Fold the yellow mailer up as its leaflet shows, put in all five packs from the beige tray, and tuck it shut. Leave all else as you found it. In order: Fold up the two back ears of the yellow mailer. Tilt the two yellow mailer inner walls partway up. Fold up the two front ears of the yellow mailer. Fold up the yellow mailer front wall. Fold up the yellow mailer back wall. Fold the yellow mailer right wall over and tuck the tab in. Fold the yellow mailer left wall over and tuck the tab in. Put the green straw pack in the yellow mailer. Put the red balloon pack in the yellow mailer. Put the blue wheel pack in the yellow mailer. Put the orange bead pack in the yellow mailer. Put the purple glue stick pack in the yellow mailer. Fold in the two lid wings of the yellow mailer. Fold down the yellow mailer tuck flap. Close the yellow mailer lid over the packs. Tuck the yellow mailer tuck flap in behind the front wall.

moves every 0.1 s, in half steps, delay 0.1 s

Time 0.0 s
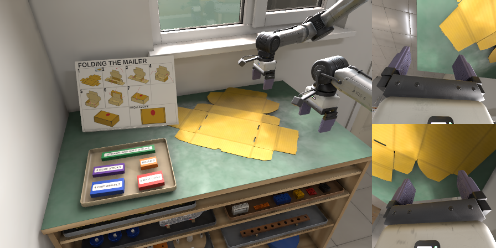C535 R579635509500600500476500597094e648587553 L601629425500600500476500597094e639589353

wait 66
R520504472500508500460 L501506476500508500460
R542510441500518500460 L501514447500516500460
R563518410500524500460 L502522420500524500460
R573520396500530500460 L502528405500530500500
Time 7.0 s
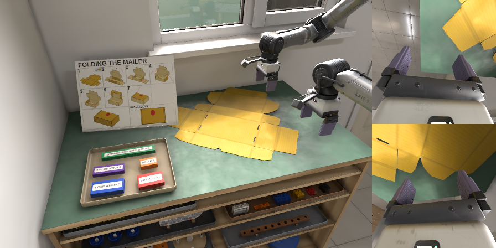C535 R583636504500600500482500598090e650590550 L601631419500600500482500598094e641588348

R578518390500532500460 L500530396500532500500
R580518389500532500460 L501530393500534500460
R581520388500532500460 L500530392500534500460e532468421
R580518389499532498460 L500530392500534500460e532466428
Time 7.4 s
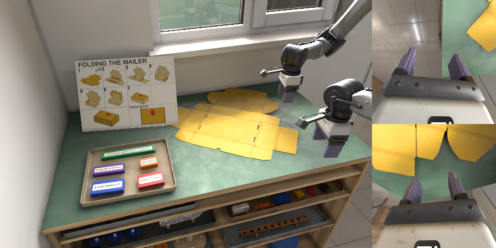C535 R600640480500600500506500600054e659602536 L601637397500600500506500600068e648584331

R576518391499532498460 L500528396500532500460e533470437
R571516397500530500464 L501526408500528500460e530474448
R560514417500524500500 L500520428500524500460
R544510440500518500500 L501514447500518500500
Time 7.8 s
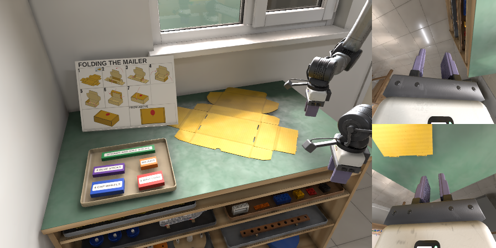C535 R617644456500600500530500596018e670611517 L601643375500600500530500595032e655577317

R523506470500510500500 L499508474
hold
R499500503
hold
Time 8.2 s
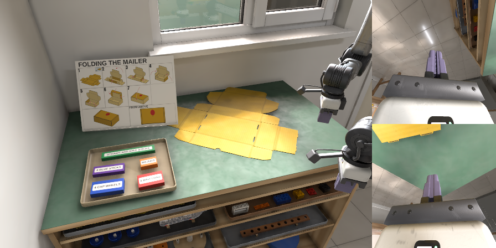C535 R623645448500600500538500593000e675613510 L601645368500600500537500593000e657575313

hold
B501500498
L500500500 B503500493
B506500486
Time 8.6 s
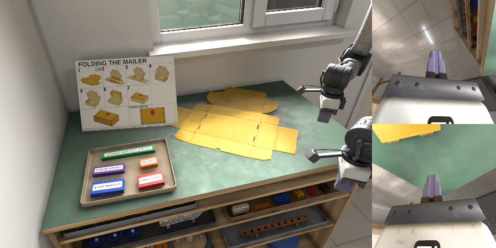C535 R623645448500600500538500593000e675613510 L601645368500600500537500593000e657575313

B510500479
B513500472
B516501466
B520501459
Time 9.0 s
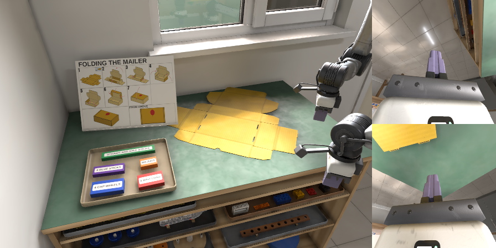C535 R620645452500600500543500590000e675613510 L593645373500600500543500590000e646575315

B524502453
B527504447
B530505442
B533506437
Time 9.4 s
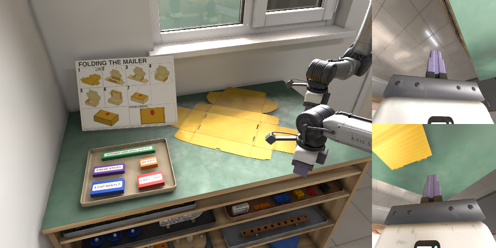C535 R613645459500600500556500583000e676613509 L576645385500600500555500583000e619575320

B536509433
B539512429
B541515426
B542518423
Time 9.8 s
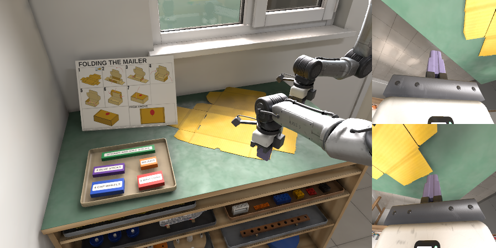C535 R604645469500600500571500570000e676613505 L553645403500600500571500571000e582575331

B543521420
B543525418
B542529417
B541532417
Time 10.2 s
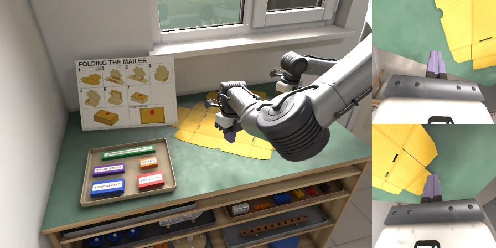C535 R595645477500600500586500551000e674613495 L529645427500600500586500551000e540575349

B540534417
B537536417
B533537418
B530538420
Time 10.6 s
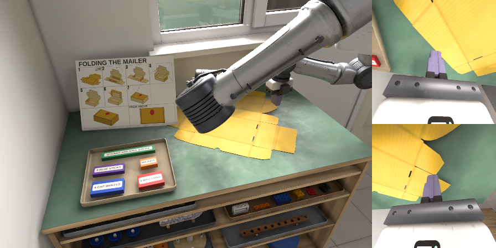C535 R588645483500600500596500527000e669613480 L511645451500600500596500528000e503575373

B526538423
L500500500 B522538426
B519536429
B516534433
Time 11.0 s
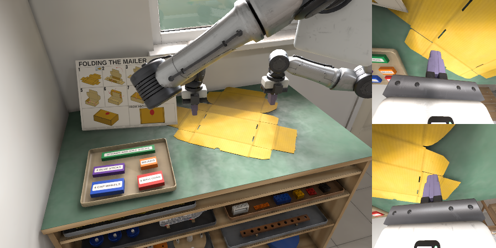C535 R584645484500600500600500504000e662613462 L502645471500600500600500504000e475575397

B512532437
B510529442
B508526448
B505523454
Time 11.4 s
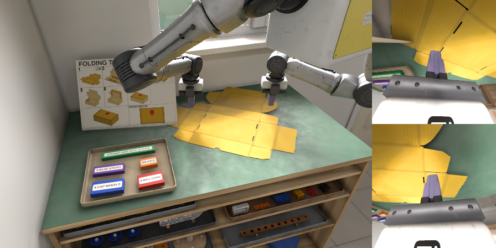C535 R583645483500600500599500484000e655613446 L500645486500600500599500485000e460575419

R500500500 B503520459
B503517465
B502513472
B501510479
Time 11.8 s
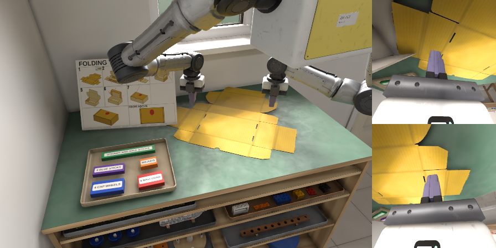C535 R584645480500600500596500472000e650613435 L502645494500600500596500472000e453575433

B501506486
B500503493
hold
hold
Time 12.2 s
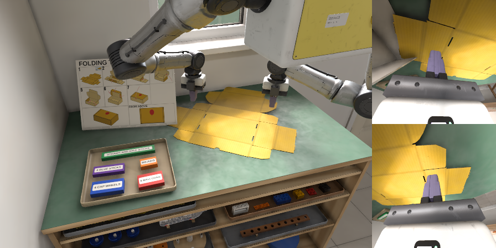C535 R584645480500600500595500467000e649613431 L503645497500600500595500468000e451575438

hold
hold
R515514497500502500500 L499512524504502514500
R531528496500504500500 L502526549511506527500
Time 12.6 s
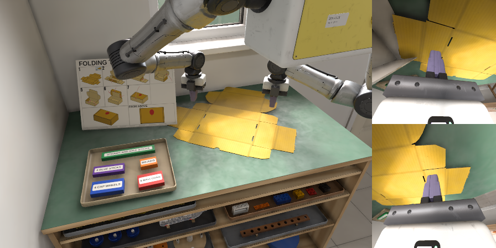C535 R584645480500600500595500467000e649613431 L503645497500600500595500468000e451575438

R545538496500506500500 L506532566512508533500
R547542495500506500500 L501536569513508534500
R540542495500506500500 L490538564511506527500
R531540496 L481540554506504516500
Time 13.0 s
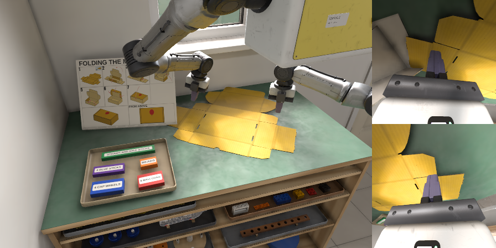C535 R593653479500600500593500464000e656611427 L503652510478597509590523464000e462579449

R519542497501502502500 L476540540503502508500
R511544498 L479538526
R506540498 L488540511
R502532499 L496538505
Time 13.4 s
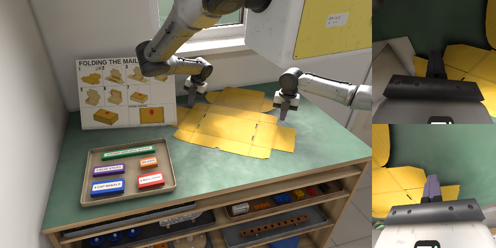C535 R598662478500600500592500462000e659610424 L499661519471595511588531463000e470581453

R500518500 L501522502
L500506500
hold
hold
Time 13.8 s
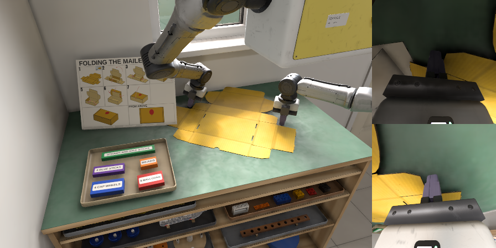C535 R598667478500600500592500462000e659610424 L498666519471595512588531463000e473583454

hold
hold
R494500502 L503500498
R489500505 L505500497
R489500505 L507500496
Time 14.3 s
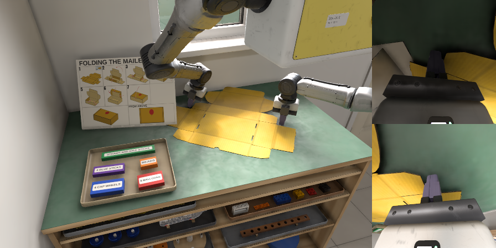C535 R597667478500600500592500462000e658610424 L498666519471595512588531463000e472583454

R493500504 L508500497
R495498503 L508500497
R494498502 L505498497
R494496502 L503496498
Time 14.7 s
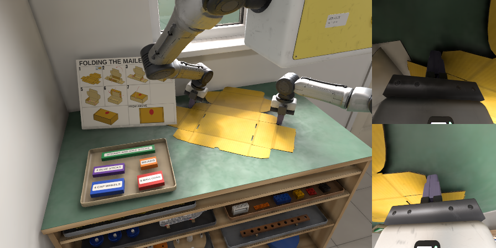C535 R596667479500600500592500462000e656610425 L500666518471595512588531463000e473583453

R494494502 L503494498e496494505
R494492502 L506492498
R492490503500500500500 L508490497
R491490504 L511490498
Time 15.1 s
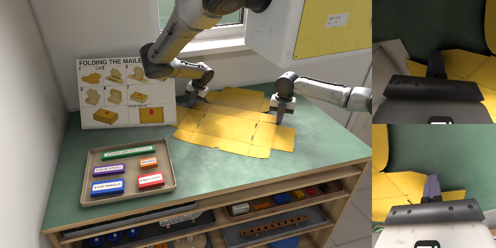C535 R595666479500600500592500462000e656611426 L500665518471595512588531464000e472583454

R493490504 L512492497
R504492502 L522496497
R520496501 L534500497
R531500499e531490499 L544502494
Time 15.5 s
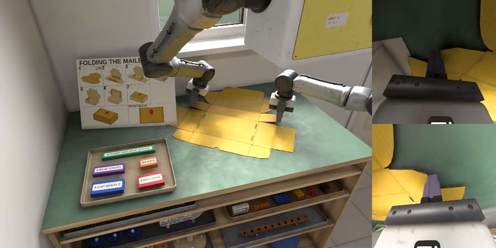C535 R595664479501600500592499462000e656611426 L501663518470595512587532464000e472582454

R535500498 L548502492
R533498499 L546500493
R532498498 L546500493
R532500498 L546502493
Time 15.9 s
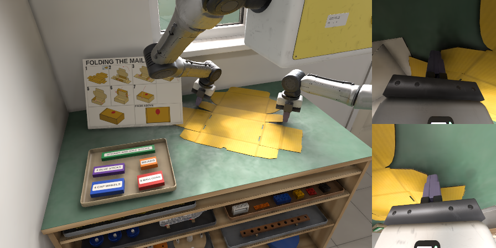C535 R602664479501600500592499462000e663608425 L509663517470595512587532464000e475584455

R533500499 L546502493
R533500499 L546502493
R534500497 L546502493
R532498498 L546502493
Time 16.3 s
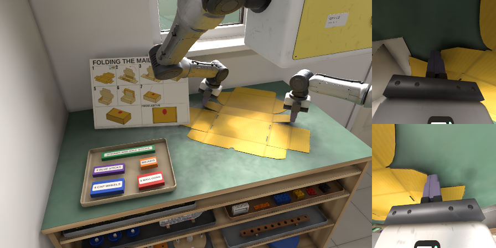C535 R610664478501600499592499462000e669606423 L517663516470595512587532464000e480585456

R528498498 L542502494
R517500501 L530502494
hold
hold
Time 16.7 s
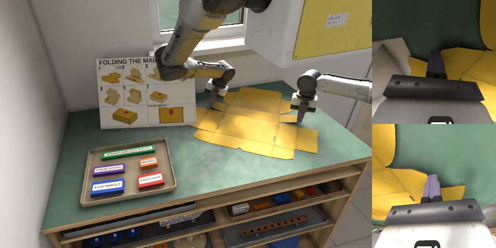C535 R616664477501600500592499462000e674603421 L523663516470595512587532464000e484587457

hold
hold
R506500498 L497502502
R516496494501500502540 L488500508
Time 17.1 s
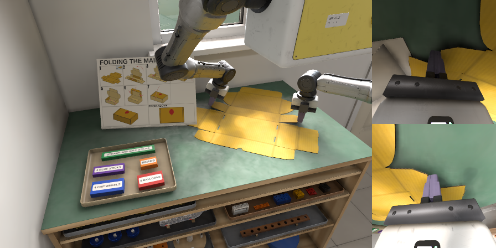C535 R616664477501600499592499462000e674603421 L523663516470595512587532464000e484587457

R516476494501500502540 L488482508e484486506
R506456498500500500540 L492464503e477482506
R491452504500500500540 L496460493503496501500e476486499
R474460505500500500540 L494468480503492501500
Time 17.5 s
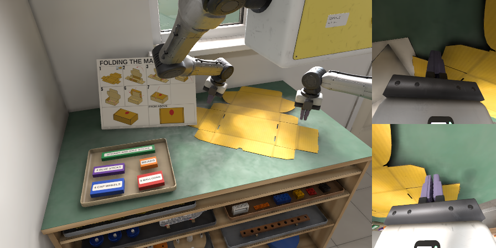C535 R619659476500600500592500462008e677601420 L522659517471595512588531463000e481584458

R456476503500500500540 L494482466504488502500
R440492499500500500540 L489494452506482506500
R416500493500500500540 L489502433509476506500
R395502491500500500540 L486504418512472507500
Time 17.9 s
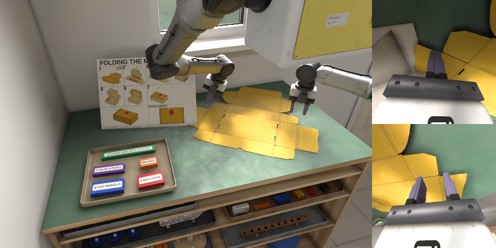C535 R610653477500600500592500462044e671604422 L520654510468594513590534473000e476585454

R385504490500500500540e410536519 L483502413512470507500
R389504492 L483502417509470506500
R410506495 L490502435509476506500
R431510493 L491504451508482504500e488508472
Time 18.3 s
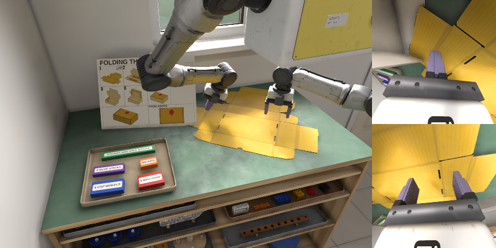C535 R586654475500600500592500462080e652612426 L517655492461591512592540496000e470590442

R456528496 L488512465504488502500
R474544501 L480520477501492502500
R490550499 L481524489
R497544499 L482522498
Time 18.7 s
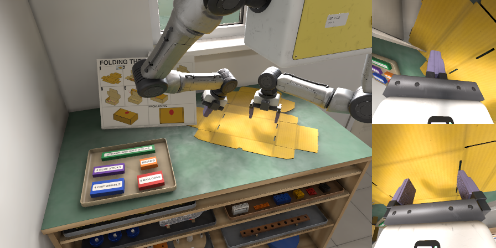C535 R575660475500600500592500462093e642614427 L514657483458590512591542507000e467591437

R500528500 L487514502
R500512500 L496504501
R502506499
R502508499
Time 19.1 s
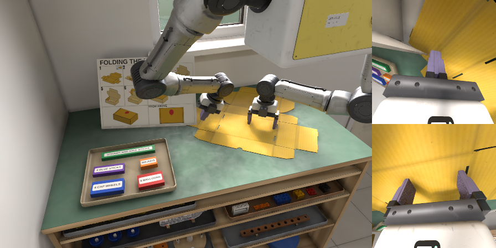C535 R575666474500600500592500462093e641614427 L511660483458590512591542507000e466591435

R502508499
R502508499
R502510499
R502512499
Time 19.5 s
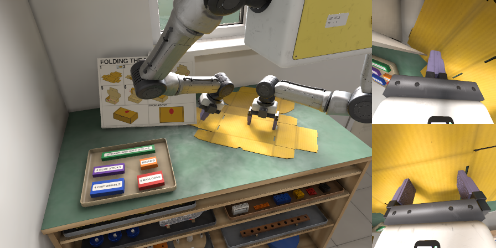C535 R575667474500600500592500462093e641614427 L511660483458590512591542507000e466591435

R502514499
R502518499
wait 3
L496500501
L492498503
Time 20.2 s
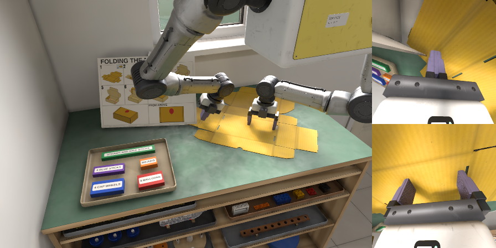C535 R575667474500600500592500462093e641614427 L511661483458590512591542507000e466591435

L489498505500502500500
L488498503
L488500501
L487500499
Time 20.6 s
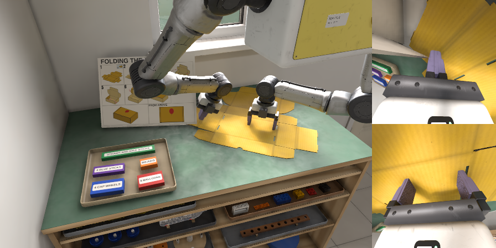C535 R575667474500600500592500462093e641614427 L509660484458590512591542507000e465590435

L487500499
L487498499
L487498499
L484500498
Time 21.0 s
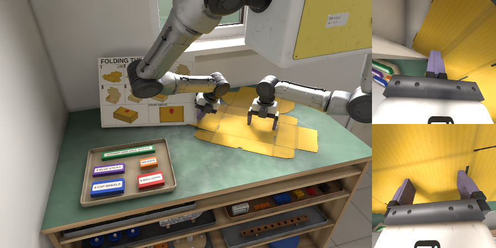C535 R575667474500600500592500462093e641614427 L507660484458590512591541506000e464590434

L480502499
L477500498
L473500499
L470500498
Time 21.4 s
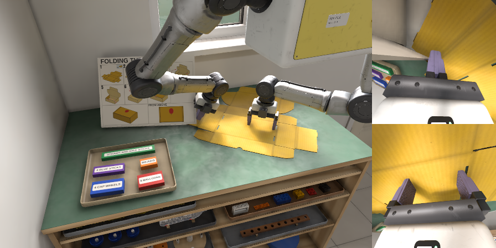C535 R575667475500600500592500462093e640614427 L506660484459591512591540506000e463589434

R494500499 L502500499500500500500
hold
R499500498
hold
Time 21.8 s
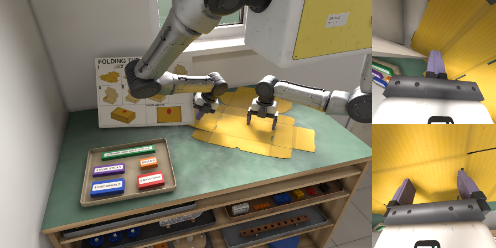C535 R574667475500600500593500462094e640614427 L506660484459591512591540507000e462589433

hold
hold
R502480499498500501460 L518490498
R506460501498500501460 L533480499499502503500
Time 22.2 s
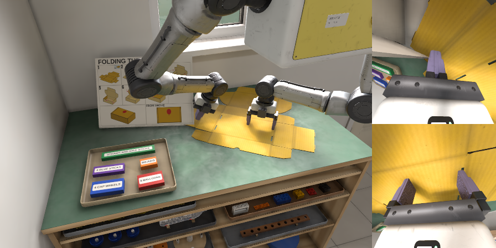C535 R574667474500600500592500462093e640614427 L506660483459590512591540506000e462589433

R519460504500500500460 L538480513498506501500
R536472507 L529486529497510499500
R555480511500500500460 L519490547493516497500
R575484515500500500460 L514492565491522497500
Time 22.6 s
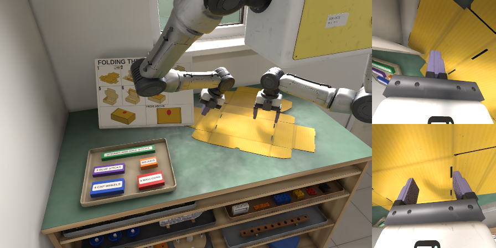C535 R580659475500600500592500462072e644613426 L513656487460591513591541500000e466590437

R597484519500500500460e580480502 L516492585488528493500e521476560
R605482521500498500460 L518492599487532492500e527472566
R594484519500498500460 L516492593488528493500e530476559
R578492508499500498460 L513494573491524494500e528480546
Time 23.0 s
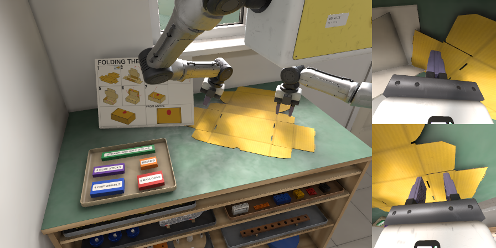C535 R601655479499600500593501463036e660609426 L517654507467593513591535477000e471586450

R564508496 L506502552494518494500
R555522489500500500500 L500514536495512496500
R544536487 L497532521
R531544489 L496546508500502500500
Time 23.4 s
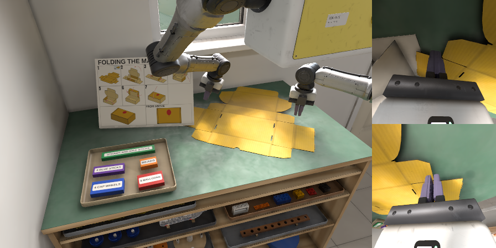C535 R614657479500600500593500463000e672604423 L517656517471595511588531465000e477583457

R514548493 L496550501
R502544496 L497542499
R497526499 L498524501
hold
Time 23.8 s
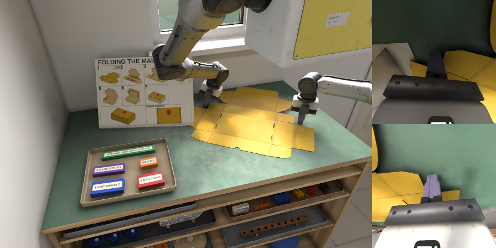C535 R617667477500600500593500463000e674603421 L517666518471595511588531464000e482586457

R500502500
hold
hold
hold
R494500506 L503502498
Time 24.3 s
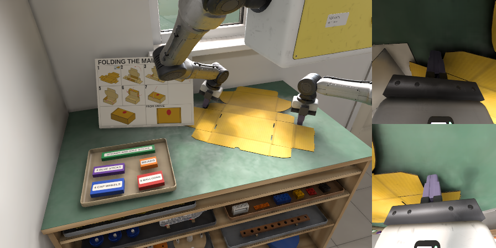C535 R617667477500600500593500463000e673603421 L517666518471595512588531464000e482586457

R489502509500498500500 L506502498
R488502508 L506500498
R491500504 L506500498
R492498503 L507500496
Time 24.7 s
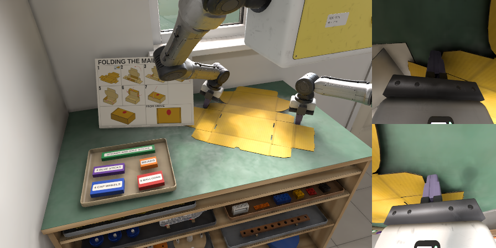C535 R615668479500600500593500463000e672604422 L518666518471595512588531465000e483586457

R495498503 L507498496
R495496503 L506496498
R494494502 L506494498
R496492501 L508492497
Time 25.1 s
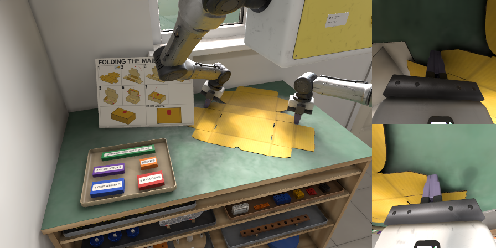C535 R614667479500600500593500463000e671604423 L519666517471595512588532465000e483587457

R492490503 L509490496499500498500
R491488504 L512490497
R489486505 L514488496
R489476505 L516478494
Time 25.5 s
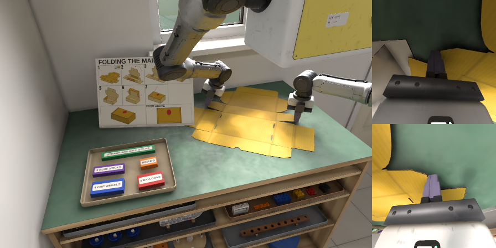C535 R613665480501600499593499463000e670605423 L520663517470595511588532465000e482586457

R484468506 L519470492
R484468506 L519470492e490490507
R487476506 L516478494
R503508498 L498508501
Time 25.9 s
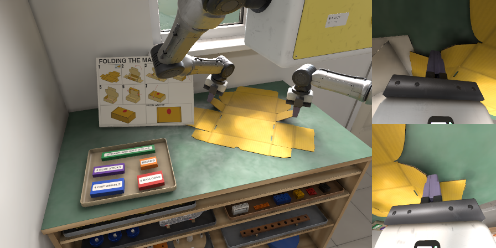C535 R611659481500600500593500463000e670605424 L522657516471595511588531465000e480585458

R521538491 L481538508
R522542490 L477540508
R517530493 L480528506
R508522497 L486522504
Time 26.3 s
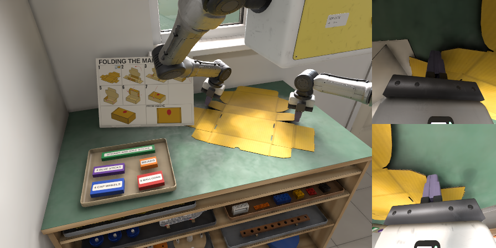C535 R614665479500600500593500463000e671604423 L519663517471595511588531464000e481585457

R500518500 L494518502
R496510501 L502510499
R492502503 L506504498
R492500506 L509500499
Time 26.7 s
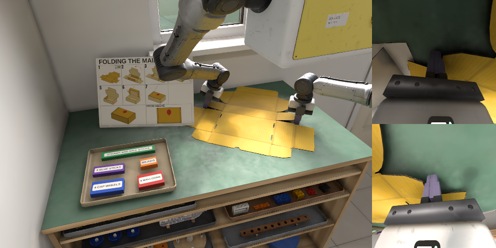C535 R614668479500600500593500463000e671605422 L518666517471595511588531465000e483586457

R491498504 L509496496
R489490505 L514490496
R486480504 L517482493
R484474506 L521478491497500492500
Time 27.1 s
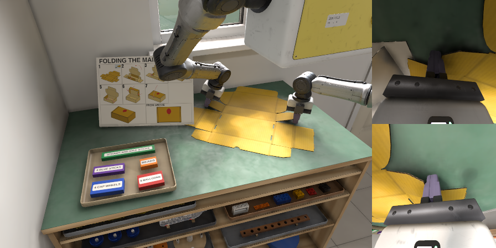C535 R613666480500600500593500463000e670605423 L519665517471595511588532465000e483586457

R483472507 L525476491493500483500
R475470509e489508517 L530472487492500477500
R469466511 L536468486491500475500
R464464514 L544470483489500473500
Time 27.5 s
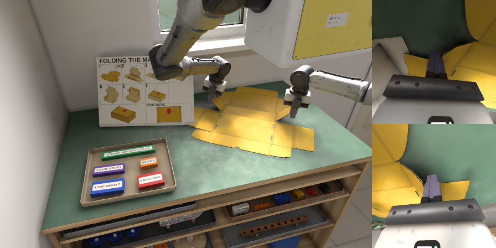C535 R608660482500600500593500463000e668606425 L524658515483598507591519464000e479585456

R460468515 L547472481489500476500e493496497
R456480517 L550482478492500481500e503500501
R453492519 L553492479497500488500
R450502519 L550504478498500494500
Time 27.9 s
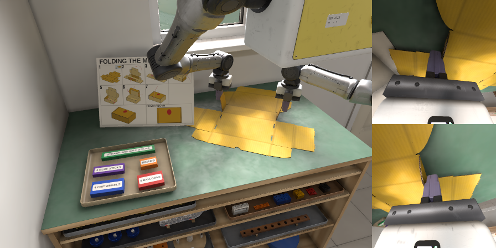C535 R599654485500600500593500463000e661609430 L534653511498600501593502463000e478585456

R452510518 L547512481
R456520517 L547522481
R461530517 L544532483
R466536513 L534538487
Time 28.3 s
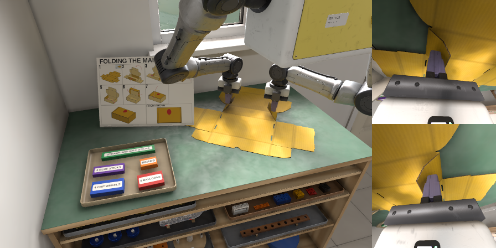C535 R589657489500600500593500463000e651612435 L544657507500600500593500463000e484588455

R475538509 L524538489
R484532506 L514532493
R494522502 L508522497
R497512499 L504512499
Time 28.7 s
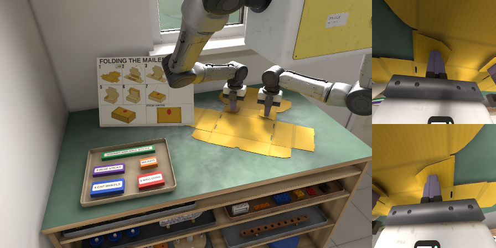C535 R584665491500600500593500463000e645613437 L549664505500600500593500463000e490592454

L500504500
R505484497 L494482502
R513462494 L486460504
R525448491 L473448511
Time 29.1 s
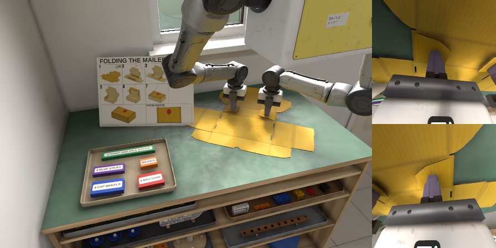C535 R585663491500600500593500463000e646613437 L549662505500600500593500463000e490592454

R535446488 L464444514
R534454487e536492493 L461446517e459472511
R528464488 L461450514
R523468492 L464458507
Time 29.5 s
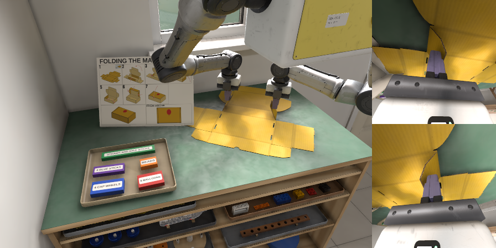C535 R592652488500600500593500463000e652612434 L541650508500600501593500463000e482587456

R521470491500500500540 L466468496
R517474493 L463480481
R509478496 L462488468
R500480500 L461492463
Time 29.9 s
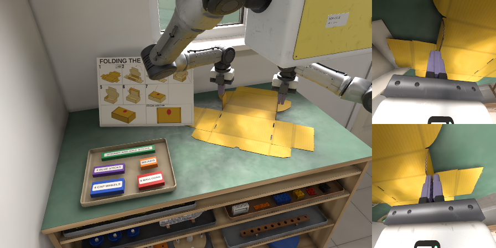C535 R596646487500600500593500463008e656611433 L533644506500600501593500463000e473584454

R494482502 L465492466
R495490503 L479496480
hold
hold
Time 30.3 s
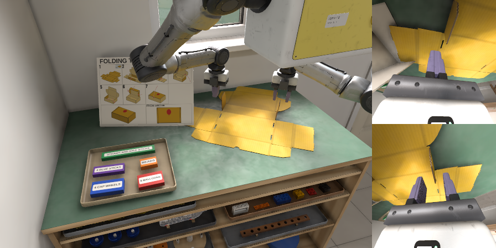C535 R595643487500600500593500463040e656611434 L527643500500600501593500463000e466583448

R500500500 L500500500
hold
R498504501 L496502493500498500500
R499514503 L488510467507486500500
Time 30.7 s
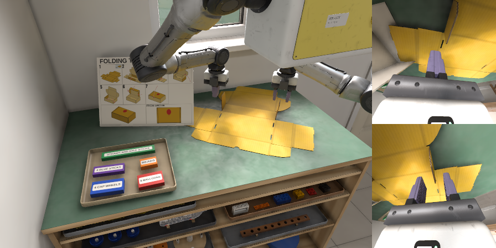C535 R595643487500600500593500463040e656611434 L527643500500600500593500463000e466583448

R501526504500500500490 L477518436516476499500
R498536501 L467522414521468498500
R498542501 L462526410523464499500
R499546503 L463530426519470499500e461504413
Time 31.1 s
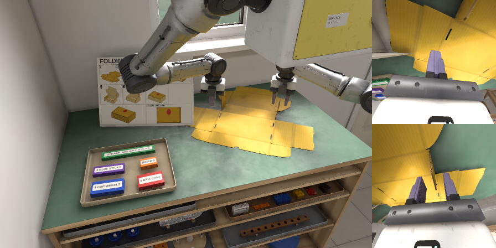C535 R595649488500600500593500463040e655611434 L521647486499599513598503482000e459585435

R501546502 L463538445513478498500
R501540502 L458550470
R501532502 L457560486
R500524500 L465558494500500500500
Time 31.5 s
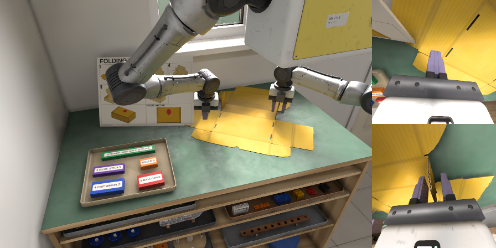C535 R595659488500600500593500463030e655611433 L512656475498598521600503496000e452586419

R500516500500500500470 L480546499
R500508500 L490526499
L497508499
hold
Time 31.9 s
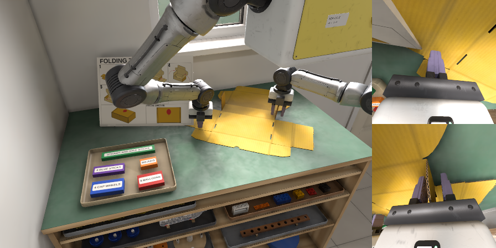C535 R595662488500600500593500463030e655611432 L508664475498598521600503496000e453587416

hold
hold
hold
hold
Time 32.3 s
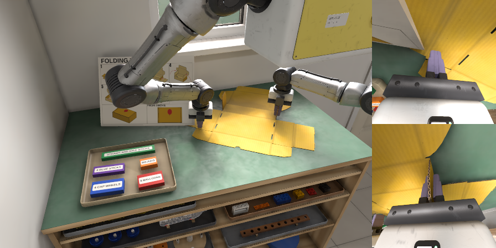C535 R595662488500600500593500464003e655611432 L508664475498598521600503496000e453587416

hold
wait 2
L494500506
L489502509500502500500
L488500511
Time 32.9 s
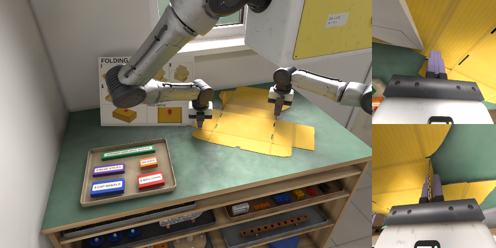C535 R595662488499600500593500464002e655611433 L508664475498598521600503496000e453587416

L489500505
R504500499 L488500503
R507500500 L486500500
R508500502 L490500499
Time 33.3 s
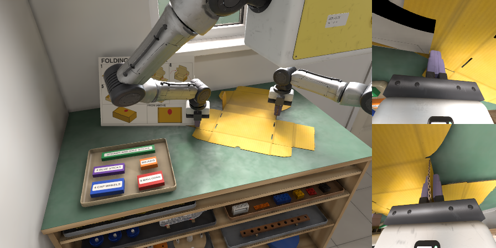C535 R595662488499600500593501464002e655611432 L505665477498598521600503495000e452586417

R511500502 L487500499
R514500503 L484500498
R517502503 L482500498
R519502504 L480500499
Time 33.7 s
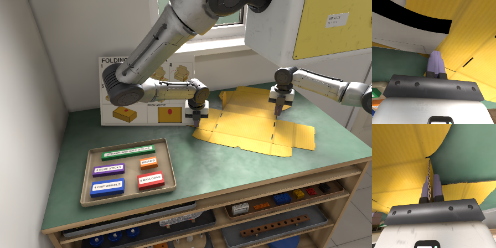C535 R595661488497600500593502464002e656611432 L505664477500598521600502494000e451585416

R524502503 L477500498
R526502502 L474500498
R528502503 L470502498
R529502504 L467502498
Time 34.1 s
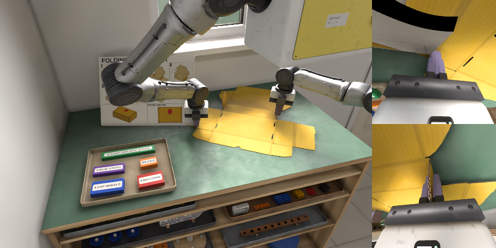C535 R595661488495600500593504464003e657611432 L505664477501598521600500493000e450585416

R532502505 L464502497e487488499
R535504506 L462502497
R538504506 L458502499
R540504507 L456502498
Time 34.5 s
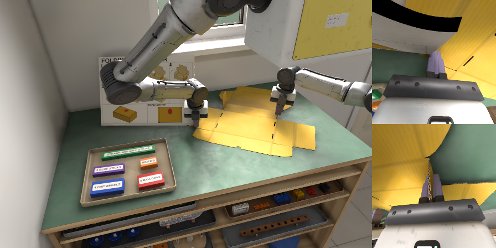C535 R596661488493600500593506464003e657611431 L505664477503598522600499492000e449584416

R540504507 L453504498
R540504507
hold
hold
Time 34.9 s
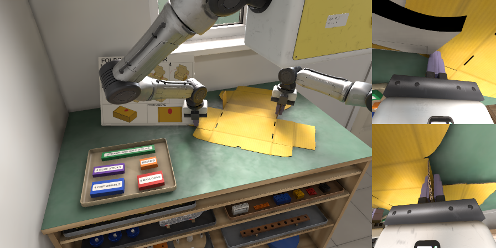C535 R596661488492600500593507464006e658611431 L505663477504598522600498491000e449583416

L455504497
hold
hold
hold
hold
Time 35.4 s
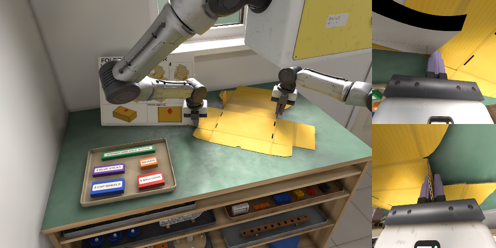C535 R596661488492600499593507464007e658610431 L505663477504598522600498491000e449583416

hold
hold
hold
hold
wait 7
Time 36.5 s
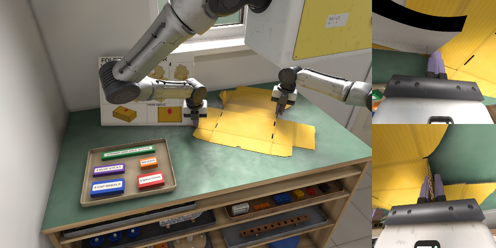C535 R597661488492600500593507464008e658610431 L504663477504598522600498491000e449583416

hold
hold
hold
hold
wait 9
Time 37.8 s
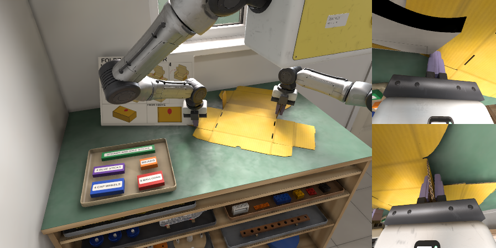C535 R597661488492600500593507464008e658610431 L504663476504598521600498491000e449583416

hold
hold
hold
hold
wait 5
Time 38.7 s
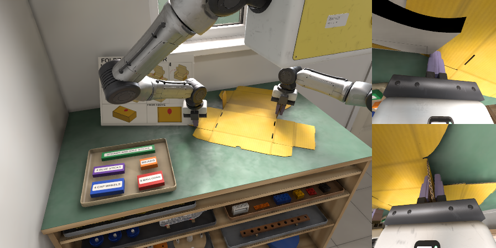C535 R597661488492600500593507464008e658610431 L504663476504598521600498491000e449583416

L456504498
hold
hold
hold
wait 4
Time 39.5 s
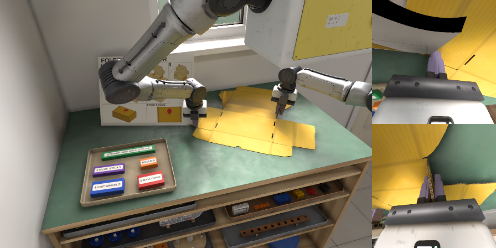C535 R597661488492600500593507464008e658610431 L504663476504598521600498491000e449583416

hold
hold
hold
hold
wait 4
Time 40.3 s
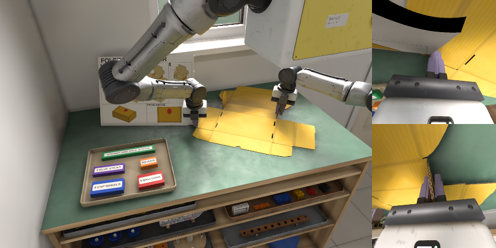C535 R597661488492600500593507464008e658610431 L504663476504598521600498491000e449583416

hold
hold
hold
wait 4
L456504498
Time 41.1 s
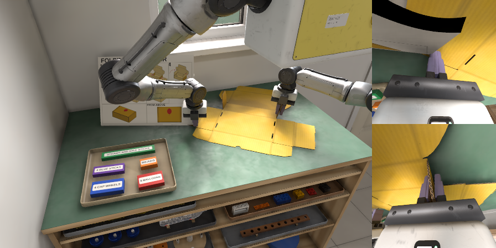C535 R597661488492600500593507464008e658610431 L504663476504598521600498491000e449583416

hold
hold
hold
hold
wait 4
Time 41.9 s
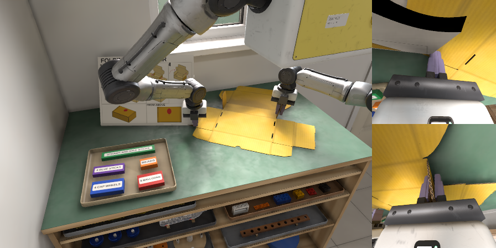C535 R597661488492600500593507464008e658610431 L504663476504598521600498491000e449583416

hold
hold
hold
hold
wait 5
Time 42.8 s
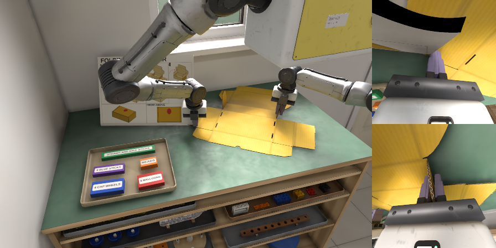C535 R597661488492600500593507464008e658610431 L504663476504598521600498491000e449583416

hold
hold
hold
hold
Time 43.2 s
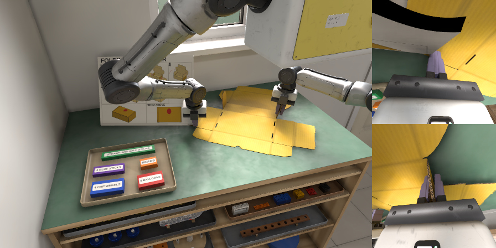C535 R597661488492600500593507464008e658610431 L504663476504598521600498491000e449583416

hold
hold
hold
hold
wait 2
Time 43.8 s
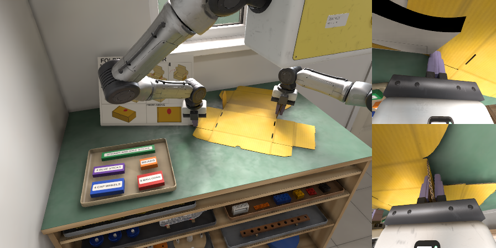C535 R597661488492600500593507464008e658610431 L504663476504598521600498491000e449583416

hold
hold
hold
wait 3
L456506498
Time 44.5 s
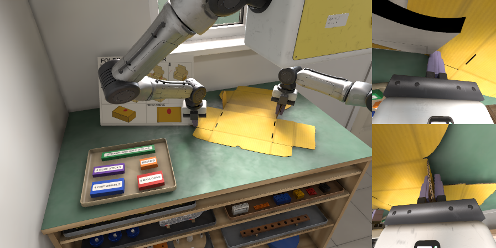C535 R597661488492600500593507464007e658610431 L504663476504598521600498491000e449583416

hold
hold
hold
hold
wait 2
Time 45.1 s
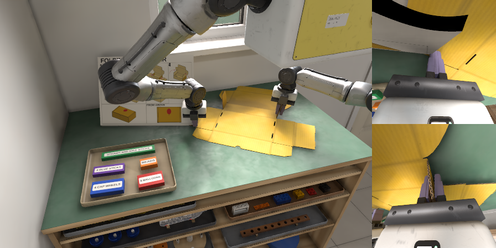C535 R597661488492600500593507464007e658610431 L504664476504598522600498491000e449583416

hold
hold
hold
hold
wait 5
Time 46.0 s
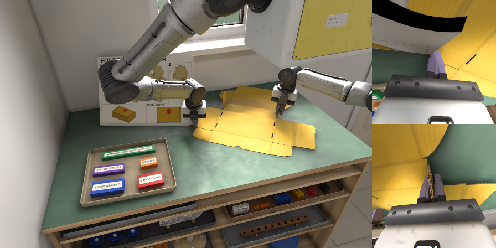C535 R597661488492600500593507464008e658610431 L504664476504598521600498491000e449583416

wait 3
L456504498
hold
L454504499
hold
L453504498
hold
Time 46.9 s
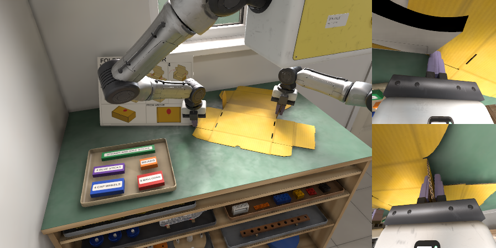C535 R597661488492600500593507464008e658610431 L503664476504598521600498491000e448583416

L453504498
L453504498
hold
hold
hold
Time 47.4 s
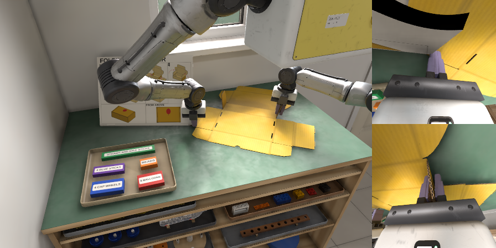C535 R596661488492600500593507464008e658611431 L503663476504598522600498491000e448583415

hold
L453506498
hold
hold
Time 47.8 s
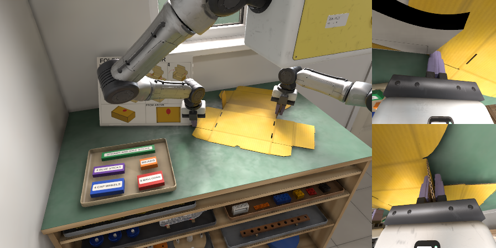C535 R597661488492600500593507464009e658611431 L503663476504598522600498491000e448583415

hold
hold
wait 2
L454504499
hold
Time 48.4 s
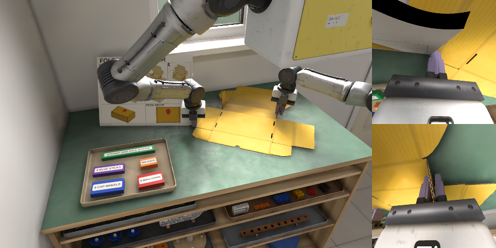C535 R597661488492600500593507464009e658611431 L503663476504598522600498491000e448583415

hold
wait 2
L453504498
hold
hold
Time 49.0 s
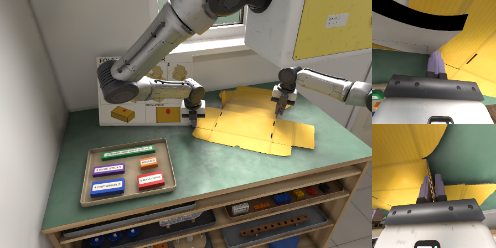C535 R597661488492600500593507464010e658611431 L503663476504598522600498491000e448583415

hold
hold
hold
hold
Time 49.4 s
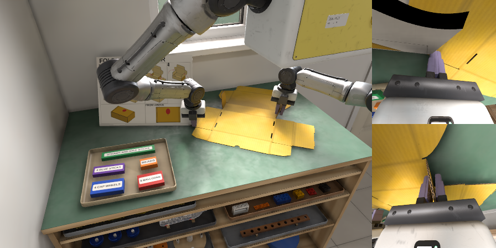C535 R597661488492600500593507464010e658611431 L503663476504598522600498491000e448582415

hold
hold
hold
hold
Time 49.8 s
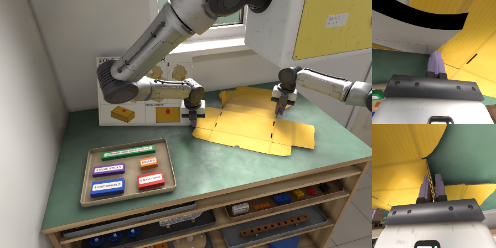C535 R597661488492600500593507464010e658611431 L502663476504598522600498491000e448582415

hold
hold
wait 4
L453504498
hold
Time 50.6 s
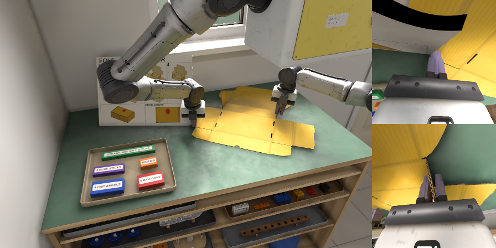C535 R597661488492600500593507463011e658611431 L502663476504598522600498491000e448582415

hold
L453506498
hold
L450504497
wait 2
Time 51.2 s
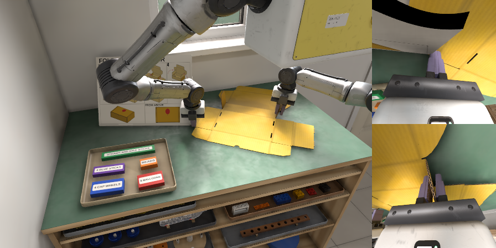C535 R596661488492600500593507463011e658611431 L502663476504598522600498491000e448582415

hold
L453506498
hold
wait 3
L453504498
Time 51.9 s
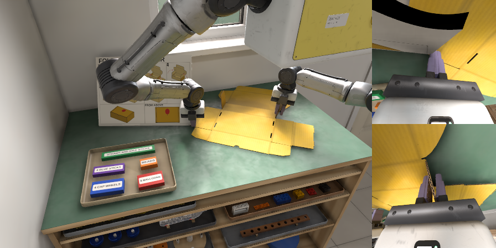C535 R596661488492600500593507463012e658611431 L502663476504598522600498491000e448582415

hold
hold
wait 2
L453506498499490513500
hold
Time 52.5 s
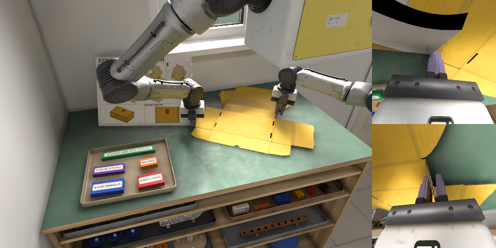C535 R596661488492600500593507463012e658611431 L502663476504598522600498491000e448582415

hold
L453504498
hold
hold
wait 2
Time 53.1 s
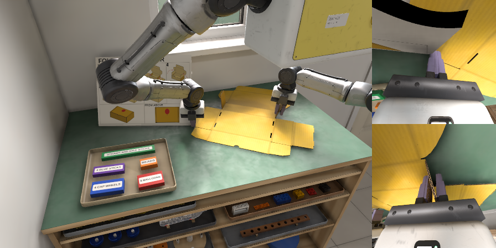C535 R596661488492600500593507463013e658611431 L502663476504597522600498491000e448582415

hold
hold
L453504498
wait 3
L453506498
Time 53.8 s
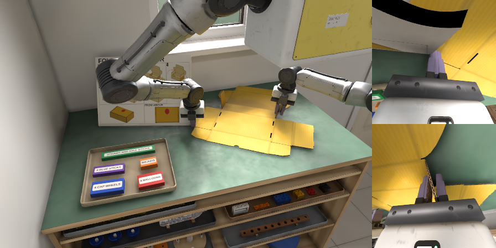C535 R596661488492600500593507463013e658611431 L502663476504597522600498491000e447582415

hold
hold
hold
L453504498
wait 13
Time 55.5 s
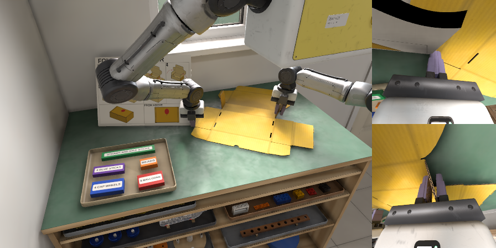C535 R596661488492600500593507463014e658611431 L501663476504597522600498491000e447582415

hold
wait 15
L453504498
hold
hold
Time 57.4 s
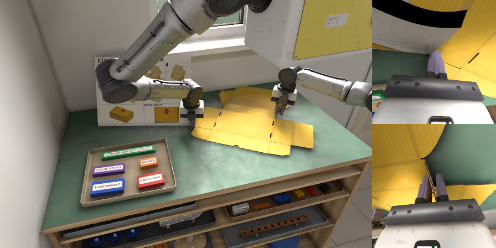C535 R596661488492600500593507463014e658611431 L501663476504597522600498491000e447582415

L455506497
hold
hold
hold
hold
hold
hold
hold
L456504498
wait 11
L455504497
hold
hold
L455506497
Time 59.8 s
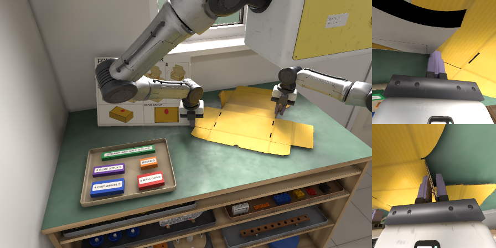C535 R597661488492600500593507463014e658611431 L501663476504597522600498491000e447582415

hold
hold
hold
hold
hold
hold
hold
hold
hold
hold
hold
hold
L453504498
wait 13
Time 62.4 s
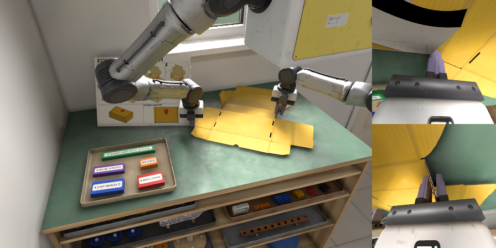C535 R597661488492600500593507463013e658611431 L501663476504597522600498491000e447582414

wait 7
L453506498
hold
hold
hold
L455504497
R506500501 L487498499
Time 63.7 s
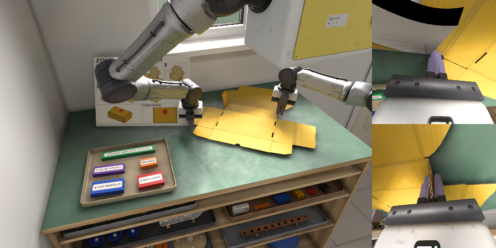C535 R600661489498600500593502463003e659610431 L496664476500598521600502493000e446581414

L497500499
hold
L500500500
hold
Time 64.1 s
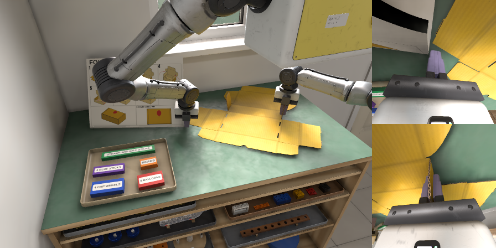C535 R601661489500600500593500463002e659610432 L495664476498598521600503495000e446581413

L497500499
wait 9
L498500501
hold
hold
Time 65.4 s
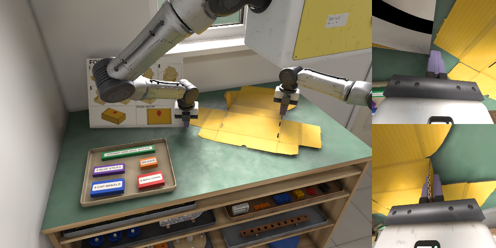C535 R601661489500600500593500463002e659610432 L494664476498598521600503495000e446580413

hold
hold
hold
L499500498
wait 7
L497500502
L492500503
L486500504
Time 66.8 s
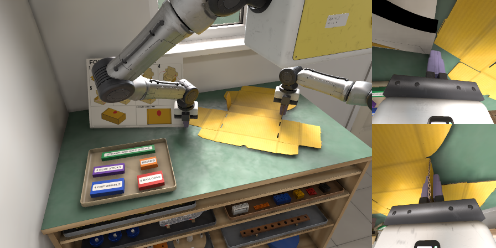C535 R601661489500600500593500463002e659610432 L494664476498598521600503495000e446580413

L483500507
R500500500500498500500 L481500508
R500500500500494500500e508496509 L483500507
R497500499500488500500 L484500506
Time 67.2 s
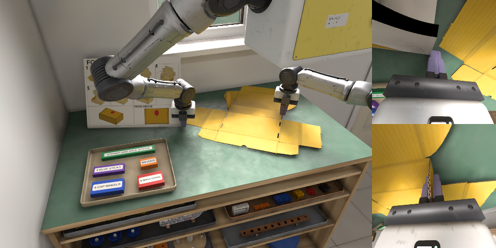C535 R601661489500600500593500464002e660610432 L490664477498598521600503495000e445579413

R499498498500484500500 L487500506
R498498497500482500500 L489500505
R496500493500478500500
R493500490500476500500 L503496501
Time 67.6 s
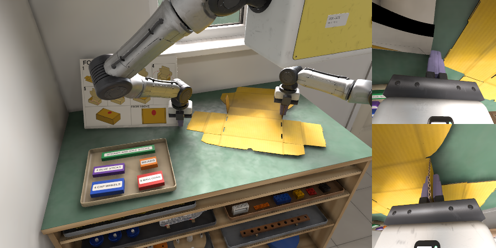C535 R601661488500600500597500474002e662609434 L488664478498598521600503495000e444578413

R492500488500474500500 L510488501
R488500486498474501500 L519476497
R485500481498474501500 L523466492
R484502477500476500500 L523460484
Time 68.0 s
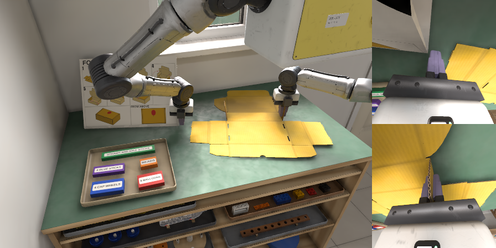C535 R599661486500600500600500494002e664608436 L490661478498598521600503495000e444578413

R484504477500476500500 L518462481
R484504477498478501500 L511478488
R486502478497480499500 L505494497
R488502482499482498500
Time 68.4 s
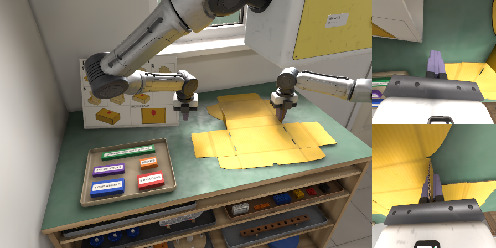C535 R596662481499600500599501512002e664608437 L494654475498598521600503495000e442576412

R490502485500486500500
R493502490498490501500
R497502495500494500524 L500500500
hold
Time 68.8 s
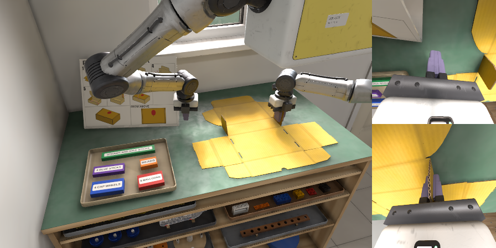C535 R593663478500600500597501523002e664608437 L494654475498598521600503495000e442576412

R499500498
hold
hold
hold
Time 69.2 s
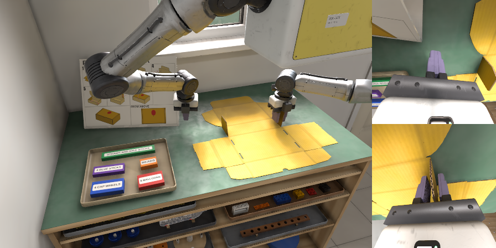C535 R593663477500600500597500524025e664608437 L494654475498598521600503495000e442576412

hold
hold
R500498500 L500498500e499494506
R500490500e503488505 L500490500e499484506
R500478500e503476505 L498478501e499476503
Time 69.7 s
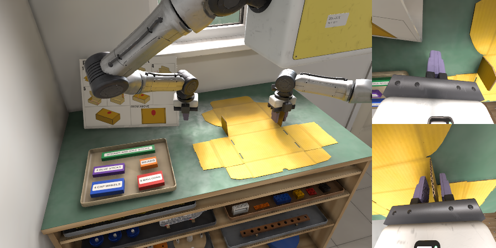C535 R593663477500600500597500524026e664608437 L494654475498598521600503495000e442576412

R501466502e501466502 L500466500e500466500
R500458500e500460500 L500458500e500460500
R500450500e500458500 L500450500e497456499
R500450500e500460500 L500450500e497456499
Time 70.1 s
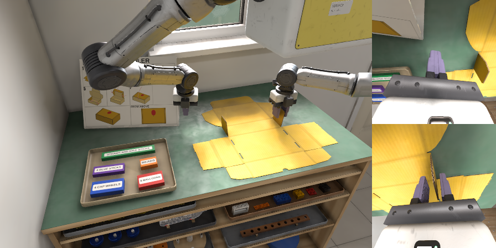C535 R593655477500600500597500524026e664601438 L494647475498598521600503495000e442569412

R500458500e500460500 L500456500e500460500
R500462500e498460501 L500462500e500460500
R500460500e498460501 L502460499e500460500
R498458501e500460500 L500458500e500460500
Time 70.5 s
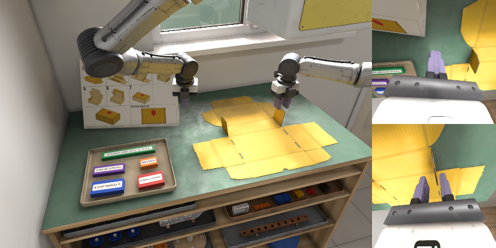C535 R593645477500600500597500524026e665592438 L494637475498598521600503495000e441559412

R500460500e500460500 L500460500e500460500
R500460500e500460500 L500462500e500460500
R500460500e500460500 L500460500e500460500
R500462500e500460500 L500462500e500462500
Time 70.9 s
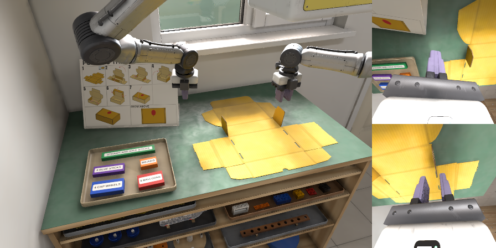C535 R593636477500600500597500524026e665583438 L494628475498598521600503495000e441550412

R500462500e500460500 L500462500e500462500
R500460500e500460500 L500460500e500460500
R500462500e500460500 L500462500e500460500
R500460500e500460500 L500460500e500460500
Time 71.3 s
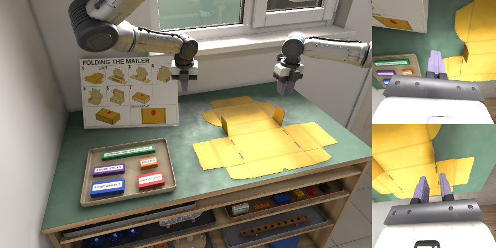C535 R593628477500600500597500524026e665575438 L494619475498598521600503495000e441542412

R500460500e500460500 L500460500e500460500
R500462500e500460500 L500462500e500460500
R500468500e497460499 L500468500e503464501
R500478500e497466499 L500478500e504470502
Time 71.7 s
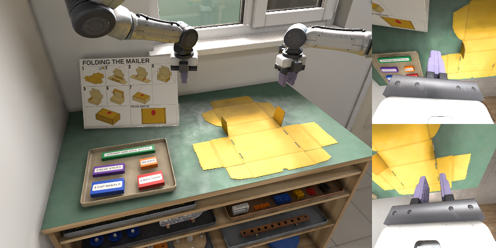C535 R593619477500600500597500524026e665566438 L494610475498598521600503495000e441533412

R500490500e499482498 L500490500e503484501
L500496500
hold
hold
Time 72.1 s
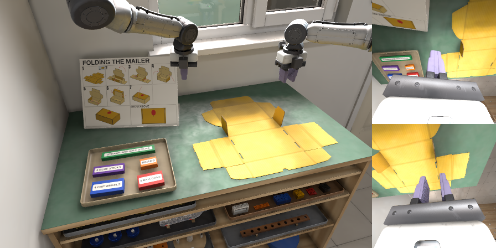C535 R593616477500600500597500524026e664561438 L494607475498598521600503495000e442529412

hold
R523518492500500500474 L503524479497496499500
R548542485 L505550453494492499500
R573562476 L513576429491488497500
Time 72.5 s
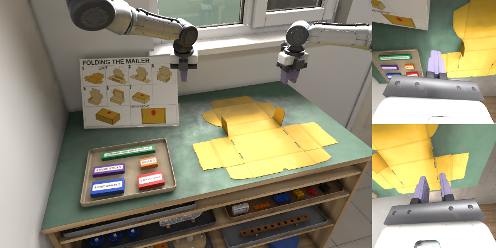C535 R596619477500600500597500524026e666561437 L494611472497598520600503497000e442530411

R583574473 L512588420491486497500
R590582469 L512594413489486498500
R591582468 L512596410489484498500
R593582469 L512596410489484498500e532534472
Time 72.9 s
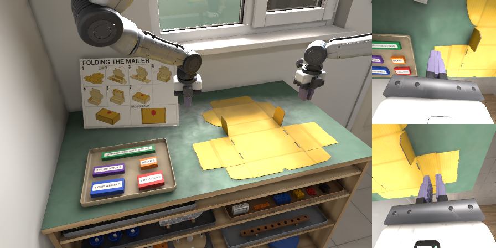C535 R615636470500600500597500524007e676556432 L496630454498599512600501508000e447537404

R594582471 L512596413491486497500
R588578473 L511592416491486497500
R579570474 L510586418489486498500
R559560480 L508574437492488498500
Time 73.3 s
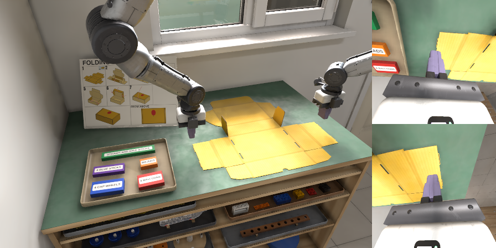C535 R634654464500600500597500524000e682552428 L499651435499600504598500519000e455545398

R539550486 L506560458494492499500
R518544495 L502550477
R506538498 L500542493
R500524500 L500526500
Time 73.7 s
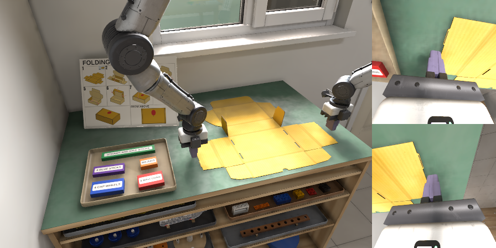C535 R642665462500600500597500524000e680553429 L500665426500600500597500524000e464551395

R500512500 L500512500
R500506500 L499506498
R498506501 L500506500
L501504502
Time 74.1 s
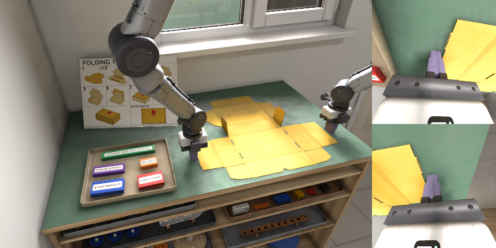C535 R642668461500600500597500524000e677555429 L500668427500600500597500524000e467553396

R500504500 L500504500
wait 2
R497502499 L502502503
R496500498 L505502504
R493500497 L508500504
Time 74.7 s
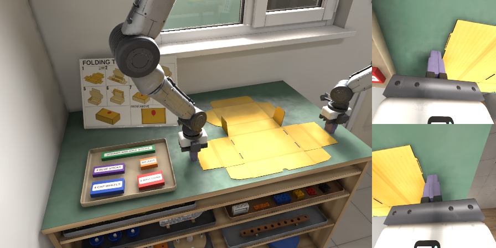C535 R642668462500600500597500524000e676555429 L500668427500600500597500524000e467553396

R493500497 L511500505e501502509
R494500499 L508500502
R494500499 L506500501
R494500499 L506502501
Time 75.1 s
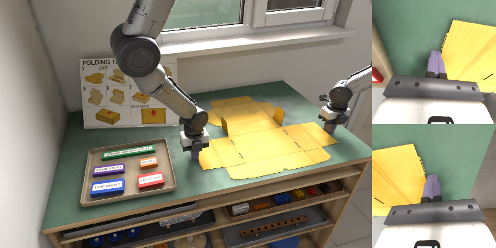C535 R640668461500600500597500524000e676556429 L502668427500600500597500523000e467554397

R494500499 L504500502
R494500499 L507500503
R493500497 L509500503
R492496498 L509496503
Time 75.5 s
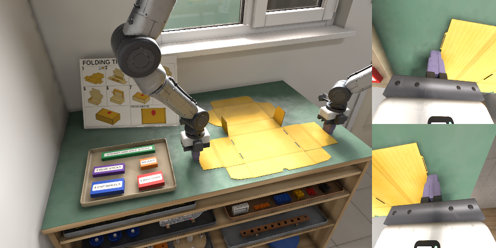C535 R639668461500600500597500524000e676556429 L502668427499600500597501524000e468554397

R492490498 L512492504501500497500
R489482498 L512482504
R486474497 L515472504
R482468495 L518468505
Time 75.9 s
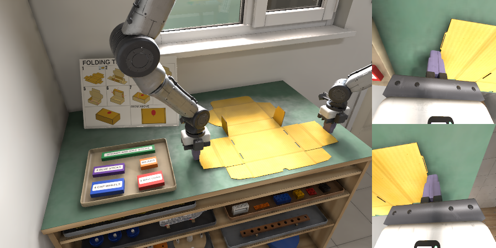C535 R639666461501600500597499524000e677555428 L502666427499600500597501524000e467553397

R482466495 L519466504
R481468496e516488499 L521468506
R482476495 L519474504
R493498497 L508498502
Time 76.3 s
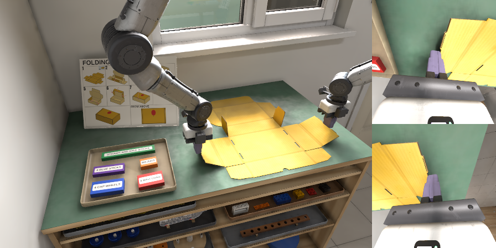C535 R637659460501600500597499524000e681553427 L504659428499600500597501524000e463551395

R504522499 L494522499
R511536502 L489534498
R513536501 L488536496
R511528502 L491528497
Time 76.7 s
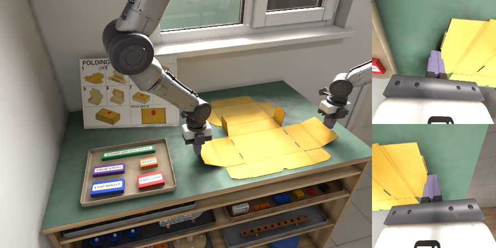C535 R638662461500600500597500524000e679553428 L503662428499600500597501524000e464552395

R511518502 L491518497
R508512502 L492512498
R503510501 L497510499
R496506501 L506506501
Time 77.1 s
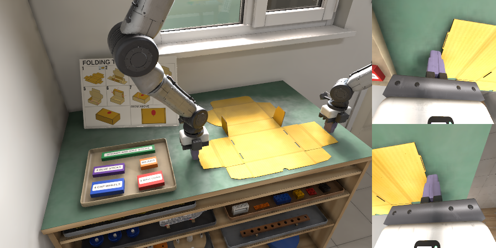C535 R641667461500600500597500524000e677555429 L501667427500600500597500524000e467553396

R492502498 L508502502
R491500497 L508500502
R491498497 L508498502
R488488496 L511488502
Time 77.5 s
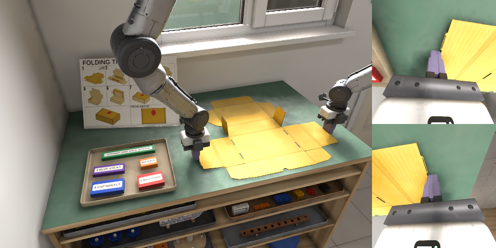C535 R640667461500600500597500524000e676555429 L502668427500600500597500524000e468554397

R485478496 L515478504e487492502
R482472495 L518472505
R481468496 L521468506
R479466494 L518468505
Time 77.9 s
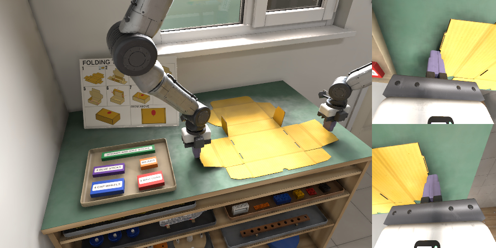C535 R638663461501600500597499524000e678554428 L503664428499600500597501524000e465552396

R478466496 L514472503
R474468493 L508482502
R468472492 L503494501
R463476491 L503500501
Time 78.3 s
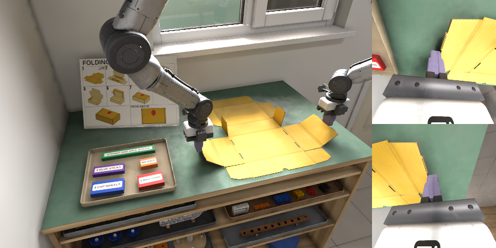C535 R635656460501600500597499524000e681552426 L505658428499600500597501524000e462550395

R460482491
R459488489
R459494489
R470496491
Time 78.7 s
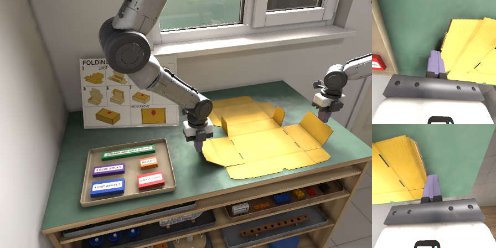C535 R628651458500600500597500524000e680553423 L505658428500600500597501524000e462550395

R488502496
R517522503
R540538509 L506496501
R543536510 L511488502
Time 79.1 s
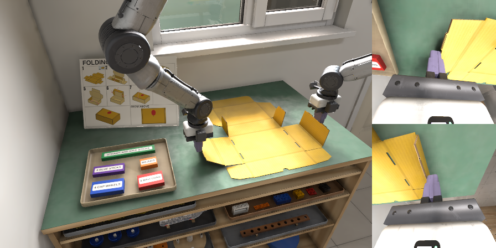C535 R626653457500600500597500524000e678554423 L505658428500600500597500524000e462550395

R529526507 L518482505
R512516504 L526478507
L534480508
L538484511
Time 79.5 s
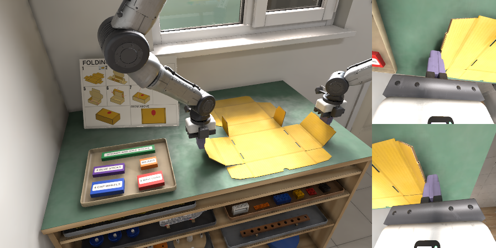C535 R633658459500600500597500524000e679554425 L508654429500600500597500524000e462550394

L540488509
L541490511
L534494508e515512512
R497502499 L500504500e497500507
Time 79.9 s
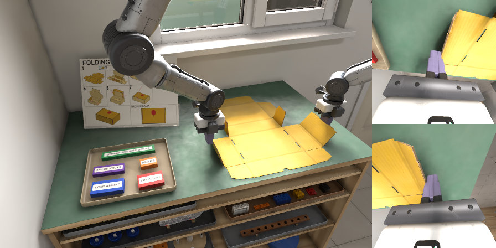C535 R633658459500600500597500524000e679554425 L516651431500600500597500524000e465552395

R504498499 L458510487e479486494
R521482496 L436506476
R538464489 L443498466
R540466473 L467498455
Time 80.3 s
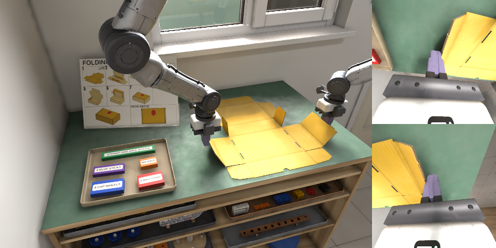C535 R635657459500600500597500524000e681552425 L509652428500600500597500524000e461550394

R526478456e532472479 L488498446
R510490433e518478466 L510500436
R502500420 L532502428
R495508417 L544508430
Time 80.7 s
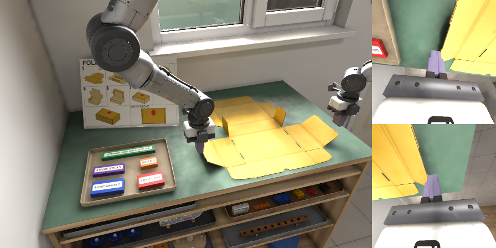C535 R641652450500600500597500524000e688546420 L506652417500600500597500524000e458546387

R486516425 L547516440
R472532444 L550532464e543528488
R460546462 L554546483e554538505
R455550480 L550552500e559540513
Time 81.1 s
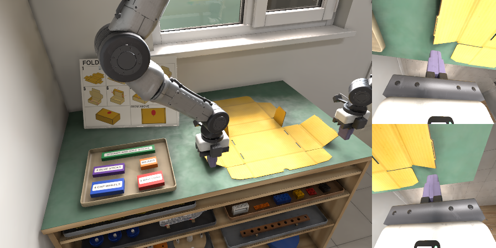C535 R638656433500600500597500524000e684547410 L516656404500600500597500524000e465550381

R459546486 L542546506
R476528492 L525526505
R492508498 L508508502
hold
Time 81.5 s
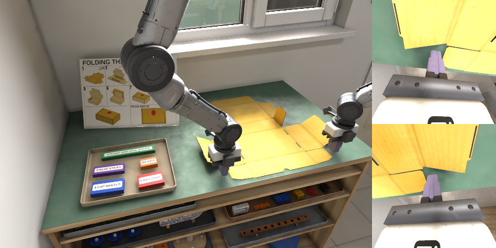C535 R630665430500600500597500524000e673553408 L525665405500600500597500524000e476557383

hold
R502508499 L504508499
R502514499 L506514498
R500512500500498500500 L506512498
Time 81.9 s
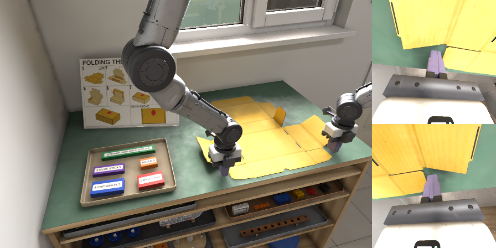C535 R630666430500600500597500524000e673553408 L526666404500600500597500524000e477557383

R499508498 L503508501
R496506498 L503506501
R496506498 L506504501
R494504499 L507502503
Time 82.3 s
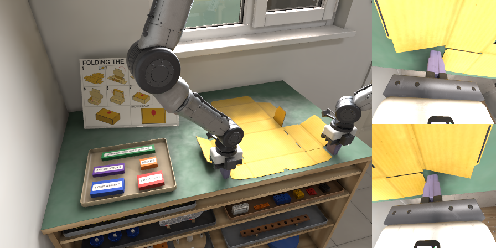C535 R629668430500600500597500525000e671554409 L527668404500600500597500524000e479558384

R493500500 L506502501
R494500499 L506500501
R494500499 L506500501
R496500498 L506500501
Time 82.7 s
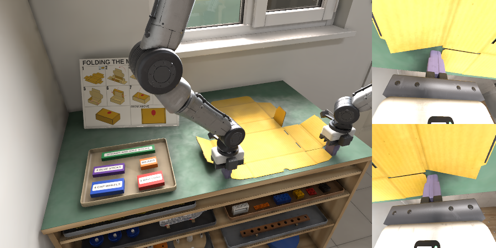C535 R628668429500600500597500525000e670555409 L528668405500600500597500524000e480559384

R494500499 L503500501
R494500499 L506500501
R493500500 L508500502
R492496498 L508496502
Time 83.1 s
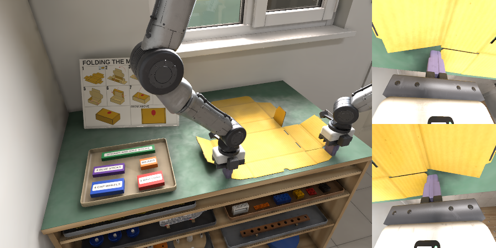C535 R627668429500600500597500525000e670555408 L528668405500600500597500524000e481559384

R489490498 L511490502
R489480498 L511482502
R488474496 L514472503
R485468496 L518466505
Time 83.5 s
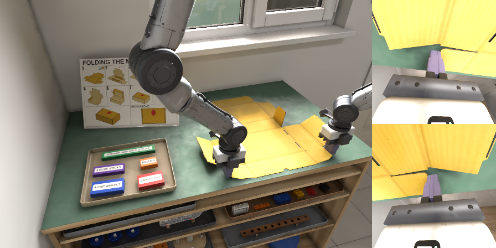C535 R627666429501600500597499525000e671554407 L529666405499600500597501524000e480559383

R482466495 L518464505
R481466493 L521468506501500497500e488494501
R485476496 L515476504
R502508499 L501508502
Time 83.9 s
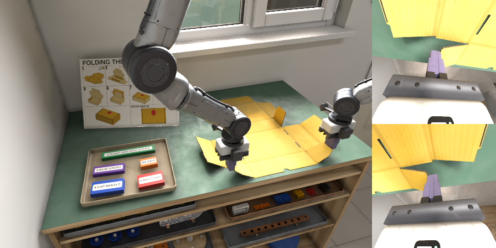C535 R625659429501600500597499524000e674552405 L531659405499600500597501524000e477557382

R518538505 L483538497
R521540506 L481540496
R517528503 L484528498
R510522501 L490520499
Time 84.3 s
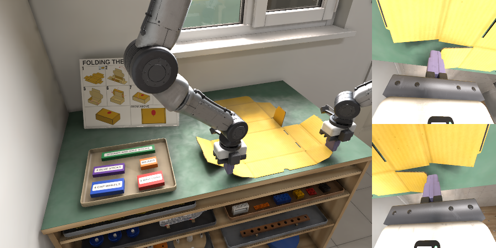C535 R627664429500600500597500524000e672553407 L529664405500600500597500524000e478558383

R500518500 L497518499
R494510499 L506512501
R492504498e496504505 L508504502
R492500496 L508498502
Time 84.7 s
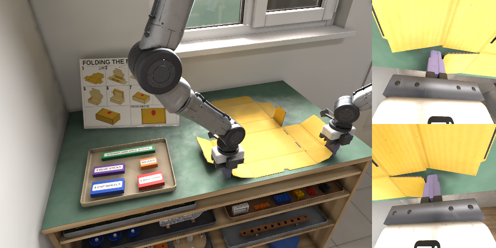C535 R628667430500600500597500525000e670555408 L528667405500600500597500524000e480559383

R492498498 L508496502
R489490498 L511490502
R486480497 L514482503
R482474495 L518476505
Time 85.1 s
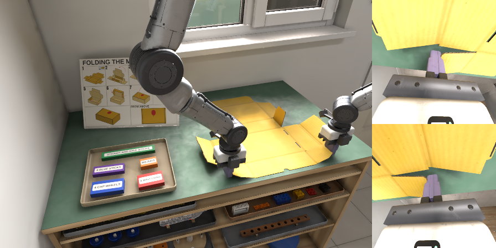C535 R627666429500600500597500524000e670555408 L529666405500600500597501524000e480559383

R479472494 L522472504e492498503
R471468493 L529466507
R466466492 L536464510
R457466490 L544466512
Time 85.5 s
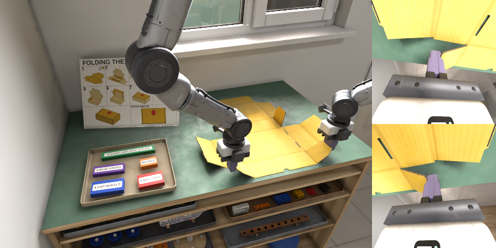C535 R623660428501600500597499524000e672553405 L533660406499600500597501524000e478558383

R451470487 L548472511
R446482488 L552482513
R448492487 L552492513
R448502487 L552502513
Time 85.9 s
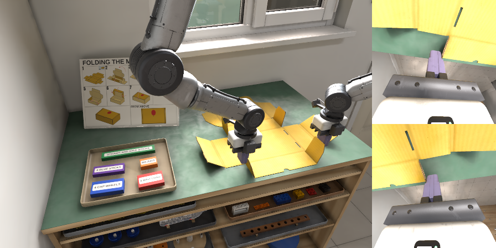C535 R614654426500600500597500525000e669553401 L542654408500600500597500524000e481559383

R451510487 L551510512e543518517
R452520489 L548520511e546518522
R456530488 L544530512
R464538490 L536536510
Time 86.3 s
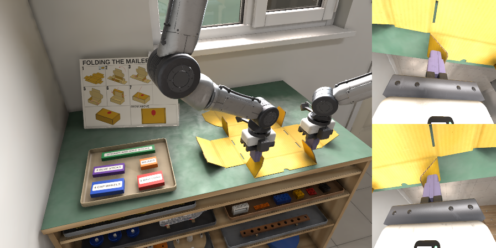C535 R603656423500600500597500525000e660556399 L553656411500600500597500524000e491563386

R474538493 L526538507
R483530497 L515530504
R492520498e484508513 L508520502
R497512499e495506511 L503514501
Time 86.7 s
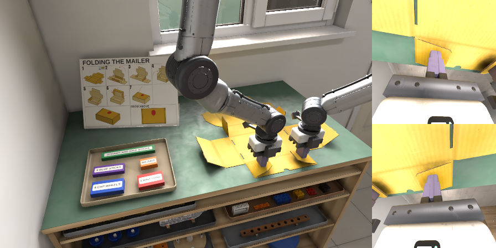C535 R597664422500600500597500525000e651560401 L559664412500600500597500524000e500566389

L500504500
R507482500 L493482497
R514460503 L485460496
R528448506 L474448493
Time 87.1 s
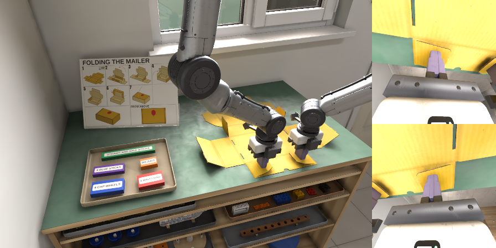C535 R597663422500600500597500525000e651560402 L559664412500600500597500524000e500566389

R538446511 L463444491e438482483
R549448513 L451448487e431476483
R554450517 L442452486500500500540e432472481
R538454518 L451454487500502500540e440472482
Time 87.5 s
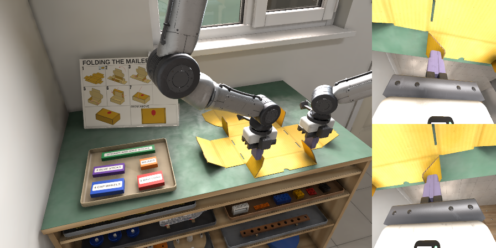C535 R605652424500600500597500525000e663555399 L551652411500600500597500524000e487562385

R514460522500500500540 L463458491500510500540e453478491
R487472523500500500540 L481476496500538500540e467488515
R468486524500500500540 L494492499500566500540e479498541
R444494528500500500540 L503498501500578500540e486500550
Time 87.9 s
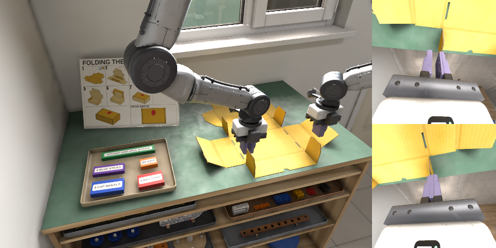C535 R608644428500600500597500525002e670552400 L543644408500600500599500511017e477557384

R427500532500500500540 L503500501500580500540
R415500535500500500540 L503500501500572500540
R415500538500500500540 L503500501500564500540
R426508533500500500540 L506500501500564500540e498500547
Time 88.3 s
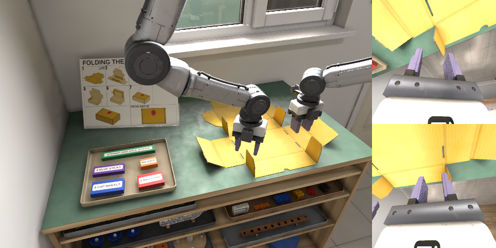C535 R594643435500600500597500525038e658558403 L544644409500600500589500455053e474557394

R439520524500500500540 L506500501500568500533
R458538516500500500538 L506500501500570500500
R469552508 L506500498498570501500
R481556503e465514526 L504500499498558501500
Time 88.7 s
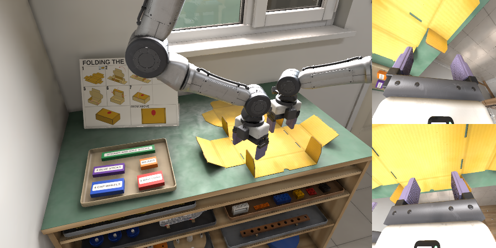C535 R580648440500600500597500525074e645563408 L545644409500600500555500416089e474557404

R488550503e471510524 L504500502500544500500
R496530501e483504514 L503500501500524500500
hold
R502500499
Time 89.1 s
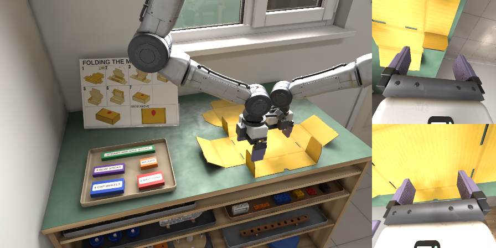C535 R577658441500600500597500525094e638565413 L546644409500600500524500403094e475557411

hold
hold
R500500500
R500510500 L500518500
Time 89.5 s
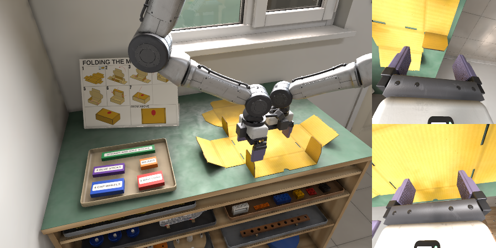C535 R577658441500600500597500525094e638565413 L546644409500600500524500403094e475557411

R498528501501500497500 L498550501e522510504
R498538501502500496500 L498564501e529514504
R497534502501500497500 L498558501e529514500
R497522499 L499540498
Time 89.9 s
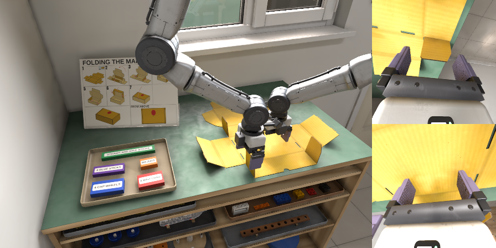C535 R576664441502600501597498525094e634566415 L546654409500600500524500403094e479559411

R500512500 L500522500
R500508500 L501508502
R500506500 L500504500
R499506498 L500504500
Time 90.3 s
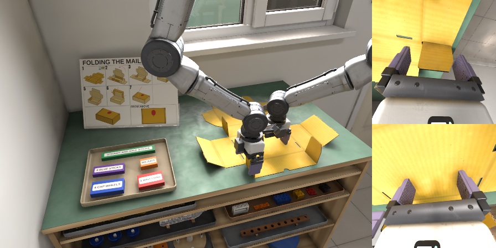C535 R576667441502600500597498525094e632567417 L546658409500600500524500403094e482561411

R499506498502500499500 L500502500
R500508500
R500512500
R500514500
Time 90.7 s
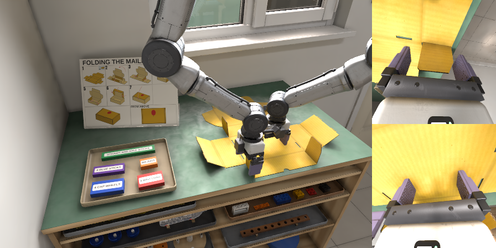C535 R576667441501600500597499525093e631566417 L546659409500600500524500403094e483561411

R502518499
R502518499 L496500505
L493500514
L492498520
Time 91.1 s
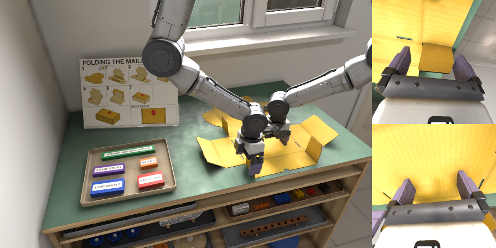C535 R576667441500600500597500525093e631566417 L546659410500600500524500403094e483561411

L492496517
L494494513
L494490513
L494484516
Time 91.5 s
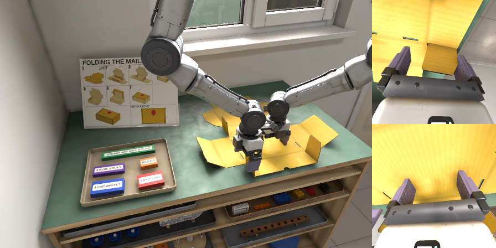C535 R576667441500600500597500525093e631567417 L545658412500600499524499403094e482560413

L493480522
L493476529
L490474536
L488474547
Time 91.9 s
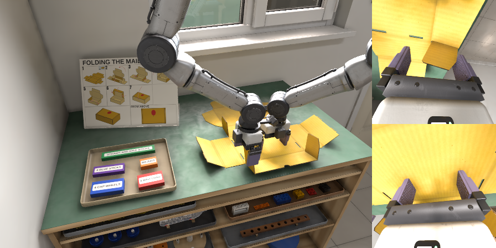C535 R576667441500600500597500525093e631567417 L545653415501600498524498403094e479559414

L485478556e483486533
L483484562e487486535
L482492563e492488532
L482502560
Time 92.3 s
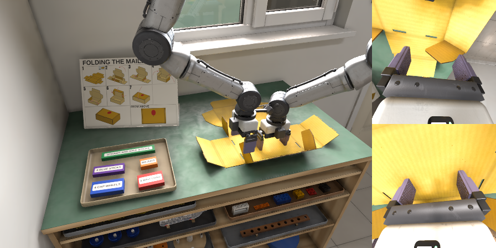C535 R576667441500600500597500525093e632567417 L543649425501600498524498403094e476556420

L483510557
L485516549
L487520538
L491516523
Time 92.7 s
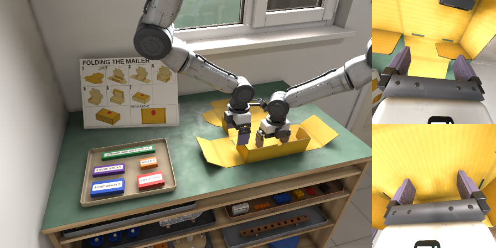C535 R576667441500600500597500525093e632567417 L540650436500600499524499403094e476554426

L494510509
hold
hold
R502488499
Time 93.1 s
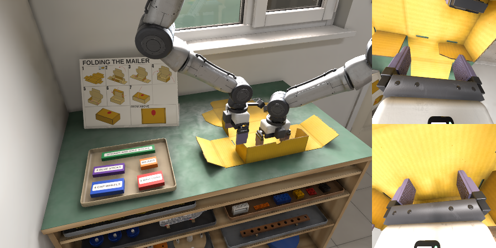C535 R576667441500600500597500525093e632567417 L540651438501600498524498403094e476554427

R502456499501500497500
R501422497
R503410498500500500500
R502422492
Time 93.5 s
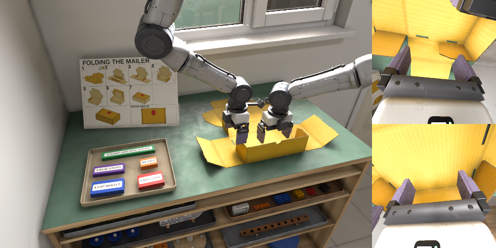C535 R576656441501600500597499525094e637566412 L540651438501600498524498403094e476554427

R502442484500500500500e530488477
R504464466
R508482451
R509494438
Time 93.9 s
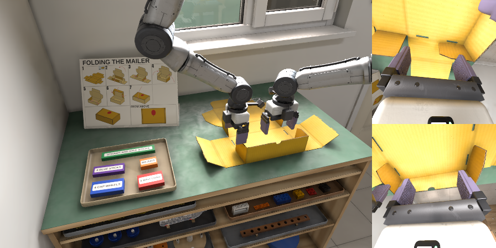C535 R577645435500600500597500524094e644563406 L540651438501600499524498403094e476554427

R507502442
R506516462
R502526484
R499522496
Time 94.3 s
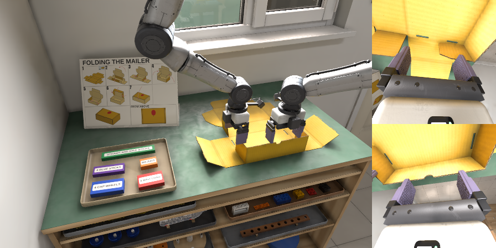C535 R579646425501600500597499524094e645560400 L540651438501600499524499403094e476554427

R500512500
R500506500
R500506500
R500506500
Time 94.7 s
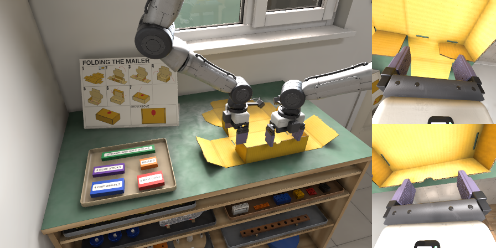C535 R579649425501600500597499524094e644561400 L540651438501600499524499403094e476554427

R500506500
R500510500
R499512503500500500500 L497504499
R498514508 L497494499
R497514514500500500500 L497482499
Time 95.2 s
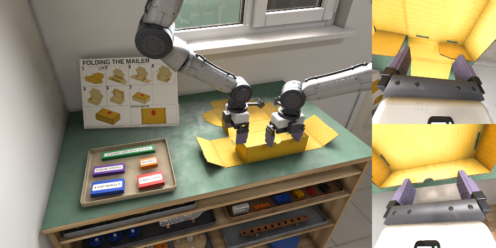C535 R579650425500600500597500524094e644561400 L540651438501600499524499403094e476554427

L494466506
R497514514 L489458517
L487470531
L487488545e491484530
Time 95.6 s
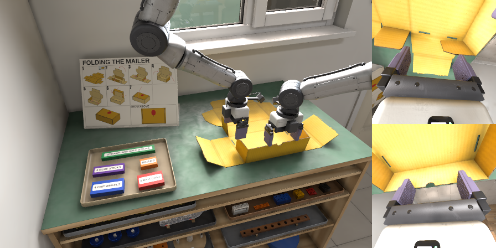C535 R578650426500600499597500524094e643561401 L538645440500600500524500403094e472552428

L481496573e499482542
L477500588e503480544
L478506579
L483514562
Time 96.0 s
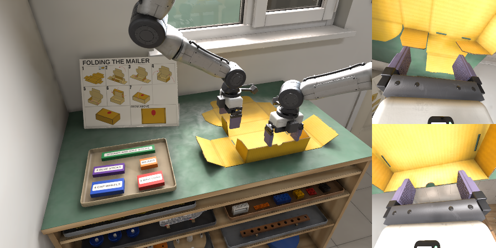C535 R578650426500600499597500524094e643561401 L535643454500600500524500403094e472548435

L490534536
L495554518
L499564506
L499560503
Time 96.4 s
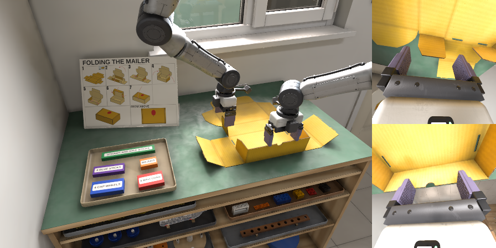C535 R578650426500600499597500524094e643561401 L532651463500600499524499403094e477549439

L500536500
hold
L498500501
hold
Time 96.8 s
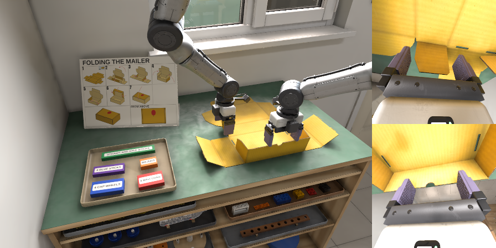C535 R578650426500600499597500524094e643561401 L532659463500600500524500403094e483553438

hold
L503500493
L506500487
L506498484
L502496489
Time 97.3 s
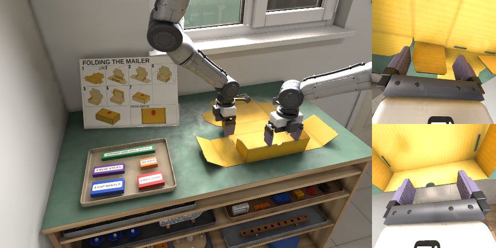C535 R578650426500600499597500524094e643561401 L533659461500600500524500403094e483553437

L502492489
L504488488499500498480
L503484493
L501480494e486490507
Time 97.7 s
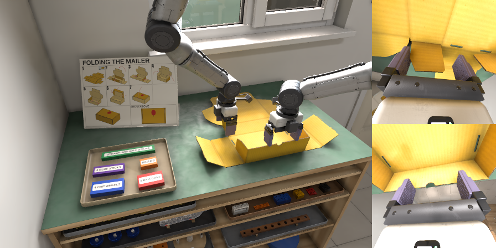C535 R578650427500600499597500524094e643561401 L534657460500600500524500403094e481553436

L504476485
L509474470
L514478452
L514482442
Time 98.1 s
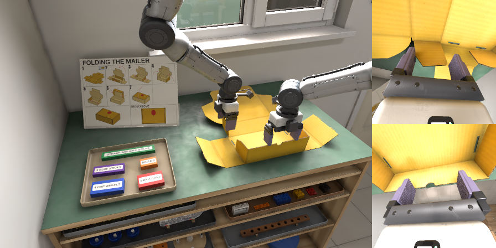C535 R578650427500600499597500525094e643561401 L534652458500600501524501403076e477551436

L519494432
L520504426
L519516425
L516526427
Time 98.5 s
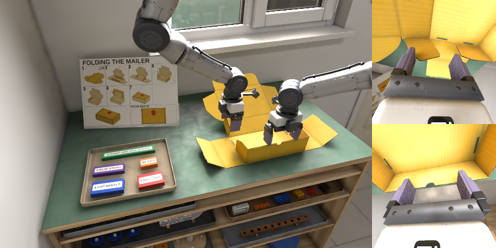C535 R578650427500600499597500525094e643561402 L537647449500600504525504403076e474551431

L510536440
L506540458e519514492
L501536480e518510502
R500508507 L497532495
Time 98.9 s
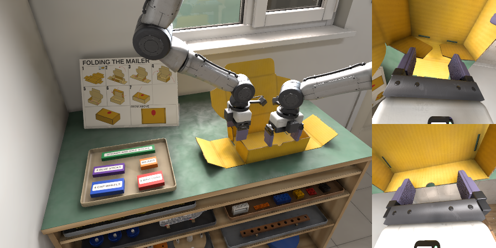C535 R578650426500600499597500525094e643561402 L541648437500600504524503403072e476554425

R502488506
R504468507503500501460
R518464509501500502460
R535472520500500500460e541494504
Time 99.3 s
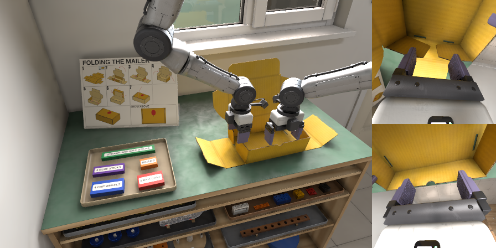C535 R579647426500600499597500525094e645561400 L541649435500600503524503403072e476555425

R555486533e550494514
R575496544502500499463e560490522
R594500555
R605500564
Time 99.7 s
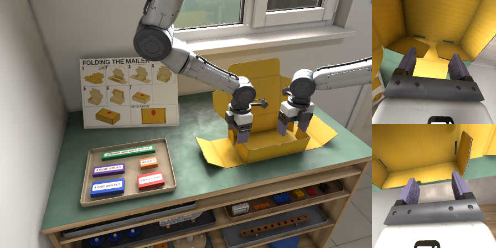C535 R590643432500600500597500525067e656559403 L541649435500600502524502403072e476555425

R610500568
R611500565
R611500565
R611502565
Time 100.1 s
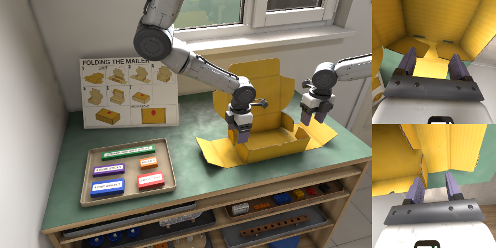C535 R613643445500600500597500525048e673554410 L541649435500600502524502403072e476554425

R607508563e565468550
R601516558
R585524544
R566530530
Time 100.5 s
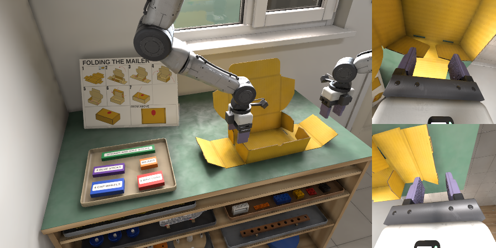C535 R636645459500600500597500525048e687547421 L541649435500600502524502403072e476555425

R543540522
R523550516
R504556507
R497552502
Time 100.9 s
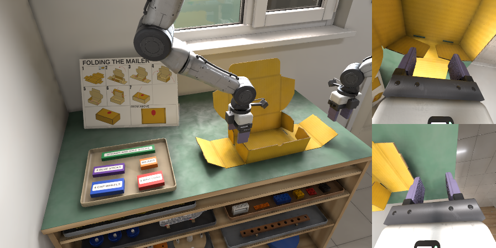C535 R647654463500600500597500525048e687548425 L541649435500600502524502403072e476555425

R496530501
R499508503
R502500503
hold
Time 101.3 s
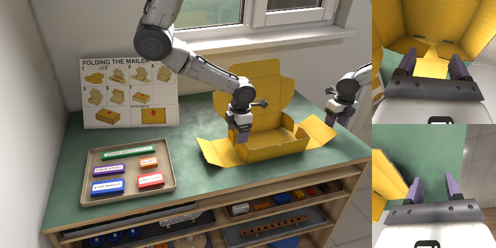C535 R646661463500600500597500525048e682551426 L541649435500600502524502403072e476555425

hold
hold
R503498505
R503498508
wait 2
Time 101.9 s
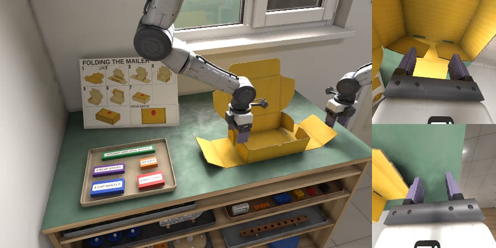C535 R646661463500600500597500525048e682551426 L541649435500600502524502403072e476555425

hold
L495522503498498501500
L494516499502498503500
L496514498501498502500
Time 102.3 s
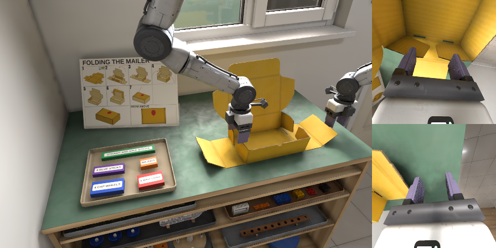C535 R646661463500600500597500525048e682551427 L541649435500600503525503403073e476555425

R502500499 L498510494497498499493
hold
L501510494496500498487
L501512494
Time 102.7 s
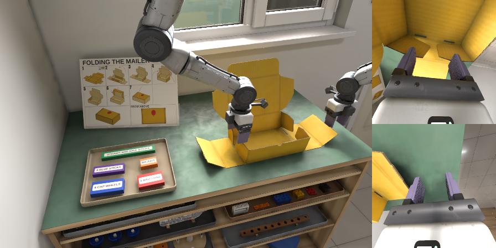C535 R646661464500600500597500525048e682551427 L541649436499600504526504403074e476555424

L501514494496500501482
L499512496496500501500
L501510497494500499492
L501510497
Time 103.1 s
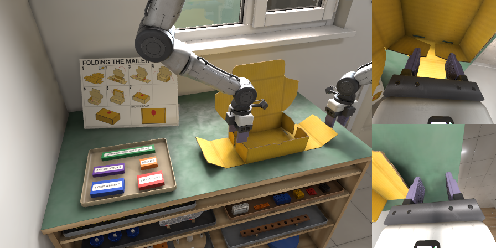C535 R646661464500600500597500525048e682551427 L541650435499600502526502403056e477555424

L501510497496500498496
L501510497494500499500
L501510497494500499497
L501512497494500499500
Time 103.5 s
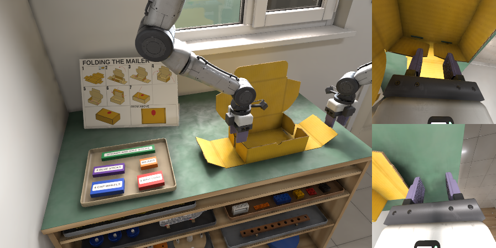C535 R646661464500600500597500525048e682551427 L542651435500600499526499403046e477555425

L501510497494500499500
L500512500
L500514500
hold
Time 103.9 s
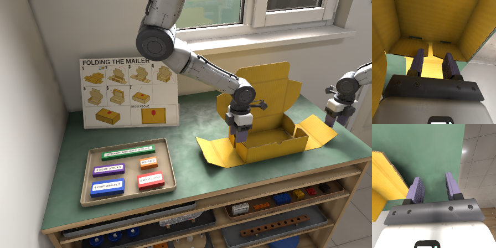C535 R646661464500600500597500525048e682551427 L542651434501600496526495403042e477555426

hold
R484496498
R466492496498498501500
R458484492497498509500 L499514498
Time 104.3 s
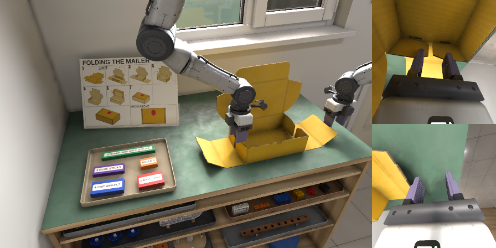C535 R644660463500600500597500525048e682552426 L542651434501600496526495403042e477555426

R463478491496498519500
R453482488493500529500
R448490487491500533500
R455498487493500529500
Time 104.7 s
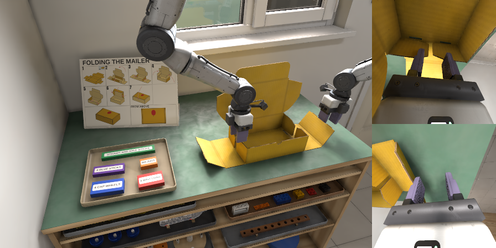C535 R635656461484599495595517525048e683551427 L542651435501600496526495403041e478555426

R464508490496500522500
R477522494497500509500
R488532496501500494500
R492532496503500486500
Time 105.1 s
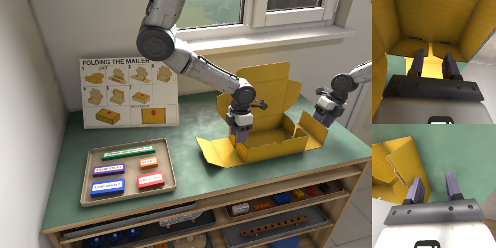C535 R628659460473596493593528525048e682552429 L542651435501600496526495403041e478555426

R492524496503500483500
R489500495502500492500
R486474493499500503500
R479464490497500509500
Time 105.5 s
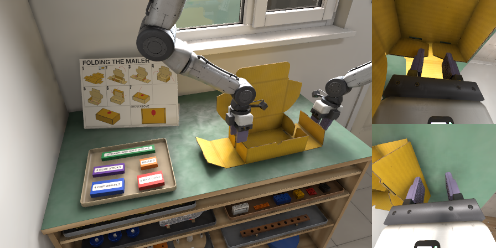C535 R627661460479598494594522525048e677555427 L542651435501600496526495403041e478555426

R471464488496500512500
R462468487496500512500
R459472486497500514500
R454478485497500514500
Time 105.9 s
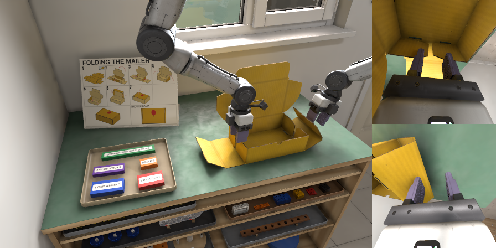C535 R620653458471595492592530524048e680553426 L542651434501600495526495403042e477555426

R451482485496498512500
R448486484
R448492484499500503500
R453498483
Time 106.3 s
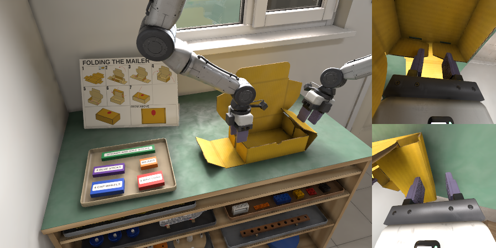C535 R610650455464593490590537524048e679553425 L542651434501600496526495403041e478555426

R459504486
R459508486501500494500
R459512486502500492500
R465514487503500486500
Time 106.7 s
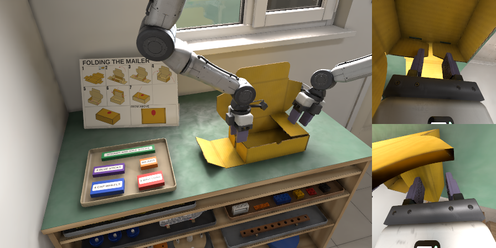C535 R600650452465593491590536524048e672557422 L542651435501600496526495403041e478555426

R472518490504500481500
R481524493508500476500
R492528496509500470487
R496532498507500471500
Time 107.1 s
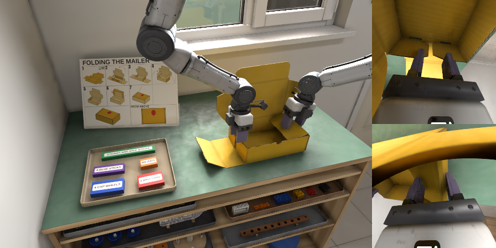C535 R595654451480598495594521525049e662561418 L542651434501600496526495403041e478555426

R499528498507500474474
R504524499506500479500 L496512498
R511522502504500485460 L496510498
R511520502502500492490 L496508498
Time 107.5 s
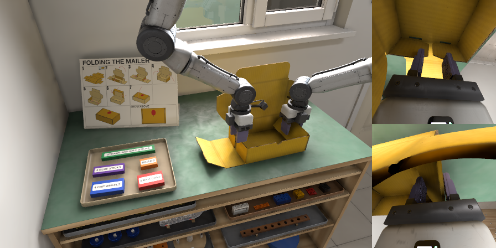C535 R597659451498600500597502526035e653563417 L542651434501600496526495403042e477555426

R511516502499500498490 L497506499
R514516503498500501477
R517514503 L497506499
R517508503
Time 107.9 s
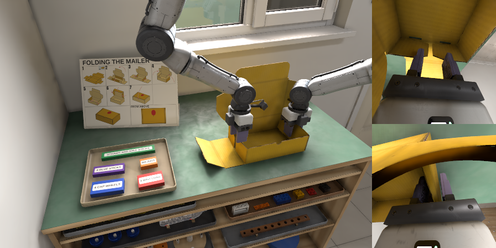C535 R599662452500600500597500526028e652564418 L542651434501600496526496403043e477555426

hold
hold
hold
hold
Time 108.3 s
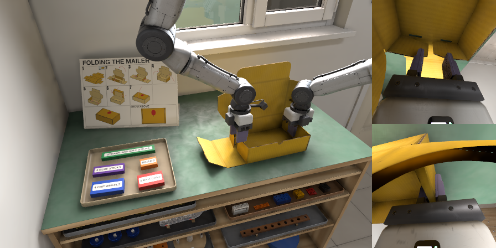C535 R601662452500600500597500526009e653564418 L542651434501600496526496403043e477555426

hold
R504502499500500500497
R507504500 L499506498
R507506500
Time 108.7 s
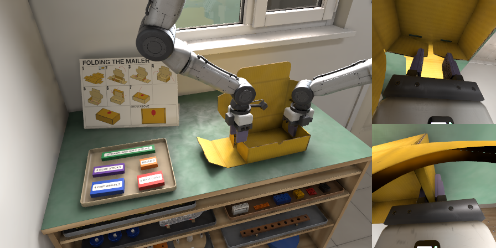C535 R601662452500600500597500526009e653564418 L542651434501600496526496403043e477555426

R508510502
R510512501
R510516501
R511522502
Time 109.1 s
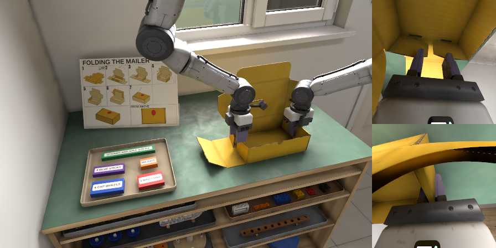C535 R601662452500600500597500526009e653564418 L542651434501600496526496403043e477555426

R513526501
R513526501500500500508
R513528501
R513524501
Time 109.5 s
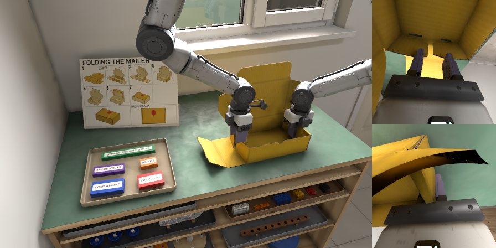C535 R601665453500600500597500526009e652564419 L542651434501600496526496403043e477555426

R513526501
hold
hold
R506518498 L501494497
R501512497 L499482498500500500505
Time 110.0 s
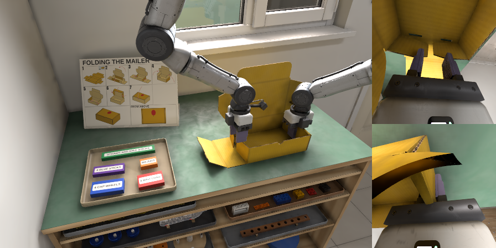C535 R601665453500600500597500526010e652564419 L542651434501600496526495403043e477555426

R501510497 L490468499506496501500
L479464497509488503500
L473476492507472503500
L467492491501454502500e472494466
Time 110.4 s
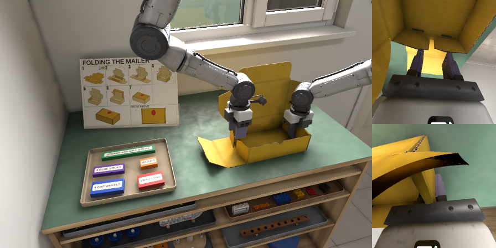C535 R601665453500600500597500526010e652564419 L540645434500600499530499404044e473553423

L461498488500440500500e471494457
L457498486500434500500e472492447
R501510497 L454498482500430500500e473490441
L451500485500426500500e473490441
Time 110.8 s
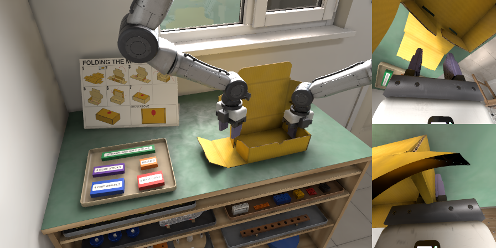C535 R601665453500600500597500526010e652564419 L532644432500600500566500425048e466552414

L448500484500424500500e474488440
L448498484500424500500e478486442
Re499502510 L451500485500426500500e481486446
L450502486500426500500e483486449
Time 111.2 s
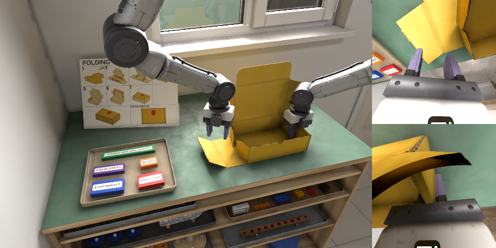C535 R601665453500600500597500526010e652564419 L521643429500600500596500473048e461549401

L441506484500434500500e480482456
L432512485500448500500
L427520488500472500500
L428530490
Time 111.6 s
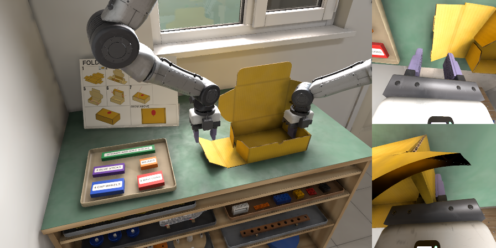C535 R601665453500600500597500526010e652564420 L508645426500600500598500522048e456545391

R501508497 L445542493
L469552497501500502500
L493558500
L503556501
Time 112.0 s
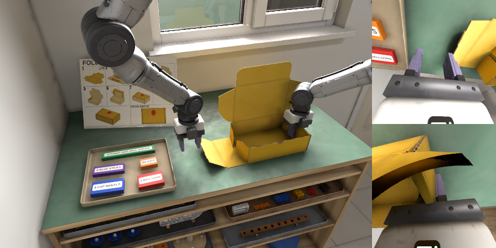C535 R601665452500600500597500526010e652564420 L497654424500600500597500526048e456545391

L503534501
hold
hold
hold
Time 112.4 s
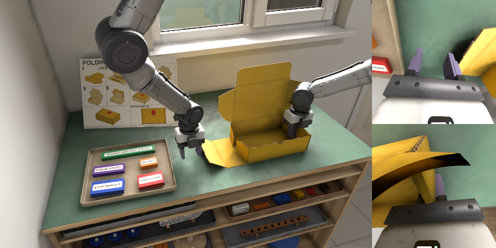C535 R601665452500600500597500526010e652564420 L497661424500600500597500526048e461549392

L497478502506500501500
R502510499 L496456505511500502500e472476480
L505456511515500504500e479482480
R502512499 L522468519518500505500
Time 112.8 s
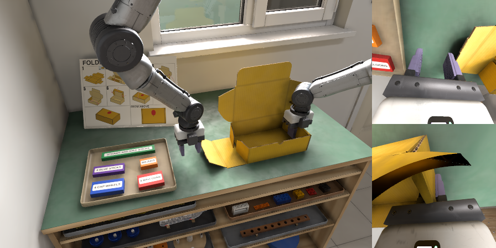C535 R601665452500600500597500526010e652564420 L497656425499600504597500526048e458546390

L544482526518500505500
L560496532518500505500
R502514499 L582506539518500505500
L598512538518500505500e573548509
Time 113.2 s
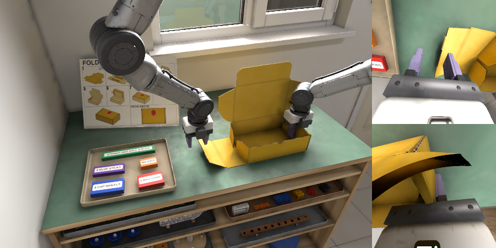C535 R601665452500600500597500526010e652564420 L505652431495598517597500526048e462549387

L595514535517500503500e575546512
R502516499 L584512528512500504500e570538511
L571508520507500503500e558530512
L564504517e548524514
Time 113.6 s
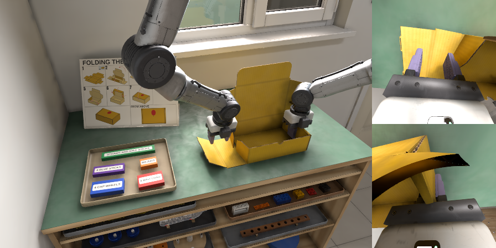C535 R601665453500600500597500526010e652564420 L526655438492596529597500526048e477559389

L557502520e544520516
L553500525e543516522
L546498529e538514525
L538498532e531512525
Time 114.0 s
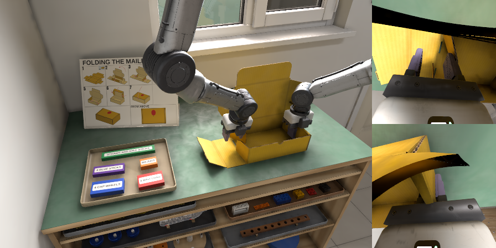C535 R601665453500600500597500526010e652564420 L539656443492595530597500526048e488563393

L524500532e523508523
L512500528e513504520
L503500519
L499500510
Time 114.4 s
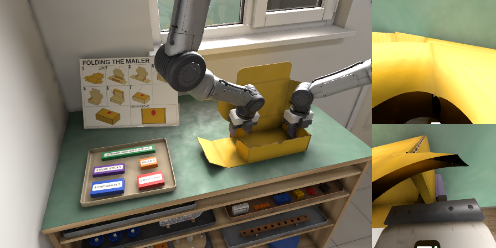C535 R601665453500600500597500526010e652564420 L545655450492595530597500526048e493565398

L497500507
L497498502
L495498489
L493500471
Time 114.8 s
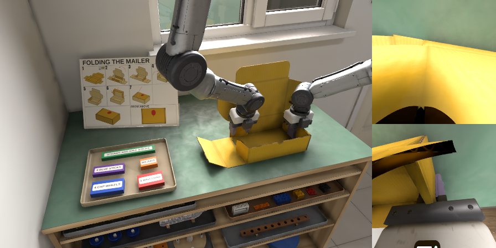C535 R601665453500600500597500526010e652564420 L545655451492595530597500525048e493565399

L482502462
L469500461
L454500468
L445500472e456482481
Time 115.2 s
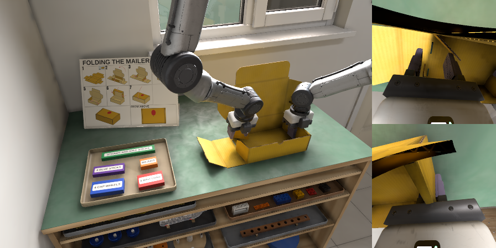C535 R601665453500600500597500526010e652564420 L542655444492595530597500525048e490564394

L433496475496500498500e445478486
R501514497 L422490473492500498500e435472488
L409486465483500497500e422462492
R501512497 L401484456474500493500e415452495
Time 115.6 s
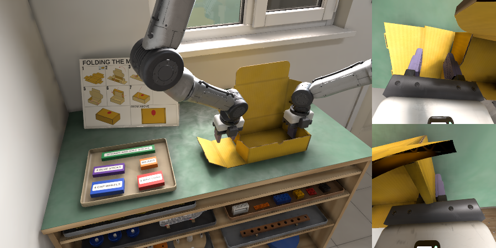C535 R601665453500600500597500526010e652564420 L528654439493596527597500526048e478559390

L397486453474500493500e418450497
L403492456477500494500e431452501
R501510497 L421498461479500494500
L441504472485500496500
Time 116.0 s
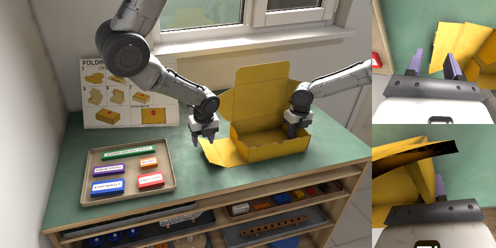C535 R601665453500600500597500526010e652564420 L506651429498600509597500526048e461548389

L462520480491500497500
L478534488494500499500
R502508499 L495542496496500501500
L504542499
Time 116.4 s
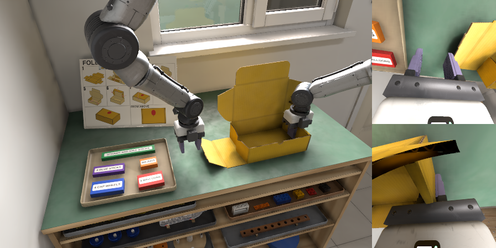C535 R601665453500600500597500526010e652564420 L497655424500600501597500526048e457546390

L507526500
L502508499500500500500
hold
hold
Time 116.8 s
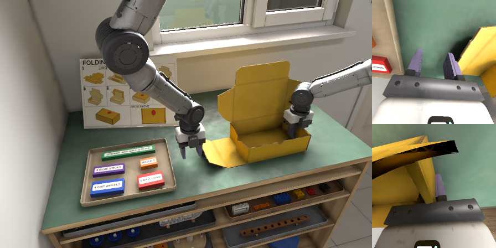C535 R601665453500600500597500526010e652564420 L498661424500600500597500526048e461549392

L514498503
L529492507501500497500
L537482509503500491500
L538476511505500482500
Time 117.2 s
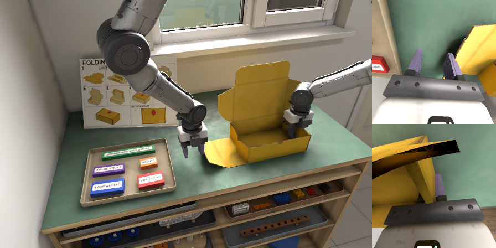C535 R601665453500600500597500526010e652564420 L501660425501600500597499526047e462550392

L549480513507500471500e488492508
L556488515508500466500
L549498513507500471500
L538510511507500478500
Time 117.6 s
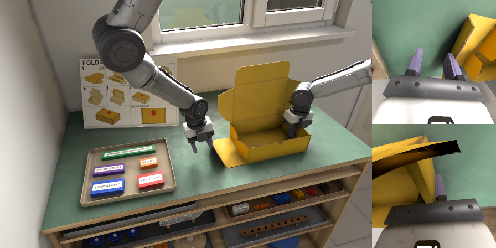C535 R601665453500600500597500526010e652564420 L510656428519598505595480525047e460548393

L523524506502500492500
L517534503499500506500
L514542503496500515500
L509528499496500515500
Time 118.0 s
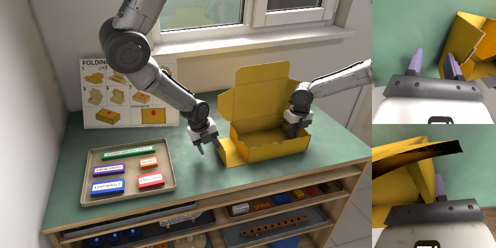C535 R601665453500600500597500526010e652564420 L515660429526596507593473525047e464551395

L508500502
L514474503502500499500
L523462506503500491500
L532464508504500488500
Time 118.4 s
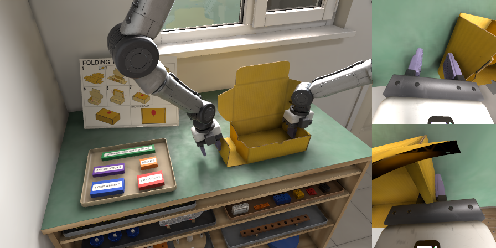C535 R601665453500600500597500526010e652564420 L517660430521598506594478525047e466553394

L538468511503500486500
L544472512503500486500
L547476512503500486500
L549482513504500488500e507506510
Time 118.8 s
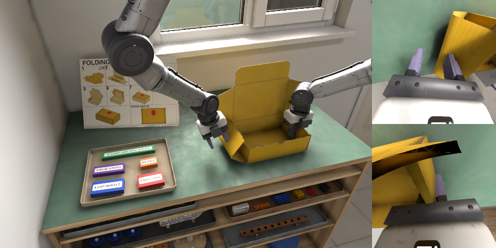C535 R601665453500600500597500526010e652564420 L525653432531595508592468525047e464551393

L549486513503500493500
L549492513
L547498512
L541504511
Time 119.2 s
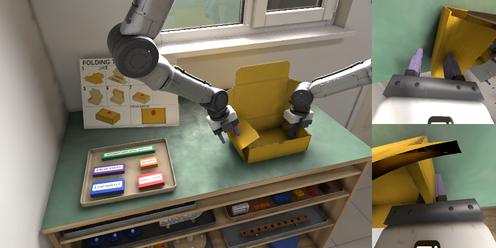C535 R601665453500600500597500526010e652564420 L535650435536593510590463524048e467554395

L540506509498500504500
L541510511498500508500
L540514509496500512500
L531518506495500518500
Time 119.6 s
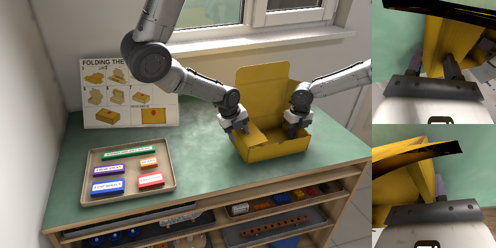C535 R601665453500600500597500526010e652564420 L544650437534594509591465524048e475558396

L517522503494500523500
L510528501493500529487
L510534501493500529500
L507530500492500524474
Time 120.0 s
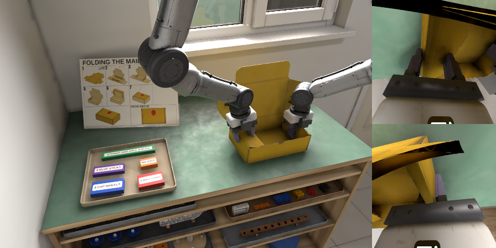C535 R601665453500600500597500526010e652564420 L548655438517599504595483525049e485562399

L502526499495500518500
L500522500498500511490e521506517
L499520498499500503490
R498508497 L496518498501500497490
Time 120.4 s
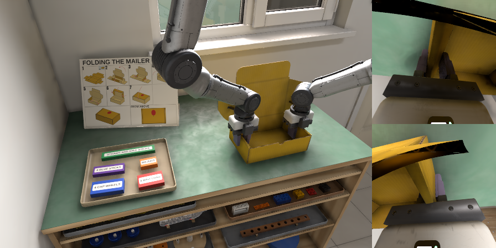C535 R601665453500600500597500526010e653564420 L546659437499600500597501526026e491564402

L488518496499500498490
L478512493500500500469
L482506495
R500500500 L499500498
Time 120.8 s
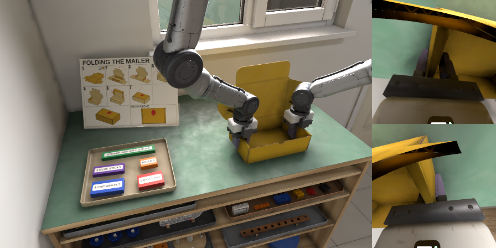C535 R601665453500600500597500526010e652564420 L545662437501600500597499526025e491564402

L500500500
hold
hold
hold
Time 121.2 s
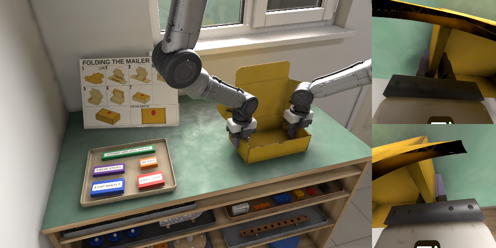C535 R601665452500600500597500526010e653564420 L545662437502600500597498526020e491564401

R498508497 L497504499498500504500
R497512495 L493506497497500507500
R497514495 L497508499
hold
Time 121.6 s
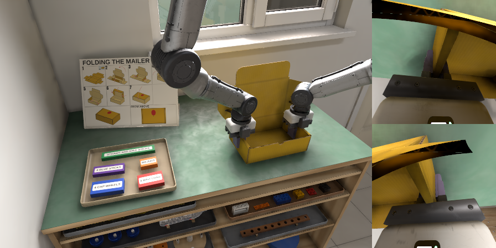C535 R601665453500600500597500526010e652564420 L543662437500600499597500526009e491564401

hold
R497512495 L499508498501500502497
L499510498
L497514499
L497516499
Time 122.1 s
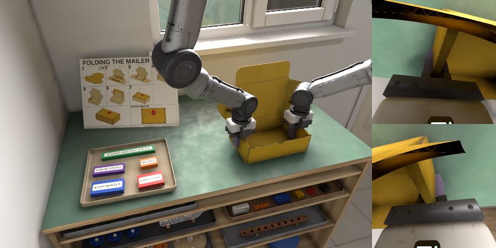C535 R601665453501600500597499526010e652564420 L543662437499600499597501526009e491564401

L496518498500500500508
L494520499
L493518497
L493516497
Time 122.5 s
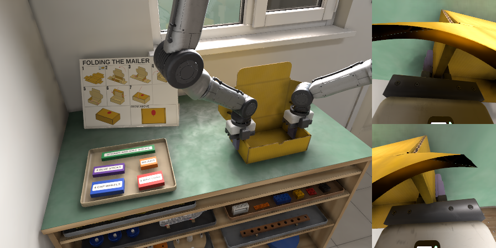C535 R601665453500600500597500526010e652564420 L543664437500600500597500526010e492565402

L492516496499500503500
L492518496
L489522495
L489526495
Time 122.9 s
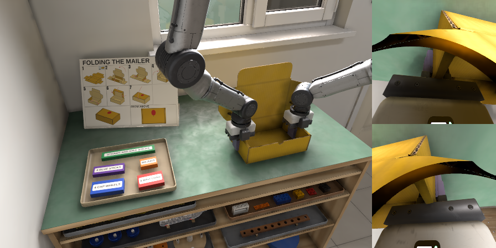C535 R601665452500600500597500526010e652564420 L543665437499600500597501526010e493565402

L489526495
hold
hold
R497512495498500501505 L489524495498500501505
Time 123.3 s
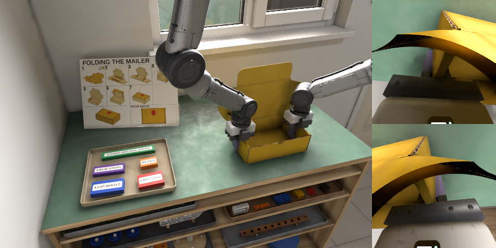C535 R601665452500600500597499526010e652564420 L543665437499600500597501526010e493565402

R498508497 L495512496
R499502496 L501500497
R495490489 L498486489
R499500498500500500500 L499500498500500500500
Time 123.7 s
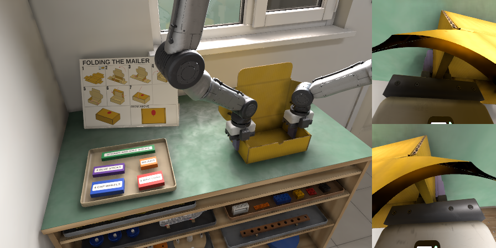C535 R601665452500600500597500526010e653564419 L543665437499600500597501525009e493565402

hold
hold
hold
hold
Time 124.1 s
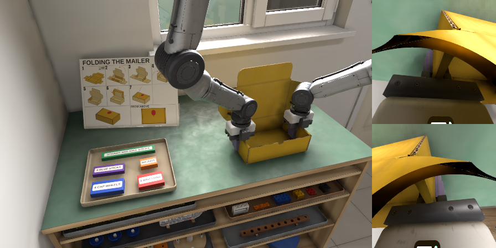C535 R601665452500600500597500526009e653564419 L543665437499600500597501526009e493565402

R500496500 L500496500
R500490500 L499492498
R494486492 L495486489
R488486482500498500500 L489484476500498500500
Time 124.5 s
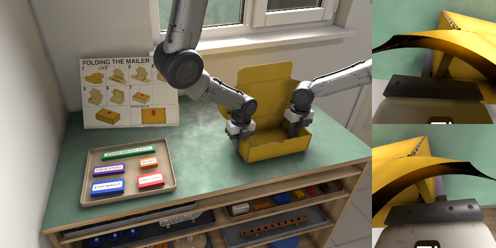C535 R601663452500600500597500526009e653564419 L543663436500600500597500526009e492565401

R479490468500496500500 L482490459500496500500
R473496460500494500500 L479498451500494500500
R481500472 L485502467
hold
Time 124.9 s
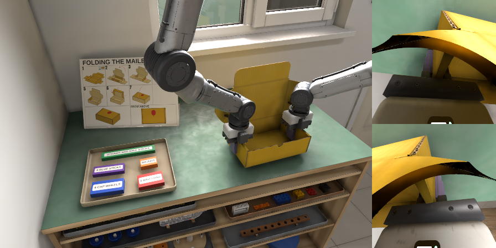C535 R596661445500600500596500529009e652563415 L539661427500600500596501529009e487563395

L503500505
hold
B500501501
B501509505
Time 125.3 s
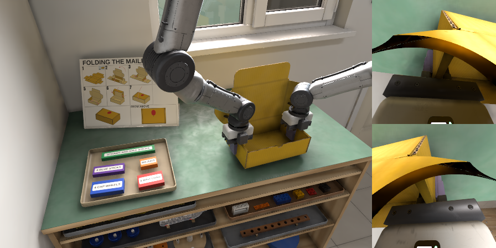C535 R596661445500600500596500529009e652563414 L539661427500600500596500529009e486563394

B501523512
B502539521
R488502493500500500500 B504550527
B505553529
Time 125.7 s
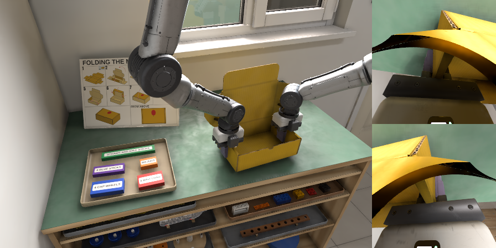C535 R583661443500600500594500533009e643563415 L527661423500600500594500533009e478563388

B505550527
B505541522
B505527515
B502511506
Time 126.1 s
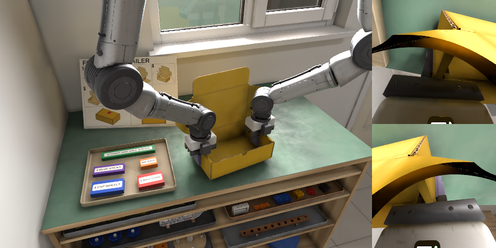C535 R559662439500600500591500540009e620563416 L504661414499600500591501540009e459563376

hold
hold
hold
hold
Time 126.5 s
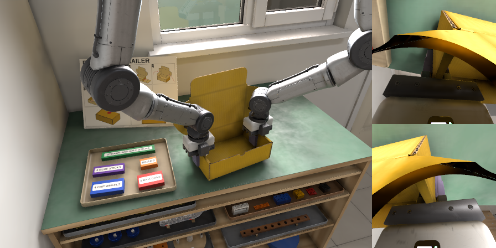C535 R559662439500600500591500541009e617563416 L504661415500600500591500541009e456563374

hold
hold
hold
hold
hold
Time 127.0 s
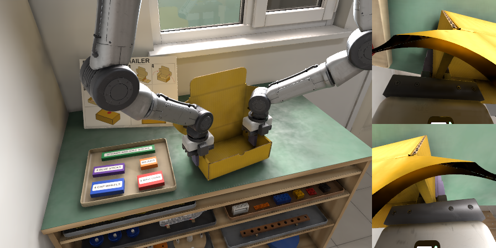C535 R559662439500600500591500541009e617563416 L504661414500600500591501541009e456563374

R500506500500500500490 L500506500500500500490
R500512500 L500512500
R500512500 L500512500502500499500
R500510500 L501510502
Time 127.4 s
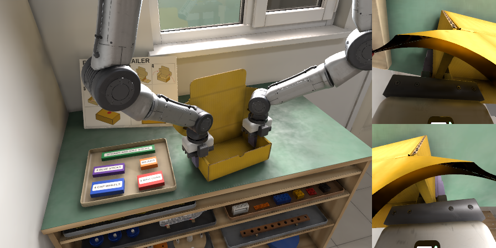C535 R559663439500600500591500541009e617564416 L504663414500600500591500541009e457563375

R500508500 L501508502
R498508501500500500515 L501508502500500500515
R498510501 L500510500
R497514499 L500514500
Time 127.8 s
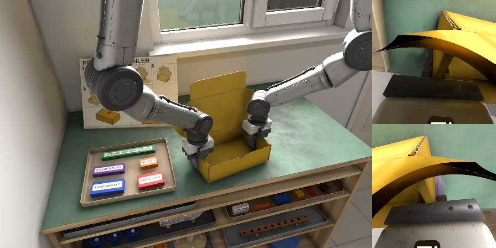C535 R559665439500600500591500541009e615564416 L504665415500600500591500541009e458563375

R499518498 L500520500
R500522500 L500524500
hold
hold
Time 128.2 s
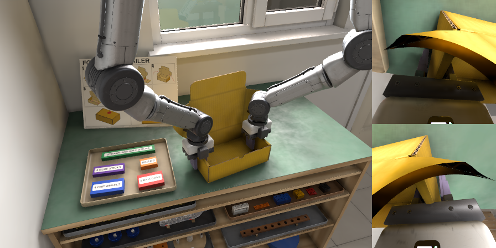C535 R559665439499600500591501541024e615564417 L504665415501600501591499541024e459563376

hold
hold
hold
hold
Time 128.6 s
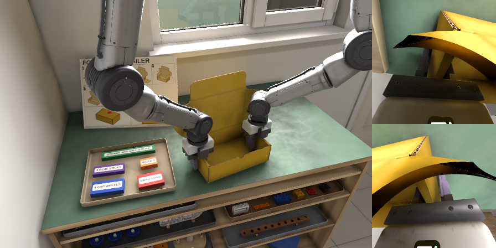C535 R558665439499600500591501541024e615564417 L504665415501600501591499541024e458563375

R502508499 L496486498
R502490499 L498452497
R500468500 L498416497e457480478
R501446502 L496402498500500500530e450474478
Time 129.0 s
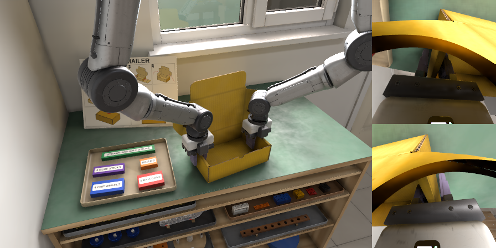C535 R558663439500600500591500541024e616564416 L504658415500600500591500541024e456563373

R501436502 L483414497500508500500e447472482
R502434499 L466434489498518501500e443470487
R504438499 L443458483498532501500e435462496
R507442503500498500506 L425480481500548500500e426456501
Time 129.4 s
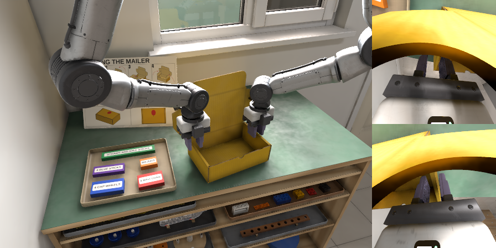C535 R559649439500600500591500541024e623561413 L499641413500600500595500532032e444557369

R514446503500490500500 L408492477500558500500e421448505
R521448503500482500500 L401496477500562500500e422444506
R531452503500476500500 L402502493500566500500e431446519
R539456505500468500500 L406508515500570500500
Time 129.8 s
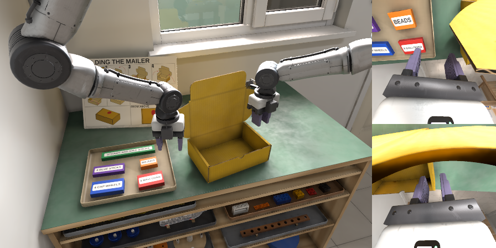C535 R562637440500600500587500549030e631558413 L479639409500600500599500488054e427546370

R549454508500462500500 L413514536500570500500
R552452509500460500500 L418520550500572500500
R555452507499460498500 L419522559500574500500
R553452508499460498500 L417522563500576500500
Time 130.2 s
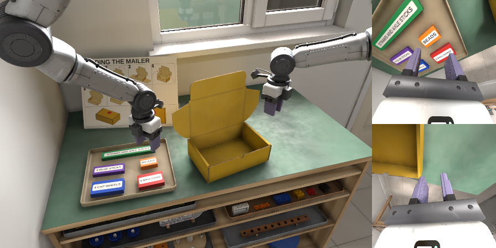C535 R572627441500600500570500571030e644552420 L460643417500600500578500438054e417538379

R548458507500464500500 L419522562500578500500
R541464504500468500500 L422520559500574500500e490478574
R533472502500474500500 L436516548501560502500e495482564
R524480503500482500500 L451512535501544502500
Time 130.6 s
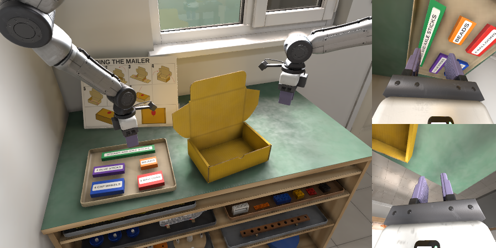C535 R582618442500600500549500587030e657543429 L442647431501600500534500406054e414533395

R513490501 L477508516498524501500
R503496501500498500500 L492502506
R500500500
hold
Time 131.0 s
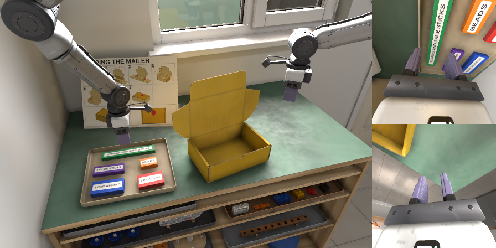C535 R585615442500600500544500590030e660540431 L438648434500600500519500402054e413531401

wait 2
R499502498
L502502499
hold
R499500498 L502500499
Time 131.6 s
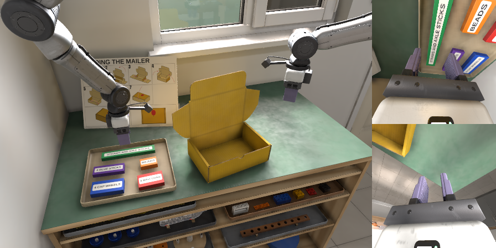C535 R584616442500600500544500590030e660540431 L438648434500600500519500402054e414531401

hold
hold
L503536501
L507568500
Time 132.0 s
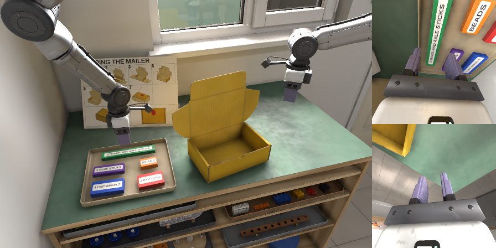C535 R584616442500600500544500590030e660540431 L438648434500600500519500402054e414531401

L511576498500498500500
L503566498500498500468
L498542501
L499520503
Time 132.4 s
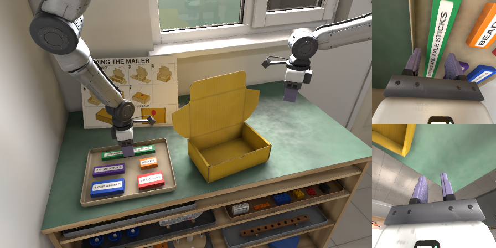C535 R584616442500600500544500590030e660540431 L439663433500600500520500402054e424542405

L498506501
L499502498
hold
hold
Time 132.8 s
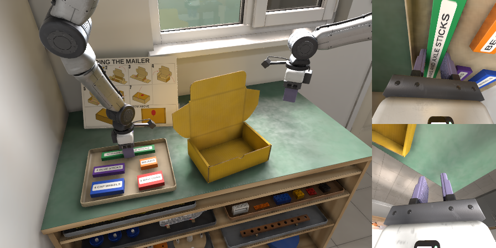C535 R584616442500600500544500590030e660540431 L439666434500600500520500402033e427544406

hold
hold
L500474500
L502446499
L506436491
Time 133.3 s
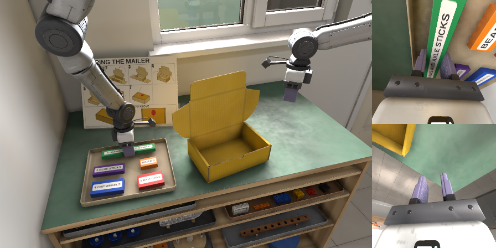C535 R585616442500600500544500590030e660540431 L440662433500600500520500402032e425542405

R500500500 L521442481500496500500
L539458469500494500500
L554472454500490500500
L575478436499486498500
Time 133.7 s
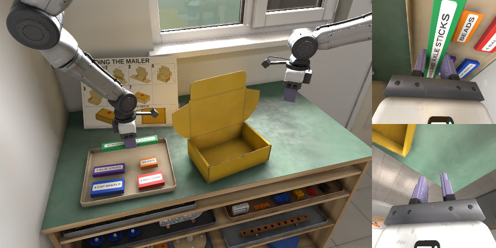C535 R584616442500600500544500590030e660540431 L445651429499600500523500403032e416535398

L590478423501486497500e505514446
L595478419502484499500e512518446
L595478422500484500500e519522449
L586482435500486500500e523524458
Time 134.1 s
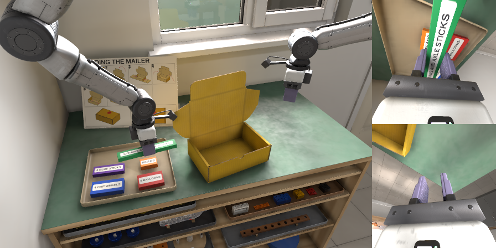C535 R584616442500600500544500590030e660540431 L465646412500600500534500406032e417538387

L578486455500488500500
L578492484
L585496508500498500500
L597500534
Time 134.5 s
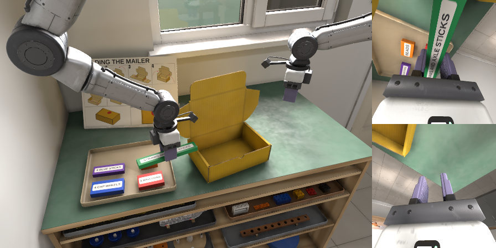C535 R584616442500600500544500590030e660540431 L482643405500600500541500409032e423544380

L609502548
L619504555e583552555
L622504556e590548560
L617502556e594542555
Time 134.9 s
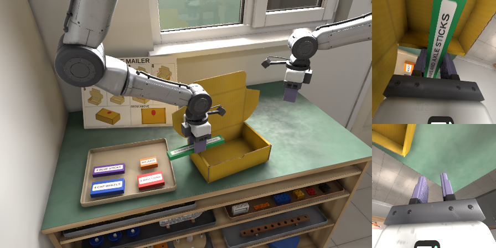C535 R584616442500600500544500590030e660540431 L507644415500600500541500409032e438555389

L611502551e594534548
L591502543
L567500532
L533500517
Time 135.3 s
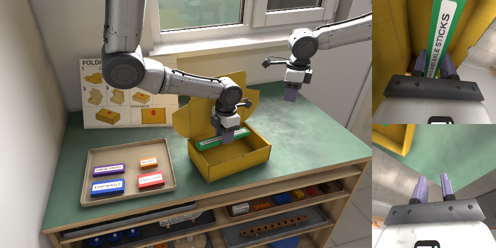C535 R585616442500600500544500590030e660540431 L529644425500600500541500409032e458562400

L509500503
hold
hold
L500500500
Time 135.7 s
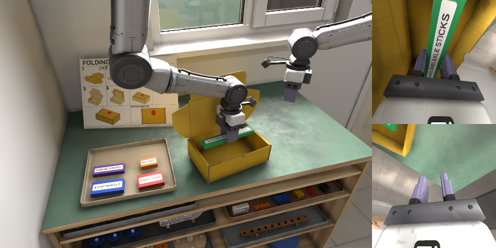C535 R584616442500600500544500590030e660540431 L531644427500600500541500409032e462563401

hold
L498500501
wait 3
L500530500
L500560500
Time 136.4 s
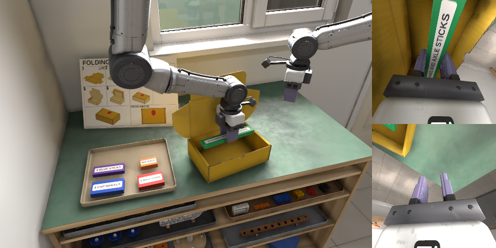C535 R584616442500600500544500590030e660540431 L531645427500600500541500409032e462563401

L502578499
L500580500
L500564500
L500542500500500500516
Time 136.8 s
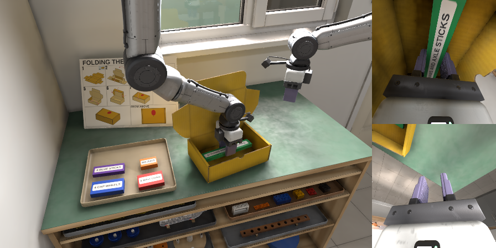C535 R584616442500600500544500590030e660540431 L531662427500600500541500409032e471565401

L498522501
hold
L500500500
hold
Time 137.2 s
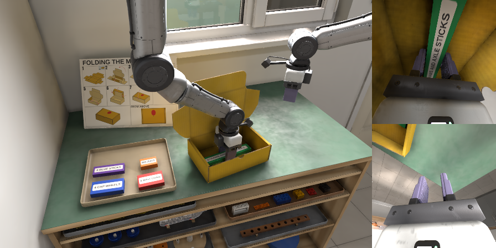C535 R584616442500600500544500590030e660540431 L531666427500600500541500409041e476566401

hold
hold
hold
L499474498e473496503
L493446497500500500527
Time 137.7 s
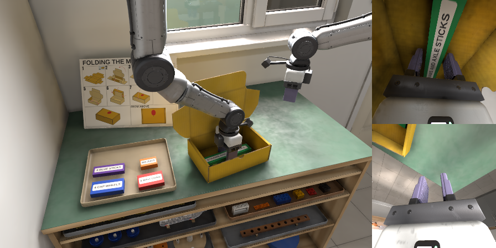C535 R585616442500600500544500590030e660540431 L531666427500600500541500409048e476566401

L476438492500500500500
L463440484
L447438475
L432436471
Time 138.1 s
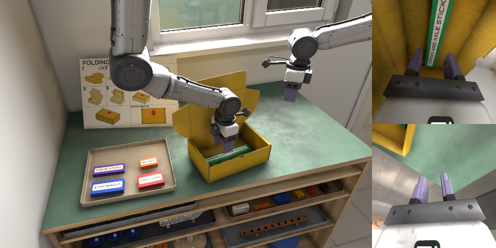C535 R585616442500600500544500590030e660540431 L526652424500600500541500409052e463564400

L421450464
L412466458e412464465
L400484451e412458462
L388496447500502500500e414452454
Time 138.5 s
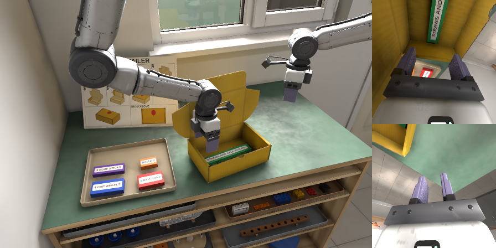C535 R585616442500600500544500590030e660540431 L508642416500600500541500409075e443557392

L381510445500508500500e421448454
L379518449500514500500e430448463
L382524454500518500500e441450470
L390524458500518500500
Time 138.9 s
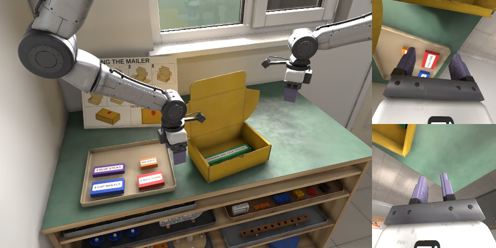C535 R584616442500600500544500590030e660540431 L482645404500600500534500406075e426546383

L411520463500514500500
L435514474500510500500
L465506487
hold
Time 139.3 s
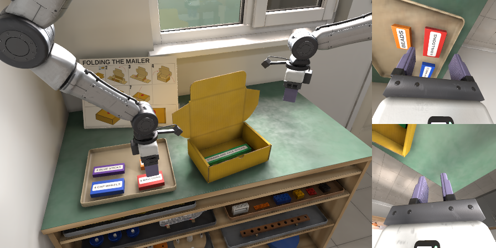C535 R584616442500600500544500590030e660540431 L465648397500600500525500403075e418539378

hold
hold
hold
hold
L498534501500500500494
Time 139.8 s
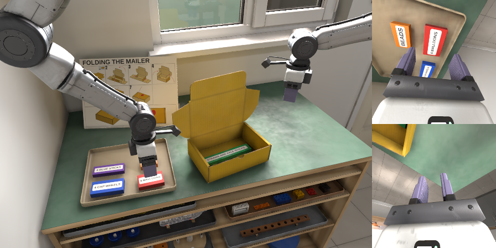C535 R584616442500600500544500590030e660540431 L464648397500600500525500403075e417538378

L497568502
L499576503
L499564503500500500470
L498542501
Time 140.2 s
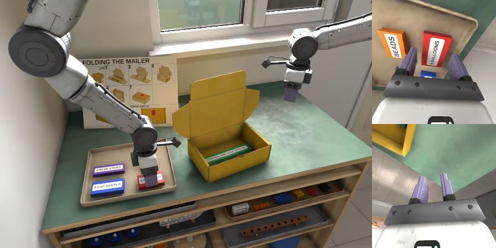C535 R585616442500600500544500590030e660540431 L464662398501600500525500403065e424544380

L498520501
hold
hold
hold
L499480498
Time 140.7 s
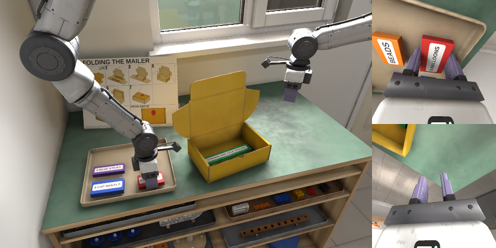C535 R584616442500600500544500590030e660540431 L464665398501600500525500403053e427547382

L500454500e468474495
L508438504e463468496
L521440510500498500500e473474496
L543452514500494500500
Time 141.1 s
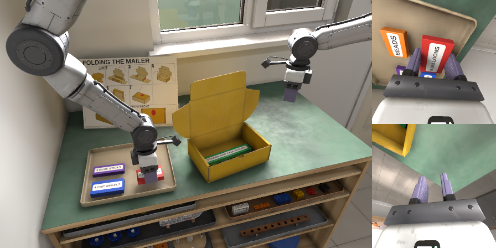C535 R584616442500600500544500590030e660540431 L464657398500600500525500403053e422543381

L563466523500490500500
L589472532500486500500
L605470538500484500500
L616472540500486500500
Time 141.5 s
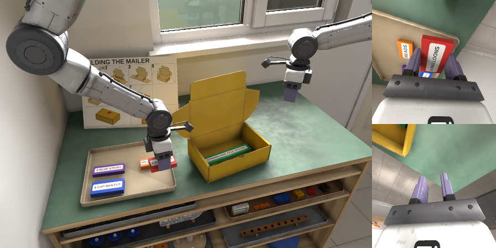C535 R584616442500600500544500590030e660540431 L478648403500600500532500405053e424545381

L619476545500486500500e564548539
L621486551
L620494554
L620500554
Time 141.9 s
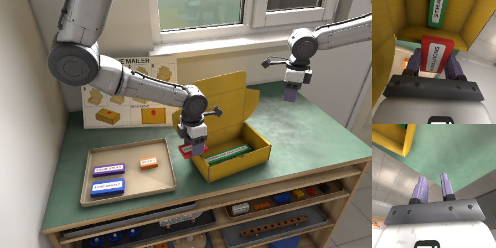C535 R584616442500600500544500590030e660540431 L503643413500600500541500409053e438555389

L618504554
L614504556e602528552
L608502550e599518552
L587500540
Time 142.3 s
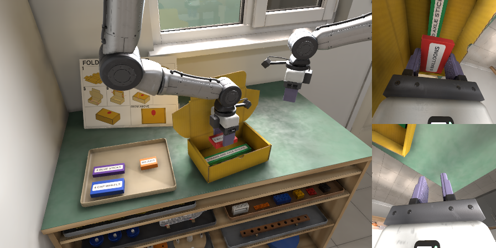C535 R584616442500600500544500590030e660540431 L530644425500600500540500409053e460563400

L562500528
L532500515
L511500505
hold
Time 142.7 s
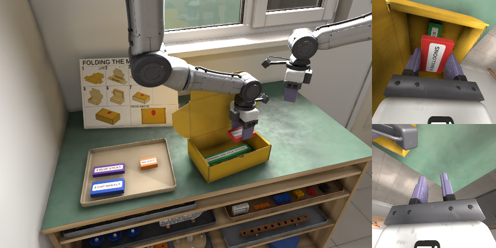C535 R585616442500600500544500590030e660540431 L544644432500600500540500409053e474565406

hold
L500526500
L500552500
L500564500
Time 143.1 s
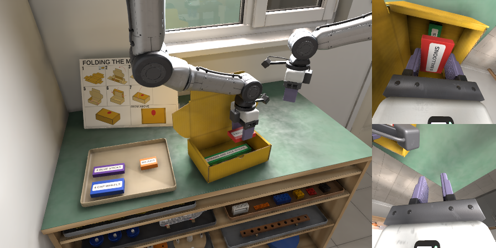C535 R584616442500600500544500590030e660540431 L544646432500600500540500409053e475565406

L498566501
L500554500
L500534500500500500516
L500516500
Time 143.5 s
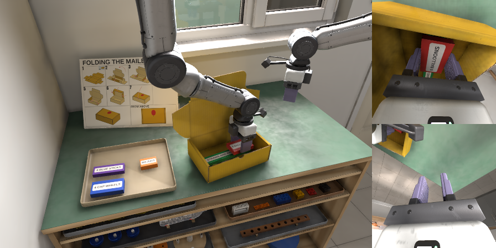C535 R584616442500600500544500590030e660540431 L544660432500600500540500409053e484566405

L500506500
hold
hold
hold
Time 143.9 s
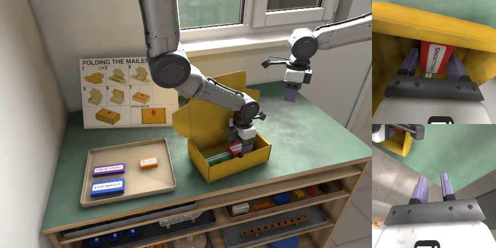C535 R584616442500600500544500590030e660540431 L544662432500600500540500409069e485566405

hold
hold
L497476499
L493454497500498500503e458498502
L478454493
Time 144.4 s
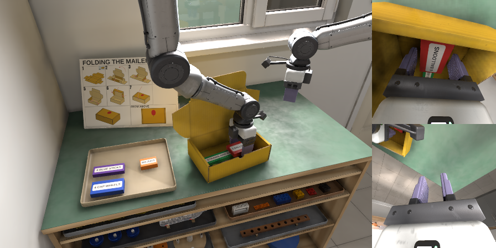C535 R585616442500600500544500590030e660540431 L544660432500600500540500409069e484566405

L461462485
L438464472
L418462463
L398460455500502500500
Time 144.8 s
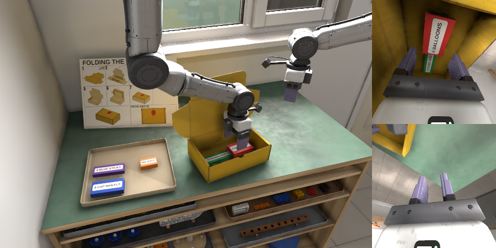C535 R585616442500600500544500590030e660540431 L536651428500600500541500409072e469565402

L389460449e381468459
L383468444500508500500e386458458
L381482445500512500500e395452457
L380494446498514501500e405448458
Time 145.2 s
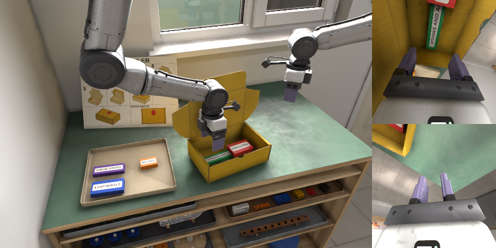C535 R584616442500600500544500590030e660540431 L513643418500600500538500408072e445558393

L377500450498514501500e413444460
L375506456500512500500e422442463
L372512460500508500500e432442466
L375514463500508500500
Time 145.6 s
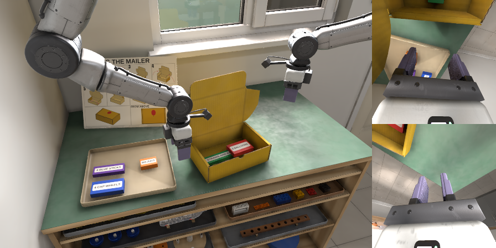C535 R584616442500600500544500590030e660540431 L486642407500600500529500404072e425546385

L375514463500510500500
L375514463500510500500
L375514463500508500500
L378512466500508500500
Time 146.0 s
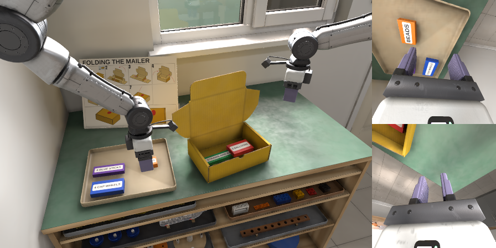C535 R584616442500600500544500590030e660540431 L458645399500600500522500403072e414534378

L385510468500508500500
L407510473500506500500e481472501
L433508482500504500500
L466504492
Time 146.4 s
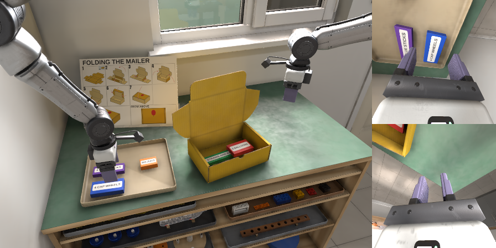C535 R584616442500600500544500590030e660540431 L434648392501600500517500401072e408526375

L488500496
hold
hold
hold
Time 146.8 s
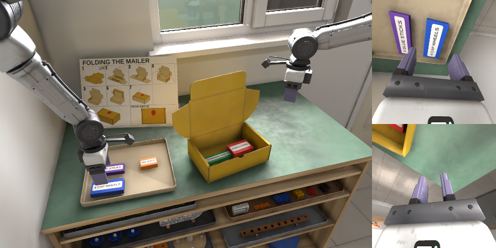C535 R584616442500600500544500590030e660540431 L429648390501600500516500401072e407525376

hold
L503500501
hold
L502500499
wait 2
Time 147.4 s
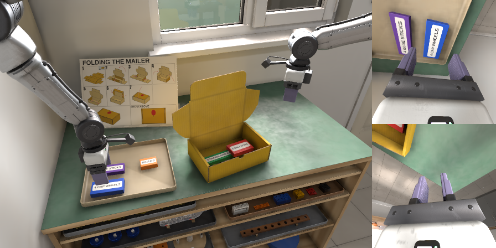C535 R584616442500600500544500590030e660540431 L430648390501600500516500401072e407525376

hold
L501534502500502500496
L501568502
L504578502
L501566502501500502472
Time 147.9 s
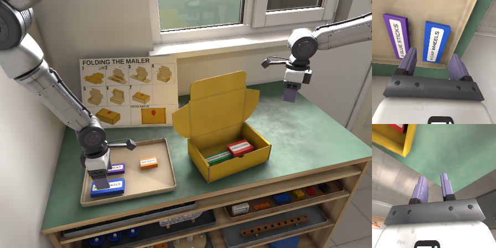C535 R584616442500600500544500590030e660540431 L430656391501600500515500401068e411531378

L498540501
L500520500
hold
hold
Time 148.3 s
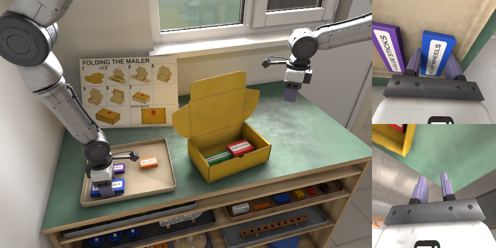C535 R584616442500600500544500590030e660540431 L430665391500600501515501401050e418539381

hold
L497480499
L500456500
L507442503
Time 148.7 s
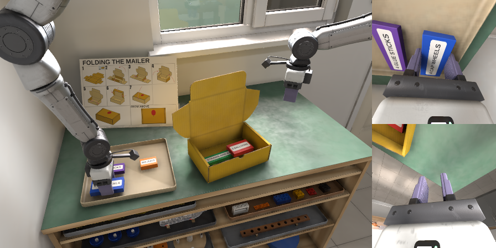C535 R585616442500600500544500590030e660540431 L430662391500600501515501401050e417537380

L519444507
L539458512499498498500
L560472518499496498500
L586482524500494500500
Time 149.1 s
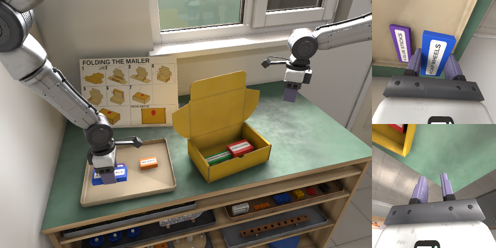C535 R584616442500600500544500590030e660540431 L436652392500600500516500401050e410530376

L605486528500492500500e521528510
L616486533500490500500e527536518
L617484535500492500500e533540521
L620484533500492500500
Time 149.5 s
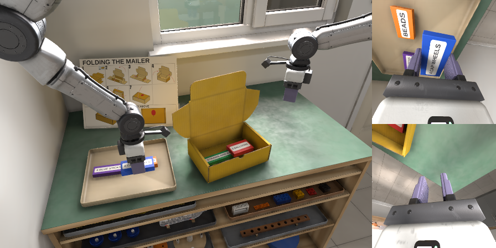C535 R584616442500600500544500590030e660540431 L459648399500600500523500403050e414535378

L622484534500490500500
L622484534500490500500
L620484535500492500500
L619488538500490500500e568552537
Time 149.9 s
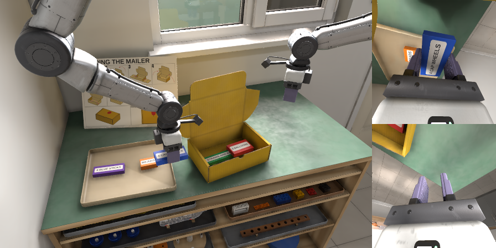C535 R584616442500600500544500590030e660540431 L485645407500600500529500404050e425545383

L617494542500490500500e574550542
L612500548500490500500e581548542
L603504549500488500500e582540537
L583504541500490500500e570530530
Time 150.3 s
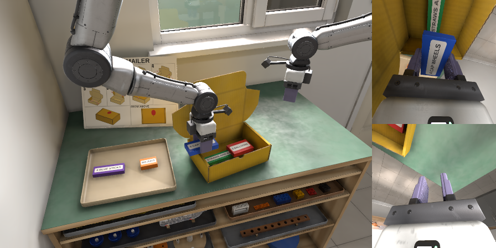C535 R584616442500600500544500590030e660540431 L511644416500600500537500407050e441556391

L559502528502494499500e550518522
L529502514502496499500
L509500506
hold
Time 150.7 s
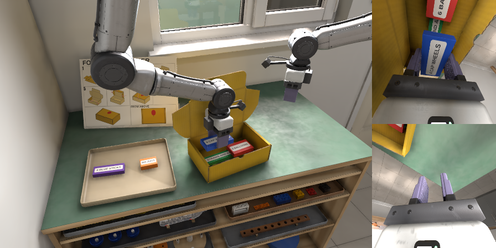C535 R585616442500600500544500590030e660540431 L521644422500600500541500409050e453561396

hold
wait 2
L497500499
hold
hold
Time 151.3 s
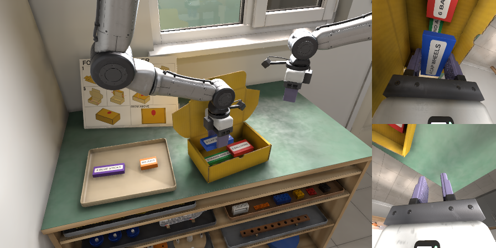C535 R584616442500600500544500590030e660540431 L521644422500600500541500409050e453561396

hold
L500526500
L500552500
L502564499
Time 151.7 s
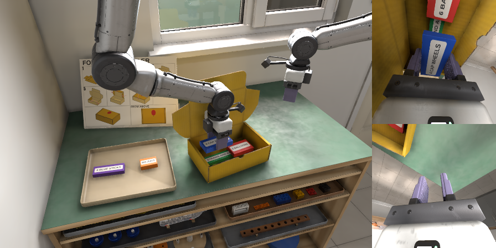C535 R584616442500600500544500590030e660540431 L521648422500600500541500409050e454561396

L500566500
L500554500
L500534500500500500516
L499516498
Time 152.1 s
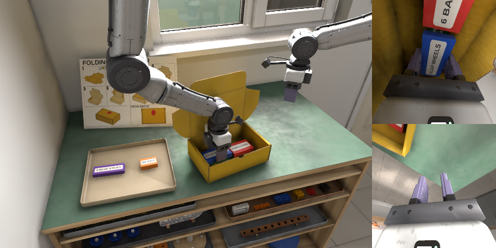C535 R584616442500600500544500590030e660540431 L521661422500600500541500409050e461564397

L498506501
hold
L500504500
hold
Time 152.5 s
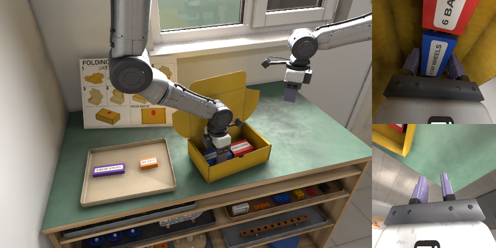C535 R584616442500600500544500590030e660540431 L521662422500600500541500409065e463564397

hold
hold
L497468499500500500494
L494434499
L485424496e443482497
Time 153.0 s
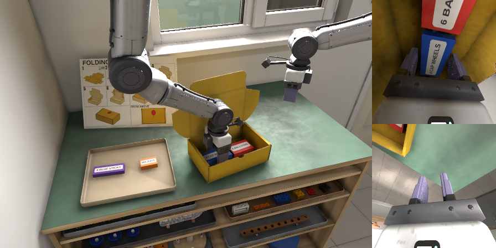C535 R585616442500600500544500590030e660540431 L521660422500600500541500409066e461564396

L478428488
L464444483
L447464475
L427480467
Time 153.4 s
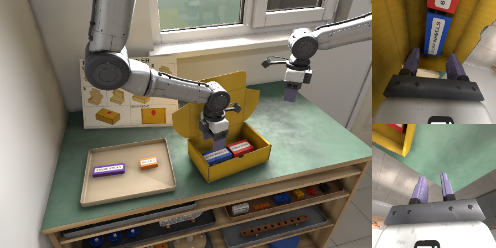C535 R585616442500600500544500590030e660540431 L516645419500600500541500409060e449560394

L409492457
L396498449
L391498448e423448457
L399496457
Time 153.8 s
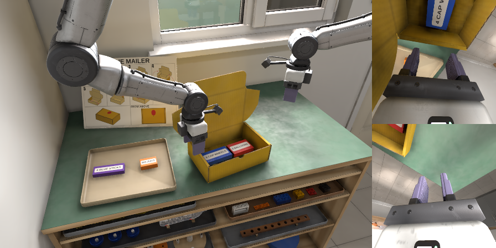C535 R584616442500600500544500590030e660540431 L497642410500600500541500409060e433552385

L411500471
L423508493500506500500
L428514519500510500500
L433520547500514500500
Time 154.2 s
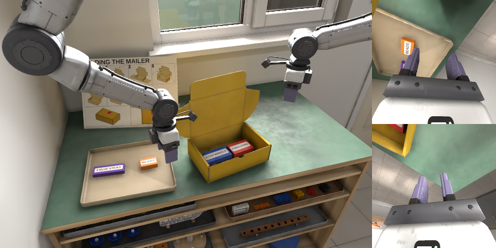C535 R584616442500600500544500590030e660540431 L477642404500600500539500408060e421542379

L435524561498516501500
L445522561498514501500
L457518548500510500500
L476512526500506500500
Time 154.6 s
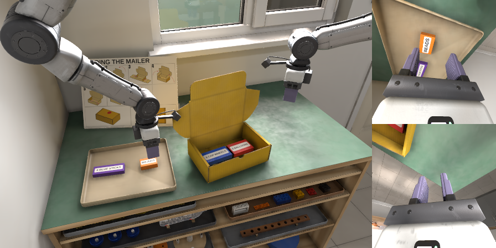C535 R584616442500600500544500590030e660540431 L463647416500600500529500404060e418539387

hold
hold
hold
L498534497500502500500e516514513
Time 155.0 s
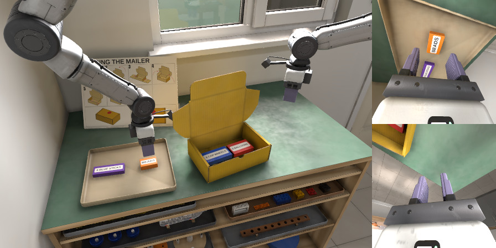C535 R584616442500600500544500590030e660540431 L460648419500600500527500404060e418539389

L497568495500504500500
L501574497500504500500
L499564498500502500468
L497542499
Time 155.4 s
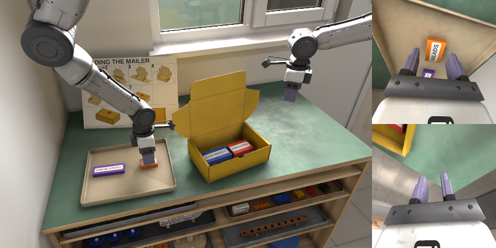C535 R585616442500600500544500590030e660540431 L460660418500600500525500403060e424544393

L499520498
hold
hold
L500500500
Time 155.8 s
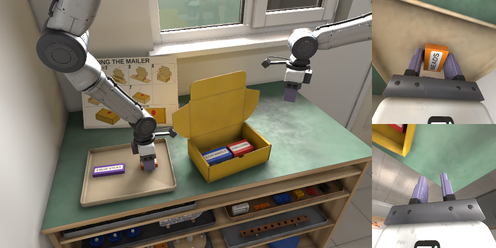C535 R584616442500600500544500590030e660540431 L460666418500600500524500403044e429548394

hold
hold
hold
L500476500
L502450499
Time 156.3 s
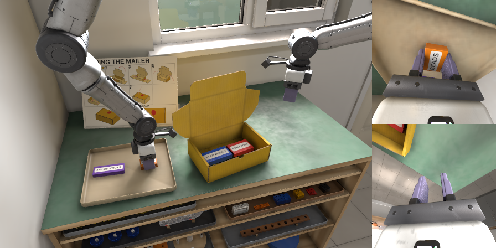C535 R584616442500600500544500590030e660540431 L460666418500600500524500403038e429548394

L504438495
L514438488500498500500
L530448473500492500500
L542460458500486500500
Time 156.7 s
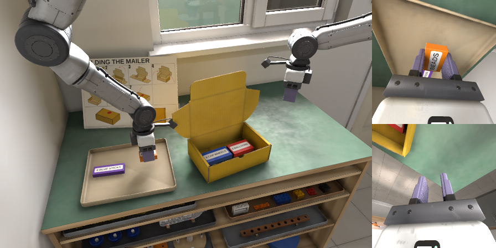C535 R584616442500600500544500590030e660540431 L461654417500600500525500403038e421542390

L552468448502484499500
L561470447502484499500e506506465
L565476461500486500500e514514478
L570482479500488500500
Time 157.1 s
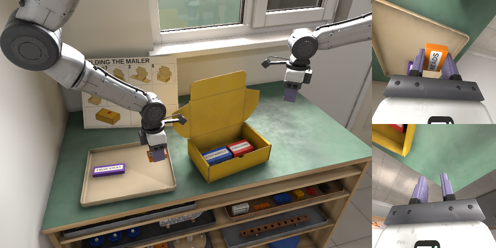C535 R584616442500600500544500590030e660540431 L472646406500600500536500407038e420541381

L576490502
L580496523
L593502542
L605502550
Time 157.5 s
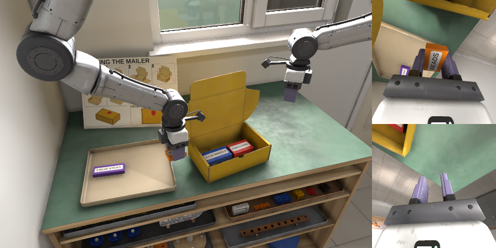C535 R584616442500600500544500590030e660540431 L488643406500600501541500409038e428548381

L614502551e580548555
L614502551
L613502554
L614502551
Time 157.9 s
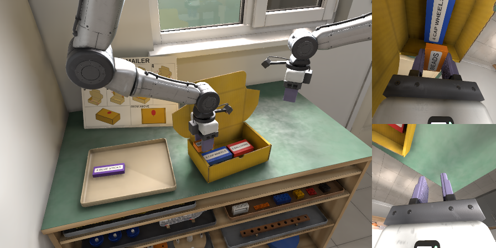C535 R584616442500600500544500590030e660540431 L512644417500600501540501409038e445558392

L610502549
L602500548e593518546
L583500541
L560500529
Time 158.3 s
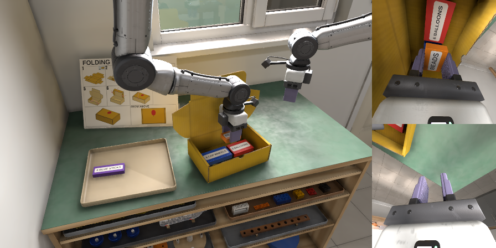C535 R585616442500600500544500590030e660540431 L536644428500600500541500409038e467564402

L531500513
hold
hold
hold
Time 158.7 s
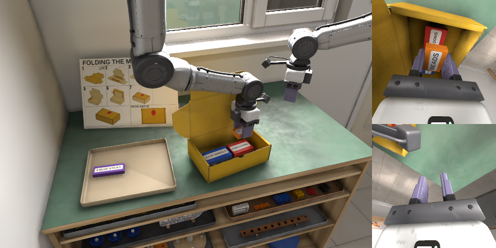C535 R584616442500600500544500590030e660540431 L545644432500600500541500409038e475565405

L500534500
L500566500
L502566499
L502548499500500500516
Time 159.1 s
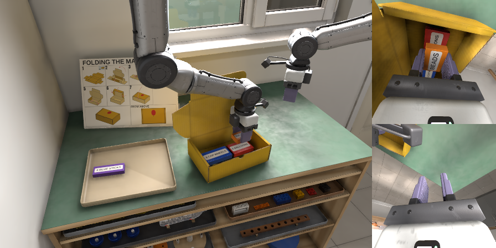C535 R584616442500600500544500590030e660540431 L544652432500600500540500409038e478566405

L498526501
L500508500
hold
hold
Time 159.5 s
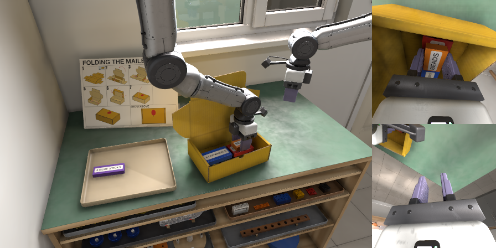C535 R584616442500600500544500590030e660540431 L544658432500600500540500409047e483566405

hold
hold
hold
L497476499
L493454497500500500506
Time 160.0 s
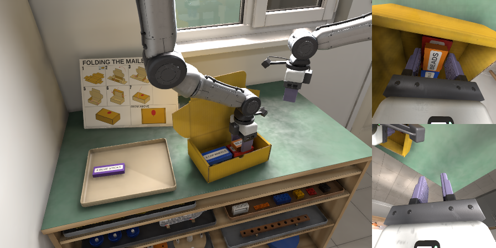C535 R585616442500600500544500590030e660540431 L544658432500600500540500409054e483566405

L477456491e450496497
L459468482
L432472471
L408472460
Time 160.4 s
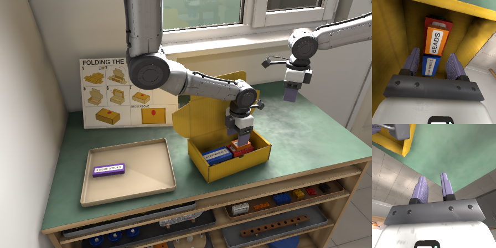C535 R585616442500600500544500590030e660540431 L538649429500600500540500409060e472565403

L391472452
L381474447500504500500e383464458
L376482444500510500500
L375490442500516500500
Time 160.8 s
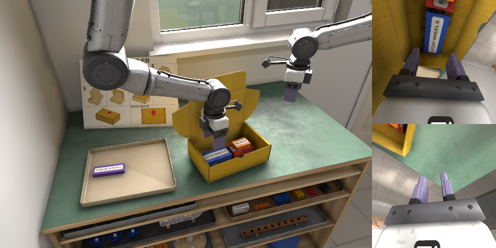C535 R584616442500600500544500590030e660540431 L514643418500600500538500408060e449560394

L377494442500520500500
L381496447500520500500
L382500463500514500500e426440475
L381506481498510501500
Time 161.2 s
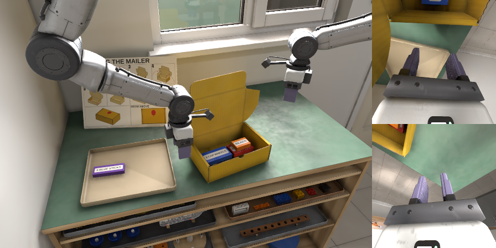C535 R584616442500600500544500590030e660540431 L488641406500600501525500403060e428548384

L377512500500508500500
L372516511500506500500
L369516516500506500500
L367516517500506500500
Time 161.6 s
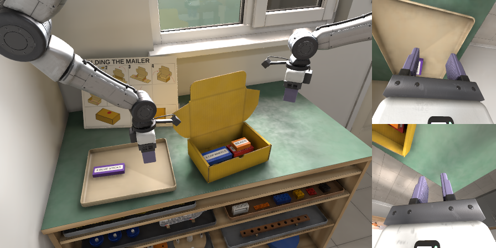C535 R584616442500600500544500590030e660540431 L460644407500600500520500402060e416536382

L369516516
L377514515500504500500
L400512512
L427508510500504500500
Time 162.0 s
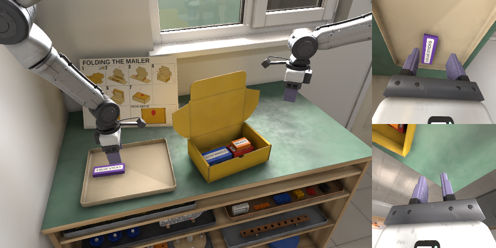C535 R584616442500600500544500590030e660540431 L432648410500600500516500401060e409528384

L463504506
hold
L500500500
L500500500
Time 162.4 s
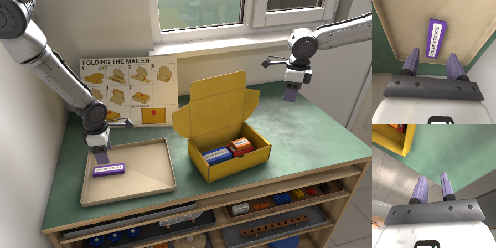C535 R584616442500600500544500590030e660540431 L425648411501600500515500401060e408526387

L500506500
L502536499
L503564501e538550535
L504574499
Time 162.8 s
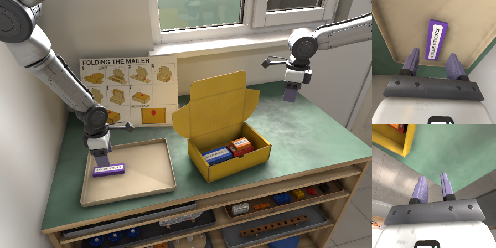C535 R584616442500600500544500590030e660540431 L425654411500600500515500401060e410528388

L501566502498500501468
L499544498
L501520502501500502500
hold
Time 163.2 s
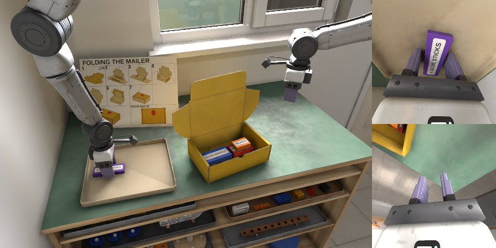C535 R585616442500600500544500590030e660540431 L426666411500600500515500401050e419539396

hold
L498500501
hold
hold
hold
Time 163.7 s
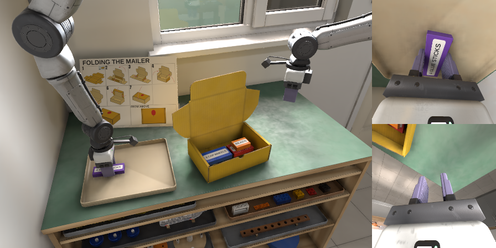C535 R584616442500600500544500590030e660540431 L426666411500600500515500401038e420540396

L500474500
L502446499
L508436497
L525442498499498498500
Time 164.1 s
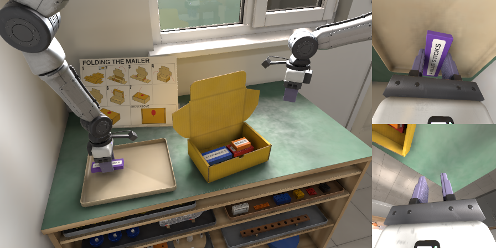C535 R584616442500600500544500590030e660540431 L426659411499600500515500401038e415535392

L552458494499496498500
L574474492500494500500
L601480485500490500500
L620480485502490499500
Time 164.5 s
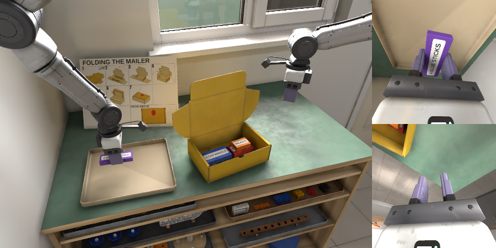C535 R584616442500600500544500590030e660540431 L438650409500600500519500402038e411531385

L630480485502490499500e526534485
L631480484500488500500
L628480487500488500500
L625482489499490498500
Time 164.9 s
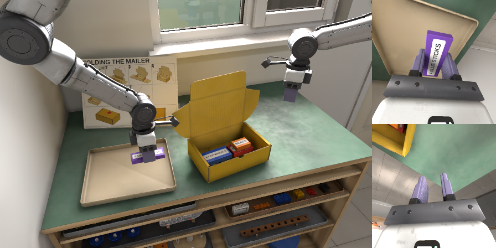C535 R584616442500600500544500590030e660540431 L467646406500600500527500404038e417538381

L620488504500490500500
L615494522500492500500
L615498539500492500500e572552539
L615502550500492500500e581552549
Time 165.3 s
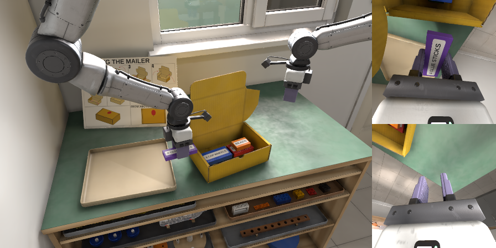C535 R584616442500600500544500590030e660540431 L493643408500600500534500406038e429549382

L617504556500492500500e588550549
L612504553500492500500e589544544
L591502543500494500500e577530535
L563502530
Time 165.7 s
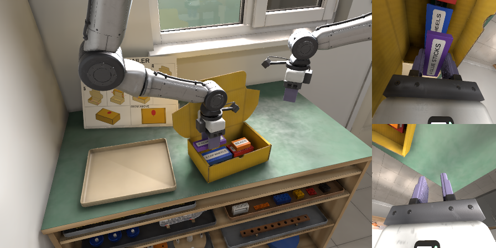C535 R585616442500600500544500590030e660540431 L518644420500600500540500408038e448559393

L532500515500498500500
L511500505
hold
hold
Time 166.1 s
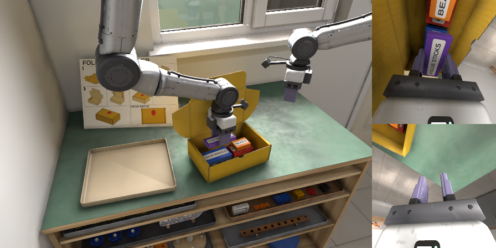C535 R584616442500600500544500590030e660540431 L524644423500600500541500409038e456562396

L500532500
L499562498
L500562500
L500546500502500499516
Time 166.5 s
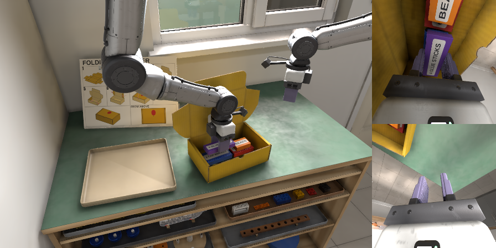C535 R585616442500600500544500590030e660540431 L524653423499600500541500409038e459563396

L500526500
L500510500
hold
hold
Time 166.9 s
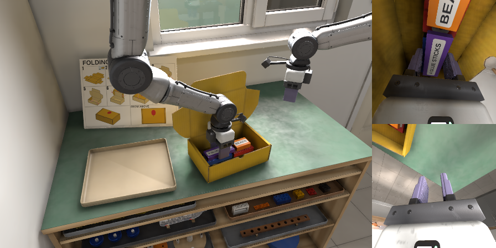C535 R584616442500600500544500590030e660540431 L524658423500600501541501409052e463564396

hold
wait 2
R495496503500490500500 L500466500
R488492508500480500500 L499432498500500500476
R482488512500474500500 L489414495e447484499
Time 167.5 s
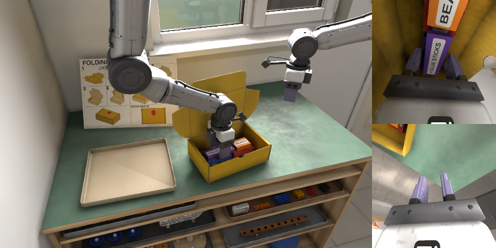C535 R584615442500600500541500591030e660540432 L524655423500600501541501409054e461564396

R482486512500468500500 L482408491
R480484513500464500500 L465408480
R477484513499462498500 L447412471
R472484516500458500500 L431412462
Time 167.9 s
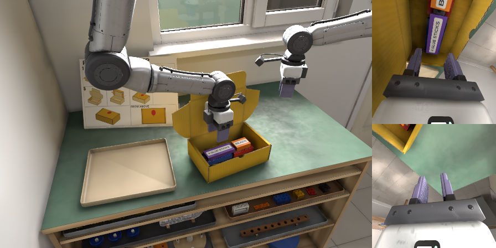C535 R580612445500600500519500598030e658542438 L520635421500600501541501409046e448560394

R472484519500456500500 L426410461
R474488519500456500500 L431420465
R474490522500458500500 L440434475
R468494531500468500500 L443452497
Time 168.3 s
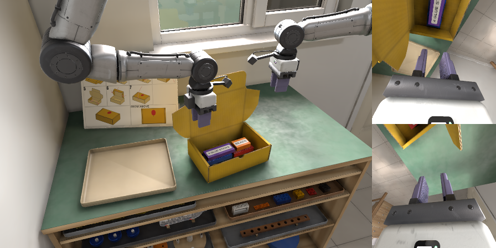C535 R574609449500600500486500599030e654544446 L505616413500600501541501409030e430550386

R461498538500478500500 L442468522e451458506
R460502541500482500500 L442484546498500501500
R465504538500484500500 L446498563
R473506532500488500500 L453504563
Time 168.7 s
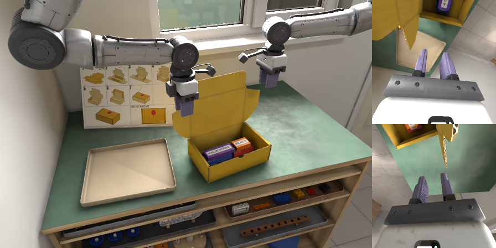C535 R566609456500600500466500594030e647548453 L492609416500600500541500409030e420541386

R478506524500490500500 L461504553
R487504513 L477502530
L492500510
hold
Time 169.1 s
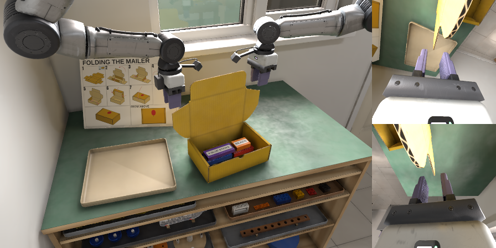C535 R561610462500600500459500591030e642550457 L484609428500600500541500409030e417537390

hold
R502528499 L500528500
R503556498 L502556499
R504564495 L505564497
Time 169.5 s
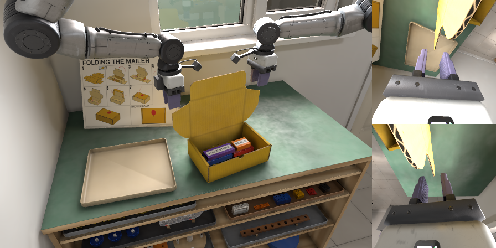C535 R562612462500600500459500591030e642550457 L484612428500600500541500409030e417538390

R502554496500502500470 L503554501500502500470
R502532499 L501532502
L500510500
R500500500
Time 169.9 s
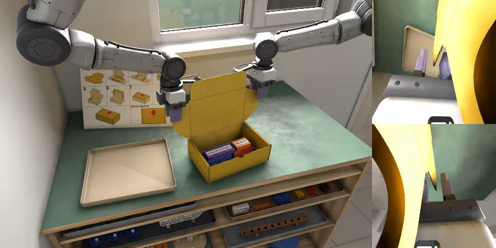C535 R563623461500600500460500592030e640552455 L485623427500600500540500408025e421542390

hold
hold
hold
hold
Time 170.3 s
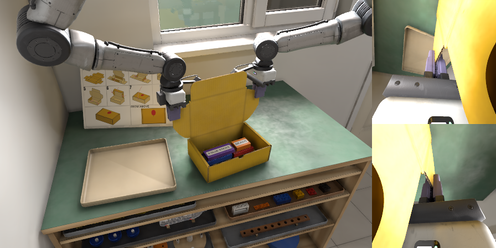C535 R563623461500600500460500592003e640552455 L485623427500600500540500408002e421542390

R499500498500502500500 L500500500500496500500
R502500492500518500500 L504500492500480500500
R504500481500540500500 L511500483502460499500
R505500468500558500500 L518500473502442499500
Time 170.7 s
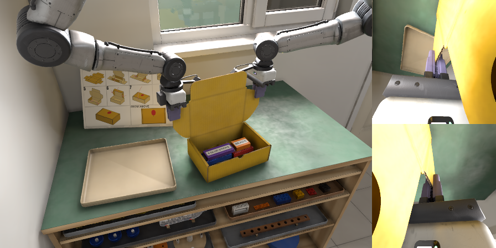C535 R563623461500600500465500594002e640552453 L485623427500600500546500411002e422542389

R503500462500572500500 L525500473500428500500e523520458
R497500459500582500500 L534500475500420500500e530524458
R491500458500586500500 L539500479500414500500e539528454
R484500458500586500500 L544500483499412498500e547532454
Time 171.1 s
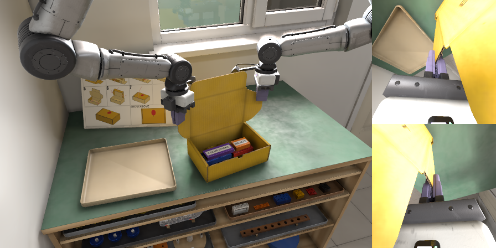C535 R563623453500600500517500599002e641555439 L490623421500600500584501445002e426547380

R478500460500586500500 L544500490499414498500e552532458
R471500467500588500500 L545500499500414500500e558534461
R466500470500586500500 L544500504500414500500e563532465
R466500477500580500500 L541500511500420500500e562528471
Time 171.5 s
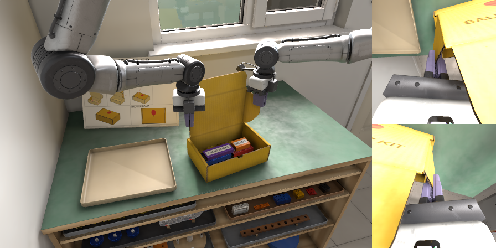C535 R559623445500600500574500568002e634558419 L499623419500600500600500509002e438554370

R467500483500572500500 L535500513500428500500e559524477
R476500492500550500500 L525500512500450500500
R489500498500522500500 L512500507500478500500
R508500504500482500500 L492500498502518499500
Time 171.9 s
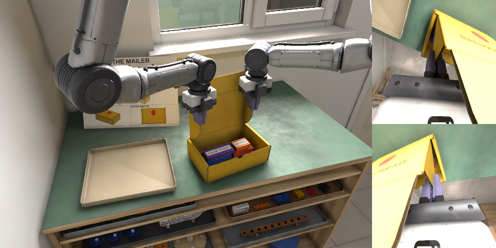C535 R553623441500600500597500522002e622559403 L506623421500600500582500557002e450559365

R524500511500446500500 L476500489502556499500
R531500518500426500500 L465500487500574500500
R532500522500420500500 L461500492500580500500
R529500526500418500500 L460500498500582500500e439470538
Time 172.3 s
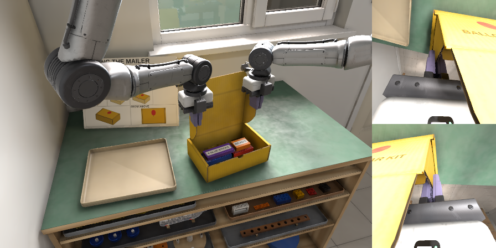C535 R557623443500600500585500553002e630558412 L502623419500600500596500527002e442556368

R524500529500424500520 L463500503500576500520e446472538
R513500520500454500500 L478500503500546500500e470482523
R503500505500484500500 L493500500500516500500
R501500497 L501500497
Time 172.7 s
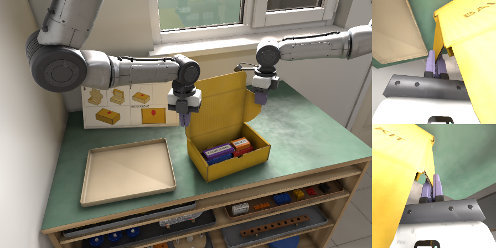C535 R562623449500600500548500588002e638556429 L494623419500600500597500476002e431550375

hold
hold
R500494500 L500498500
R500470500 L500484500
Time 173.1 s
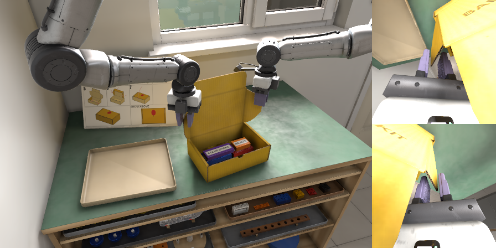C535 R562623448500600500547500588022e638556429 L494623419500600500597500475022e431550375

R501446502500502500540 L498466501
R503440498500502500540e516492506 L499456503
R507448488500504500540 L501450502500498500478
R517466472500512500540 L507448503500494500500
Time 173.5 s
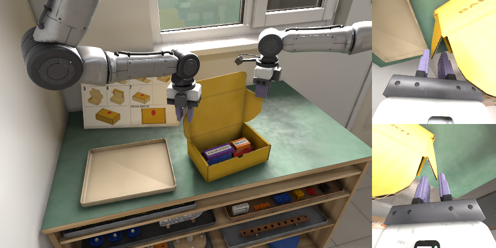C535 R562614448500600500548500588022e641555429 L494617419500600500597500475022e430549375

R527484453500520500540 L511446502500486500500
R538494438500528500540 L522444504500480500500
R542496429500532500540 L526444507500476500500
R535502433502528499500 L525448505500476500500
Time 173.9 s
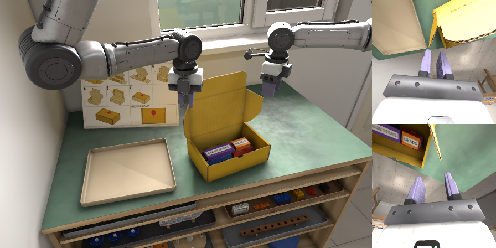C535 R567609439500600500560501580049e647551421 L497605420500600500599500485012e430549374

R519510446502524499500 L522454504500478500500
R496524457500522500500 L520462508500480500500e521516513
R474536465500522500500 L521470513500482500500e523516516
R453554462500526500500 L519478521501480502500
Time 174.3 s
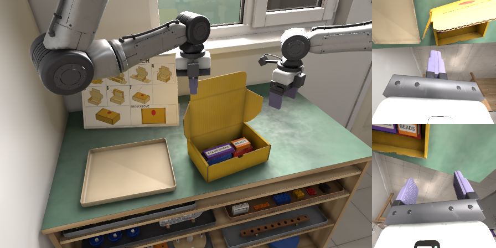C535 R572611427500600500575500567080e649546408 L502594421501600500600499502000e435552375

R440568456500532500500 L518484527500478500500
R438570457500532500500 L519490533500478500500
R444566463498528501500 L522494540500476500500
R463566474498518501500 L524496547500474500500
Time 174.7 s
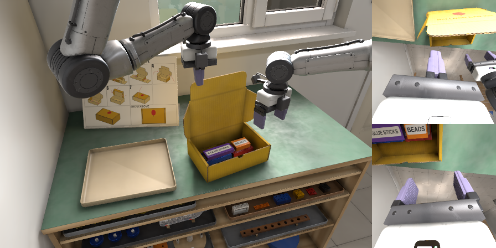C535 R560625418500600500588500548080e634551397 L506590427500600500598500518000e441557379

R477568484500508500500e459518503 L524496547500474500500
R487566492 L521496542500476500500
R492560498 L517496532500482500500
R497536499 L508500516500490500500
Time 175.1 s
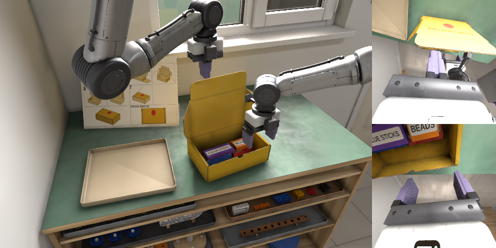C535 R554640413500600500591500541080e624555396 L511589437500600500593500536000e451561385

hold
hold
hold
R499516503500502500500 L499512503500502500500
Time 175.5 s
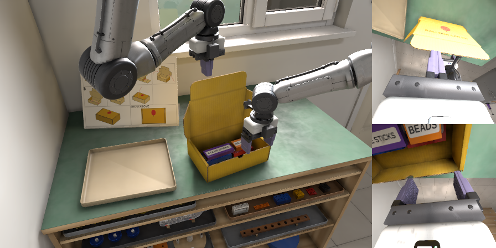C535 R553645413500600500591500541080e621556397 L512589439500600500591500541000e453562386

R498528504500504500500 L501524504
R498522504 L499520503
R500512500 L500510500
R502506499 L500506500500502500500
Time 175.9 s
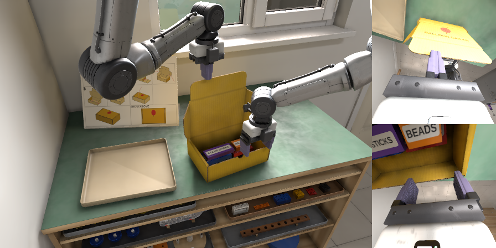C535 R553649414500600500592500539080e619557398 L512593440500600500592500540000e453562386

R500506500 L500506500
R498506501 L500504500
R500508500 L500504500
R500510500
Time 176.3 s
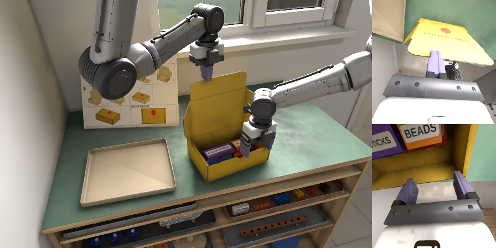C535 R553650414500600500592500539080e619558398 L512594440500600500592500539000e453562385

R500512500 L501502497
R500514500 L504502492
L507504486
L509504477
L511504473
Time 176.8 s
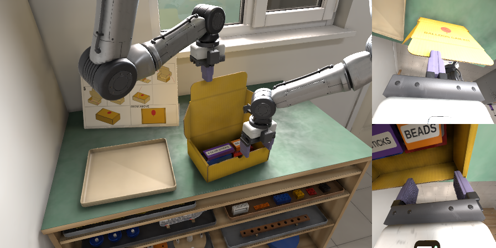C535 R553650414500600500592500539080e619558398 L513594438500600500592500539000e453562384

L512508471e500502486
L512510471e500500486
L511516473
L509522477
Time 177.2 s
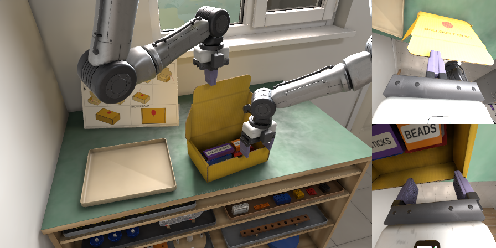C535 R553650414500600500592500539080e619558398 L516595432500600500592500539000e453562381

L508534480
L508546480
L508554480
L507550481
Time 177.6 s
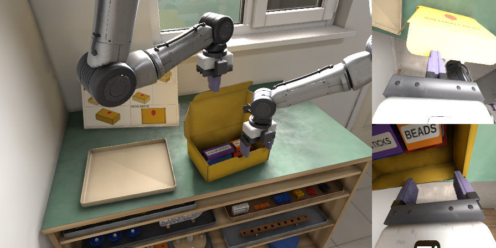C535 R553650414500600500592500539080e619558398 L518599428500600500592500539000e454562377

L506548487
L503548491
L501544497
L498538501
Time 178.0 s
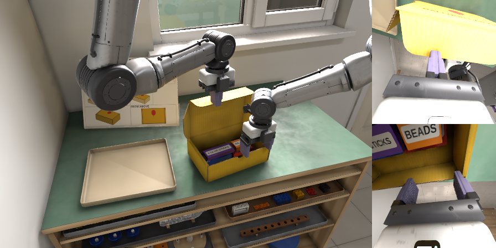C535 R553650414500600500592500539080e619558398 L519610424500600500592500539000e455562374

L496536505e498500508
L495534511
L492530517
L491526518
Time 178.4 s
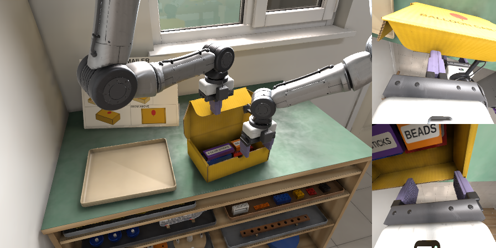C535 R553650414500600500592500539080e619558398 L519617426500600500592500539000e455562375

L491520518
L493510512
L499496496
L507480481
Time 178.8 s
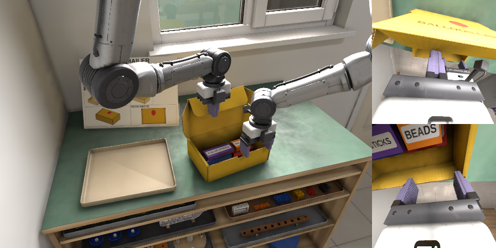C535 R553650414500600500592500539080e619558398 L517621429500600500592500539000e455563377

L509464474
R500510500 L506452477
R502488499 L501444483
R504466502500500500460 L492442488e486494497
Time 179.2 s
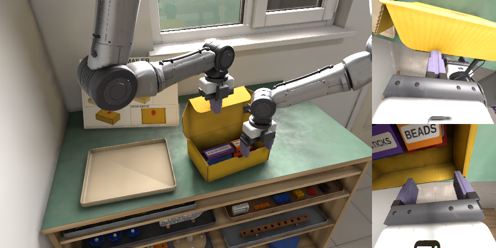C535 R553650414500600500592500539080e619558398 L519614425500600500592500539000e455562374

R515456512500500500460 L484444491e479492497
R529458526500500500460 L475450495501498497500e471488493
R549458542 L462468501504498492500
R564456553500500500460 L447486507507496486500
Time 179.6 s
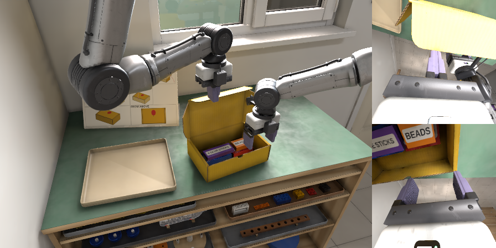C535 R556641417500600500592500539073e625555397 L516602422501600500592499540000e451561372

R572454560500500500460e575476537 L427498510510496479500
R573452562500500500460e577472543 L414504512512496475500
R558456562500500500460 L412508513511494476500
R538464561499500503460 L421510512510494479500
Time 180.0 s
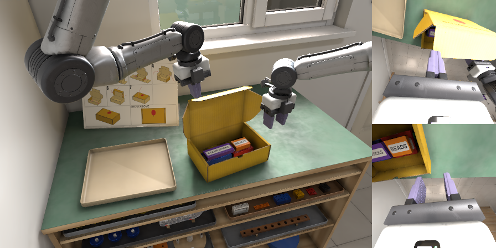C535 R571631429500600500592500539040e641550404 L501600424515599508589483541000e434550365

R508472567494502513500 L435520510509496482500
R483476572491504523500 L448534508509496484500
R464478579488506529500 L468550507505498489500
R453478584488508532500 L484562501
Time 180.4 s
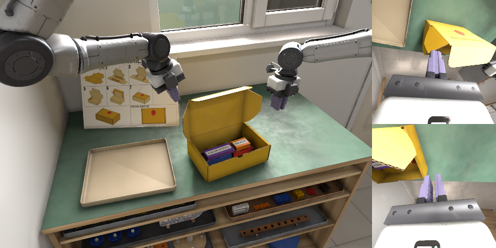C535 R574624443490599496592511537005e648548414 L486605427529595515584467543000e422539360

R457480579490508528500 L496562501
R467486558493504522500 L499554498
R481492529496502512500 L501532497
hold
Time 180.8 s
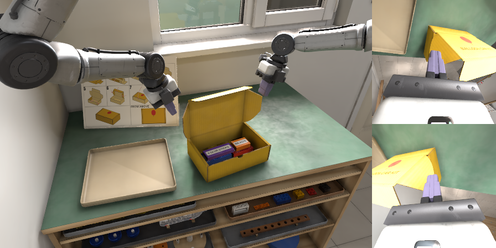C535 R565620460470595489589532531000e647551426 L484618427531594515583465543000e424541360

L500502500
hold
R497500499 L504500502
R480500492 L520498508
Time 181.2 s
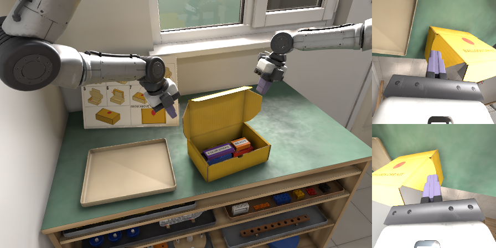C535 R564619461468594489589534531000e646551426 L484619427531594515584466543000e425542360

R464502486 L536500514
R460502483 L540500517e522524519
R466500484 L534500516
R472500487 L528500513
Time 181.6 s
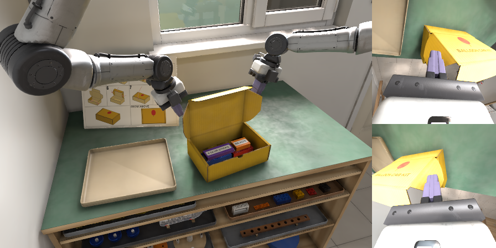C535 R558619458468594489589534531000e642554425 L490619430531594516584466543000e429546363

R476500489 L524500511
R483500492 L518500509
R487500494 L512500507
R489500495 L511500505
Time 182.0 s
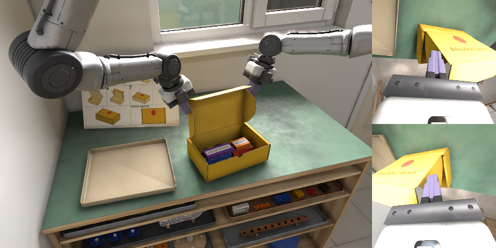C535 R553619456468594489589534531000e638556423 L495619432530594515584466543000e432549365

R489502495 L512500504
R495502489 L512502497
R499504481 L516504487
R505506468 L521506474
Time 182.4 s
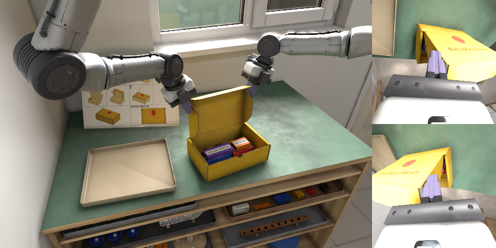C535 R552619455469594490589533531000e637557422 L496619432530594515584466543000e433550365

R508508458 L524508464
R511512452 L528512459
R513516451 L529516457
R515522447 L531522453
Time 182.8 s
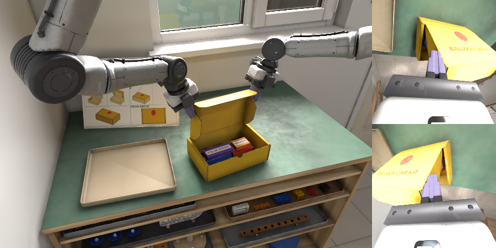C535 R555620448468594490589533531000e640554418 L499620425529594516584467543000e435549360

R515530444 L532530450
R515536444 L532536450
R513540448 L530540456
R512546453 L527546461
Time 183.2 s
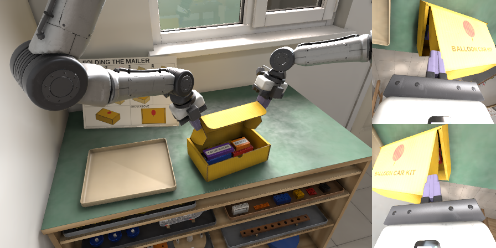C535 R559626438469594490589533531000e642551411 L504625415529594516584467543000e438549354

R508550458 L524550464e522510493
R506550465 L523550473
R503546472 L520546479
R503540479 L514540486
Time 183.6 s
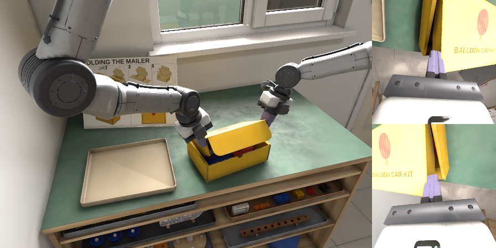C535 R562636430468594490589533531000e642551407 L507636407529594516584467543000e443551351

R502530484 L511530491
R503512493 L504512495
R503492501 L499492498
R501478509 L492478503
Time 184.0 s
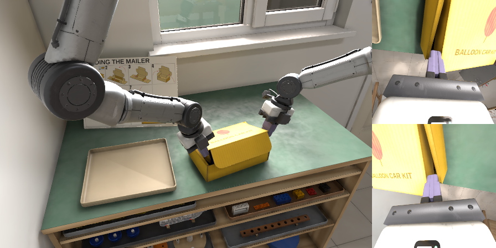C535 R564642427468594490589533531000e640551407 L508642404530594516584466543000e446552351

R503470515 L487470506
R509468521 L478468507
R519472526498500501540 L471470503500500500540
R532476529498500501540 L466460496500500500540
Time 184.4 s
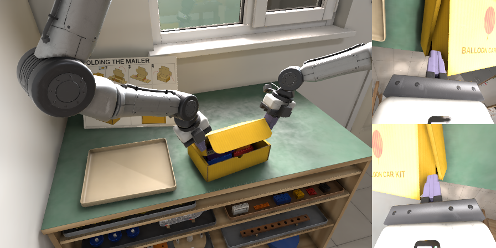C535 R565636430468594489589534531000e644550408 L506636405531594515584466543000e441550350

R541478535500498500540 L469446489500500500540
R529486543505490497540 L477440487501504502540e459464489
R507494553507478493540 L489442488501514504537
R482502567511466488540 L503454493501538512500
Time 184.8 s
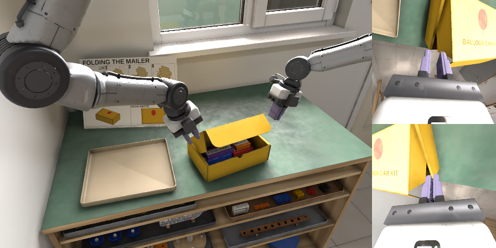C535 R572631438469594489588533534008e650546415 L499625404530594515584466542022e433543347

R464510579515454483540 L519466497502558521500
R450514594517444479540 L529474500503564522500
R443514605519438478540 L533480499502562521500
R445514594517442479540 L536480503502562521500
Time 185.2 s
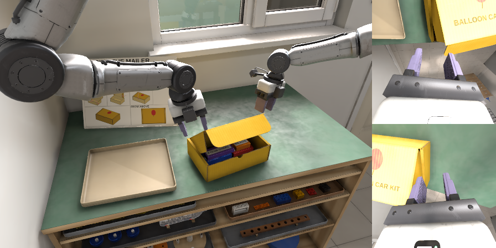C535 R565633455484598491574518564044e642555432 L503616402522597507597477507050e431544353

R447514572515448483540 L538478503500564522500
R440516540509448489533 L539482505501568523500e531540561
R427520513506444494500 L544486512504570524500e538540568
R415524487503440498500 L554490527512566526500e554544570
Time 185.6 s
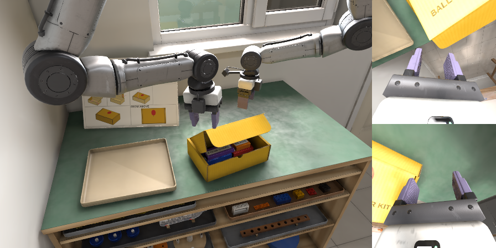C535 R552637471499600499542502591080e625561449 L511612403507600501591494459050e437552364

R405528470500436500500 L567496539519560526500e569546571
R397530461500430500500 L574504549526556524500e576542574
R393530463501430502500 L573510555527554523500e572532572
R410524469500442500500 L561510548524544518500e561522563
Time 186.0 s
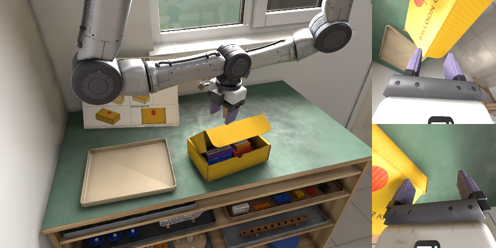C535 R532643466501600500493500600094e606564455 L525611411491598515561517423050e451561380

R436518476500458500500 L548508535518532512500
R467510486498476501500 L525504519510518508500
R489502495
hold
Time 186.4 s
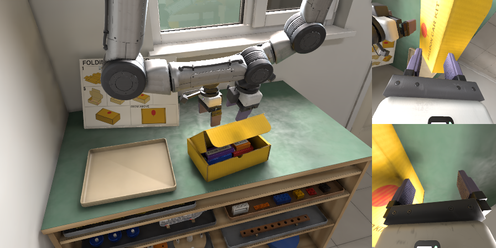C535 R517647461500600500461500592094e590565457 L535613419486594532537534414050e461565390

hold
R502516496 L502522496
R506532491 L504542492
R506530487 L506550484
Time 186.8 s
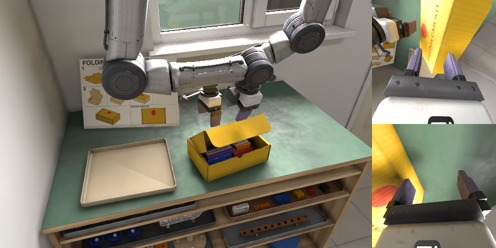C535 R517648461500600500461500592094e590565457 L535615419486594532537534414050e461565390

R504520488 L507548481
R503510493 L508546483
R502504499 L507546486e513502498
L502544499
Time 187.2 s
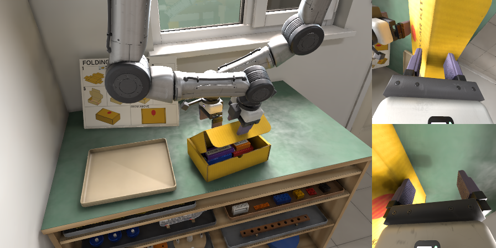C535 R518653458500600500461500592094e588565454 L536625416486594532537534414050e464566387

L494540516
L489534524
L489526524
L494520513
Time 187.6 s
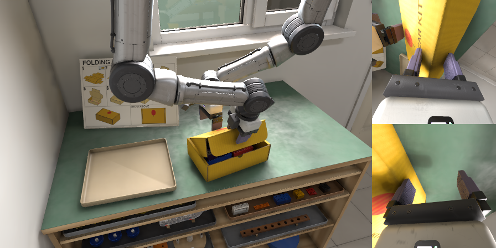C535 R518653458500600500461500592094e588565454 L536634417487594531537534414050e465566388

L498518501
L501518494
L502518492
L502520492497500499500
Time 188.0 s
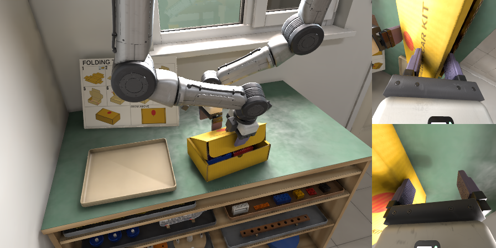C535 R518653458500600500461500592094e588565454 L535638418487594532537534414051e466566389

L503520491493500497507
L504522488487500494500
L506522487477500491500
L506522487469500487500
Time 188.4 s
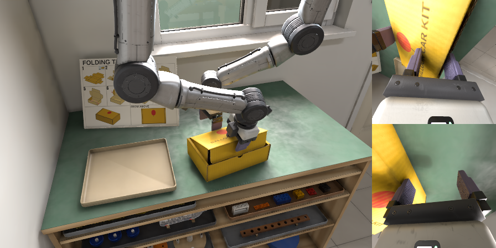C535 R518653458500600500461500592094e588565454 L536642416488596527538530412051e468566388

L504520488463500484500e491498523
L501520494464500486500
L501518497469500487500
L501516497479500490500
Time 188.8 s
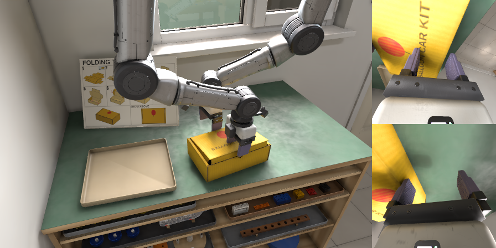C535 R518653458500600500461500592094e588565454 L537646414498600503539504408058e467566392

L500514500487500494500
L500512500
L500508500
hold
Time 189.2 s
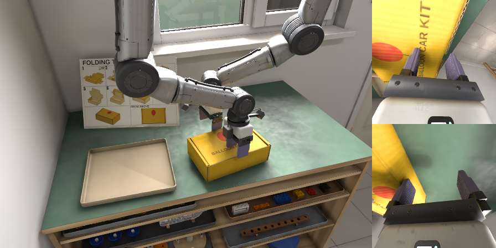C535 R518653458500600500461500592094e588565454 L537649414503600492539492408058e467566394

hold
R497472507 L499480498499500498537
R498444511 L499456498
R507434514 L489444498500500500500
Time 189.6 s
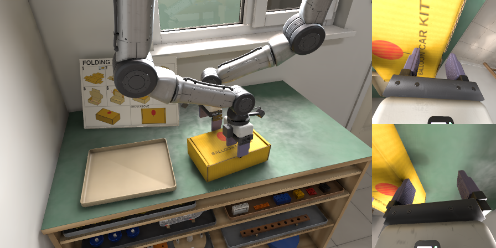C535 R517649459500600500461500592094e589565455 L537646413504600492539492408058e466566394

R521434513 L478444493501500502500
R542438513 L461444485504500502500
R560442515 L447444482507500503500e436480483
R576440517e588478528 L435442478508500504500e427474481
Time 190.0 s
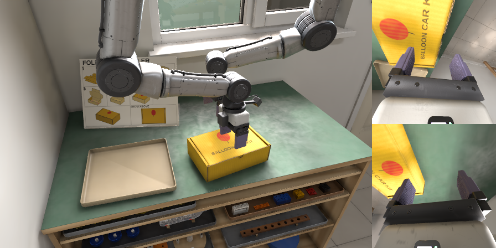C535 R524635462500600500461500592094e600564459 L531634411503600494539494408084e457563391

R582436518 L432440478508500504500
R572446517 L442450481507500503500
R553462510 L457464486504500502500
R529480504 L476480492
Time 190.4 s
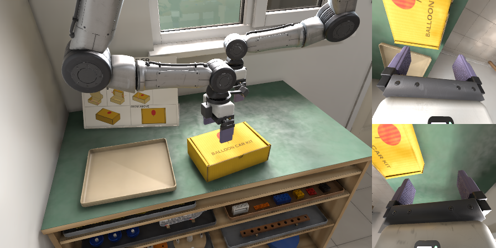C535 R539622466500600500461500592094e618559465 L518622407501600499539499408094e442557386

R511494502
hold
hold
R500500500
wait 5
L500498500
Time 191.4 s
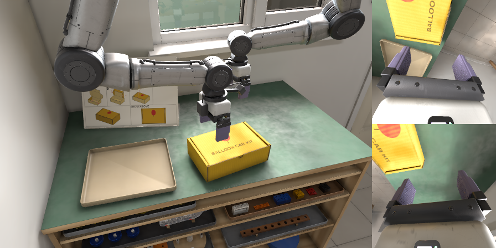C535 R542621466500600500461500592094e622557465 L516621406500600500539500408094e439556385

hold
hold
hold
hold
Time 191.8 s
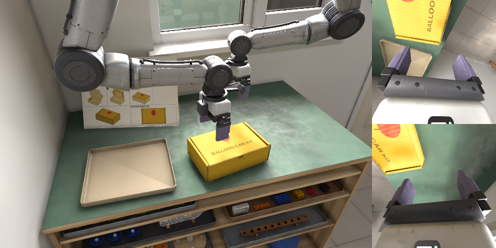C535 R542621466500600500461500592094e622557465 L516620406500600500539500408094e439556385

hold
hold
hold
hold
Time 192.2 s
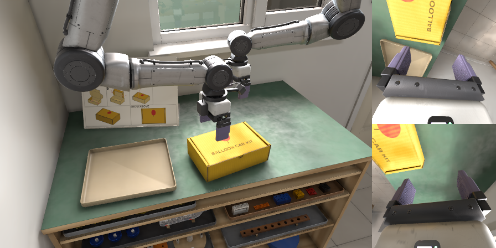C535 R542621466500600500461500592094e622557465 L516620407500600500539500408094e439556385

done
